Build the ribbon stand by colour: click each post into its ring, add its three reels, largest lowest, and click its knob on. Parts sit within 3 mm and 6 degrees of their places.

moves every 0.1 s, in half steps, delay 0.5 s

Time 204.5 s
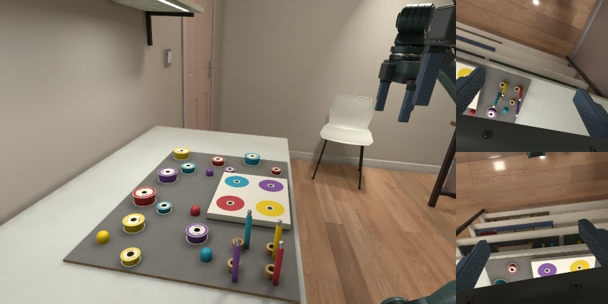C522 R606537418500600500495500400110e657497470 L575518338500600501495501400110e634485296

hold
B503499499
B511496498
B522493496
B533489493
B543486491
B551483489
B557481488
B561479487
B563478487
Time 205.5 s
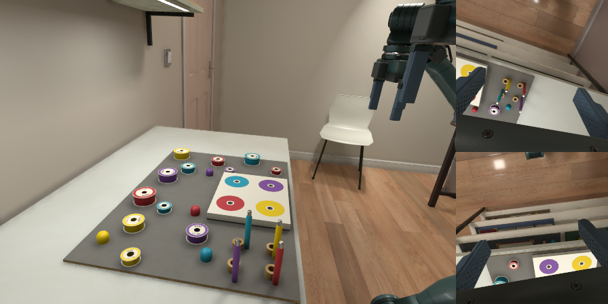C522 R599537422500600500494500400110e651497474 L567518342500600501494501400110e625485300

B563479487
B562479487
B558480487
B552482489
B544485491
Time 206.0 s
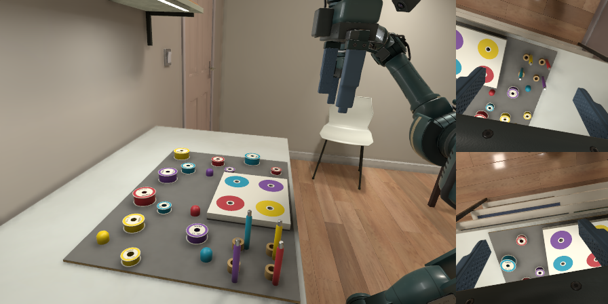C522 R572537438500600500489500401110e626497488 L537518360500600501489501401110e593485316

B535489493
B524492495
B513496497
hold
hold
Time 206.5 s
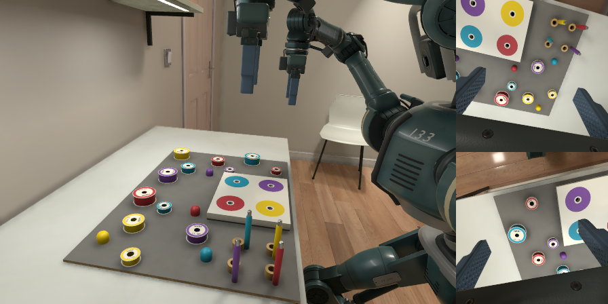C522 R546537456500600500485500401110e603497503 L508518379501600500485501401110e563485332

hold
hold
hold
R500506504500514500462 L502512489500486500460e499502483
R498512511500530500500 L504524479500470500460e496506465
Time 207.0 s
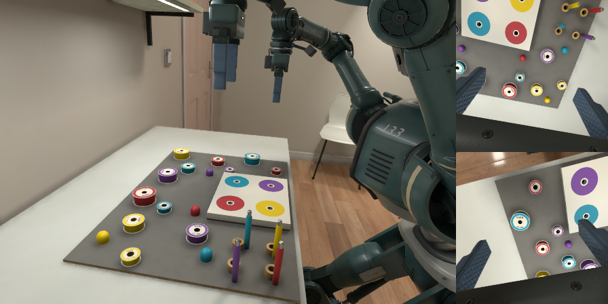C522 R541537459500600500484500401110e598497506 L502518383500600501484501401110e556485336

R498518515500546500500e504510512 L503532472500452500460e493510451
R498520518500560500500e502516515 L505538468500440500460e493514446
R496524521500570500500e505514515 L505542465500432500460e498514445
R496524521500574500500e502518515 L507544462500426500460e500516446
R496522521500574500500e502518515 L507544462500424500460e498518445
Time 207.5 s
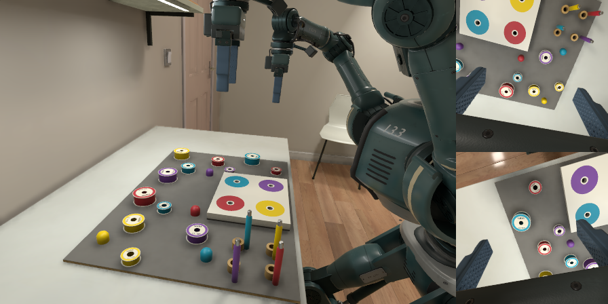C522 R541538460500600500474500403097e599497506 L502520381500600500494500400100e556485332

R498524522500574500500e500524519 L507546462501424498464e499520448
R498524522500574500500 L505544461500426500500e498522450
R498524522500574500500 L505544461500426500500e498526450
R496524521500576500500e503518514 L507544462500424500500e500524453
R496524521500574500500e500522516 L507546462500424500500e504524455
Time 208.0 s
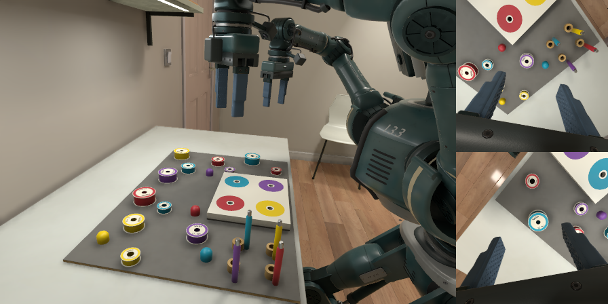C522 R540544466500600500423500436072e599501510 L504531372500600500553500415055e554489318

R496524521500574500500e501522514 L504544463500426500500e503526457
R497524520500574500500e503522514 L505544461500426500500e499534455
R497524520500574500500 L507544462500426500500e499538455
R498524522500576500500e504518512 L507546462500424500500e503534457
R498522522500574500500e502522513 L507546462501424498500e503532460
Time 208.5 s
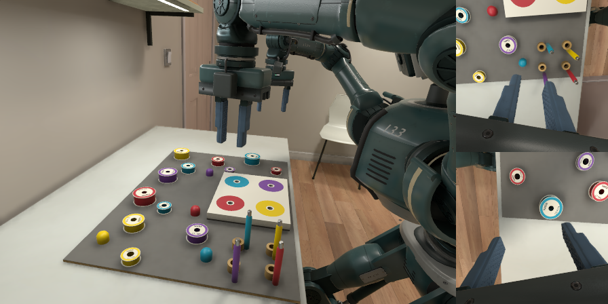C522 R539550471500600500400500499072e600506514 L506543362500600501595500469028e555495305

R498524522501574498500 L506546464501424498500e506532464
R496524521501574498500 L506546464500424500500e505536465
R496524521500574500500e503520511 L506546464498426499500e505538465
R497522520500568500500e503524514 L505544468498432499500e506532471
R498520518500560500500 L505544473500438500500e504534474
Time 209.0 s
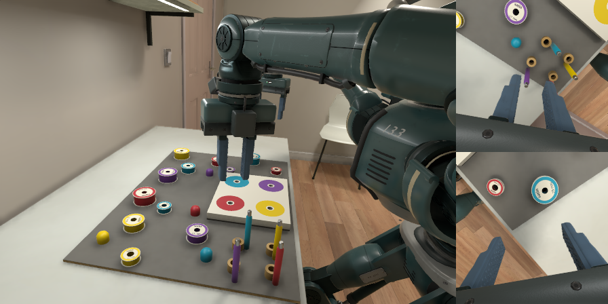C522 R539556477500600500422500563072e601511518 L507555352501600501593499536028e555504294

R499516513502546501500 L504538479500454500500e504530479
R498512511502532501500 L502530485500470500500
R499508506500518500500 L500518493500484500500
hold
R500500500
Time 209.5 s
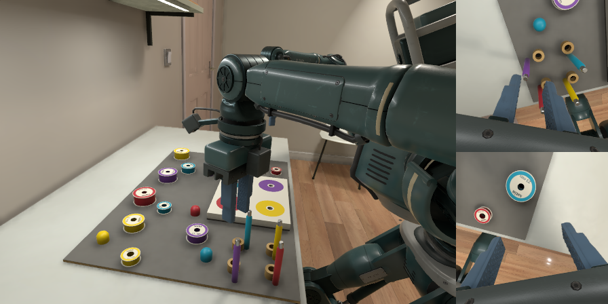C522 R538563482501600500475501597072e602515520 L509568343501600501553499585028e557514285

hold
L500502500
L503510499
L504522500499502502500e494518494
L504534500e492528490
L503542499
L500542500
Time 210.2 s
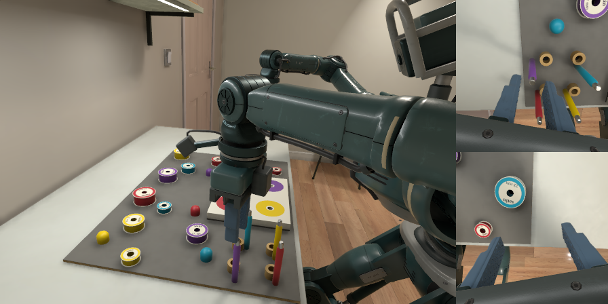C522 R538564484500600500490500599072e603516521 L509572341501600501541499591028e557517283

L500540500
L500532500
L500522500
hold
hold
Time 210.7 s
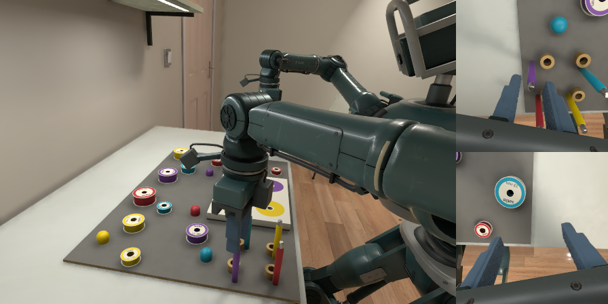C522 R538564484500600500490500599072e603516521 L510580341500600500541500591028e556522281

L500500500
L500500500500500500472
hold
hold
hold
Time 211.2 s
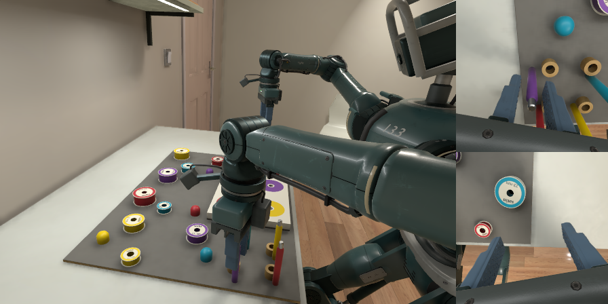C522 R538564484500600500490500599072e603516521 L510586341500600500541500591028e555524281

hold
hold
hold
hold
L500480500
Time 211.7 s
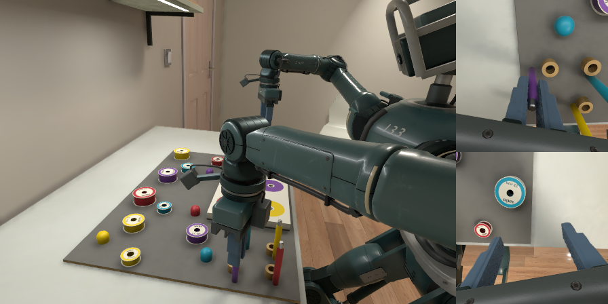C522 R538564484500600500490500599072e603516521 L510586341500600500541500591011e555524281

L500458500
L500432500
L500416500
L501402506e508462514
L505402515e505456522
L516422543e495454532
L525448570e484456542
L530480589e476460551
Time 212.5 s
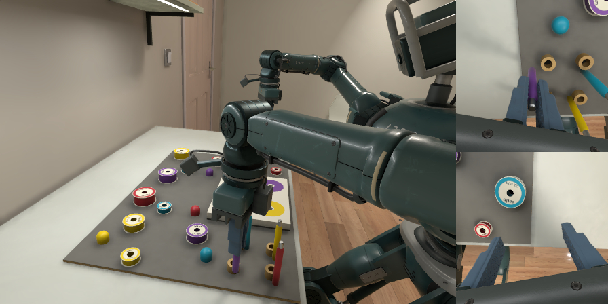C522 R538564484500600500490500599072e603516521 L510575341500600500541500591011e556520282

L532504597e473466556
L534520598e471472559
L534526598e469476563
L532528597e470478568
L532528597e471480574
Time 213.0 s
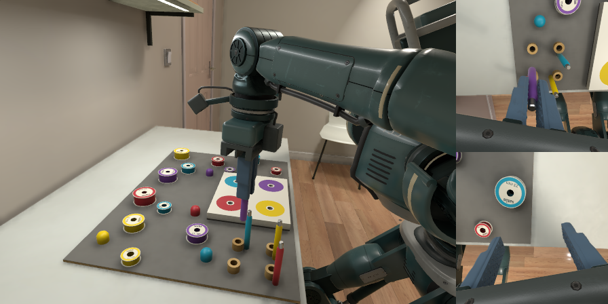C522 R538564484500600500490500599072e603516521 L514555352500600500541500591011e554508291

L533528595e472484577
L533528595e476484581
L531528594
L532526597
L532528597
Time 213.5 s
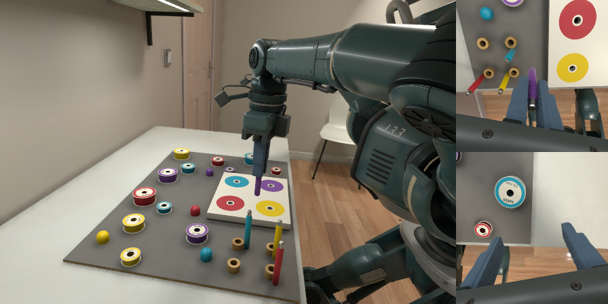C522 R538564484500600500490500599072e603516521 L522561377500600499541500591011e546502309

L531530594
L529530583
L527532575
L519530554
L509526531
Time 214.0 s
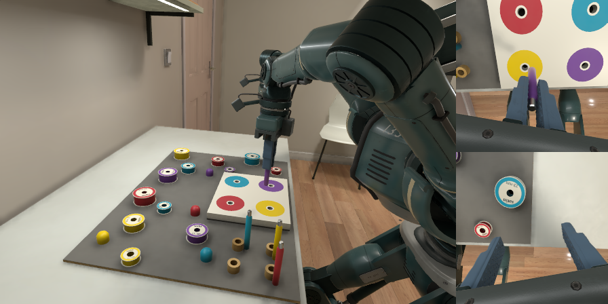C522 R538564484500600500490500599072e603516521 L531568403500600500541500591011e540499333

L503514511
L501506503
hold
hold
L498506499
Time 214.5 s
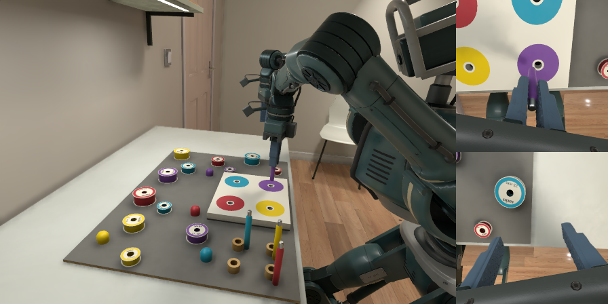C522 R538564484500600500490500599072e603516521 L538576422500600500541500591011e539502350

L498514499
L498514499
L500510500
L500510500e502498504
L500512500
hold
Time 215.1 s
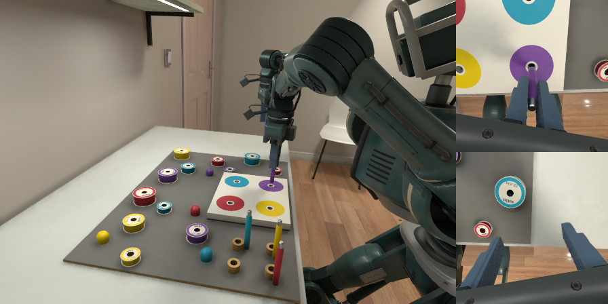C522 R538564484500600500490500599072e603516521 L538579423500600500541500591011e538503351

hold
hold
L500506500
L500514500
L500518500
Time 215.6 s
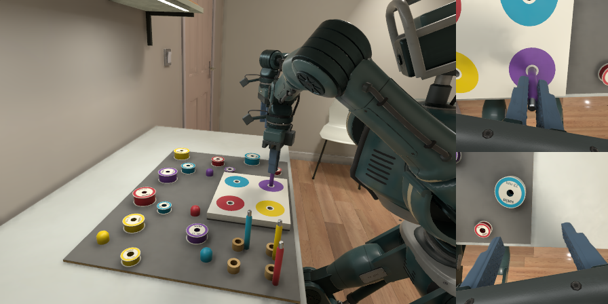C522 R538564484500600500490500599072e603516521 L537582423500600500541500591011e538503352

L500518500
L500518500
L500524500
L500528500
L500530500
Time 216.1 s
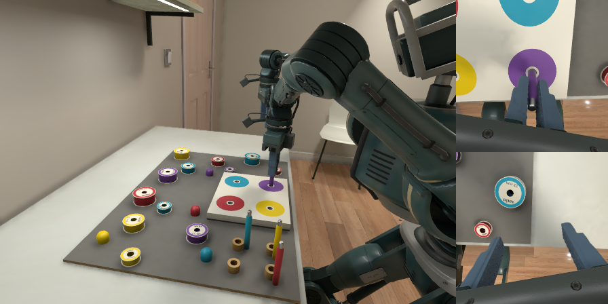C522 R538564484500600500490500599072e603516521 L537584423500600500541500591011e538504352

hold
hold
L500516500
L501506498
L501500498
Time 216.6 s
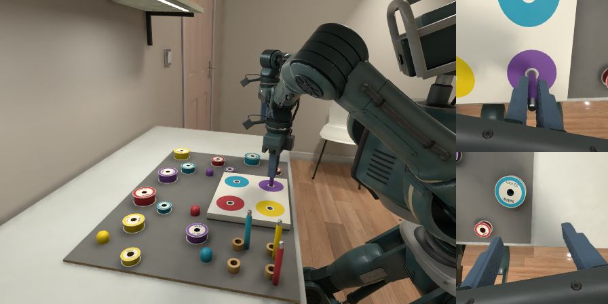C522 R538564483500600500490500599072e603516521 L537585423499600500541500591011e538504352

L500498500
L500496500
hold
hold
L500496500498500499517
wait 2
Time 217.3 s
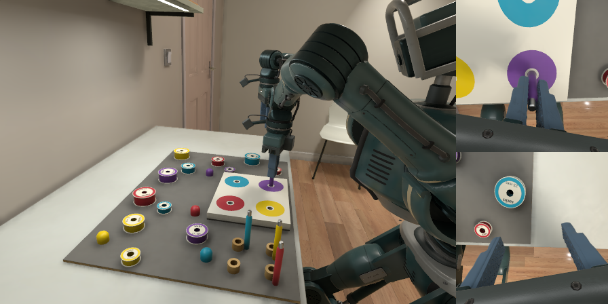C522 R538564484500600500490500599072e603516521 L537585423500600500541500591011e538504352

hold
hold
hold
L500492500
L500472500
L501446498
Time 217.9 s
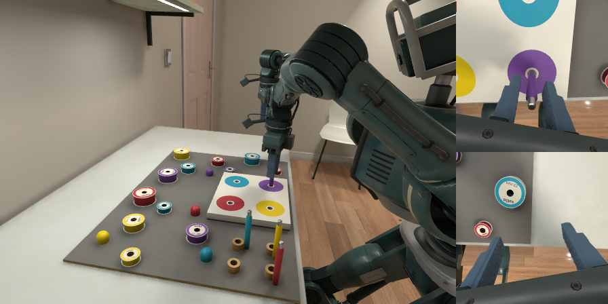C522 R538564484500600500490500599072e603516521 L537584423500600500541500591028e538504352

L500424496
L496418479
L494422452
L493440428
L491466412e513486410
L488486401e513496402
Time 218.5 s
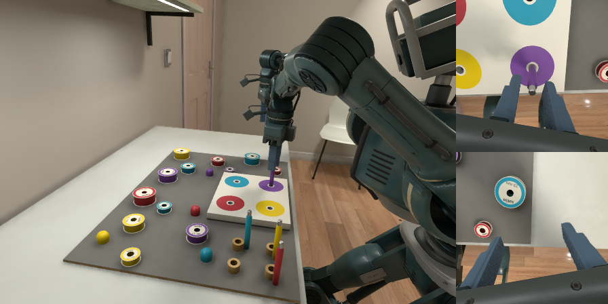C522 R538564484500600500490500599072e603516521 L537574422500600500541500591028e540501350

L488498397500500500500e513506398
L487504398e514516401
L487506398e519522404
L487508398e525526405
L488508397e530532406
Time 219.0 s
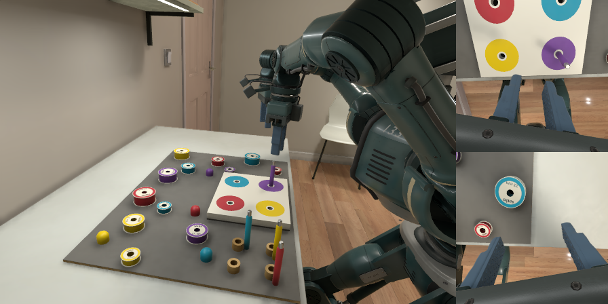C522 R538564484500600500490500599072e603516521 L535561403500600500541500591028e544496329

L490506398e532536409
L487506398e536542414
L487508398e540546419
L487512398e544552424
L489518407
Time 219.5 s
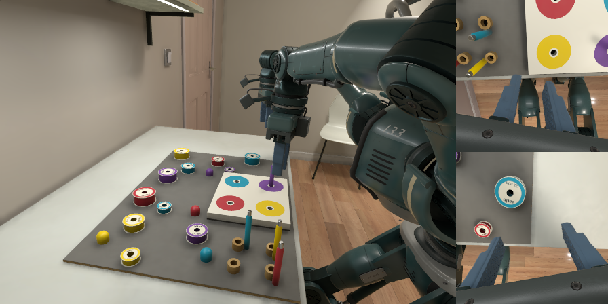C522 R538564484500600500490500599072e603516521 L532562376500600501541499591028e549502303

L490526417
L494532438
L497534463
L498526485
hold
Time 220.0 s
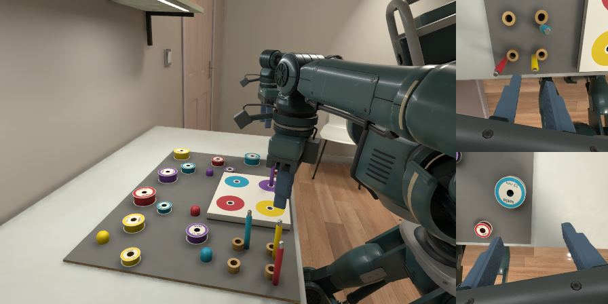C522 R538564484500600500490500599072e603516521 L529565349500600501541499591028e560516281

hold
hold
L499510502
L499522502
L500534500
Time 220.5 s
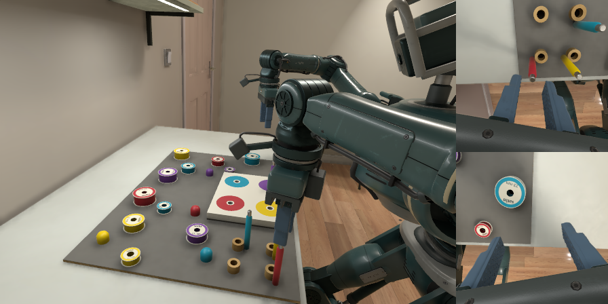C522 R538564484500600500490500599072e603516521 L528572340500600501541499591028e565524275

L500542500
L500544500
L500538500
L500530500e500500500
L500522500e499498502
L500510500500500500500
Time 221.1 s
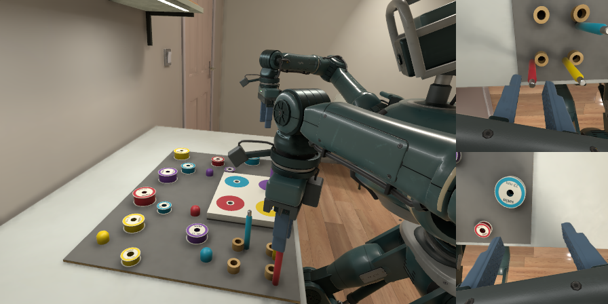C522 R538564484500600500490500599072e603516521 L528577340500600500541500591028e564526274

L500504500
hold
L500500500500500500472
hold
hold
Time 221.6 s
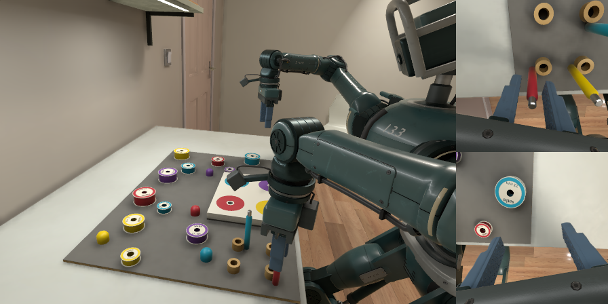C522 R538564484500600500490500599072e603515521 L528586340500600500541500591028e563527274

hold
hold
hold
hold
hold
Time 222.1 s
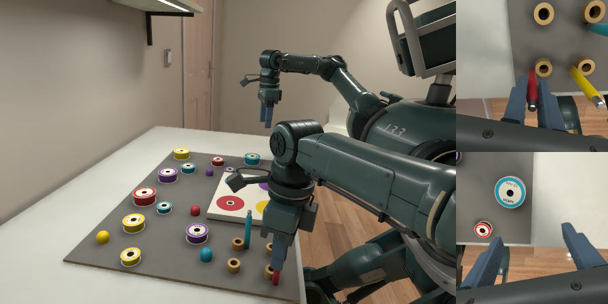C522 R538564484500600500490500599072e603515521 L528586340500600500541500591011e563527274

L500480500
L500458500
L498436503
L498420508
L490416527
L483424551e471438548
L476444574e460432565
L470464587e454440575
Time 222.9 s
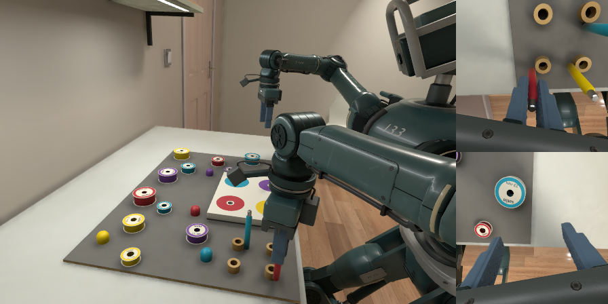C522 R538564484500600500490500599072e603515521 L528580340500600500541499591011e564525275

L467480592
L466490594
L468494595
L466498597
L466502597
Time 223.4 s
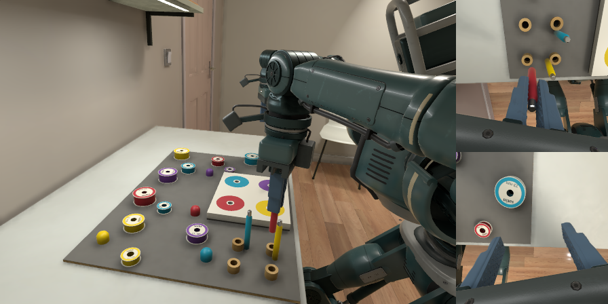C522 R538564484500600500490500599072e603516521 L524561353500600500541500591011e556511288

L466510594e465488591
L470528587
L474546578
L480564551
L489572526
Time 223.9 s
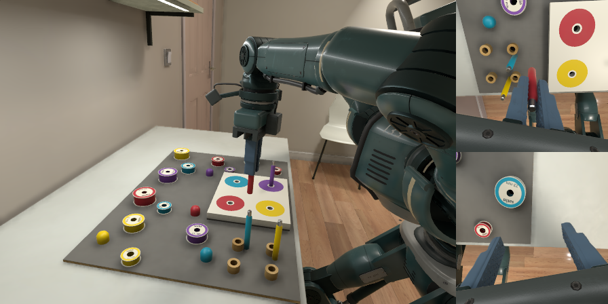C522 R538564484500600500490500599072e603516521 L515559378501600500541500591011e543504311

L495560509
L499542502
L501522498
hold
hold
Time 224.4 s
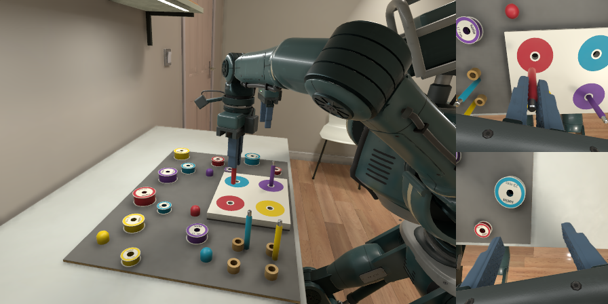C522 R538564484500600500490500599072e603516521 L508570397501600500541500591011e535507328

hold
L498508499
L498514499
L500516500500498500500
L500510500
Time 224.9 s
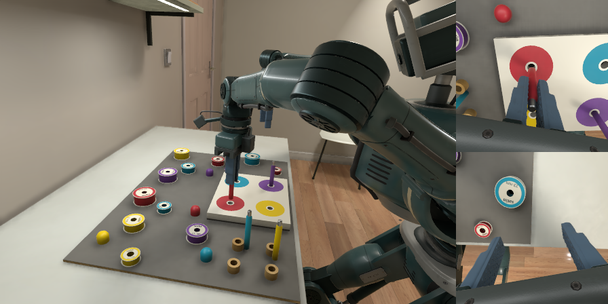C522 R538564484500600500490500599072e603516521 L508578397500600500541500591011e534510328

L500510500
L500510500
hold
L500502500
hold
hold
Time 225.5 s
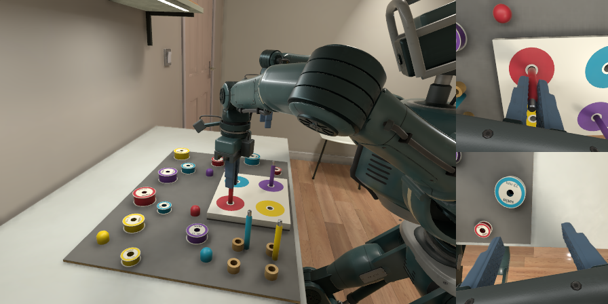C522 R538564484500600500490500599072e603516521 L508581397500600500540500591011e533511328

L500506500
L500514500
L500518500
L500520500
L500518500
L500522500
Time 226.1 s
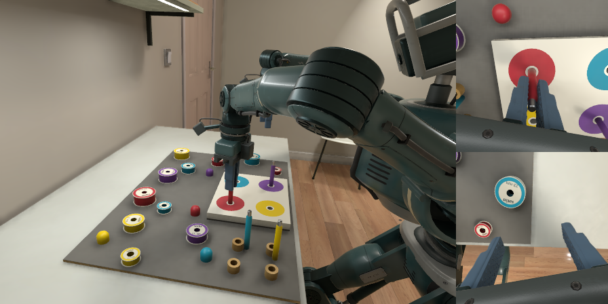C522 R538564484500600500490500599072e603516521 L508582397500600500540500591011e533511328

L500526500
L500528500
hold
hold
L500516500
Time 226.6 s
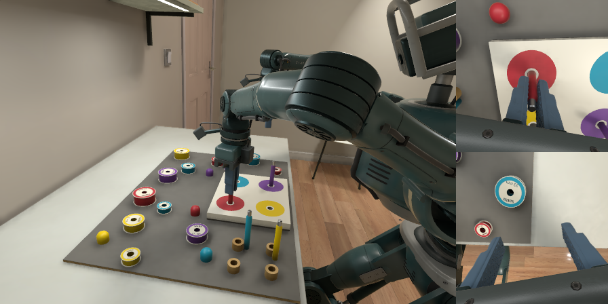C522 R538564484500600500490500599072e603516521 L508585397500600500540500592011e532513328

L500506500
L500500500e503494502
L500498500
L500496500
hold
hold
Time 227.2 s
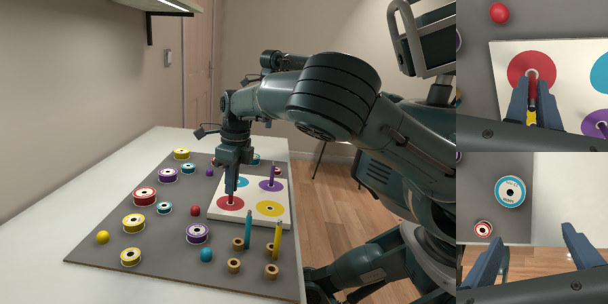C522 R538564484500600500490500599072e603516521 L508585397500600500540500592011e532513328

L500496500500500500517
hold
hold
hold
hold
hold
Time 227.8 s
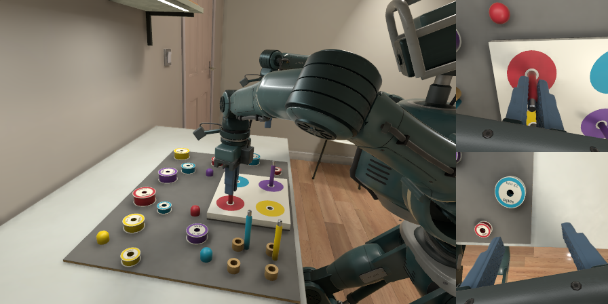C522 R538564484500600500490500599072e603516521 L508585397500600501540500591011e533512328

L500492500
L500476500
L501452498
L502430497
L504422486
L509424466
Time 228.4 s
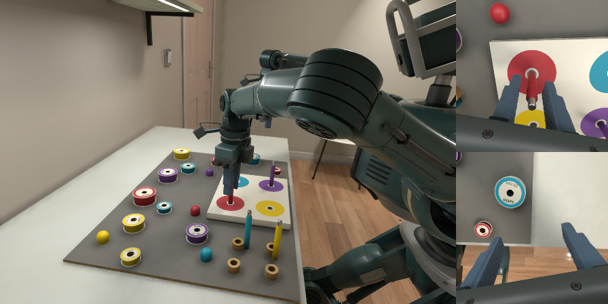C522 R538564484500600500490500599072e603516521 L508584397500600500540500591028e533512328

L515444441
L519474420e531490427
L520500409e531502418
L521516408e531514416
L521524417e528522423
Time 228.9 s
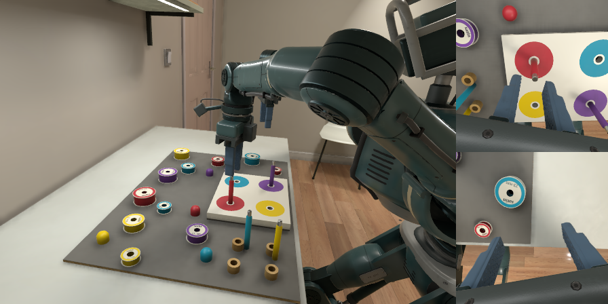C522 R538564484500600500490500599072e603516521 L509567394500600501540499591028e537506324

L519530423e528524431
L515528441498500499500
L510526461
L504520482
hold
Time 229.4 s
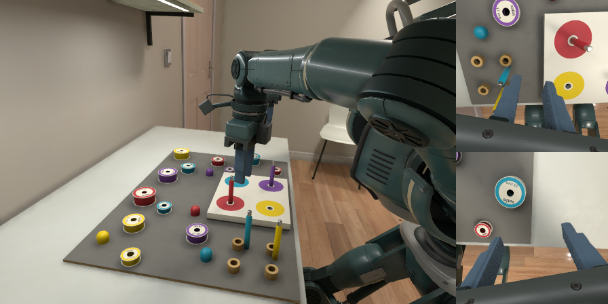C522 R538564484500600500490500599072e603516521 L514566372500600501541499591028e545507303

hold
L500500500
hold
L498506499
L498516499
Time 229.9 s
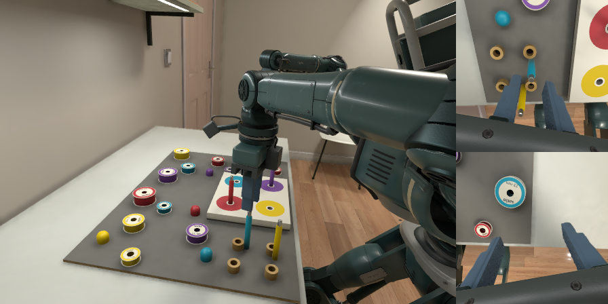C522 R538564484500600500490500599072e603516521 L517572362500600500541500591028e549511295

L500528500
L502538501
L500544500
L500542500
L500536500
L500526500
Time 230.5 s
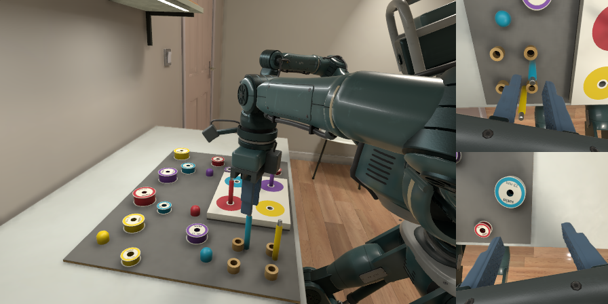C522 R538564484500600500490500599072e603516521 L516575362500600500541500591028e548512294

L500516500
hold
L500502500
L500500500500500500472
hold
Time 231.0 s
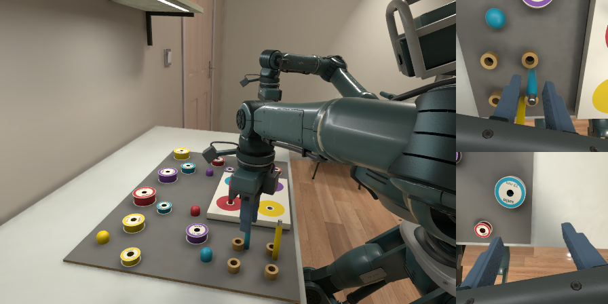C522 R538564484500600500490500599072e603516521 L517585362500600500541500591028e546516294

hold
hold
hold
hold
hold
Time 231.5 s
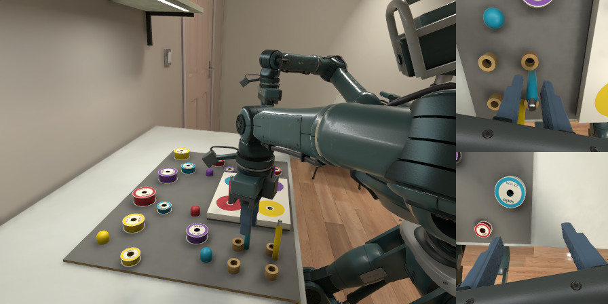C522 R538564484500600500490500599072e603516521 L517586362500600500540500591014e545516294

hold
L499480502
L499458509
L499442532e499466528
L498440557
L495450581
L496468598
L494486609
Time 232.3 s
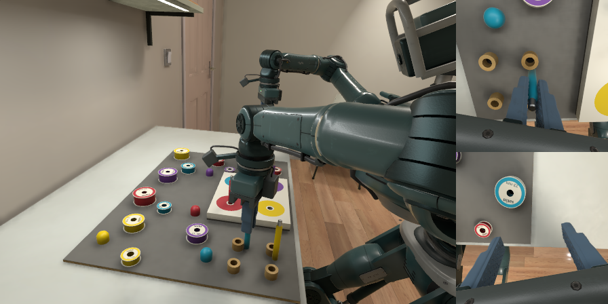C522 R538564484500600500490500599072e603516521 L516583363500600500540500591010e546515295

L494494609e472484600
L494498609e477490603
L495500612e481498603
L494504609e486506604
L495508607e490512604
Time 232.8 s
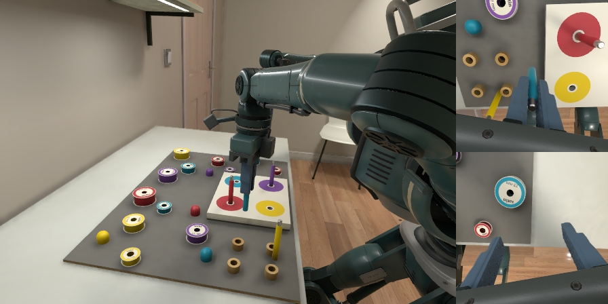C522 R538564484500600500490500599072e603516521 L515571382500600500541500591010e540507315

L494514597e492518594
L495524584e495522581
L495530553
L497532528
L499520509
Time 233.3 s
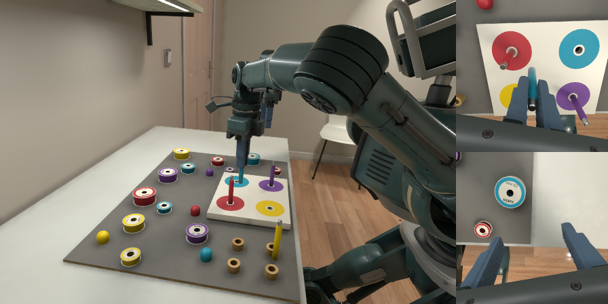C522 R538564484500600500490500599072e603516521 L514571411501600500540500591010e535507343

L501508503
hold
hold
L498508499
L498514499
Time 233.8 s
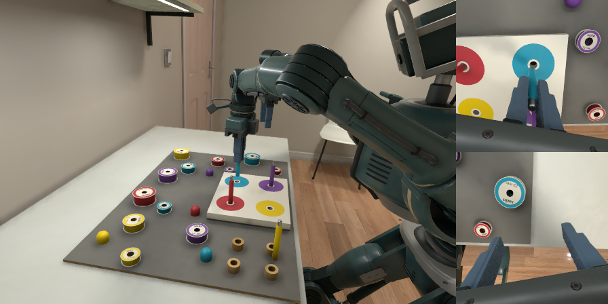C522 R538564484500600500490500599072e603516521 L513577427500600500540500591010e534511356

L498516499
L500510500
L500510500
L500510500
L500508500
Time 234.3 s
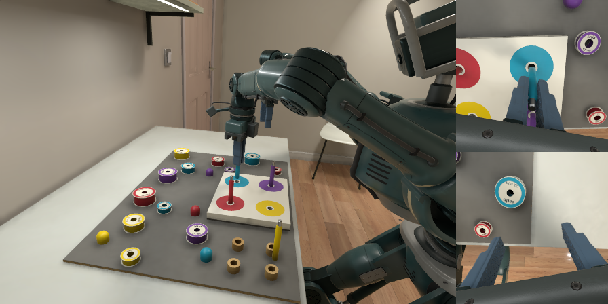C522 R538564484500600500490500599072e603516521 L513579427500600500540500591010e533512356

hold
hold
hold
L500506500
L500512500
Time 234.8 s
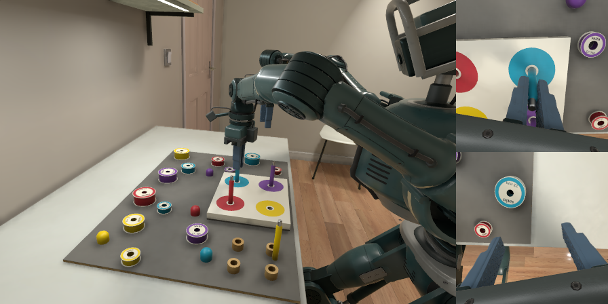C522 R538564484500600500490500599072e603516521 L513582427500600500540500591010e533513356

L500518500
L500518500
L500518500
L500524500
L500526500
L500530500
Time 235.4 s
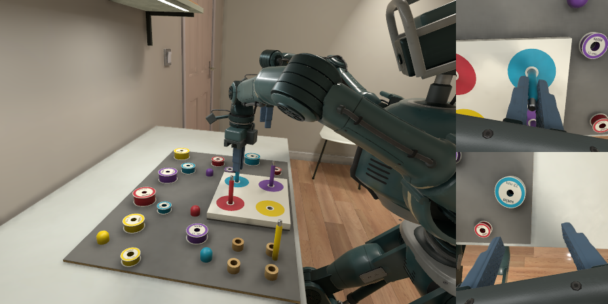C522 R538564484500600500490500599072e603516521 L513584427500600500540500591010e532514356

hold
hold
L500516500
L500506500
L500500500
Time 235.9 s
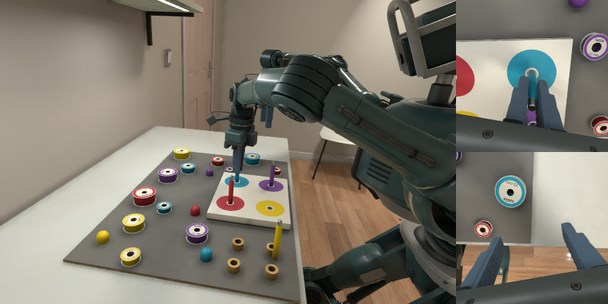C522 R538564484500600500490500599072e603515521 L513585427500600500540500592010e532514356

L500498500
hold
hold
L500498500500502500517
hold
L500498500
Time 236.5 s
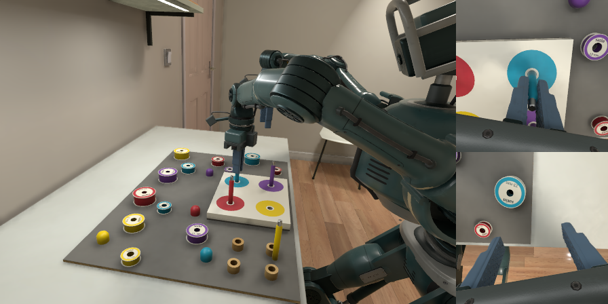C522 R538564484500600500490500599072e603516521 L513585427500600500540500592010e532514356

hold
R498504499 L500498500
R493516493 L500482500
R485534486e478510498 L500460500
R474554477e463516496 L502436497
R467572470e453516492 L504420490
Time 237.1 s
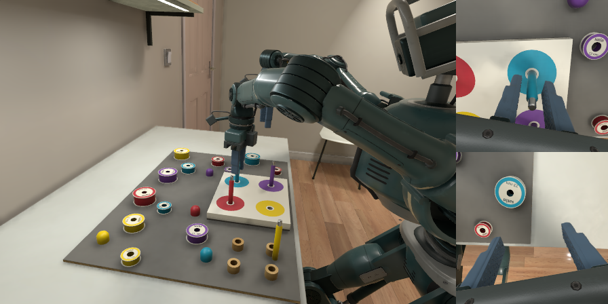C522 R538564484500600500490500599072e603515521 L513584427500600500541500591027e532514356

R467576470500498500500 L506420466
R472572473 L515432441
R479556480 L520458418
R487540490 L521482408
R493520496 L523498401e516484402
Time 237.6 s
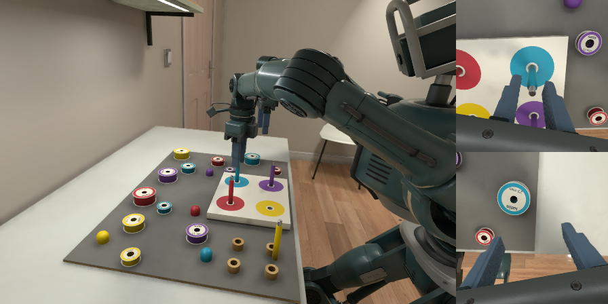C522 R534573480501600500490500599072e596518520 L513574426500600500541500591027e535509354

R498506499 L524508400
L526512401
R500500500 L524512400
L523512401
L524514400
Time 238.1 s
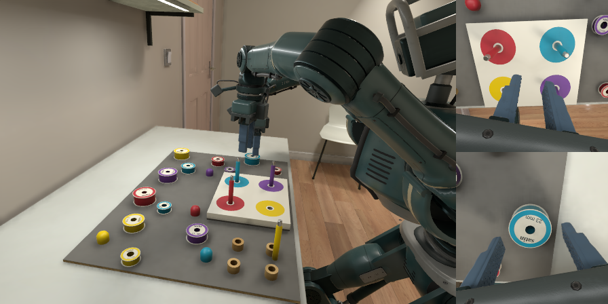C522 R528588475501600500489500599072e588521518 L517562408500600501541499591027e538502333

L525514402e538522411
L522514403e544526412
L521518412498500499500e543532423
L519522420e539536432
L514522443
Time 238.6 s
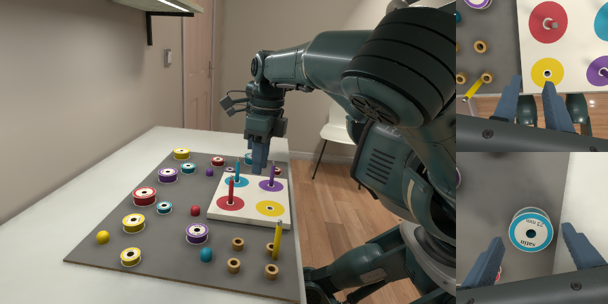C522 R528588475501600500489500599072e588521518 L524565381500600501541499591027e545505306

L508520467
L502514485
hold
L500500500
hold
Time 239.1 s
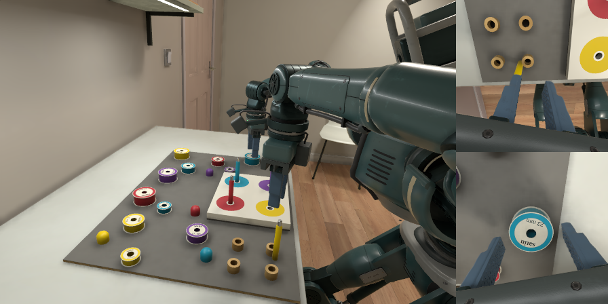C522 R528588475501600500489500599072e588521518 L530569358500600501541499591027e555513286

L500502500
L500510500
L500522500
L499534502
L499540502
L500542500
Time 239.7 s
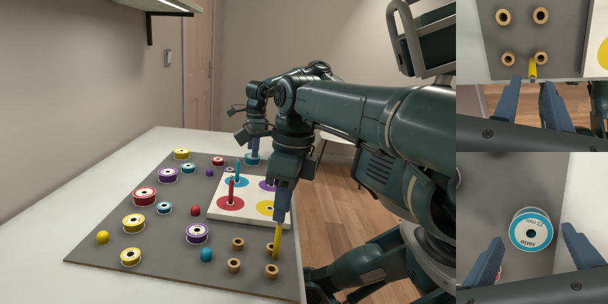C522 R528588475501600500489500599072e588521518 L530572355500600500541500591027e556515285

L500538500
L500532500
L500522500
L500512500
hold
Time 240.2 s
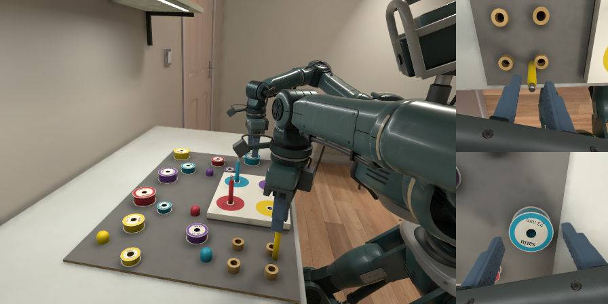C522 R528588475501600500489500599072e588521518 L530579355500600500541500591027e554518285

hold
L500498500500500500472
hold
L500500500
hold
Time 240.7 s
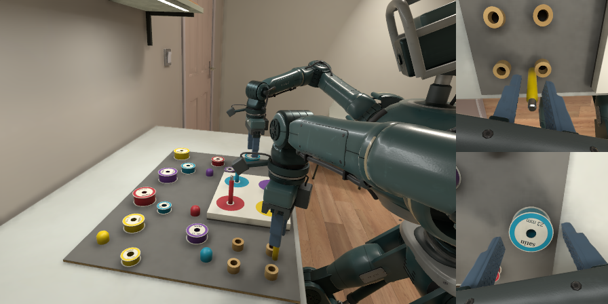C522 R528588475501600500489500599072e588521518 L530586355500600500541500591027e553520285

hold
hold
hold
hold
L501482503
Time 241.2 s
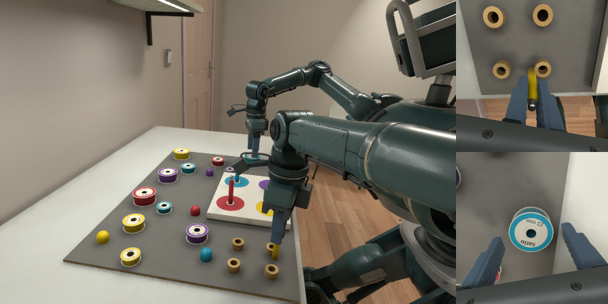C522 R528588475501600500489500599072e588521518 L530585355500600500541500591011e553520285

L500460507e506478506
L500442526e501462522
L502436550
L506448574
L507466591
L508488601
L507500603e462466596
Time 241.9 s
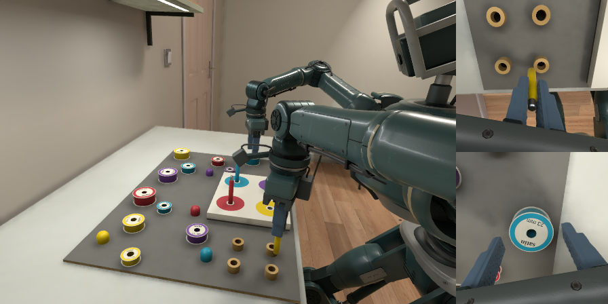C522 R528588475501600500489500599072e588521518 L530578358500600500541500591010e553516287

L506516593e466478590
L504526578e472492577
L502532550e479502550
L500530526
L499518509
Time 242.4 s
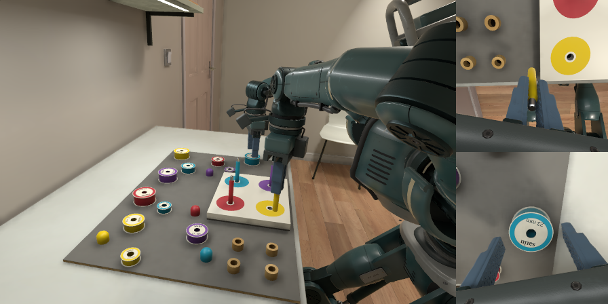C522 R528588475501600500489500599072e588521518 L532571381500600499541500591010e544504308

hold
hold
hold
hold
L500508500
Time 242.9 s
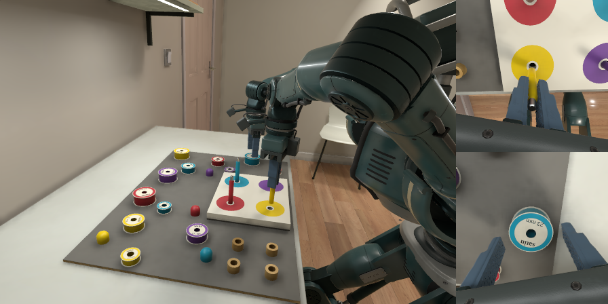C522 R528588475501600500489500599072e588521518 L533577393500600500541500591010e539504321

L498516499
L498516499
L500512500
L500510500
L500510500
L500506500
hold
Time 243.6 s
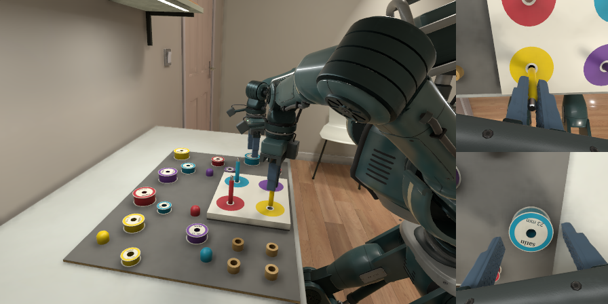C522 R528588475501600500489500599072e588521518 L532580393500600500541500591010e538505321

hold
R501510498 L500506500
R501522498 L500514500
R503532499502500501500e498524508 L500518500
R502532501 L500518500
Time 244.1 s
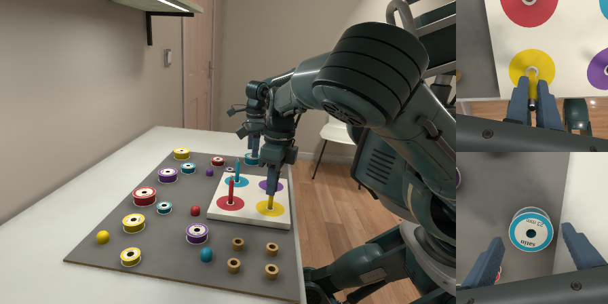C522 R528588475501600500489500599072e588521518 L532582393500600500541500591010e538506321

R500528500 L500518500
R498520499 L500524500
R498512499 L500526500501500498500
L500528500
hold
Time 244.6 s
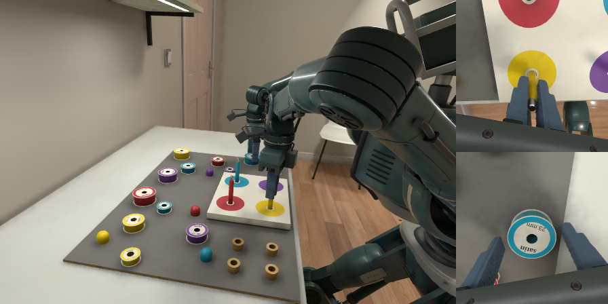C522 R529594475500600501489500599072e587524519 L532584393500600500541500591010e537507322

R499500502500500500481 L500528500
hold
hold
hold
hold
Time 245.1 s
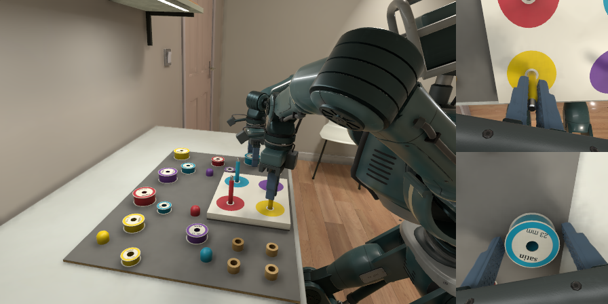C522 R529597474500600501489499599072e586525519 L532585393499600501541500591011e537507322

hold
L500516500
L500506500
L500500500
L500498500
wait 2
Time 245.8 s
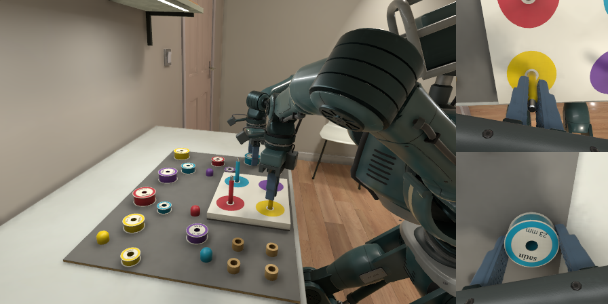C522 R529597475500600501489499599057e587525519 L532585393499600501541500591010e537507322

L500498500499498497517
hold
hold
L500500500500500500500
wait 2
L500490500
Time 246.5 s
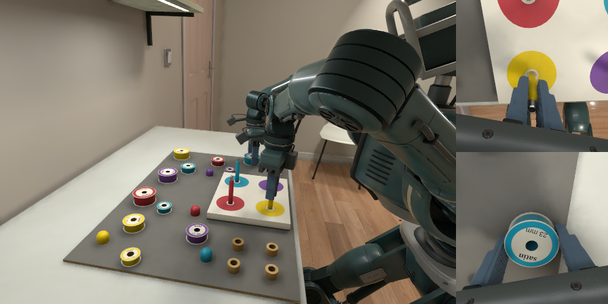C522 R528597475500600501489499599057e587525519 L532585393500600501540499591016e537507321

L500470500
R499490497 L497442501e519476493
R499472497 L493418500e524468491
R495448485 L473418502502498504540
R489432468 L436436508502496508540
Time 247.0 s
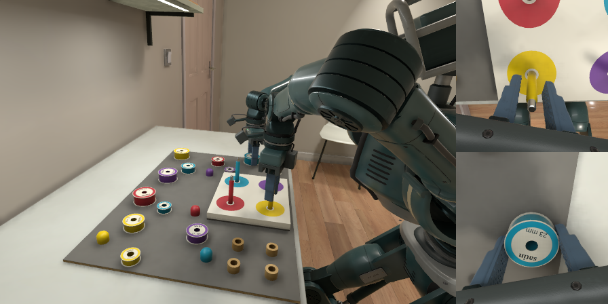C522 R528597475500600501489499599057e587525519 L532584393500600500540499591027e537507321

R481428446 L408468512503494511540
R477434427 L395498515504494512533
R472446412 L388520514506494513500
R470458404e445460436 L388530514506494513500
R468466403 L388534514505494515500
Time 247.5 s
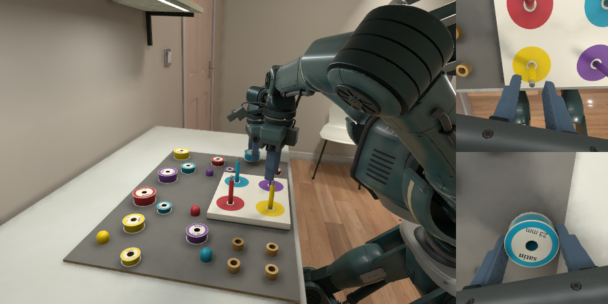C522 R528589472500600501489499599057e586521517 L528567394498600502540499592034e541502320

R470468404 L390534515503492514500e476528535
R470474407 L392534516503492514500e476532539
R472480412 L389534516505494515500e476536544
R477490430 L390536515505494515500e477540545
R485500451 L390536515505494515500
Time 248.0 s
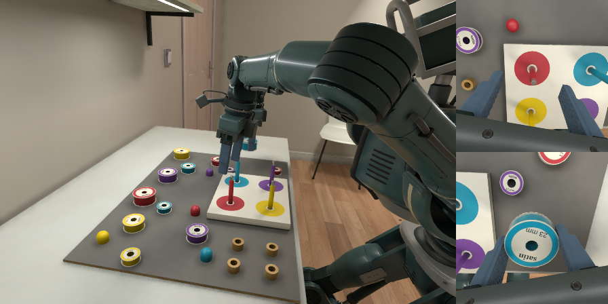C522 R521574451500600501489499599057e572511502 L500569397488599505534499594072e535508326

R491506473 L397538514503494514500
R496506488 L406538512504494512500
L427536512503496511500
L453532508
L475524506500498504500
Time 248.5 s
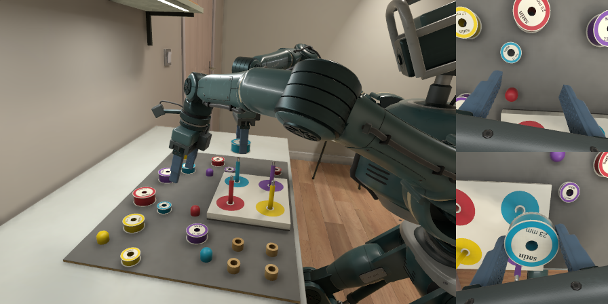C522 R514569429500600501489499599057e562508485 L471578401476597508528500596072e529518338

L489512503501498503500
hold
hold
R500506500 L499510497
R502514501 L498522496
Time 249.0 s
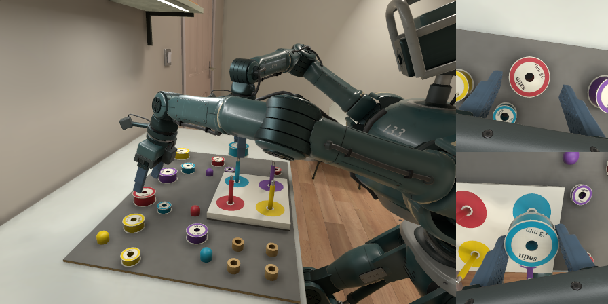C522 R513570427500600501489499599057e561508484 L452587403468594508525500597072e526529349

R502520501 L498532496
R500520500 L498534499
R500524500 L500530500
R500530500 L500522500500500500481
R500540500 L500512500
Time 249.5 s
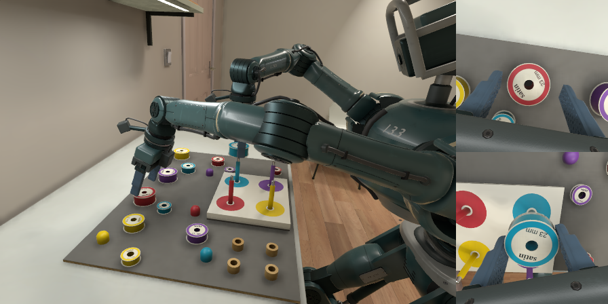C522 R513571427500600501489499599057e561509484 L451589403467594508524500597072e525531349

R500548500
R500552500
R500552500
R500542500
R500530500
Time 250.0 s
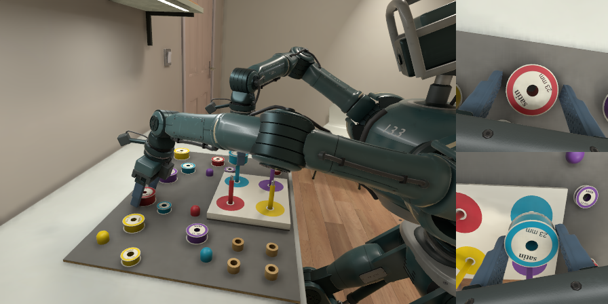C522 R513578427500600501489499599057e559512485 L451596403467594508524500597065e525534349

R500516500
R500510500499500502512
hold
hold
hold
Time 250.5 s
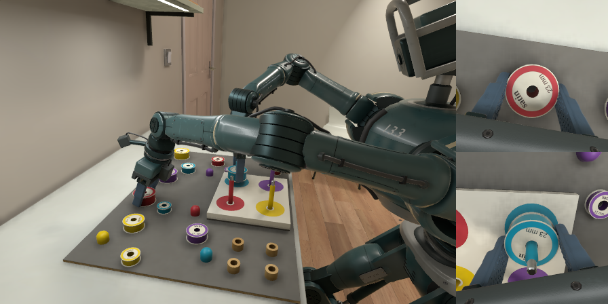C522 R513590427500600501489499599057e556516485 L451596403467594508524500597055e525534349

hold
hold
R500480500e505486496 L503482499
R500458500e511478497 L507462500
R500432500e515470498 L523438497
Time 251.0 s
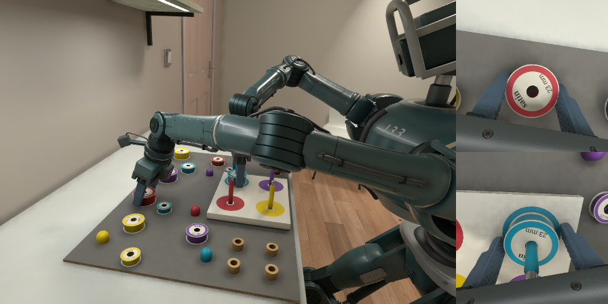C522 R513592427499600500489500599069e556517486 L451596403467594508524500597055e525534349

R499418502 L540432496
R494412517 L559432492
R487424537499500497492 L576444490500500500500
R476460563 L587456492e528436447
R469498582500500500500 L592466491
R466530590 L593472489
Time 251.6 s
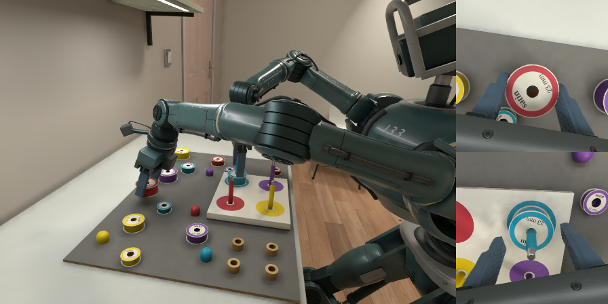C522 R513579427499600500489500599069e560511485 L455585403467594508524500597055e526526345

R467544588 L595474490
R468550583 L595474490
R469550582 L597476491
R471550574e504526521 L590482492
R476548563 L578490491e527472479
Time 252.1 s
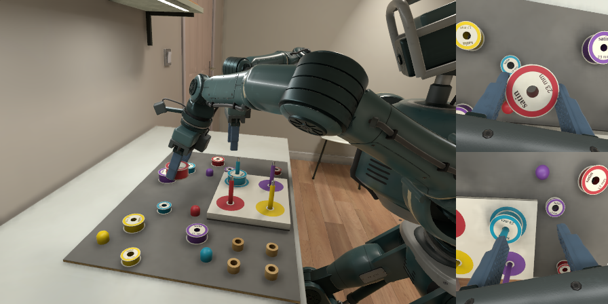C522 R507572444500600500489500599061e564512493 L478573400466594509524500597055e533510331

R483540543 L558500493e520480486
R489530526 L537508497
R495516511 L517508499
hold
R500500500
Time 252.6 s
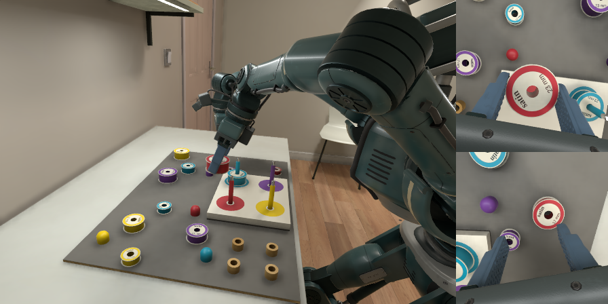C522 R499585464500600500489500599061e565520500 L502568398466594509524500597055e541501323

hold
R500502500 L500502500
R501510498 L500508500
R499520497 L500514500
R498530499 L500520500
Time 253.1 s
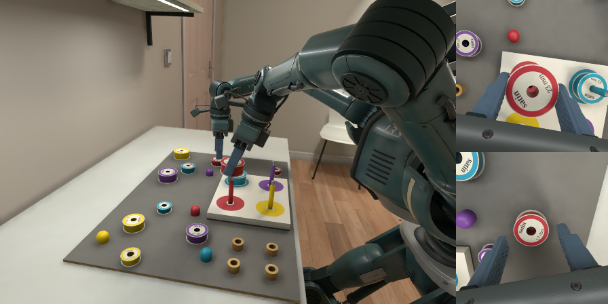C522 R498589468500600500489500599061e564523501 L507569397467594508524500597055e542500322

R500534500 L500522500
R502530501 L500524500
R500520500500502500481 L500528500
R500510500 L500538500
L500548500
L500552500
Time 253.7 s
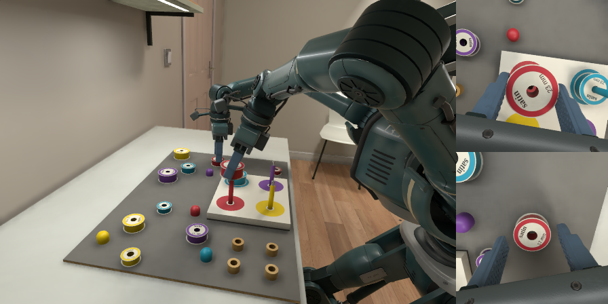C522 R498594468500600500489500599061e563525501 L507572397467594508524500597055e541501322

L500552500
L500542500e489510510
L500530500e493506507
L500516500e497504505
L500510500500500500513e499502502
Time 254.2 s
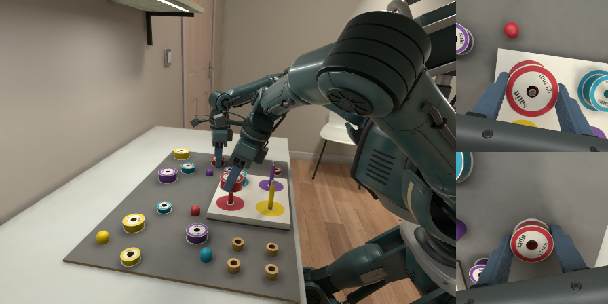C522 R498597468500600500490500599046e563526501 L507582397467594508524500597055e538505324

hold
hold
hold
hold
hold
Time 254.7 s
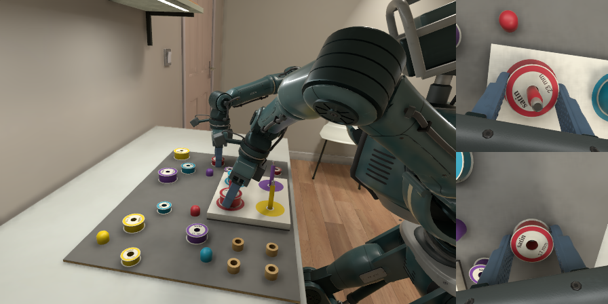C522 R498597468500600500490500599046e563526501 L507591397467594508524500597055e536507326

hold
hold
R500480500 L500480500
R501456498 L500458500
R503432488 L499432497
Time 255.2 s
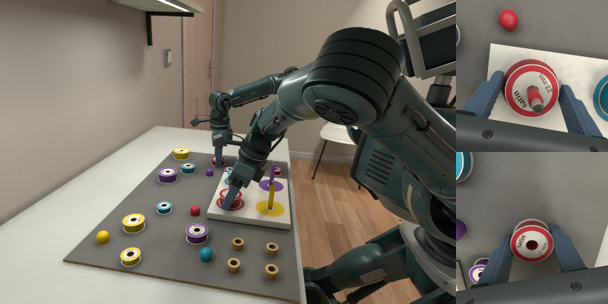C522 R498597468500600500490500599046e563526501 L507591397467594508524500597068e536507326

R504420470 L494416491499502497500
R507422443 L478414475498504492500
R511436420 L462426455497506486492
R514456405e483466455 L448448440494508482500
R516470397e480468448 L440466430494510482500
R515480394 L433484426494510482500
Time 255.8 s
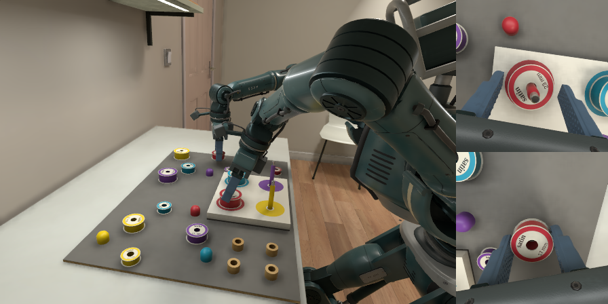C522 R498587466500600500490500599046e564521500 L507581397467594508524500597068e540503322

R515484394 L432492423494510482500
R514486396 L432496423492510483500
R515484394 L434496424492508483500
R516486393 L437498431493508484500
R515488394 L444498438494508487500
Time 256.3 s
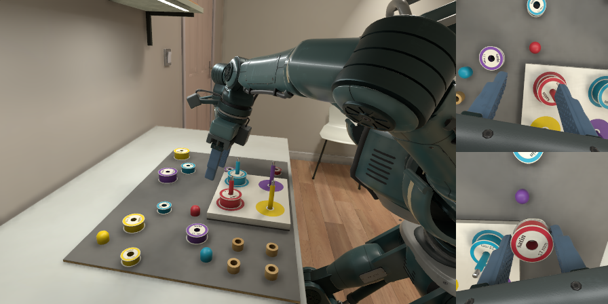C522 R501574443500600500490500599046e560513488 L494565383481598507531499595060e540507313

R513492402 L458498451495506492500
R511496413e490494433 L470498468496504495500
R509506435e494498449 L486498484
R505512461
R503510483
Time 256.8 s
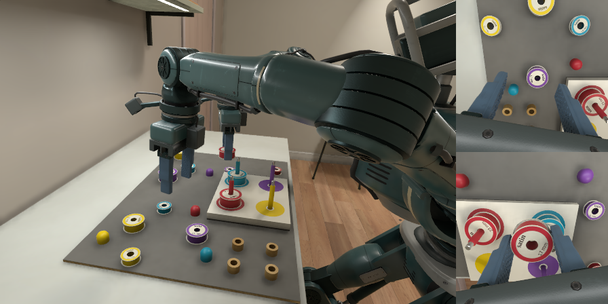C522 R505570415500600500490500599046e554510470 L477564364497600503539499592060e535514314

hold
L498500499
hold
R500502500 L500500500
R500506500
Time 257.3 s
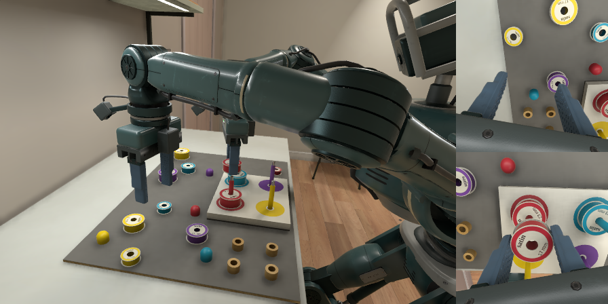C522 R508570398500600500490500599046e552510458 L472564358501600500541499591060e534515316

R500512500
R500518500
R499522502
R499524502
R500528500
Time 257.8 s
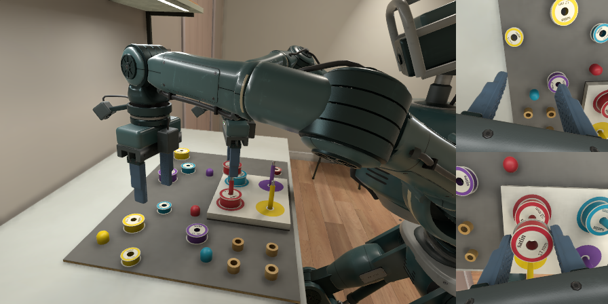C522 R508571397500600500490500599046e552510458 L472564358500600500541500591060e534515316

R500534500
R500538500
R500536500
R500532500
R500520500
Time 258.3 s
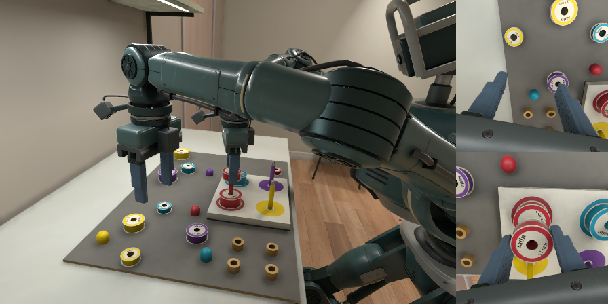C522 R508576397500600500490500599046e551512459 L472564358500600500541500591060e534515316

R500510500500500500512
hold
hold
hold
hold
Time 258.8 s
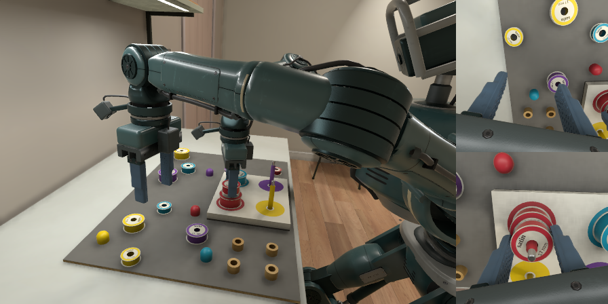C522 R508585397500600500490500599046e549516459 L472564358500600500541500591060e534515316

hold
R499480502
R494462506 L502502501
R477448519500500504500 L510512506
R456450534499500509514 L520524513e506496490
R437466548497500512500 L533540523
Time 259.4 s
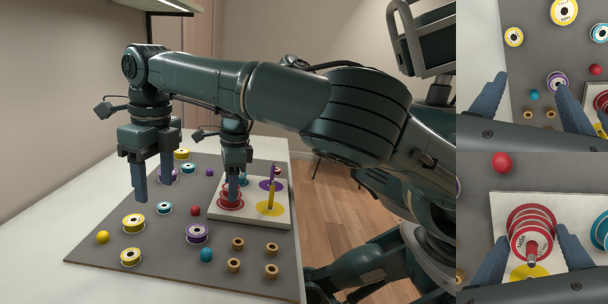C522 R508586397500600500490500599058e549516459 L472564358500600500541500591060e534515316

R426488560498500515500 L542550528
R419508563500500516500 L547560531
R419516563498500518500 L549564530
R420520561498500518500 L546562528
R422520562498500518500 L538554523
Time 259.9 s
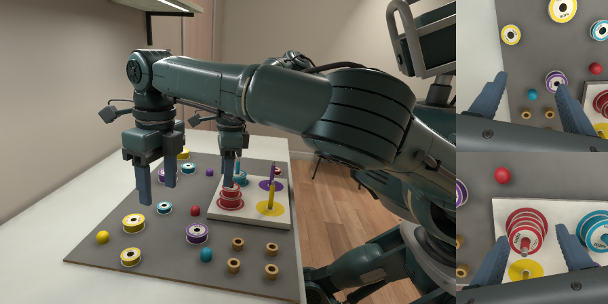C522 R501575402496600499490500599063e551513462 L475567359500600500541500591060e535515314

R422524562498500518500e492524514 L526544516
R422524562498500518500 L515532509
R429524555500500516500 L506516506
R438528547498500515500 L501506503
R457526532500500512500
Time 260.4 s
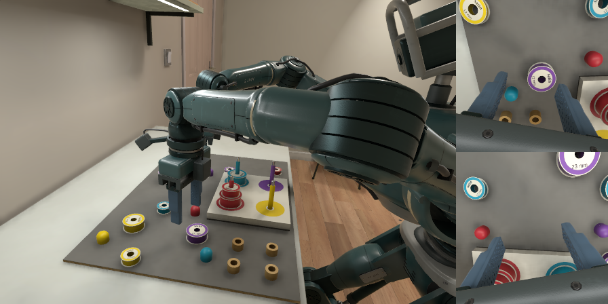C522 R480578419481598498490500599072e549519468 L487583367500600500541500591060e535518310

R473522521
R489514507501500503500
hold
R500500500
hold
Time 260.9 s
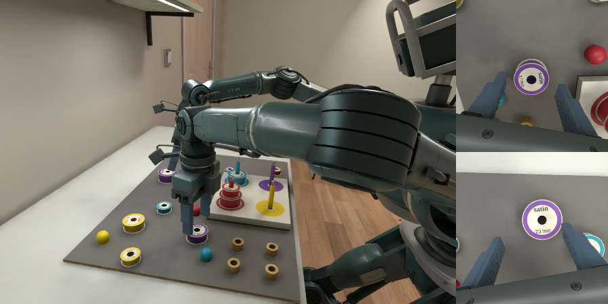C522 R462585434468595496489500599072e546527470 L490589369500600500541500591060e534519310

R500502500
R501510498
R501522498
R499532497
R498534499
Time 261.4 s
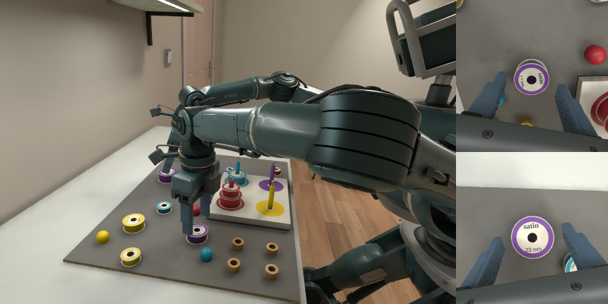C522 R460588435466594497490500599072e546529470 L490589369500600500541500591060e534519310

R500528500
R502522501
hold
hold
hold
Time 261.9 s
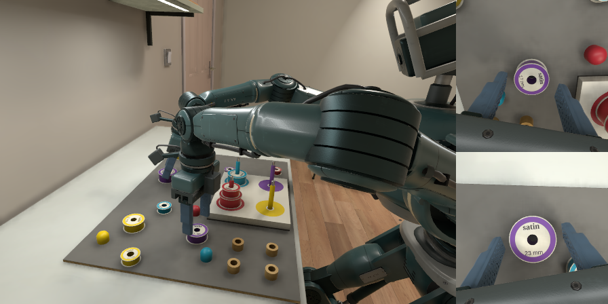C522 R460593435466594497489500599072e545531470 L490589369500600500541500591060e534519310

R498500499500500500482
hold
hold
hold
hold
hold
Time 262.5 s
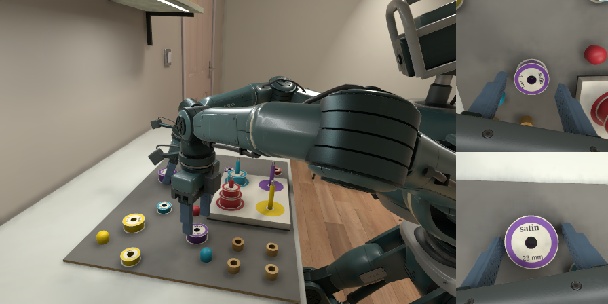C522 R460596435466594497490500599072e545533470 L490589369500600500541500591060e534519310

hold
hold
hold
hold
R500500500500500500496
hold
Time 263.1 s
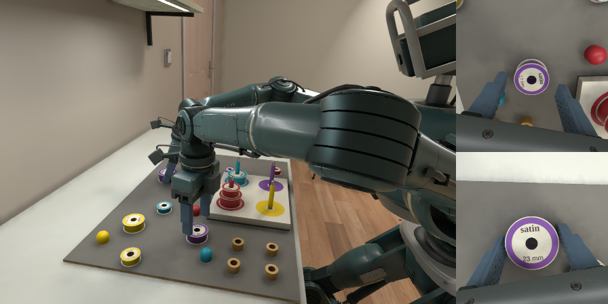C522 R460596435466594497490500599058e545533470 L490589369500600500541500591060e534519310

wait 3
R502480501
R503458499
R513432498
R525422497
R551422494
R573434488
R590450487e544436546
R598466485e548442544
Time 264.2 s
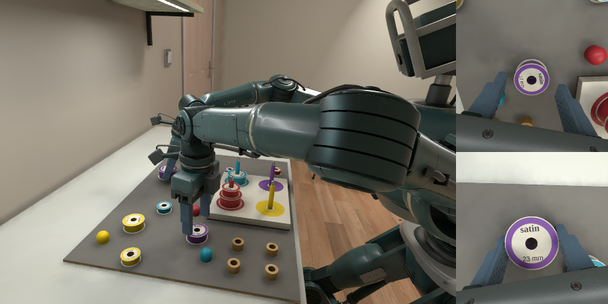C522 R460591435466594497489500599057e546529470 L490589369500600500541500591060e534519310

R602478483499500497500e548452541
R604482484
R604482484
R604482484
R604482484
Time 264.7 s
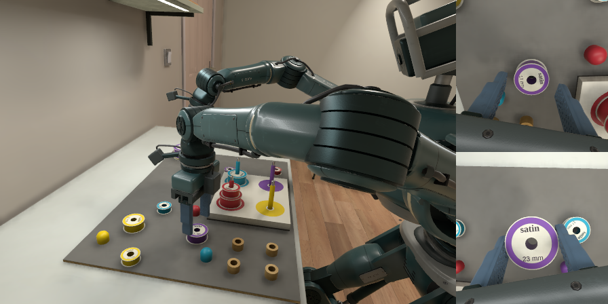C522 R477573432465594497489499599057e557513481 L490589369501600500541499591060e534519310

R604484484e545466518
R605486482
R602490483
R595500486
R583510487
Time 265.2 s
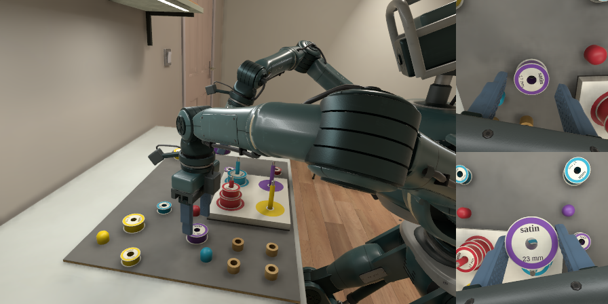C522 R505568428465594496489500599057e569503490 L490589369501600500541499591060e534519310

R557522491
R529526494
R511518497 L500500500
hold
hold
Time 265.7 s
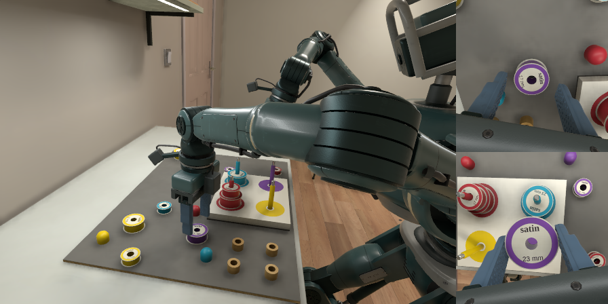C522 R531565424465594497489500599057e579496493 L490589369501600500541500591060e534519310

hold
R498506499 L501510498
R500514500 L501522498
R500518500e497498493 L501532498
R500520500 L500534500
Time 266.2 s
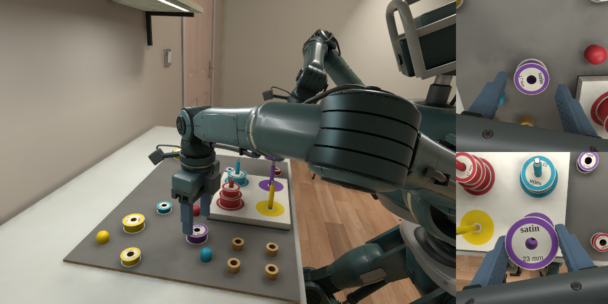C522 R537569423466594496489500599057e578496493 L490589369500600500541500591060e534519310

R500524500 L500526500
R500528500 L500520500500500500482
R499538502
R500548500
R500554500
R500552500 L500500500
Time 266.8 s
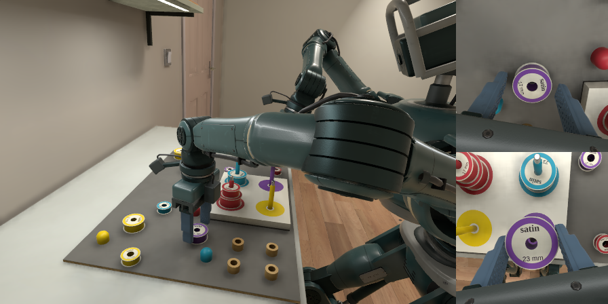C522 R537573423466594496489500599057e577497492 L490595369500600500541500591060e533522310

R500542500 L500500500500500500496
R500530500e487504487
R500518500e494500491
R500508500502500501512
hold
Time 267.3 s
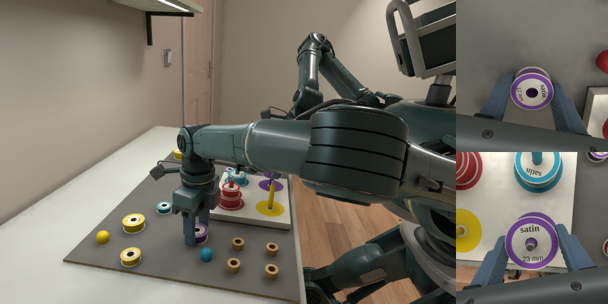C522 R537585423466594496489500599057e571500490 L490597369500600500541500591046e533523310

R499502502500500500500
hold
R500500500
hold
hold
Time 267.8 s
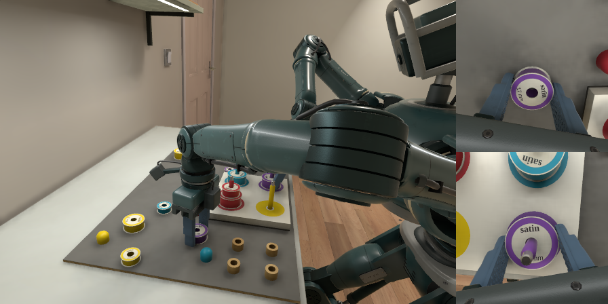C522 R537591423466594497489499599063e569501488 L490597369501600500541500591046e533523310

hold
R500480500
R500456500 L500496500
R497430501 L500480500
R490416505499500497492 L500460500e509478501
R467418515500500496500 L502436501
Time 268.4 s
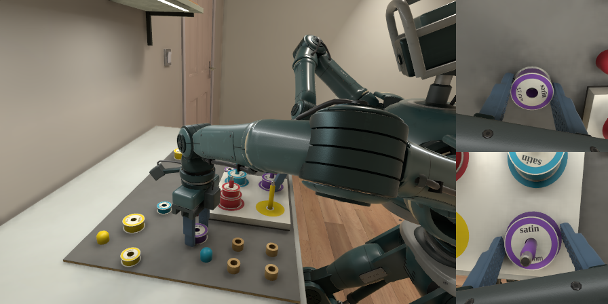C522 R537591423466594496489500599069e569501488 L490597369500600500541500591046e533523310

R441432527500500493500 L507418507
R420460535501500491500 L520412524
R409486541502500489500e476522501 L536420541
R406502543502500489500e468524495 L550440556
R403508544501500491500e463530491 L560458567
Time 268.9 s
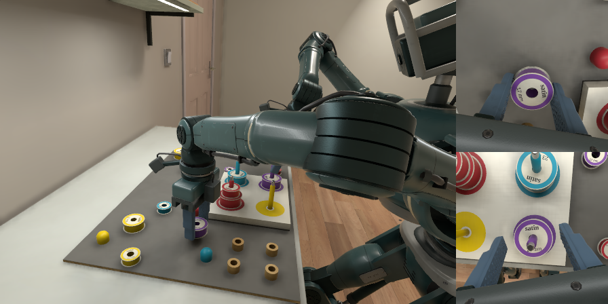C522 R534574424467594497489500599061e576498493 L490589369500600500541500591046e534519310

R404512542501500491500e460534485 L564474575
R404514542502500492500e457534478 L568480577
R404514542502500492500e454536472 L568484577
R406516543502500492500e451538465 L568488577
R408528540501500491500e449544457 L568488577
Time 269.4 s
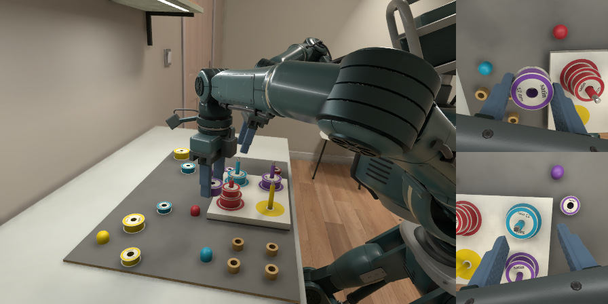C522 R510569435477597497489500599061e570504494 L500571381500600500541500591046e537509315

R414542537501500491500 L570488578
R433556529501500494500 L568490577
R450564521502500497500 L568494577
R472556511 L562504571e514484565
R488542504 L552516560
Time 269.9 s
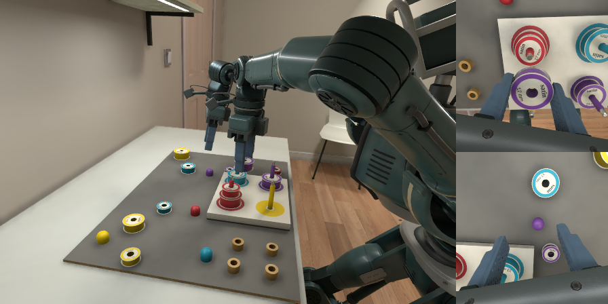C522 R485574446486599498489500599061e557515485 L518567401500600500541500591046e538503329

R497522501 L534524540
R498508499500500500500 L518526520
L506518506
hold
hold
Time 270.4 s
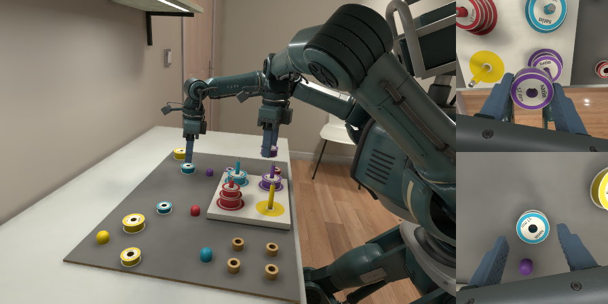C522 R474588451490599499489500599061e549526478 L535567420500600500541500591046e541499346

hold
R499510502 L500506500
R499520502 L500514500
R499530502 L500520500
R500532500 L500520500
R500528500 L500522500
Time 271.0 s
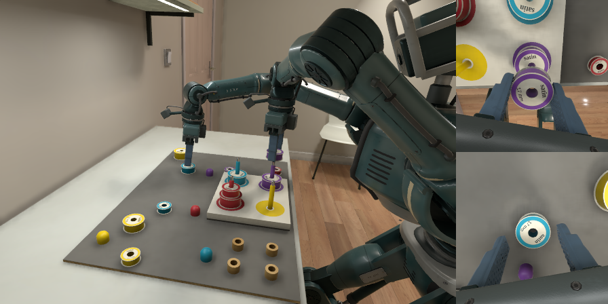C522 R474589451490599499489500599061e549527478 L537570423500600500541500591046e541500349

R500520500 L500526500
R500510500 L500534500
L500540500
L498538499
L500530500
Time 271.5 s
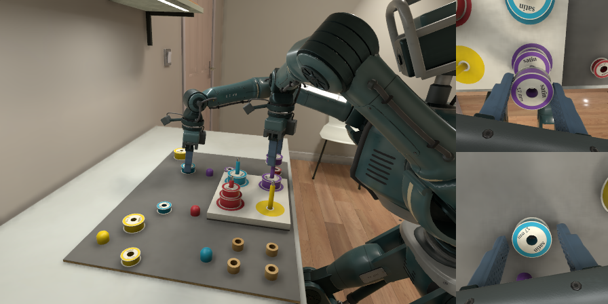C522 R474596451490599499489500599061e548530479 L537575423500600500541500591046e539501350

L500520500
L500510500
hold
hold
R500500500500500500482 L500500500500500500512
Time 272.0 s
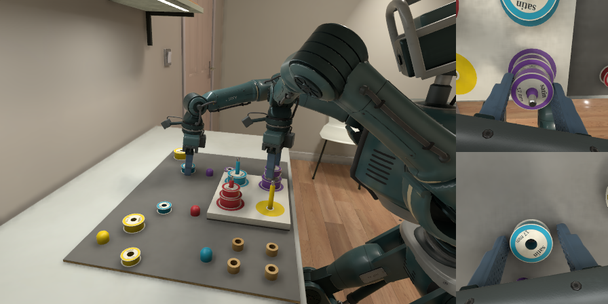C522 R474597451490599499489500599061e548531479 L537584423501600500540500591046e537505352

hold
hold
hold
hold
hold
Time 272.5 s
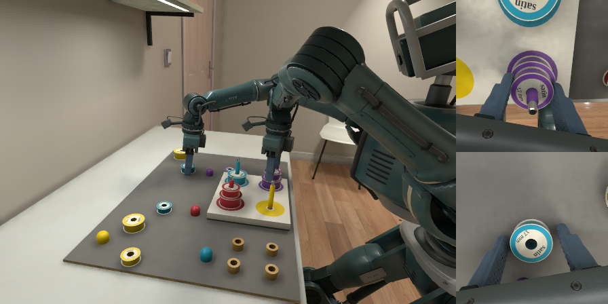C522 R474597451490599499489500599058e548531479 L537586423501600500541500591050e537505352

R500500500500500500496
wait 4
L500480500
L498458499
L487436494
L470428488500500500492
L444440477
L420464465
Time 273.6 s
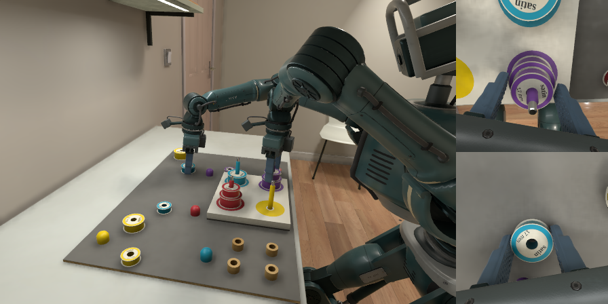C522 R474597451490599499489500599046e548531479 L537584423501600500541500591058e537504352

L407488460
L403504459
L403512459e483524482
R500498500 L405516460e484524488
R501482498 L405516460
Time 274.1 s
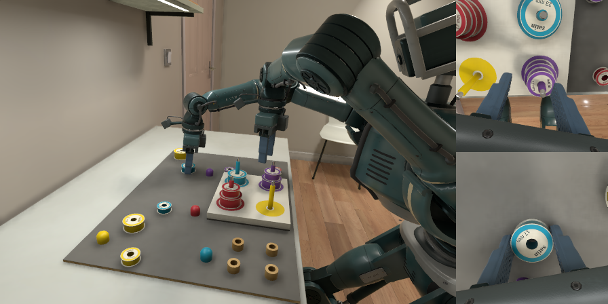C522 R474597451490599499489500599046e548531479 L526569418501600500541499591050e538502345

R505462496 L403516459
R519440488 L403516459
R534430479 L405520460
R551430470 L406526461
R563440462 L410532463
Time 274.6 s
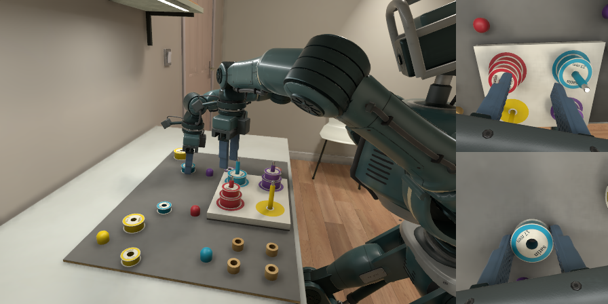C522 R474596451490599499489500599046e549530479 L501572407501600500541499591050e533510340

R575450454e535446519 L424544470
R580460450 L442552476
R581466451 L466550486
R580470450 L484540495
R575476454 L496520500
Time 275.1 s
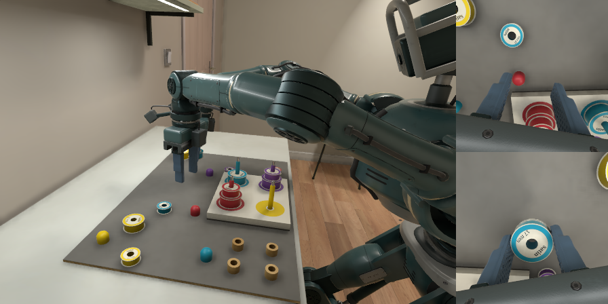C522 R484579445489599499489500599046e554518483 L475578397501600500541499591050e528521343

R568484457
R549496469
R531506479
R515506491
hold
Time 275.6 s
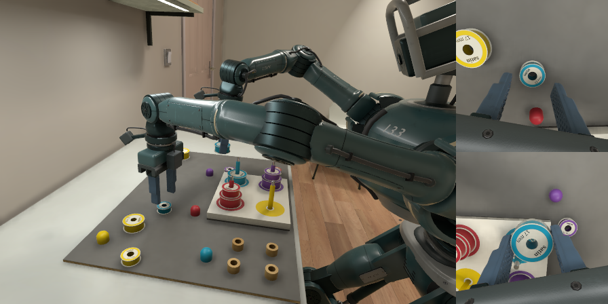C522 R505570432489599499489500599046e563507486 L467589393500600500541499591050e525529346

hold
hold
R498508499 L500510500
R498514499 L500522500
R500520500 L500532500
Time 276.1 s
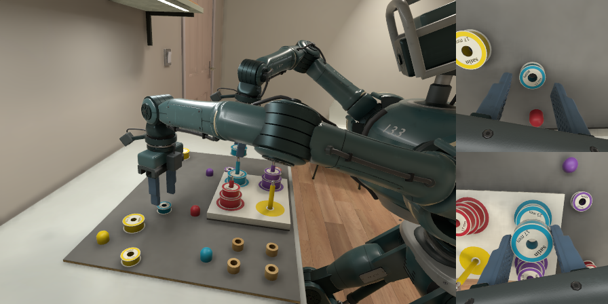C522 R513570427490599499489500599046e564505486 L467589393500600500541500591050e525529346

R500522500 L500532500
R500524500e497502498 L500528500
R500528500 L500520500
R500534500 L500510500
R500540500
R500536500
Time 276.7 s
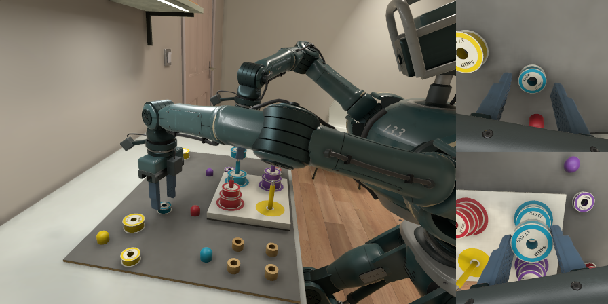C522 R513573427490599499489500599046e563506486 L467594393500600500541500591050e525531345

R500530500
R500520500
R499510502
hold
R500500500
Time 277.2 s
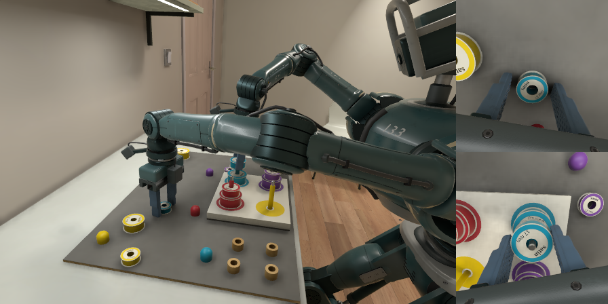C522 R513582427490599499489500599046e561509486 L467597393500600500541500591050e524533345

R500500500500500500512 L500500500500500500482
hold
hold
hold
hold
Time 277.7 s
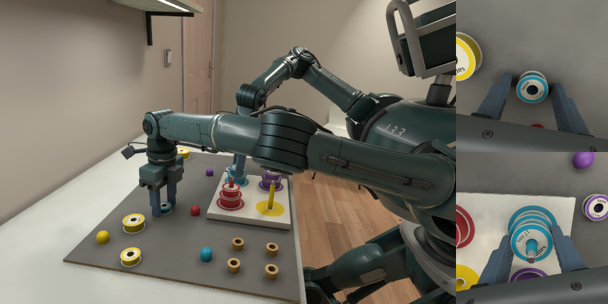C522 R513585427490599499489500599046e561510486 L467597393500600500541500591050e524533345

hold
L500500500500500500496
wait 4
R500480500
R499458502
R488434512
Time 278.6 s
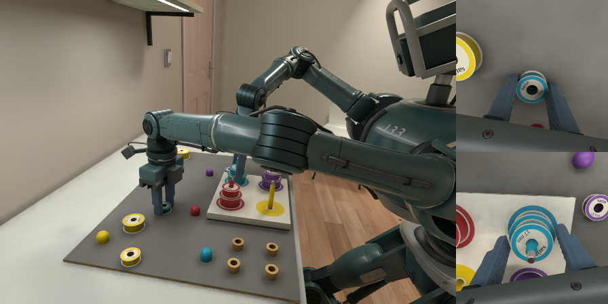C522 R513585427490599499489500599058e561510486 L467597393500600500541500591035e524533345

R477428526501500503514 L500498500
R455446550500500504500 L501482503
R437472569499500506500 L506464506
R427502577499500506500e499520521 L522448518
R426518579499500509500e497524517 L541440530
R428526580499500509500 L556440539
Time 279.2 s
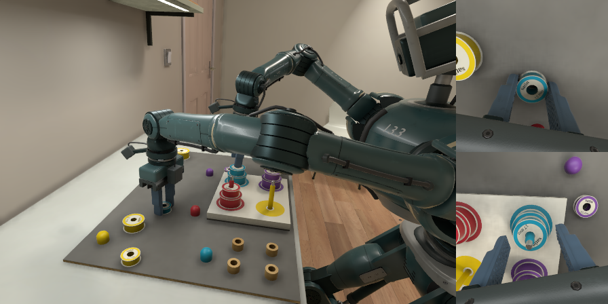C522 R510574430489599499489500599058e563507487 L467597393500600500541500591035e524533345

R429528578499500509500 L565450547e516454500
R427528577500500507500 L572460551e517454506
R428526575501500510500 L573466554
R428528575499500509500 L574468555
R430530577499500509500 L576468556
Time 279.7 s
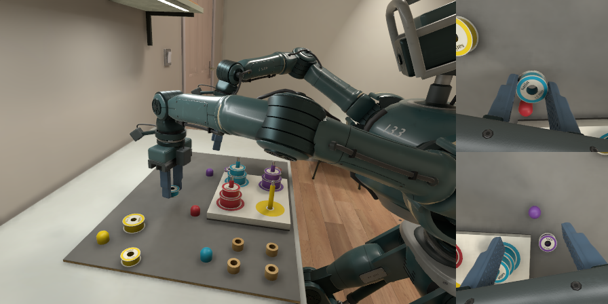C522 R492573449483598498489500599072e563513493 L475584399500600500541500591035e527524345

R435532568500500507500 L574470555
R443530559500500507500 L574472555
R459528540 L570478550
R475526525500500504500 L563484546
R488516509 L546496533
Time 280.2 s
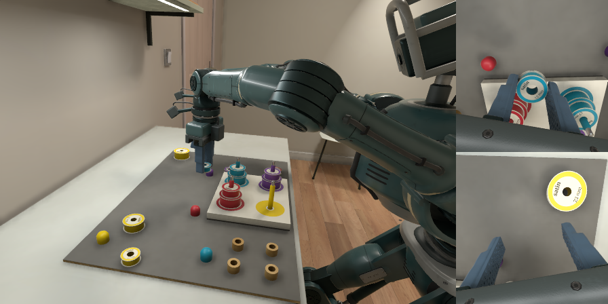C522 R473581470476597497489501599072e558523493 L494574413500600500541500591035e531514348

L529506522
L514506511
hold
hold
L498500499
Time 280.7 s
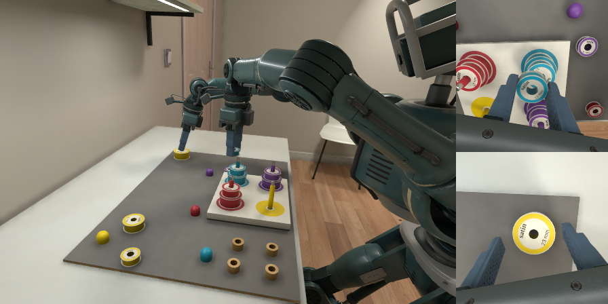C522 R463588480473596497489500599072e553531490 L511569425500600500541500591035e535509354

R500502500 L498502499
R500510500 L498506499
R500522500 L500512500
R500532500 L500518500
R500534500 L500522500
R500528500 L500526500
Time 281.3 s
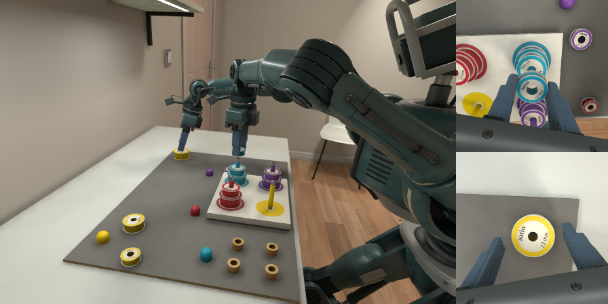C522 R463588480472596497489500599072e553531490 L513570427500600500541500591035e535509355

R500520500 L500526500
L498526499
R500504500 L500522500
L500516500
L500510500
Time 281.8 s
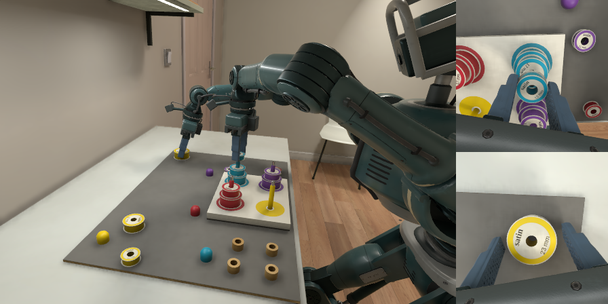C522 R463595480472596497489500599072e553535490 L513575427500600500541500591035e534511355

hold
L500502500
R501500498501500498481 L500500500500500500512
hold
hold
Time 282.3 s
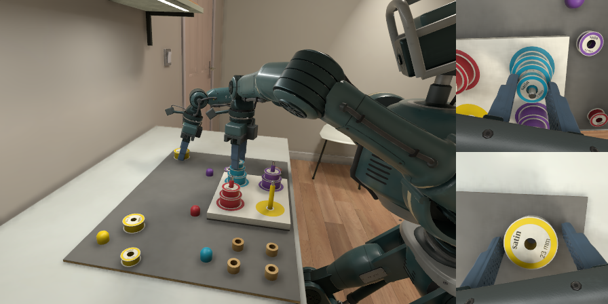C522 R463597480472596497489500599072e553535490 L513580427500600500541500591035e533513355

hold
hold
hold
R502480497 L498480499e507486500
R508458491 L491458495
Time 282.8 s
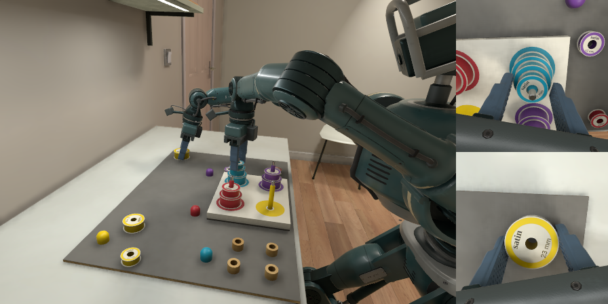C522 R463597480473596497489500599058e552535490 L513580427500600500541500591047e533513355

R522440471 L472446476501500503500
R539440451 L450448455502500504514
R553446432 L432468439503500507500
R561458423500500500500e531446514 L420492432503500507500
R566468419e528448508 L414512426502500508500
R568472415 L414520426504500509500
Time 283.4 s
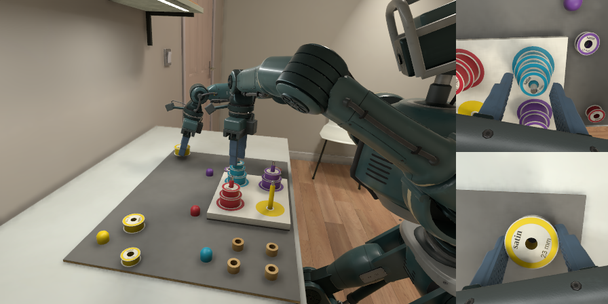C522 R466589477473596497489500599057e554530491 L510573425500600500541500591047e534510354

R568474415 L417522428504500509500
R567474414 L416522427504500509500
R567474414 L415522429504500509500
R567474414 L415522429503500507500
R568474415 L416524427503500507500
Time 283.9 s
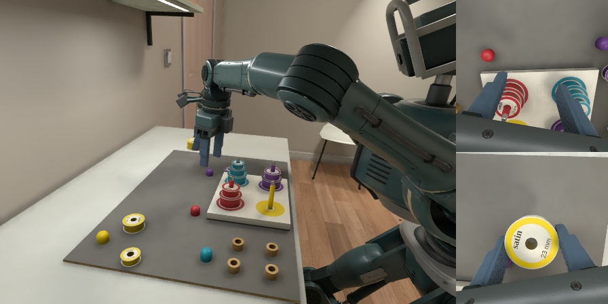C522 R481578457472596498489499599057e562517495 L490571407493600504541499591061e532512341

R567474414e509460466 L419528429504500509500
R566474416 L428534437504500509500
R567474414 L438542448502500508500
R567474414 L459542468
R568474415 L479534485
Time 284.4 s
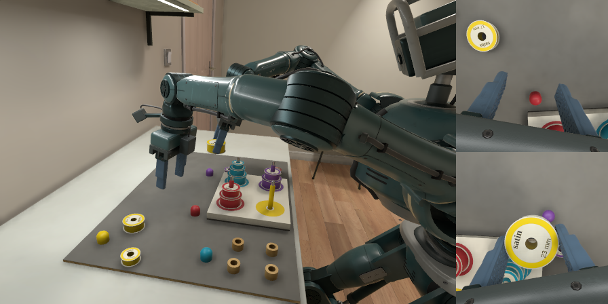C522 R500571434472596497489500599057e565507490 L467578388487599507541499591061e528520332

R568478415 L493520496
R567488417
R559506423
R550524437
R530534462e495492462
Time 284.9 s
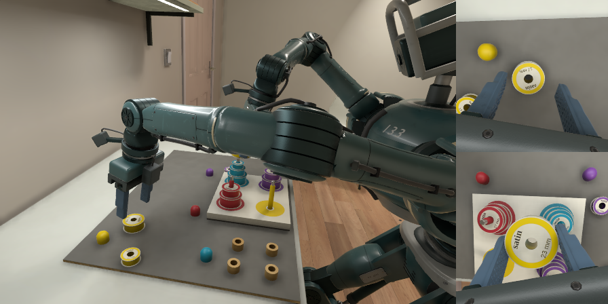C522 R517564411472596497489500599057e567497478 L453588376482598509541500591061e526528329

R513534482
R503522495
hold
hold
R500500500
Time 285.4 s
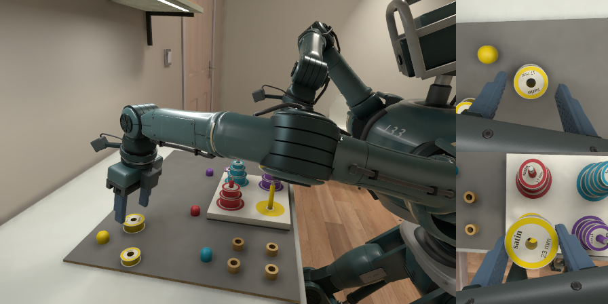C522 R532567394473596497489499599057e567493465 L453588376481598509541500591061e526528329

L501502498
R500506500 L501510498
R500512500 L501520498
R500518500 L500530500
R500520500 L500534500
R500524500 L500528500
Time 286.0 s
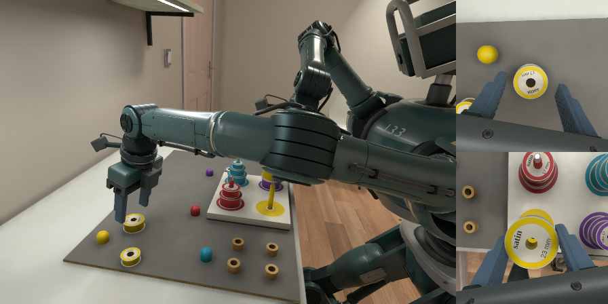C522 R532569393473596497489500599057e566493464 L453589376481598509541500591061e526528329

R500528500 L500520500500500500482
R499538502 L500510500
R500548500
R500554500
R500552500
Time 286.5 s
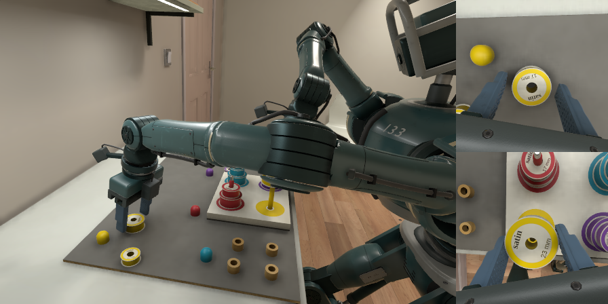C522 R532574393473596497489500599057e564494463 L454595376481598509541500591061e525531329

R499542502 L500500500500500500496
R500528500
R500518500
R500510500500500500512
hold
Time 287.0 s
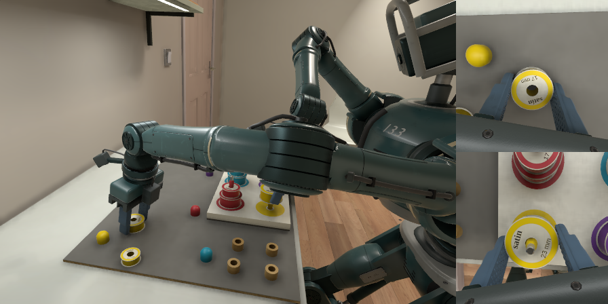C522 R532587393473596497489500599057e561498459 L454597376481598509541500591046e525532329

hold
hold
hold
hold
R500480500 L506482501e507482497
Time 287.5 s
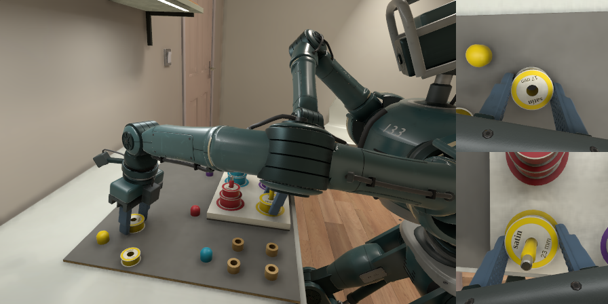C522 R532591393473596497489500599067e559499458 L454597376481598509541500591046e525532329

R500458500 L515464502
R501432503 L540448508
R504418509 L563448513
R509418531500500496500 L580450519
R516428559501500491481e536482567 L591454520
R520454583502500489500 L592460521
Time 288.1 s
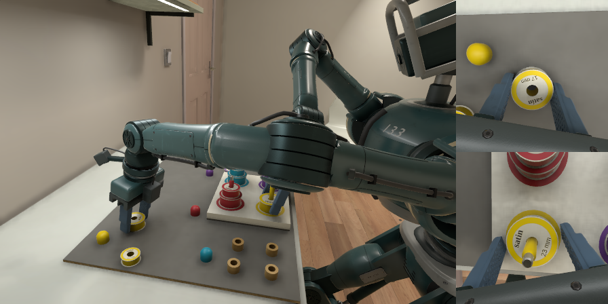C522 R532587393473596497489500599069e560498460 L455593376481598509541500591046e526529328

R522474594503500488500 L595462521
R524492599501500487500 L595464521
R524502602501500487500 L593464520e531458484
R525506605503502488500 L597462522
R524506602503502488500 L597462522
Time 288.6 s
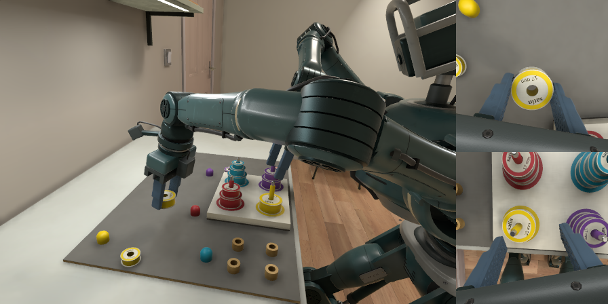C522 R535568405477597497489500599058e569493475 L476581381481598509541500591046e533516318

R524510599503500488500e550532575 L595464521
R523520596503500488500e550536568 L594464523
R523536592503500488500e546544563 L599468523
R521554581502500489500e533550553 L597476522
R511568554501500491500e514542534 L585496519
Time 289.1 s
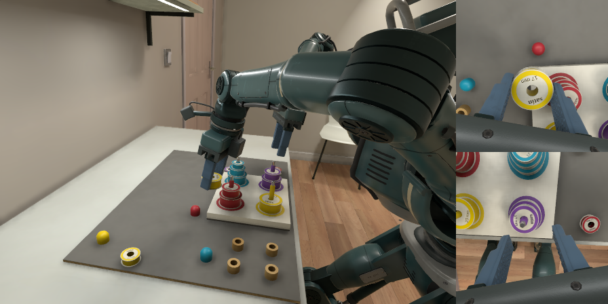C522 R541568431488599499489500599050e580501499 L501571386481598509541500591046e541506313

R506576529501500494500 L574516517
R502562513502500497500 L547530512
R501542503 L520530505
R498522499 L504520500
L500508500
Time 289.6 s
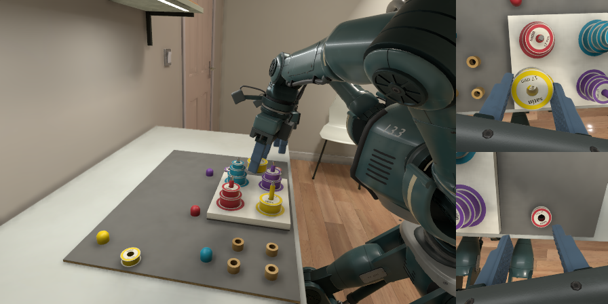C522 R547579453498600499489501599050e590512514 L526564392481598508541500591046e548497314

hold
L500500500
R500500500 L500502500
R500510500 L500506500
R500520500 L500512500
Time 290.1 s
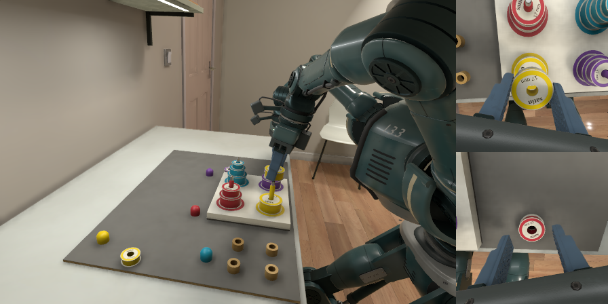C522 R547589454500600500489500599050e587516515 L532570393482598509541500591046e547497316

R500528500 L500518500
R500532500 L500522500
R500528500 L500524500
R500520500 L500528500e496502507
L500534500e495502509
L500538500
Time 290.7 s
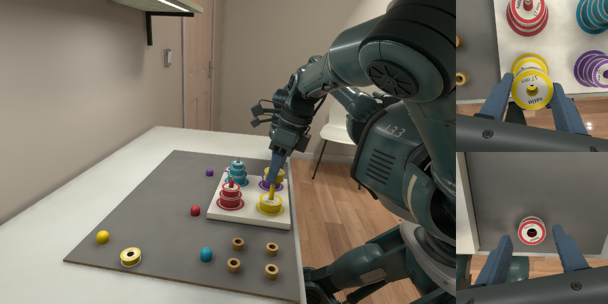C522 R547593454500600500489500599050e586517515 L532572393482598508541500591046e546497316

L500536500
R500500500 L500530500
L500520500
L500510500
hold
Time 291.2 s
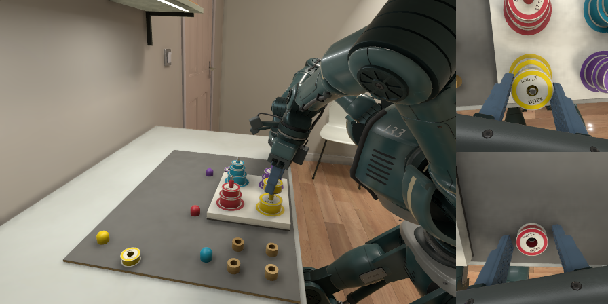C522 R547597454500600500489500599050e585519515 L532580393482598508541500591046e544499319

hold
R500500500500500500481 L500500500500500500512
hold
hold
hold
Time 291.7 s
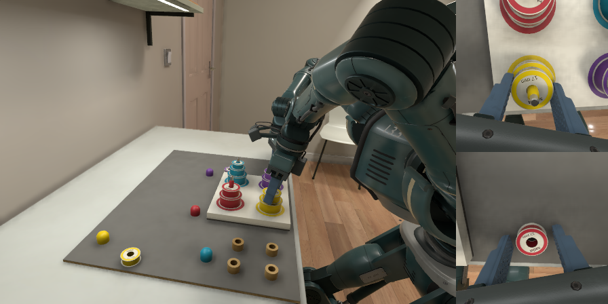C522 R547597454500600500489500599050e585519515 L532585393482598508541500591046e543500320

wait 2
R500480500 L500480500
R498456499e514480499 L498456499
R498428496e519470495 L485434491
R493412489e515464491 L468426480499500497492
R479410469e492458471 L442444464499500494500
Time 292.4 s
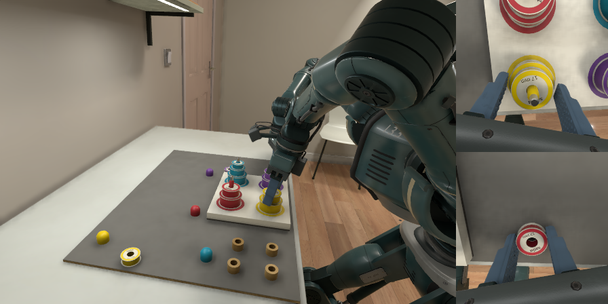C522 R547597454500600500489500599035e585519515 L532585393482598508541500591058e543500320

R463422445e465452450 L421474454497500493500
R450446425e443456432 L409502446497500493500
R442466415e433466421 L407516445497500493500
R438482410e430476415 L407524445497500493500
R437488407 L407526445496500495500
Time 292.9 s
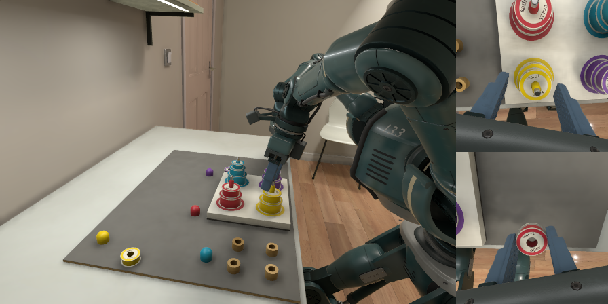C522 R546581453499600500489500599035e587511512 L527571390483598508541499591050e546499312

R437492407 L407526445496500495500
R438492410 L411526446497500493500
R436494409 L409526446497500493500
R438496410 L410524447496500495500
R442498415 L409526446496500495500
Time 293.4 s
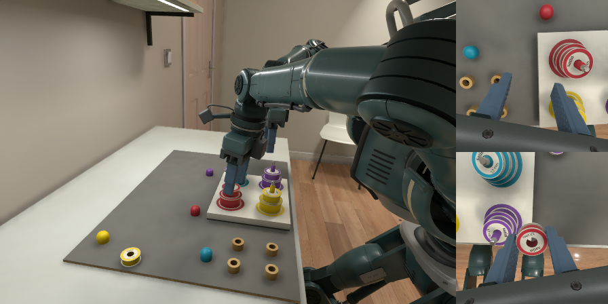C522 R532570432500600501489499599035e570503491 L504573376489599506541499591050e542509306

R449502426 L410528447496500495500
R462510446 L416530453496500495500
R476516466 L428530461496500495500
R488512485 L450528471
L470524484498500499500
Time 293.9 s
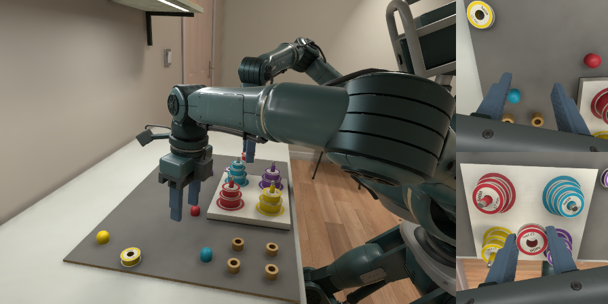C522 R515568408501600500489500599035e556505467 L480580362495600503541499591050e535518309

L487514494
hold
L499500502
hold
hold
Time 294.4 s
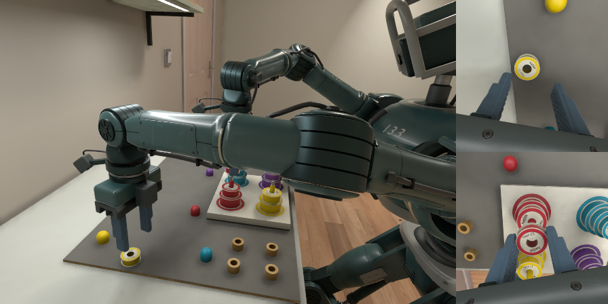C522 R508571397500600500489500599035e552509457 L461588351500600500541500591050e528527318

R500506500 L500510500
R500514500 L500520500
R500520500 L500530500
R500522500 L500532500
R500524500e498502499 L500528500e500506500
R500528500 L500520500e500504500
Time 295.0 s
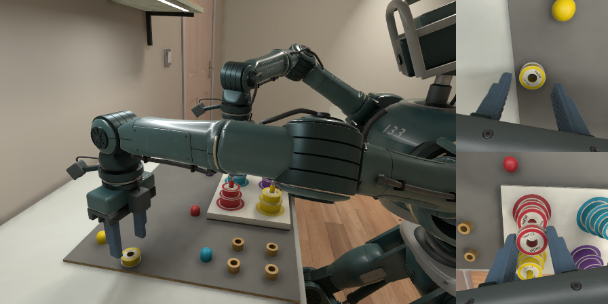C522 R508571397500600500489500599035e552509458 L460590351500600500541500591050e528528319

R500526500 L502510501e501502498
R500524500 Le501500498
R499516502
R500510500
R500504500
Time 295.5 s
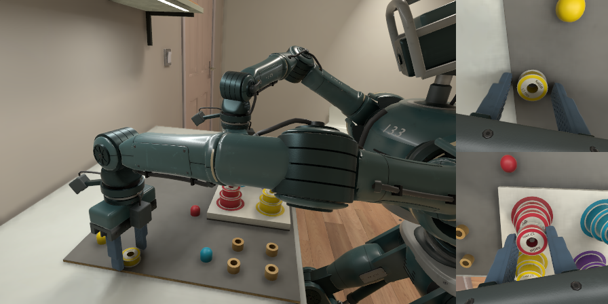C522 R508577397500600500489500599035e552510458 L460597351500600500541500591050e527531319

hold
R500500500500500500512 L500500500502500501481
hold
hold
hold
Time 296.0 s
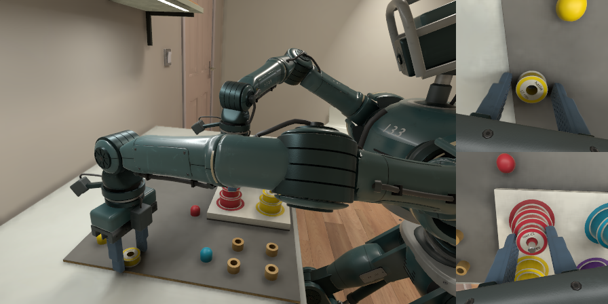C522 R508581397500600500489500599035e551512458 L461597351500600500541500591050e527531318

hold
hold
R501480503 L505482503
R501458510500498500500 L514466508
R500442531500490500500 L535454519
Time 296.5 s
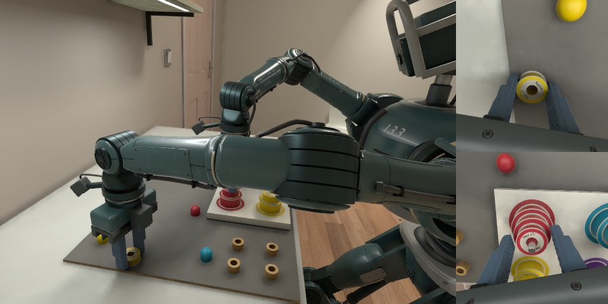C522 R508581397500600500489500599047e551512458 L461597351500600501541500591034e528531318

R501442552500480500503 L557454533
R501458571500470500500 L571458541
R499476582500464500500 L578464548
R499492586500462500500 L583468548
R501500587501462498500 L586472551e521462492
R501504587501462498500 L585474550
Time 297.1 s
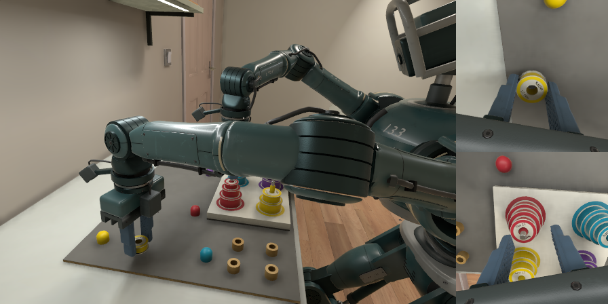C522 R508570403500600500482500598048e553508463 L467589355499600501541500591034e531524314

R501506587500462500500 L585474550
R499514589500462500500e525514562 L585472550
R499522582500462500500 L583474548
R499534574500462500500 L582474550
R500550568502464501500 L584474551499500497500
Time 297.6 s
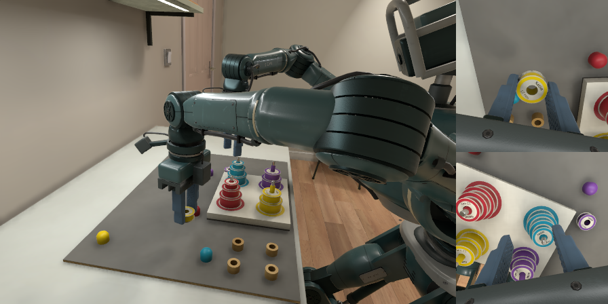C522 R508568426500600500450500587050e558510481 L489580367499600500541500591034e537514310

R501566548503470499500 L585474550
R499572528501478498500 L584476547e515464526
R498562511500488500500 L578482545e514466530
R498544503 L568488542
R500522500 L549500530
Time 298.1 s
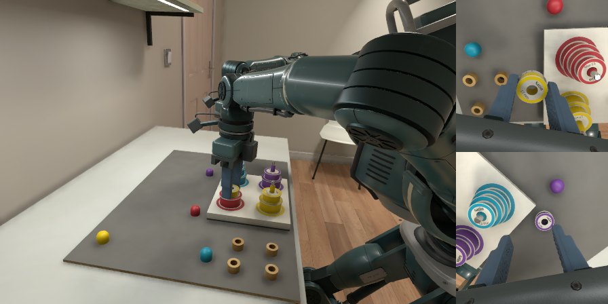C522 R508575447499600500423500564050e564516497 L512573381500600500541500591034e540507312

R500508500500500500500 L533508518
L515508509
hold
hold
hold
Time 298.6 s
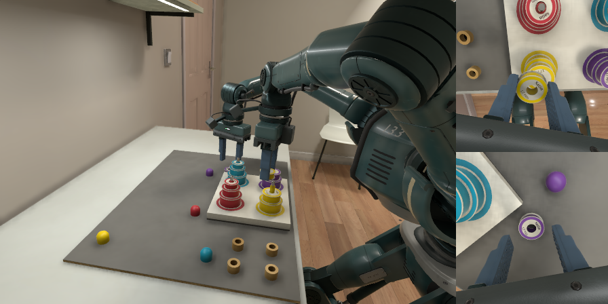C522 R508589451500600500417500556050e564523500 L531569392500600500541500591034e543499319

R501510498 L500506500
R501520498 L500512500
R500530500 L500518500
R498532499 L500520500
R500526500 L500524500
R500520500 L500528500
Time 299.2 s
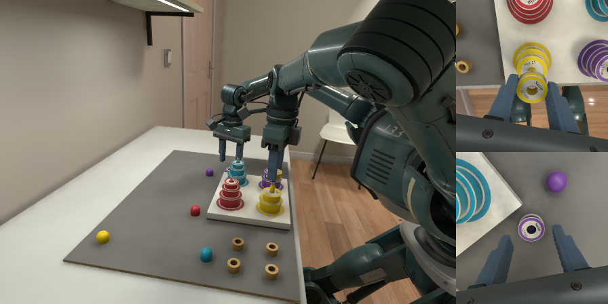C522 R508589451500600500417500556050e563523500 L533570393501600500541499591034e543499320

L500526500
L500522500
L500516500
L500512500
hold
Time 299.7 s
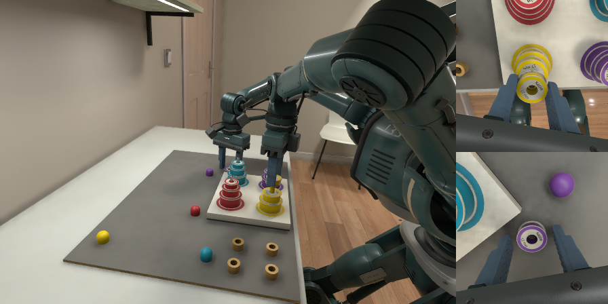C522 R508596450500600500417500556050e562526500 L533576393501600500541500591034e541501321

hold
R500500500500500500482 L500500500500500500512
hold
hold
hold
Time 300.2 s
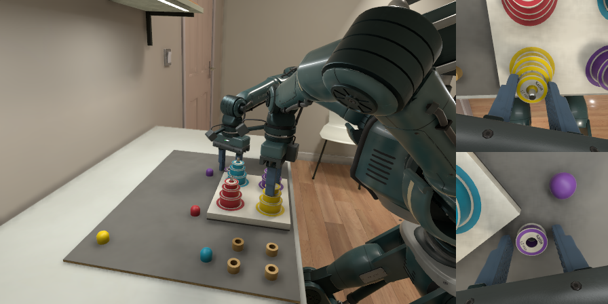C522 R508597450500600500417500556050e562526500 L533580393501600500541500591034e540502322

hold
hold
R500500500500500500497 L496480500
R500498500 L487460499500498500500
R500482500 L459452498500496500500
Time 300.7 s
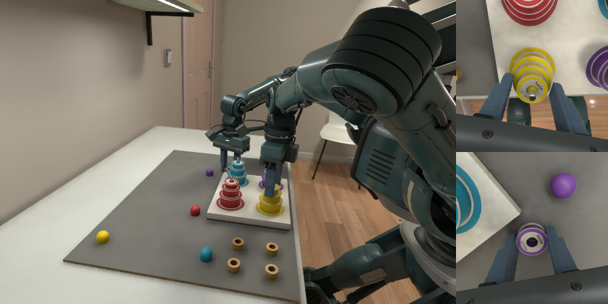C522 R508597450500600500417500556035e562526500 L533580393501600500541500591046e540502322

R501462498e508478498 L428454498500494500491e502498501
R506440494e512464496 L404468495500490500500
R516426486500502500500e514464497 L395482495500488500500
R529422471500506500500e515464495 L391496494500488500500
R544430459500510500500e514462492 L390508496499490502500
R556444447501512498500e512462488 L397528496501490503500
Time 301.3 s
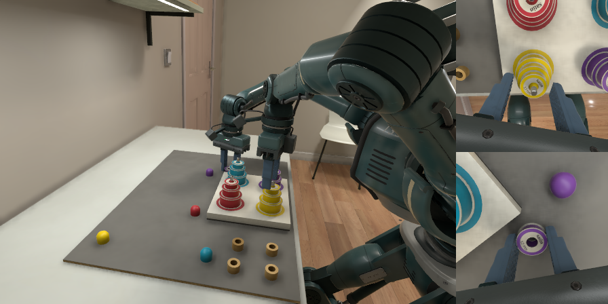C522 R508595450500600500417500556035e563524500 L527573393501600500539500592045e541502321

R564456441501512498500e509464485 L406548496501490503500
R566470438500510500500e509468482 L434568497500492500500
R568476436498510499500e508466479 L463576499499494502500
R565482439498510499500e503470476 L486566501
R558488447500510500500 L496548500
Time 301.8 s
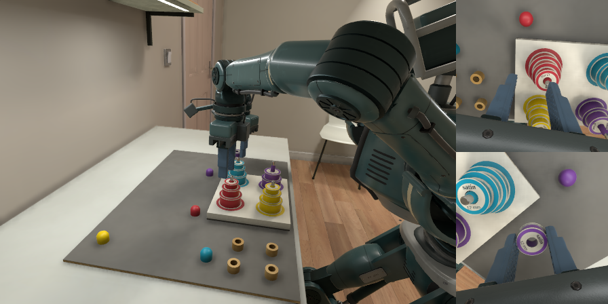C522 R515576444499600500420499560035e567514498 L499570392501600500530500595037e535508328

R542502462 L500526500
R525510475498504499500
R513508487
hold
hold
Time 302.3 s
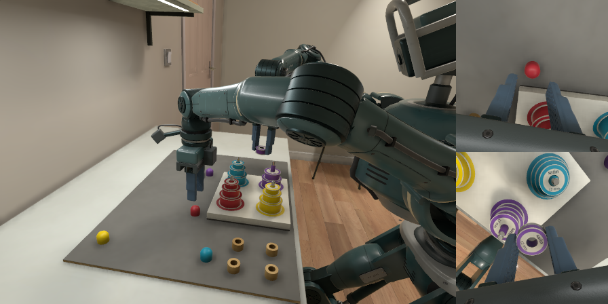C522 R533569427499600500426499567035e568506493 L486587391500600500524500597037e530517332

hold
R499508502 L500510500
R499514502 L500520500
R499518502 L500530500
R498520499 L500532500
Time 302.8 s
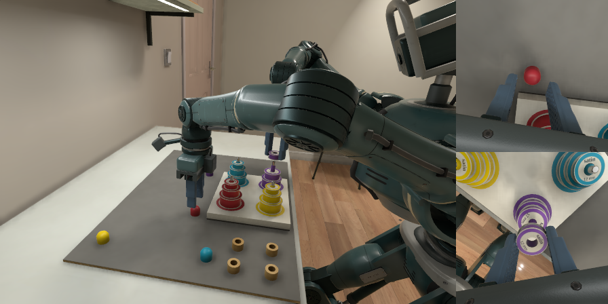C522 R538570423500600500428500569035e568505491 L486589391500600500524500597037e529517331

R500524500 L500530500
R500528500 L500520500
R500526500 L500512500
R500524500 L500504500
R500516500
R500510500
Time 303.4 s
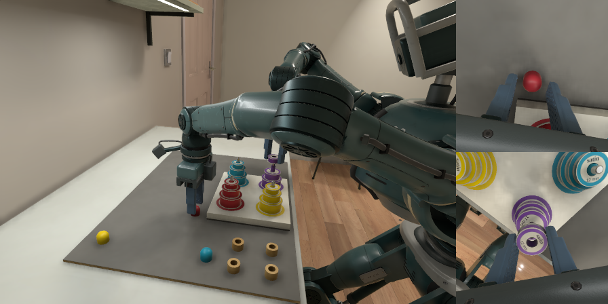C522 R537574423500600500428500569035e566507491 L486595391500600500524500597037e528520332

R500504500
hold
R500500500500500500513 L500500500501500498463
hold
hold
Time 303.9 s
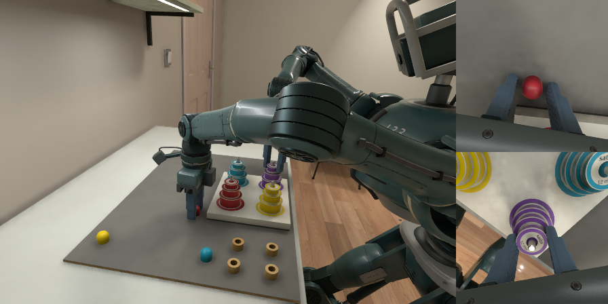C522 R538580423500600500428500569035e565509491 L486597391500600500524500597037e528521332

hold
hold
hold
hold
hold
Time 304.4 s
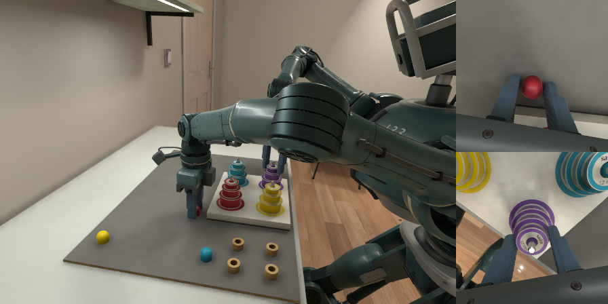C522 R538580423500600500428500569048e564509491 L486597391501600501524499597023e528521332

R499480502
R492460505
R473444514500508500500
R449442525500518500490e513484498
R427454535500528500500
R416476542500534500500 L500496500
R409494545500538500500 L500478500
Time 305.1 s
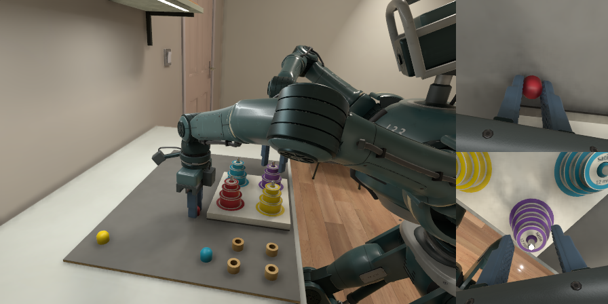C522 R537576423500600500428500569048e566508492 L486597391501600501524499597022e528521332

R408504547502538501500 L502456501
R409512545502536501500 L508430502
R409520545500538500500 L517412506
R417538543500538500500e471524478 L540412511
R428556538501536503500 L564420518
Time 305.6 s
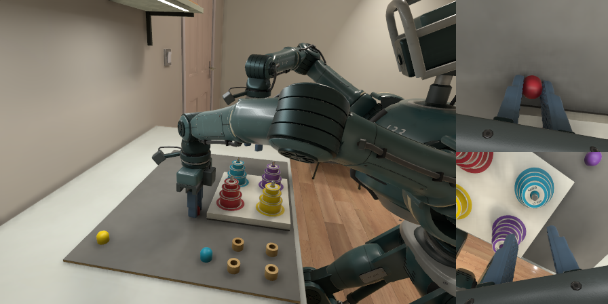C522 R518567433500600499448501586038e565508491 L486595391501600500524499597022e528521331

R449570525501528503500 L576440521
R470576514501520503500 L575462523e525460497
R488564504500510500500 L558488517
R496546500500504500500 L539504512
R498524499 L519508507
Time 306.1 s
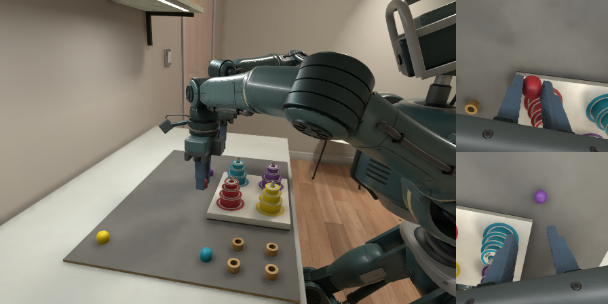C522 R496575444500600500480500598038e558514486 L494575393500600501524499597022e533510329

L506504501500500500500
hold
hold
R500500500
hold
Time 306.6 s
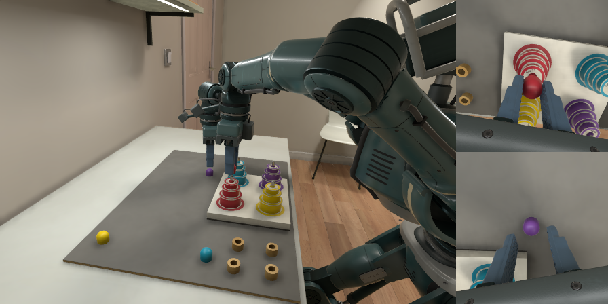C522 R492589446500600500490500599038e554521485 L508571397501600501524499597022e537504329

L500502500
L500508500
L500512500
L500510500
L500508500
L500510500
L500510500
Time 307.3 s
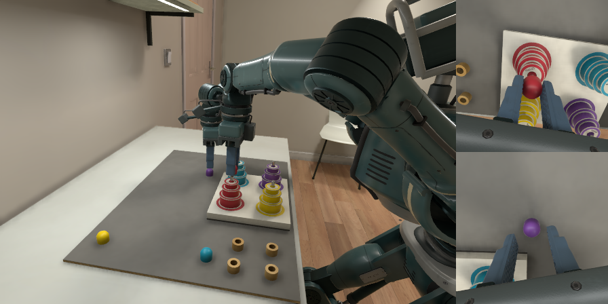C522 R492589446500600500489500599038e554521485 L508572397500600500524499597022e537504329

hold
L500502500
hold
hold
R500510500 L500506500
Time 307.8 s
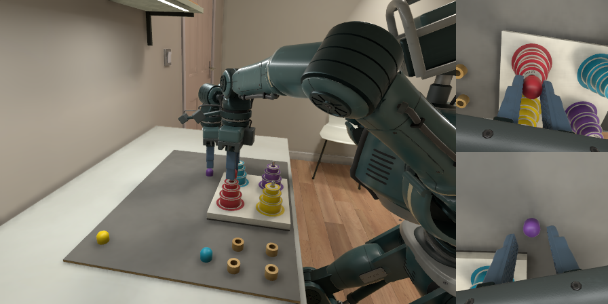C522 R492589446500600500489500599038e554521485 L508574397500600501524499597022e536505329

R500522500 L500512500
R500530500 L500516500
R500532500 L500522500
R500530500 L500526500
R499522502 L500528500
R497512501
hold
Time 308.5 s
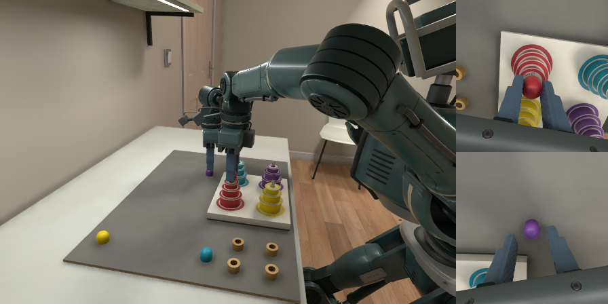C522 R492592446500600500489500599038e554523486 L508575397500600501524499597022e536506329

hold
R498500499500500500463
hold
hold
hold
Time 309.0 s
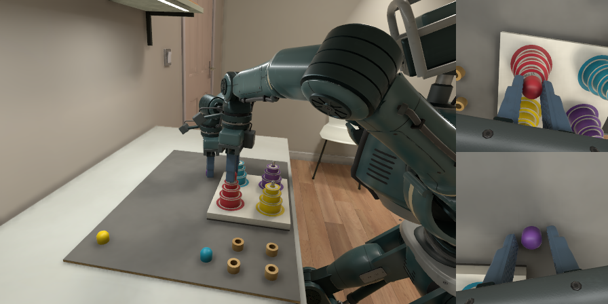C522 R492597446500600500489500599038e553525486 L508575397499600501524499597022e536506329

hold
hold
hold
hold
hold
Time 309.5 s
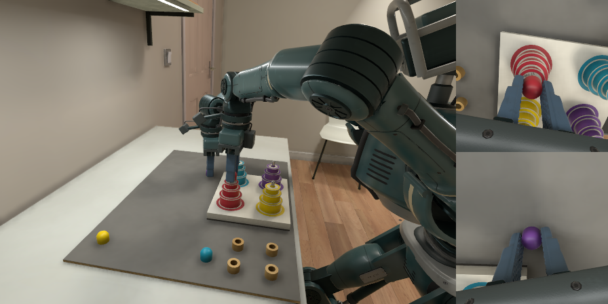C522 R492597446500600500489500599023e553525486 L508575397499600501524499597022e536506329

hold
R497504501
hold
hold
R497504501 L500516500
L500506500
L500502500
L500498500
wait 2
L500498500498500499515
hold
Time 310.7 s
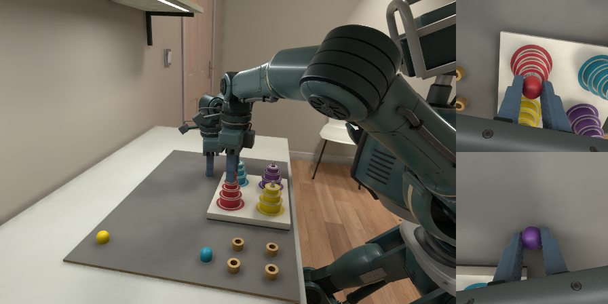C522 R492597446500600500489500599023e553525486 L508575397500600501524499597022e536506329

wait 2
R500494500 L500490500
R500476500 L500472500
R500448500 L499448497
R504424498 L499424494
R517414492 L494428475502502501500
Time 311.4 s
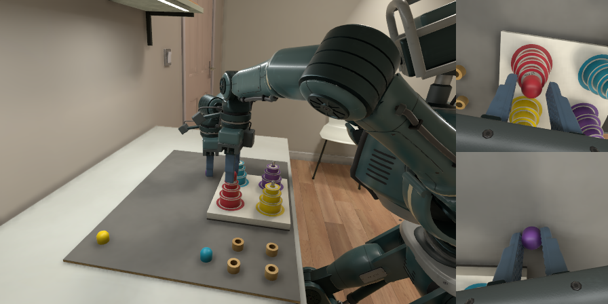C522 R492597446500600500490500599023e553525486 L508575397501600500524500597037e536506329

R539416482 L485458444500506500500
R560430471e534448509 L478498421500508500500e512506439
R575450462 L477534415500508500500e507518434
R584468458 L477556415500510500500e503528434
R591480455 L476566417500510500500
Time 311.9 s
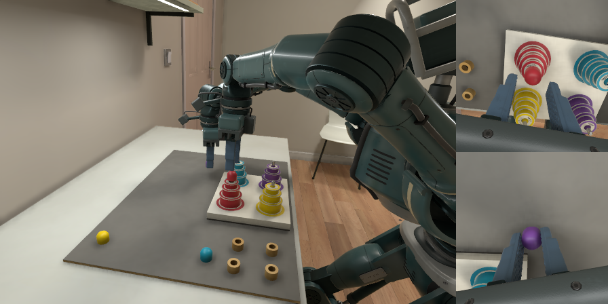C522 R492585445499600500489500599023e556518486 L508562396500600500525500597037e539502327

R591488455 L478566421499508502500
R592492453 L479566424497508501500
R588494456 L478564428500510500500
R579500459 L481562435500508500500
R565506467 L486554449500506500500
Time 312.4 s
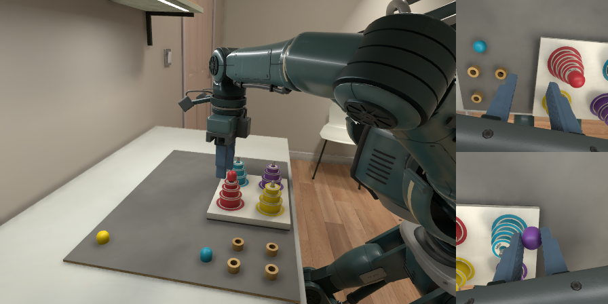C522 R510570437499600500489500599023e565507489 L502567376501600501532499595037e541507310

R544512478 L491542469
R523514489 L495526485500502500500
L498512496
hold
hold
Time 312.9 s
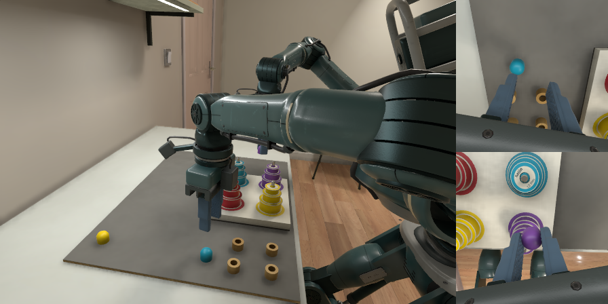C522 R533569425499600500490500599023e570501490 L497584357500600501539499592037e542517298

R500500500
hold
hold
R501498498
hold
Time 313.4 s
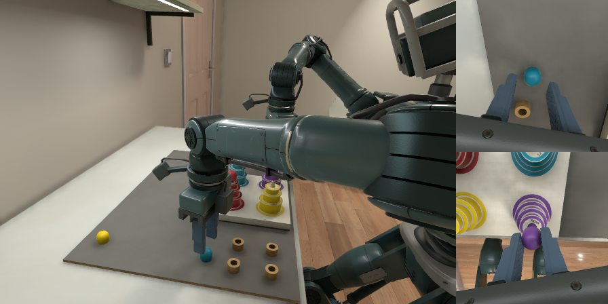C522 R538571423500600500489500599023e570501489 L496589354500600501540499591037e542519296

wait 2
R502506501
R502512501
R499512502
R500510500e502498497
R500510500
R500510500
R500508500
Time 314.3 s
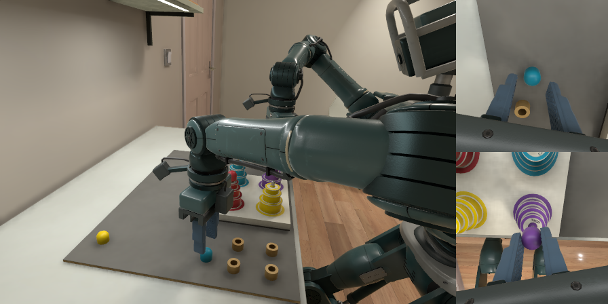C522 R538571423500600500489500599023e570501489 L496589354500600501540499591037e542519297

hold
hold
R500506500 L500510500
R500512500 L502520501e498498503
R500516500 L503530499e496504502
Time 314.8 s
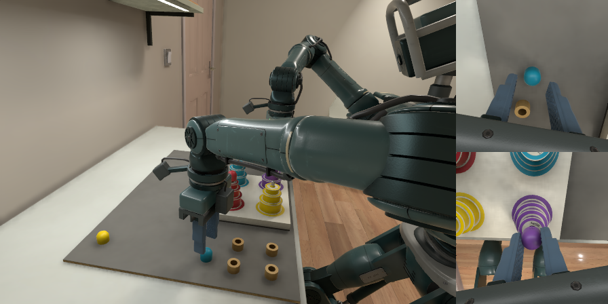C522 R538574423500600500489500599023e569501489 L496589354500600501540499591037e542519297

R500522500 L500532500e492520498
R500526500 L498530499e491526495
R502530501 L497522501e493522496
R502528501
hold
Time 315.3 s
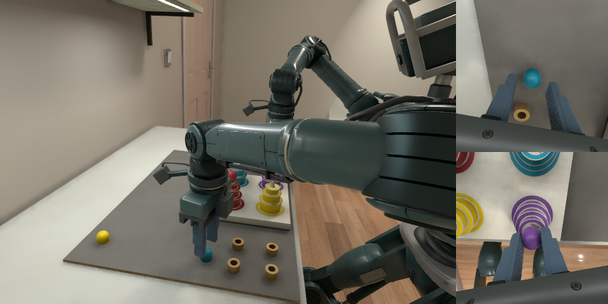C522 R538575423499600500489500599023e569501489 L496592354500600501541499591037e542520297

hold
L500500500500500500463
hold
hold
hold
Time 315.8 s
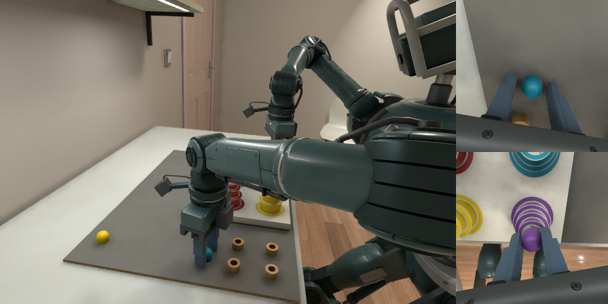C522 R538576423499600500489500599023e569502489 L496597354500600501540499591037e540524296

hold
hold
hold
hold
R502512501
R502504501
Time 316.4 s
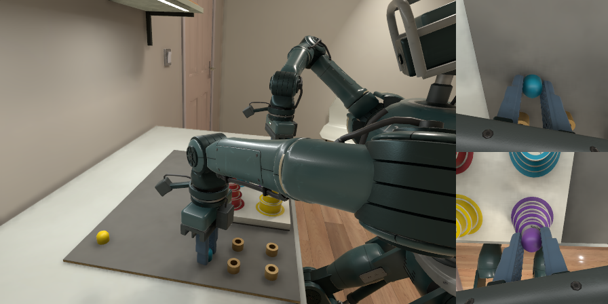C522 R538576423499600500489500599023e569502489 L497597354500600501540499591022e541524296

R502500501
R500498500
hold
hold
R500498500500500500515
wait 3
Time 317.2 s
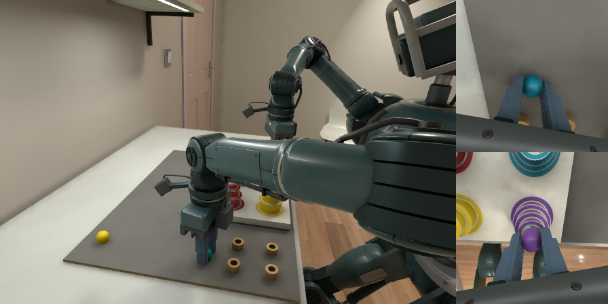C522 R538576423499600500489500599023e569502489 L496597354500600501540499591022e541524296

R500496500 L500498500
R502482501 L500480500
R502462501 L499458502
R505442510 L501430503
R509430524 L503414511
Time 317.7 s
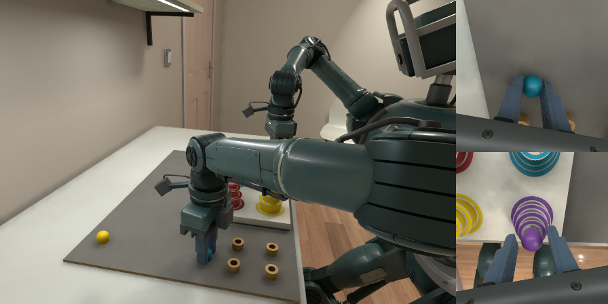C522 R538576423499600500489500599038e569502489 L496597354500600501540499591022e541524296

R515440552 L510410534
R522460575 L516420559
R526486591e560520570 L518436581e487456560
R527504594e560530570 L521456595
R527514594e561538568 L523470603
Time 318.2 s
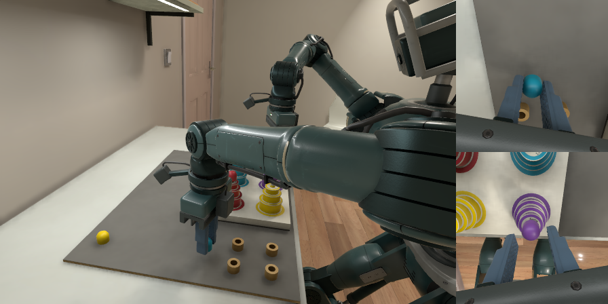C522 R539566424499600500489500599038e574499492 L496586355500600501540499591022e542519296

R528518592e562544564 L524478606
R525516586 L524482606
R522514575 L525484605500500500500
R517512557 L525484605
R512508538 L523484603
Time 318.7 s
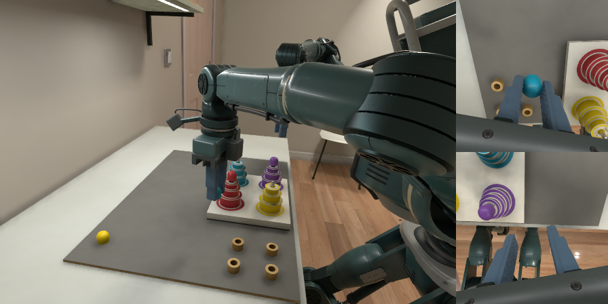C522 R545560445499600499489500599038e589505509 L501569374500600500541500591022e539509311

R506504520 L524488606
L524496606
L521514592
L516530573
L510538546
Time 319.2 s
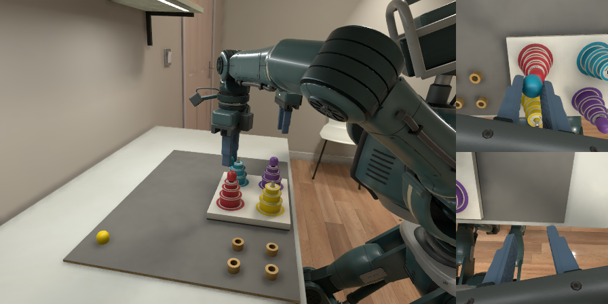C522 R550564465499600499490500599038e601516521 L507564402500600500541500591022e536506335

L505536522e497510520
L501522506e500502504
L500508500
hold
hold
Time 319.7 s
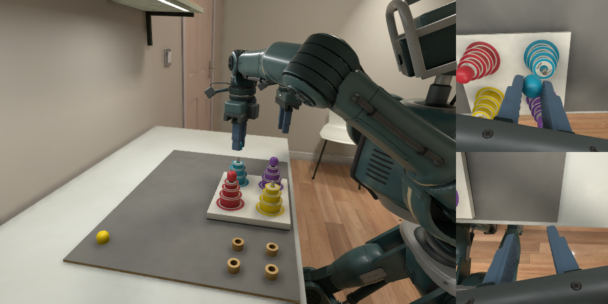C522 R551564466499600500489500599038e602517521 L513567425500600500541500591022e535509355

hold
L500504500
L500510500
L500512500
L500510500
L500510500
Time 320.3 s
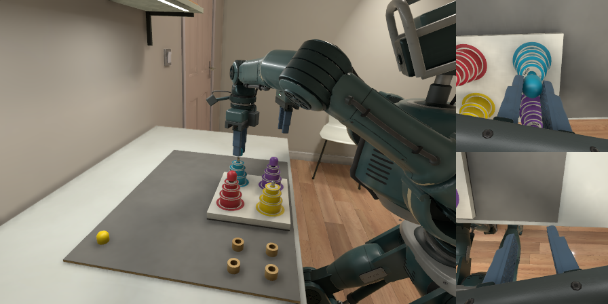C522 R551564466499600500489500599038e602517521 L513571427500600500541500591022e535509355

L500512500
hold
hold
hold
L500506500
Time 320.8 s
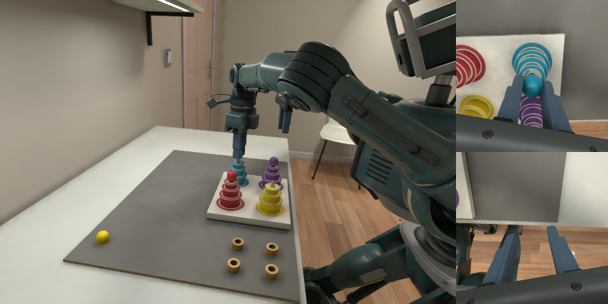C522 R551564466499600500489500599038e602517521 L513573427500600500541500591022e535510355

L500512500
L500516500
L501520498
L501526498
L500530500
hold
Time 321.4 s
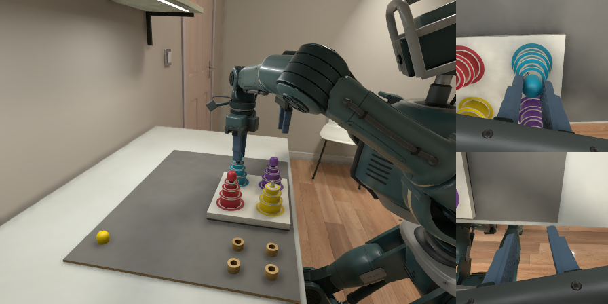C522 R551564466499600500489500599038e602517521 L513575427500600500540500591022e534511355

hold
hold
L501516498
L501506498
L500500500
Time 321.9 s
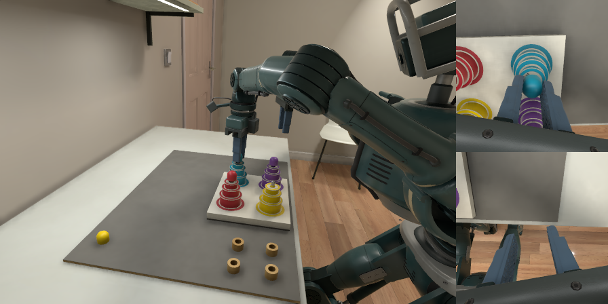C522 R551564466499600500489500599038e602517521 L513575427499600501540499592022e534511355

L500498500
hold
hold
L500496500500500500515
hold
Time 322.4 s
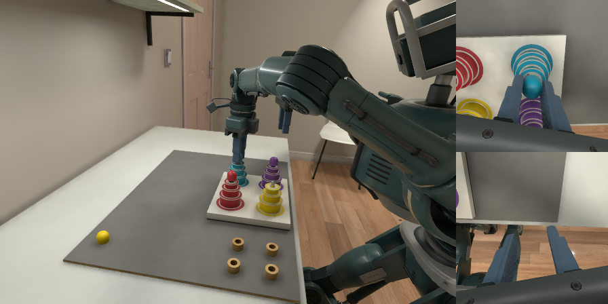C522 R551564466499600500490500599038e602517521 L513575427500600501540500591022e534511355

hold
hold
L500498500
L500482500
L499460497
L488436488
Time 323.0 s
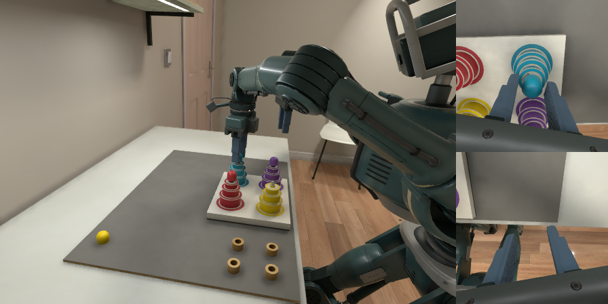C522 R551564466499600500489500599038e602517521 L513575427500600501540499591037e534511355

L471428475501500503500
L447450453503500507500
L427480436504500509500
L417510428505500510500
L417524428505500510500
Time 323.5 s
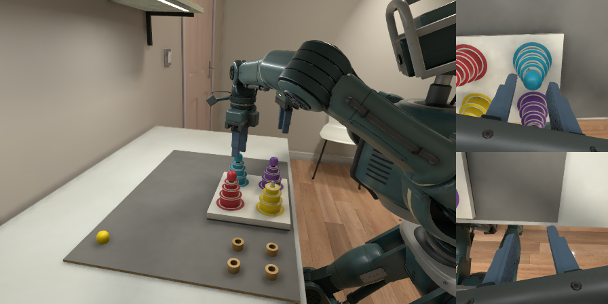C522 R551564466499600500489500599038e602517521 L512567426500600500541500591037e535508354

L421532430503500511500e489516449
L421532430503500511500e492518453
L419532429504500512500e490522454
L417534428505500510500
L420532432505500510500
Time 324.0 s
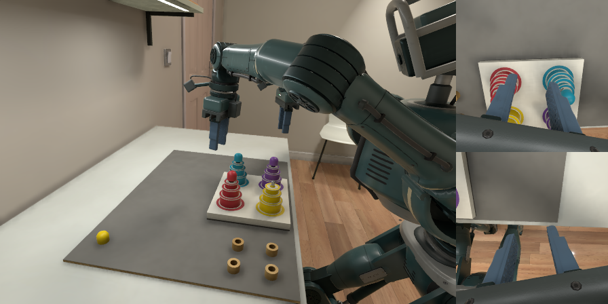C522 R551564466499600500489500599038e602517521 L494563410492600504541499591037e533509341

L420532432504500512500
L421532430504500512500
L419534429505500510500
L421534430505500510500
L423532434503500511500
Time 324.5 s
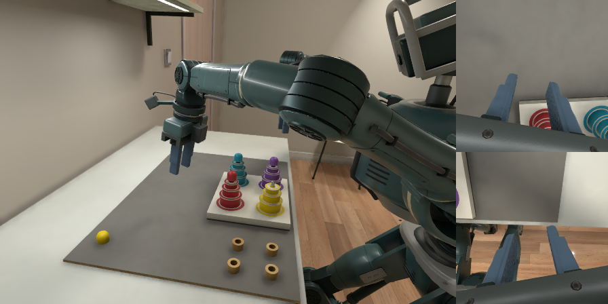C522 R551564466499600500489500599038e602517521 L472572391483598508541499591037e531515330

L428534437503500511500
L438536448504500509500
L455532463
L473526479502500504500
L489516491
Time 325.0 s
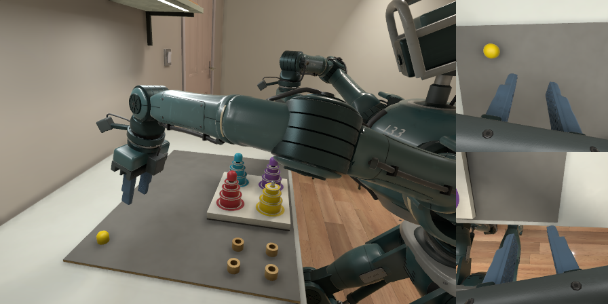C522 R551564466499600500489500599038e602517521 L451580373473596512541500591037e528525324

hold
L500500500
hold
hold
hold
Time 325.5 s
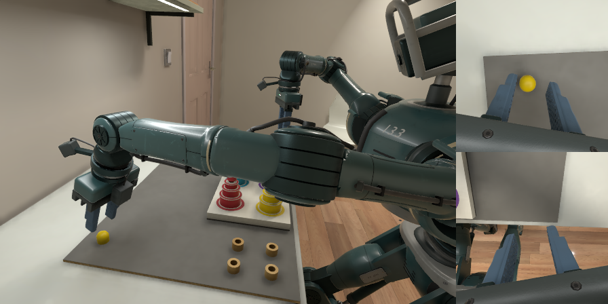C522 R551564466499600500489500599038e602517521 L441588364469594515541499591037e526533324

L500510500
L500522500
L499532497
L498532499
L500528500
L500520500
L500510500
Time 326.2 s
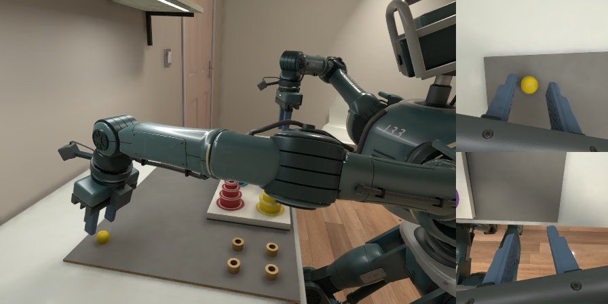C522 R551564466499600500489500599038e602517521 L441590364469594515541499591037e526534323

L500504500
hold
L500500500500500500463
hold
hold
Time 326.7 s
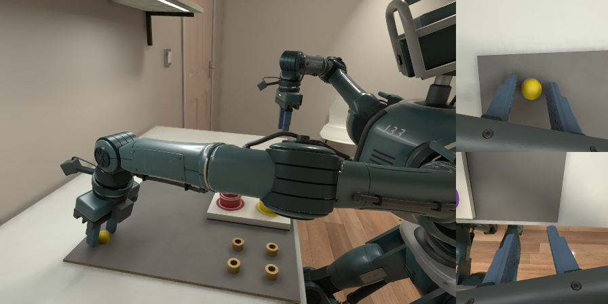C522 R551564466499600500489500599038e602517521 L441596364469594515541499591037e525536323

hold
hold
hold
hold
hold
L504482500
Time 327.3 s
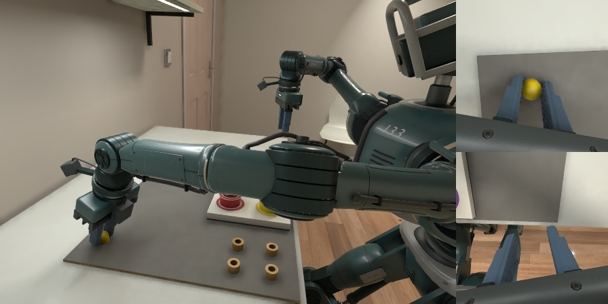C522 R551564466499600500489500599038e602517521 L441596364469594515541499591023e525536323

L512460503
L531444510e514456478
L554440519e523442467
L576448525
L590458529
L594468530
L598472532
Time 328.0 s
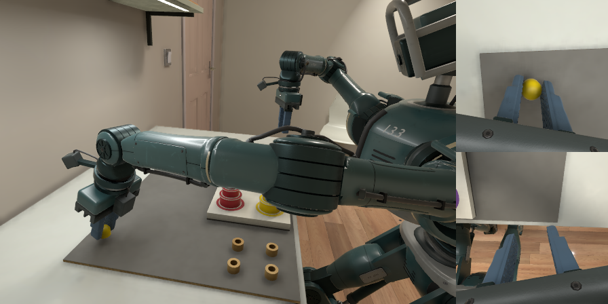C522 R551564466499600500489500599038e602517521 L444589365469594515541500591023e527531321

L598476532
L598476532
L600476533
L597476534e525464494
L598476535
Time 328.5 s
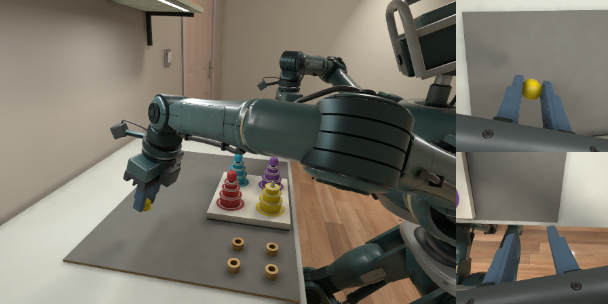C522 R551564466499600500489500599038e602517521 L467578372468594515541500591023e535518309

L600476533
L600476533
L598476532
L598480535e520462517
L597484534e520460524
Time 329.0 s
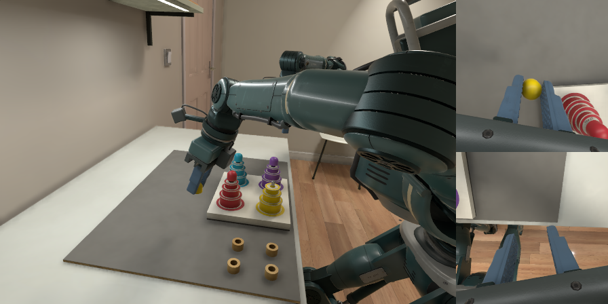C522 R551564466499600500490500599038e602517521 L493572381469594515541499591023e542509306

L590494529
L579506525
L554518519
L529524511
L510518504
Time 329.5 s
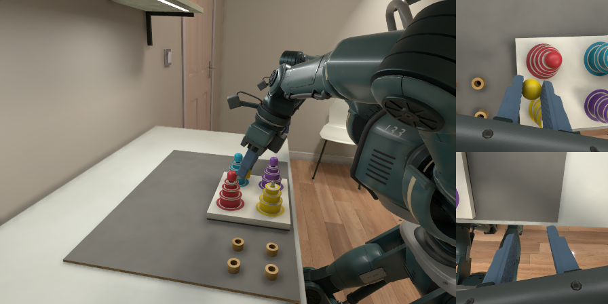C522 R551564466499600500489500599038e602517521 L519566390469594514541500591023e548500309

hold
hold
hold
L500506500
L500510500
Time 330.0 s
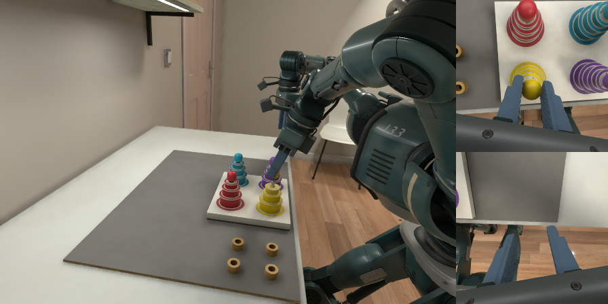C522 R551564466499600500489500599038e602517521 L532570394469594514541499591023e548497314

L500512500
L500510500
L500510500
L500510500
hold
L500502500
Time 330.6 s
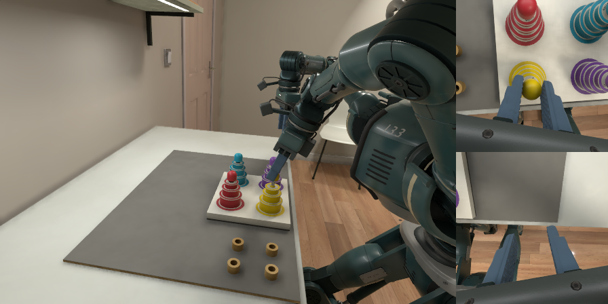C522 R551564466499600500489500599038e602517521 L532572394469594515541499591023e547497314

hold
hold
L500506500
L500512500
L500516500
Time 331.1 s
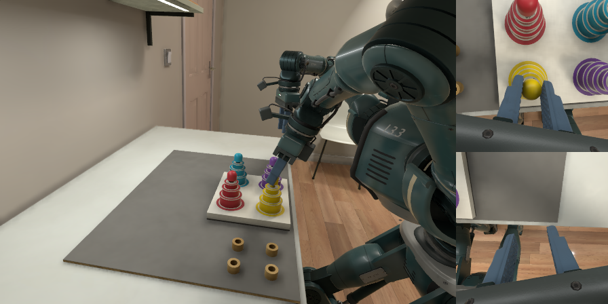C522 R551564466499600500489500599038e602517521 L532573394469594514541499591023e547498314

L500522500
L500526500
L501528498
L501528498
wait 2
L501514498
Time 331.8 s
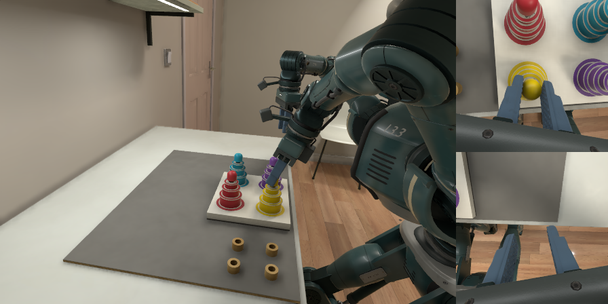C522 R551564466499600500489500599038e602517521 L532574394468594515541499591023e546498315

L501504498e502496504
L500500500
L500498500
hold
hold
L500498500500500500515
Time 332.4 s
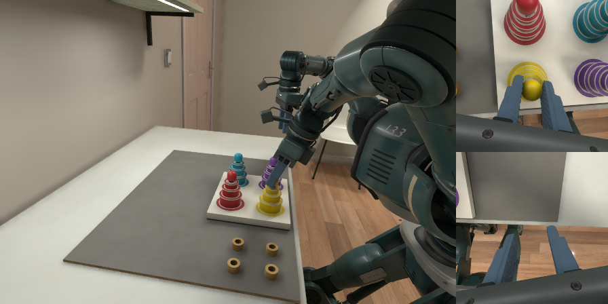C522 R551564466499600500490500599038e602517521 L532575394468594515541499591023e546498315

hold
hold
hold
L500488500
L501470498
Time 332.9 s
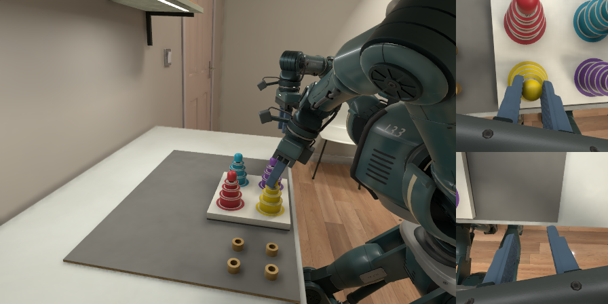C522 R551564466499600500490500599038e602517521 L531575394469594515541499591025e547498315

L499450490
L496432479
L492434455
L487456426
L483484405
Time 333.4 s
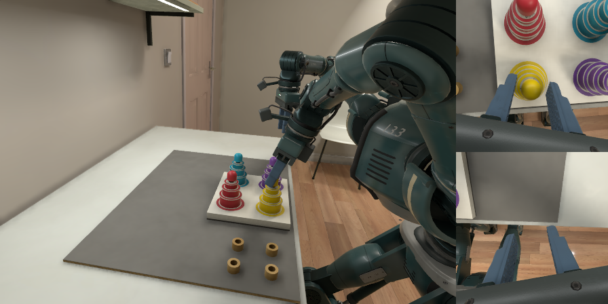C522 R551564466499600500489500599038e602517521 L532572394469594515541499591038e548497314

L482506400498498499500e538550408
L482518402e540556416
L483522412e538560427
L486520428
L490514447
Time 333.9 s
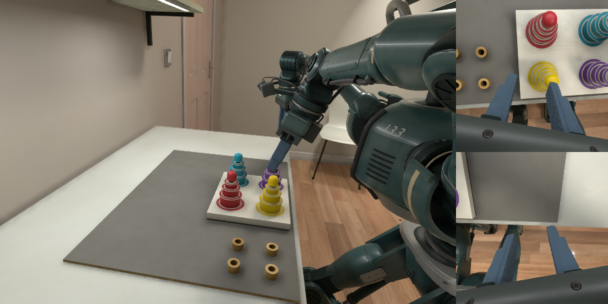C522 R551564466499600500489500599038e602517521 L529559379469594515541499591038e555502296

L494506468
hold
hold
hold
hold
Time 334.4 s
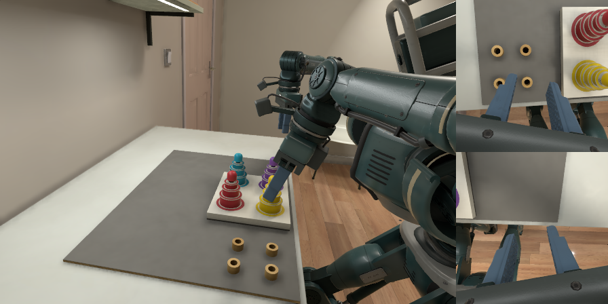C522 R551564466499600500489500599038e602517521 L525564358469594515541499591038e564516279

hold
hold
hold
hold
hold
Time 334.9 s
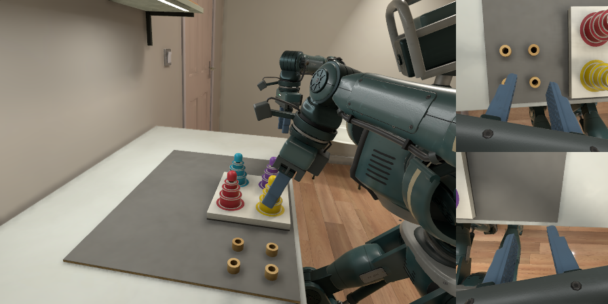C522 R551564466499600500490500599038e602517521 L525564356469594514540499591038e565517277

hold
hold
hold
hold
hold
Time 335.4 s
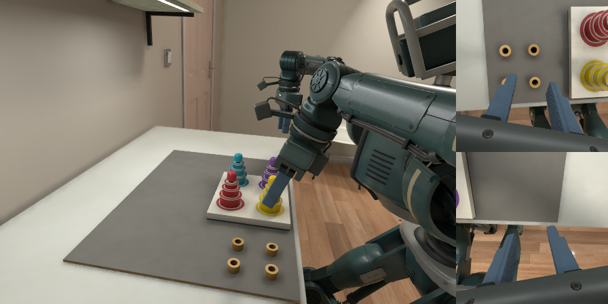C522 R551564466499600500489500599038e602517521 L525564357469594514540499592038e565517278

hold
hold
hold
hold
hold
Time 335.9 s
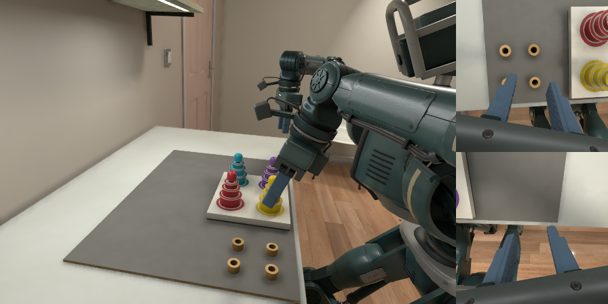C522 R551564466499600500489500599038e602517521 L525564357469594514540499592038e565517278

done
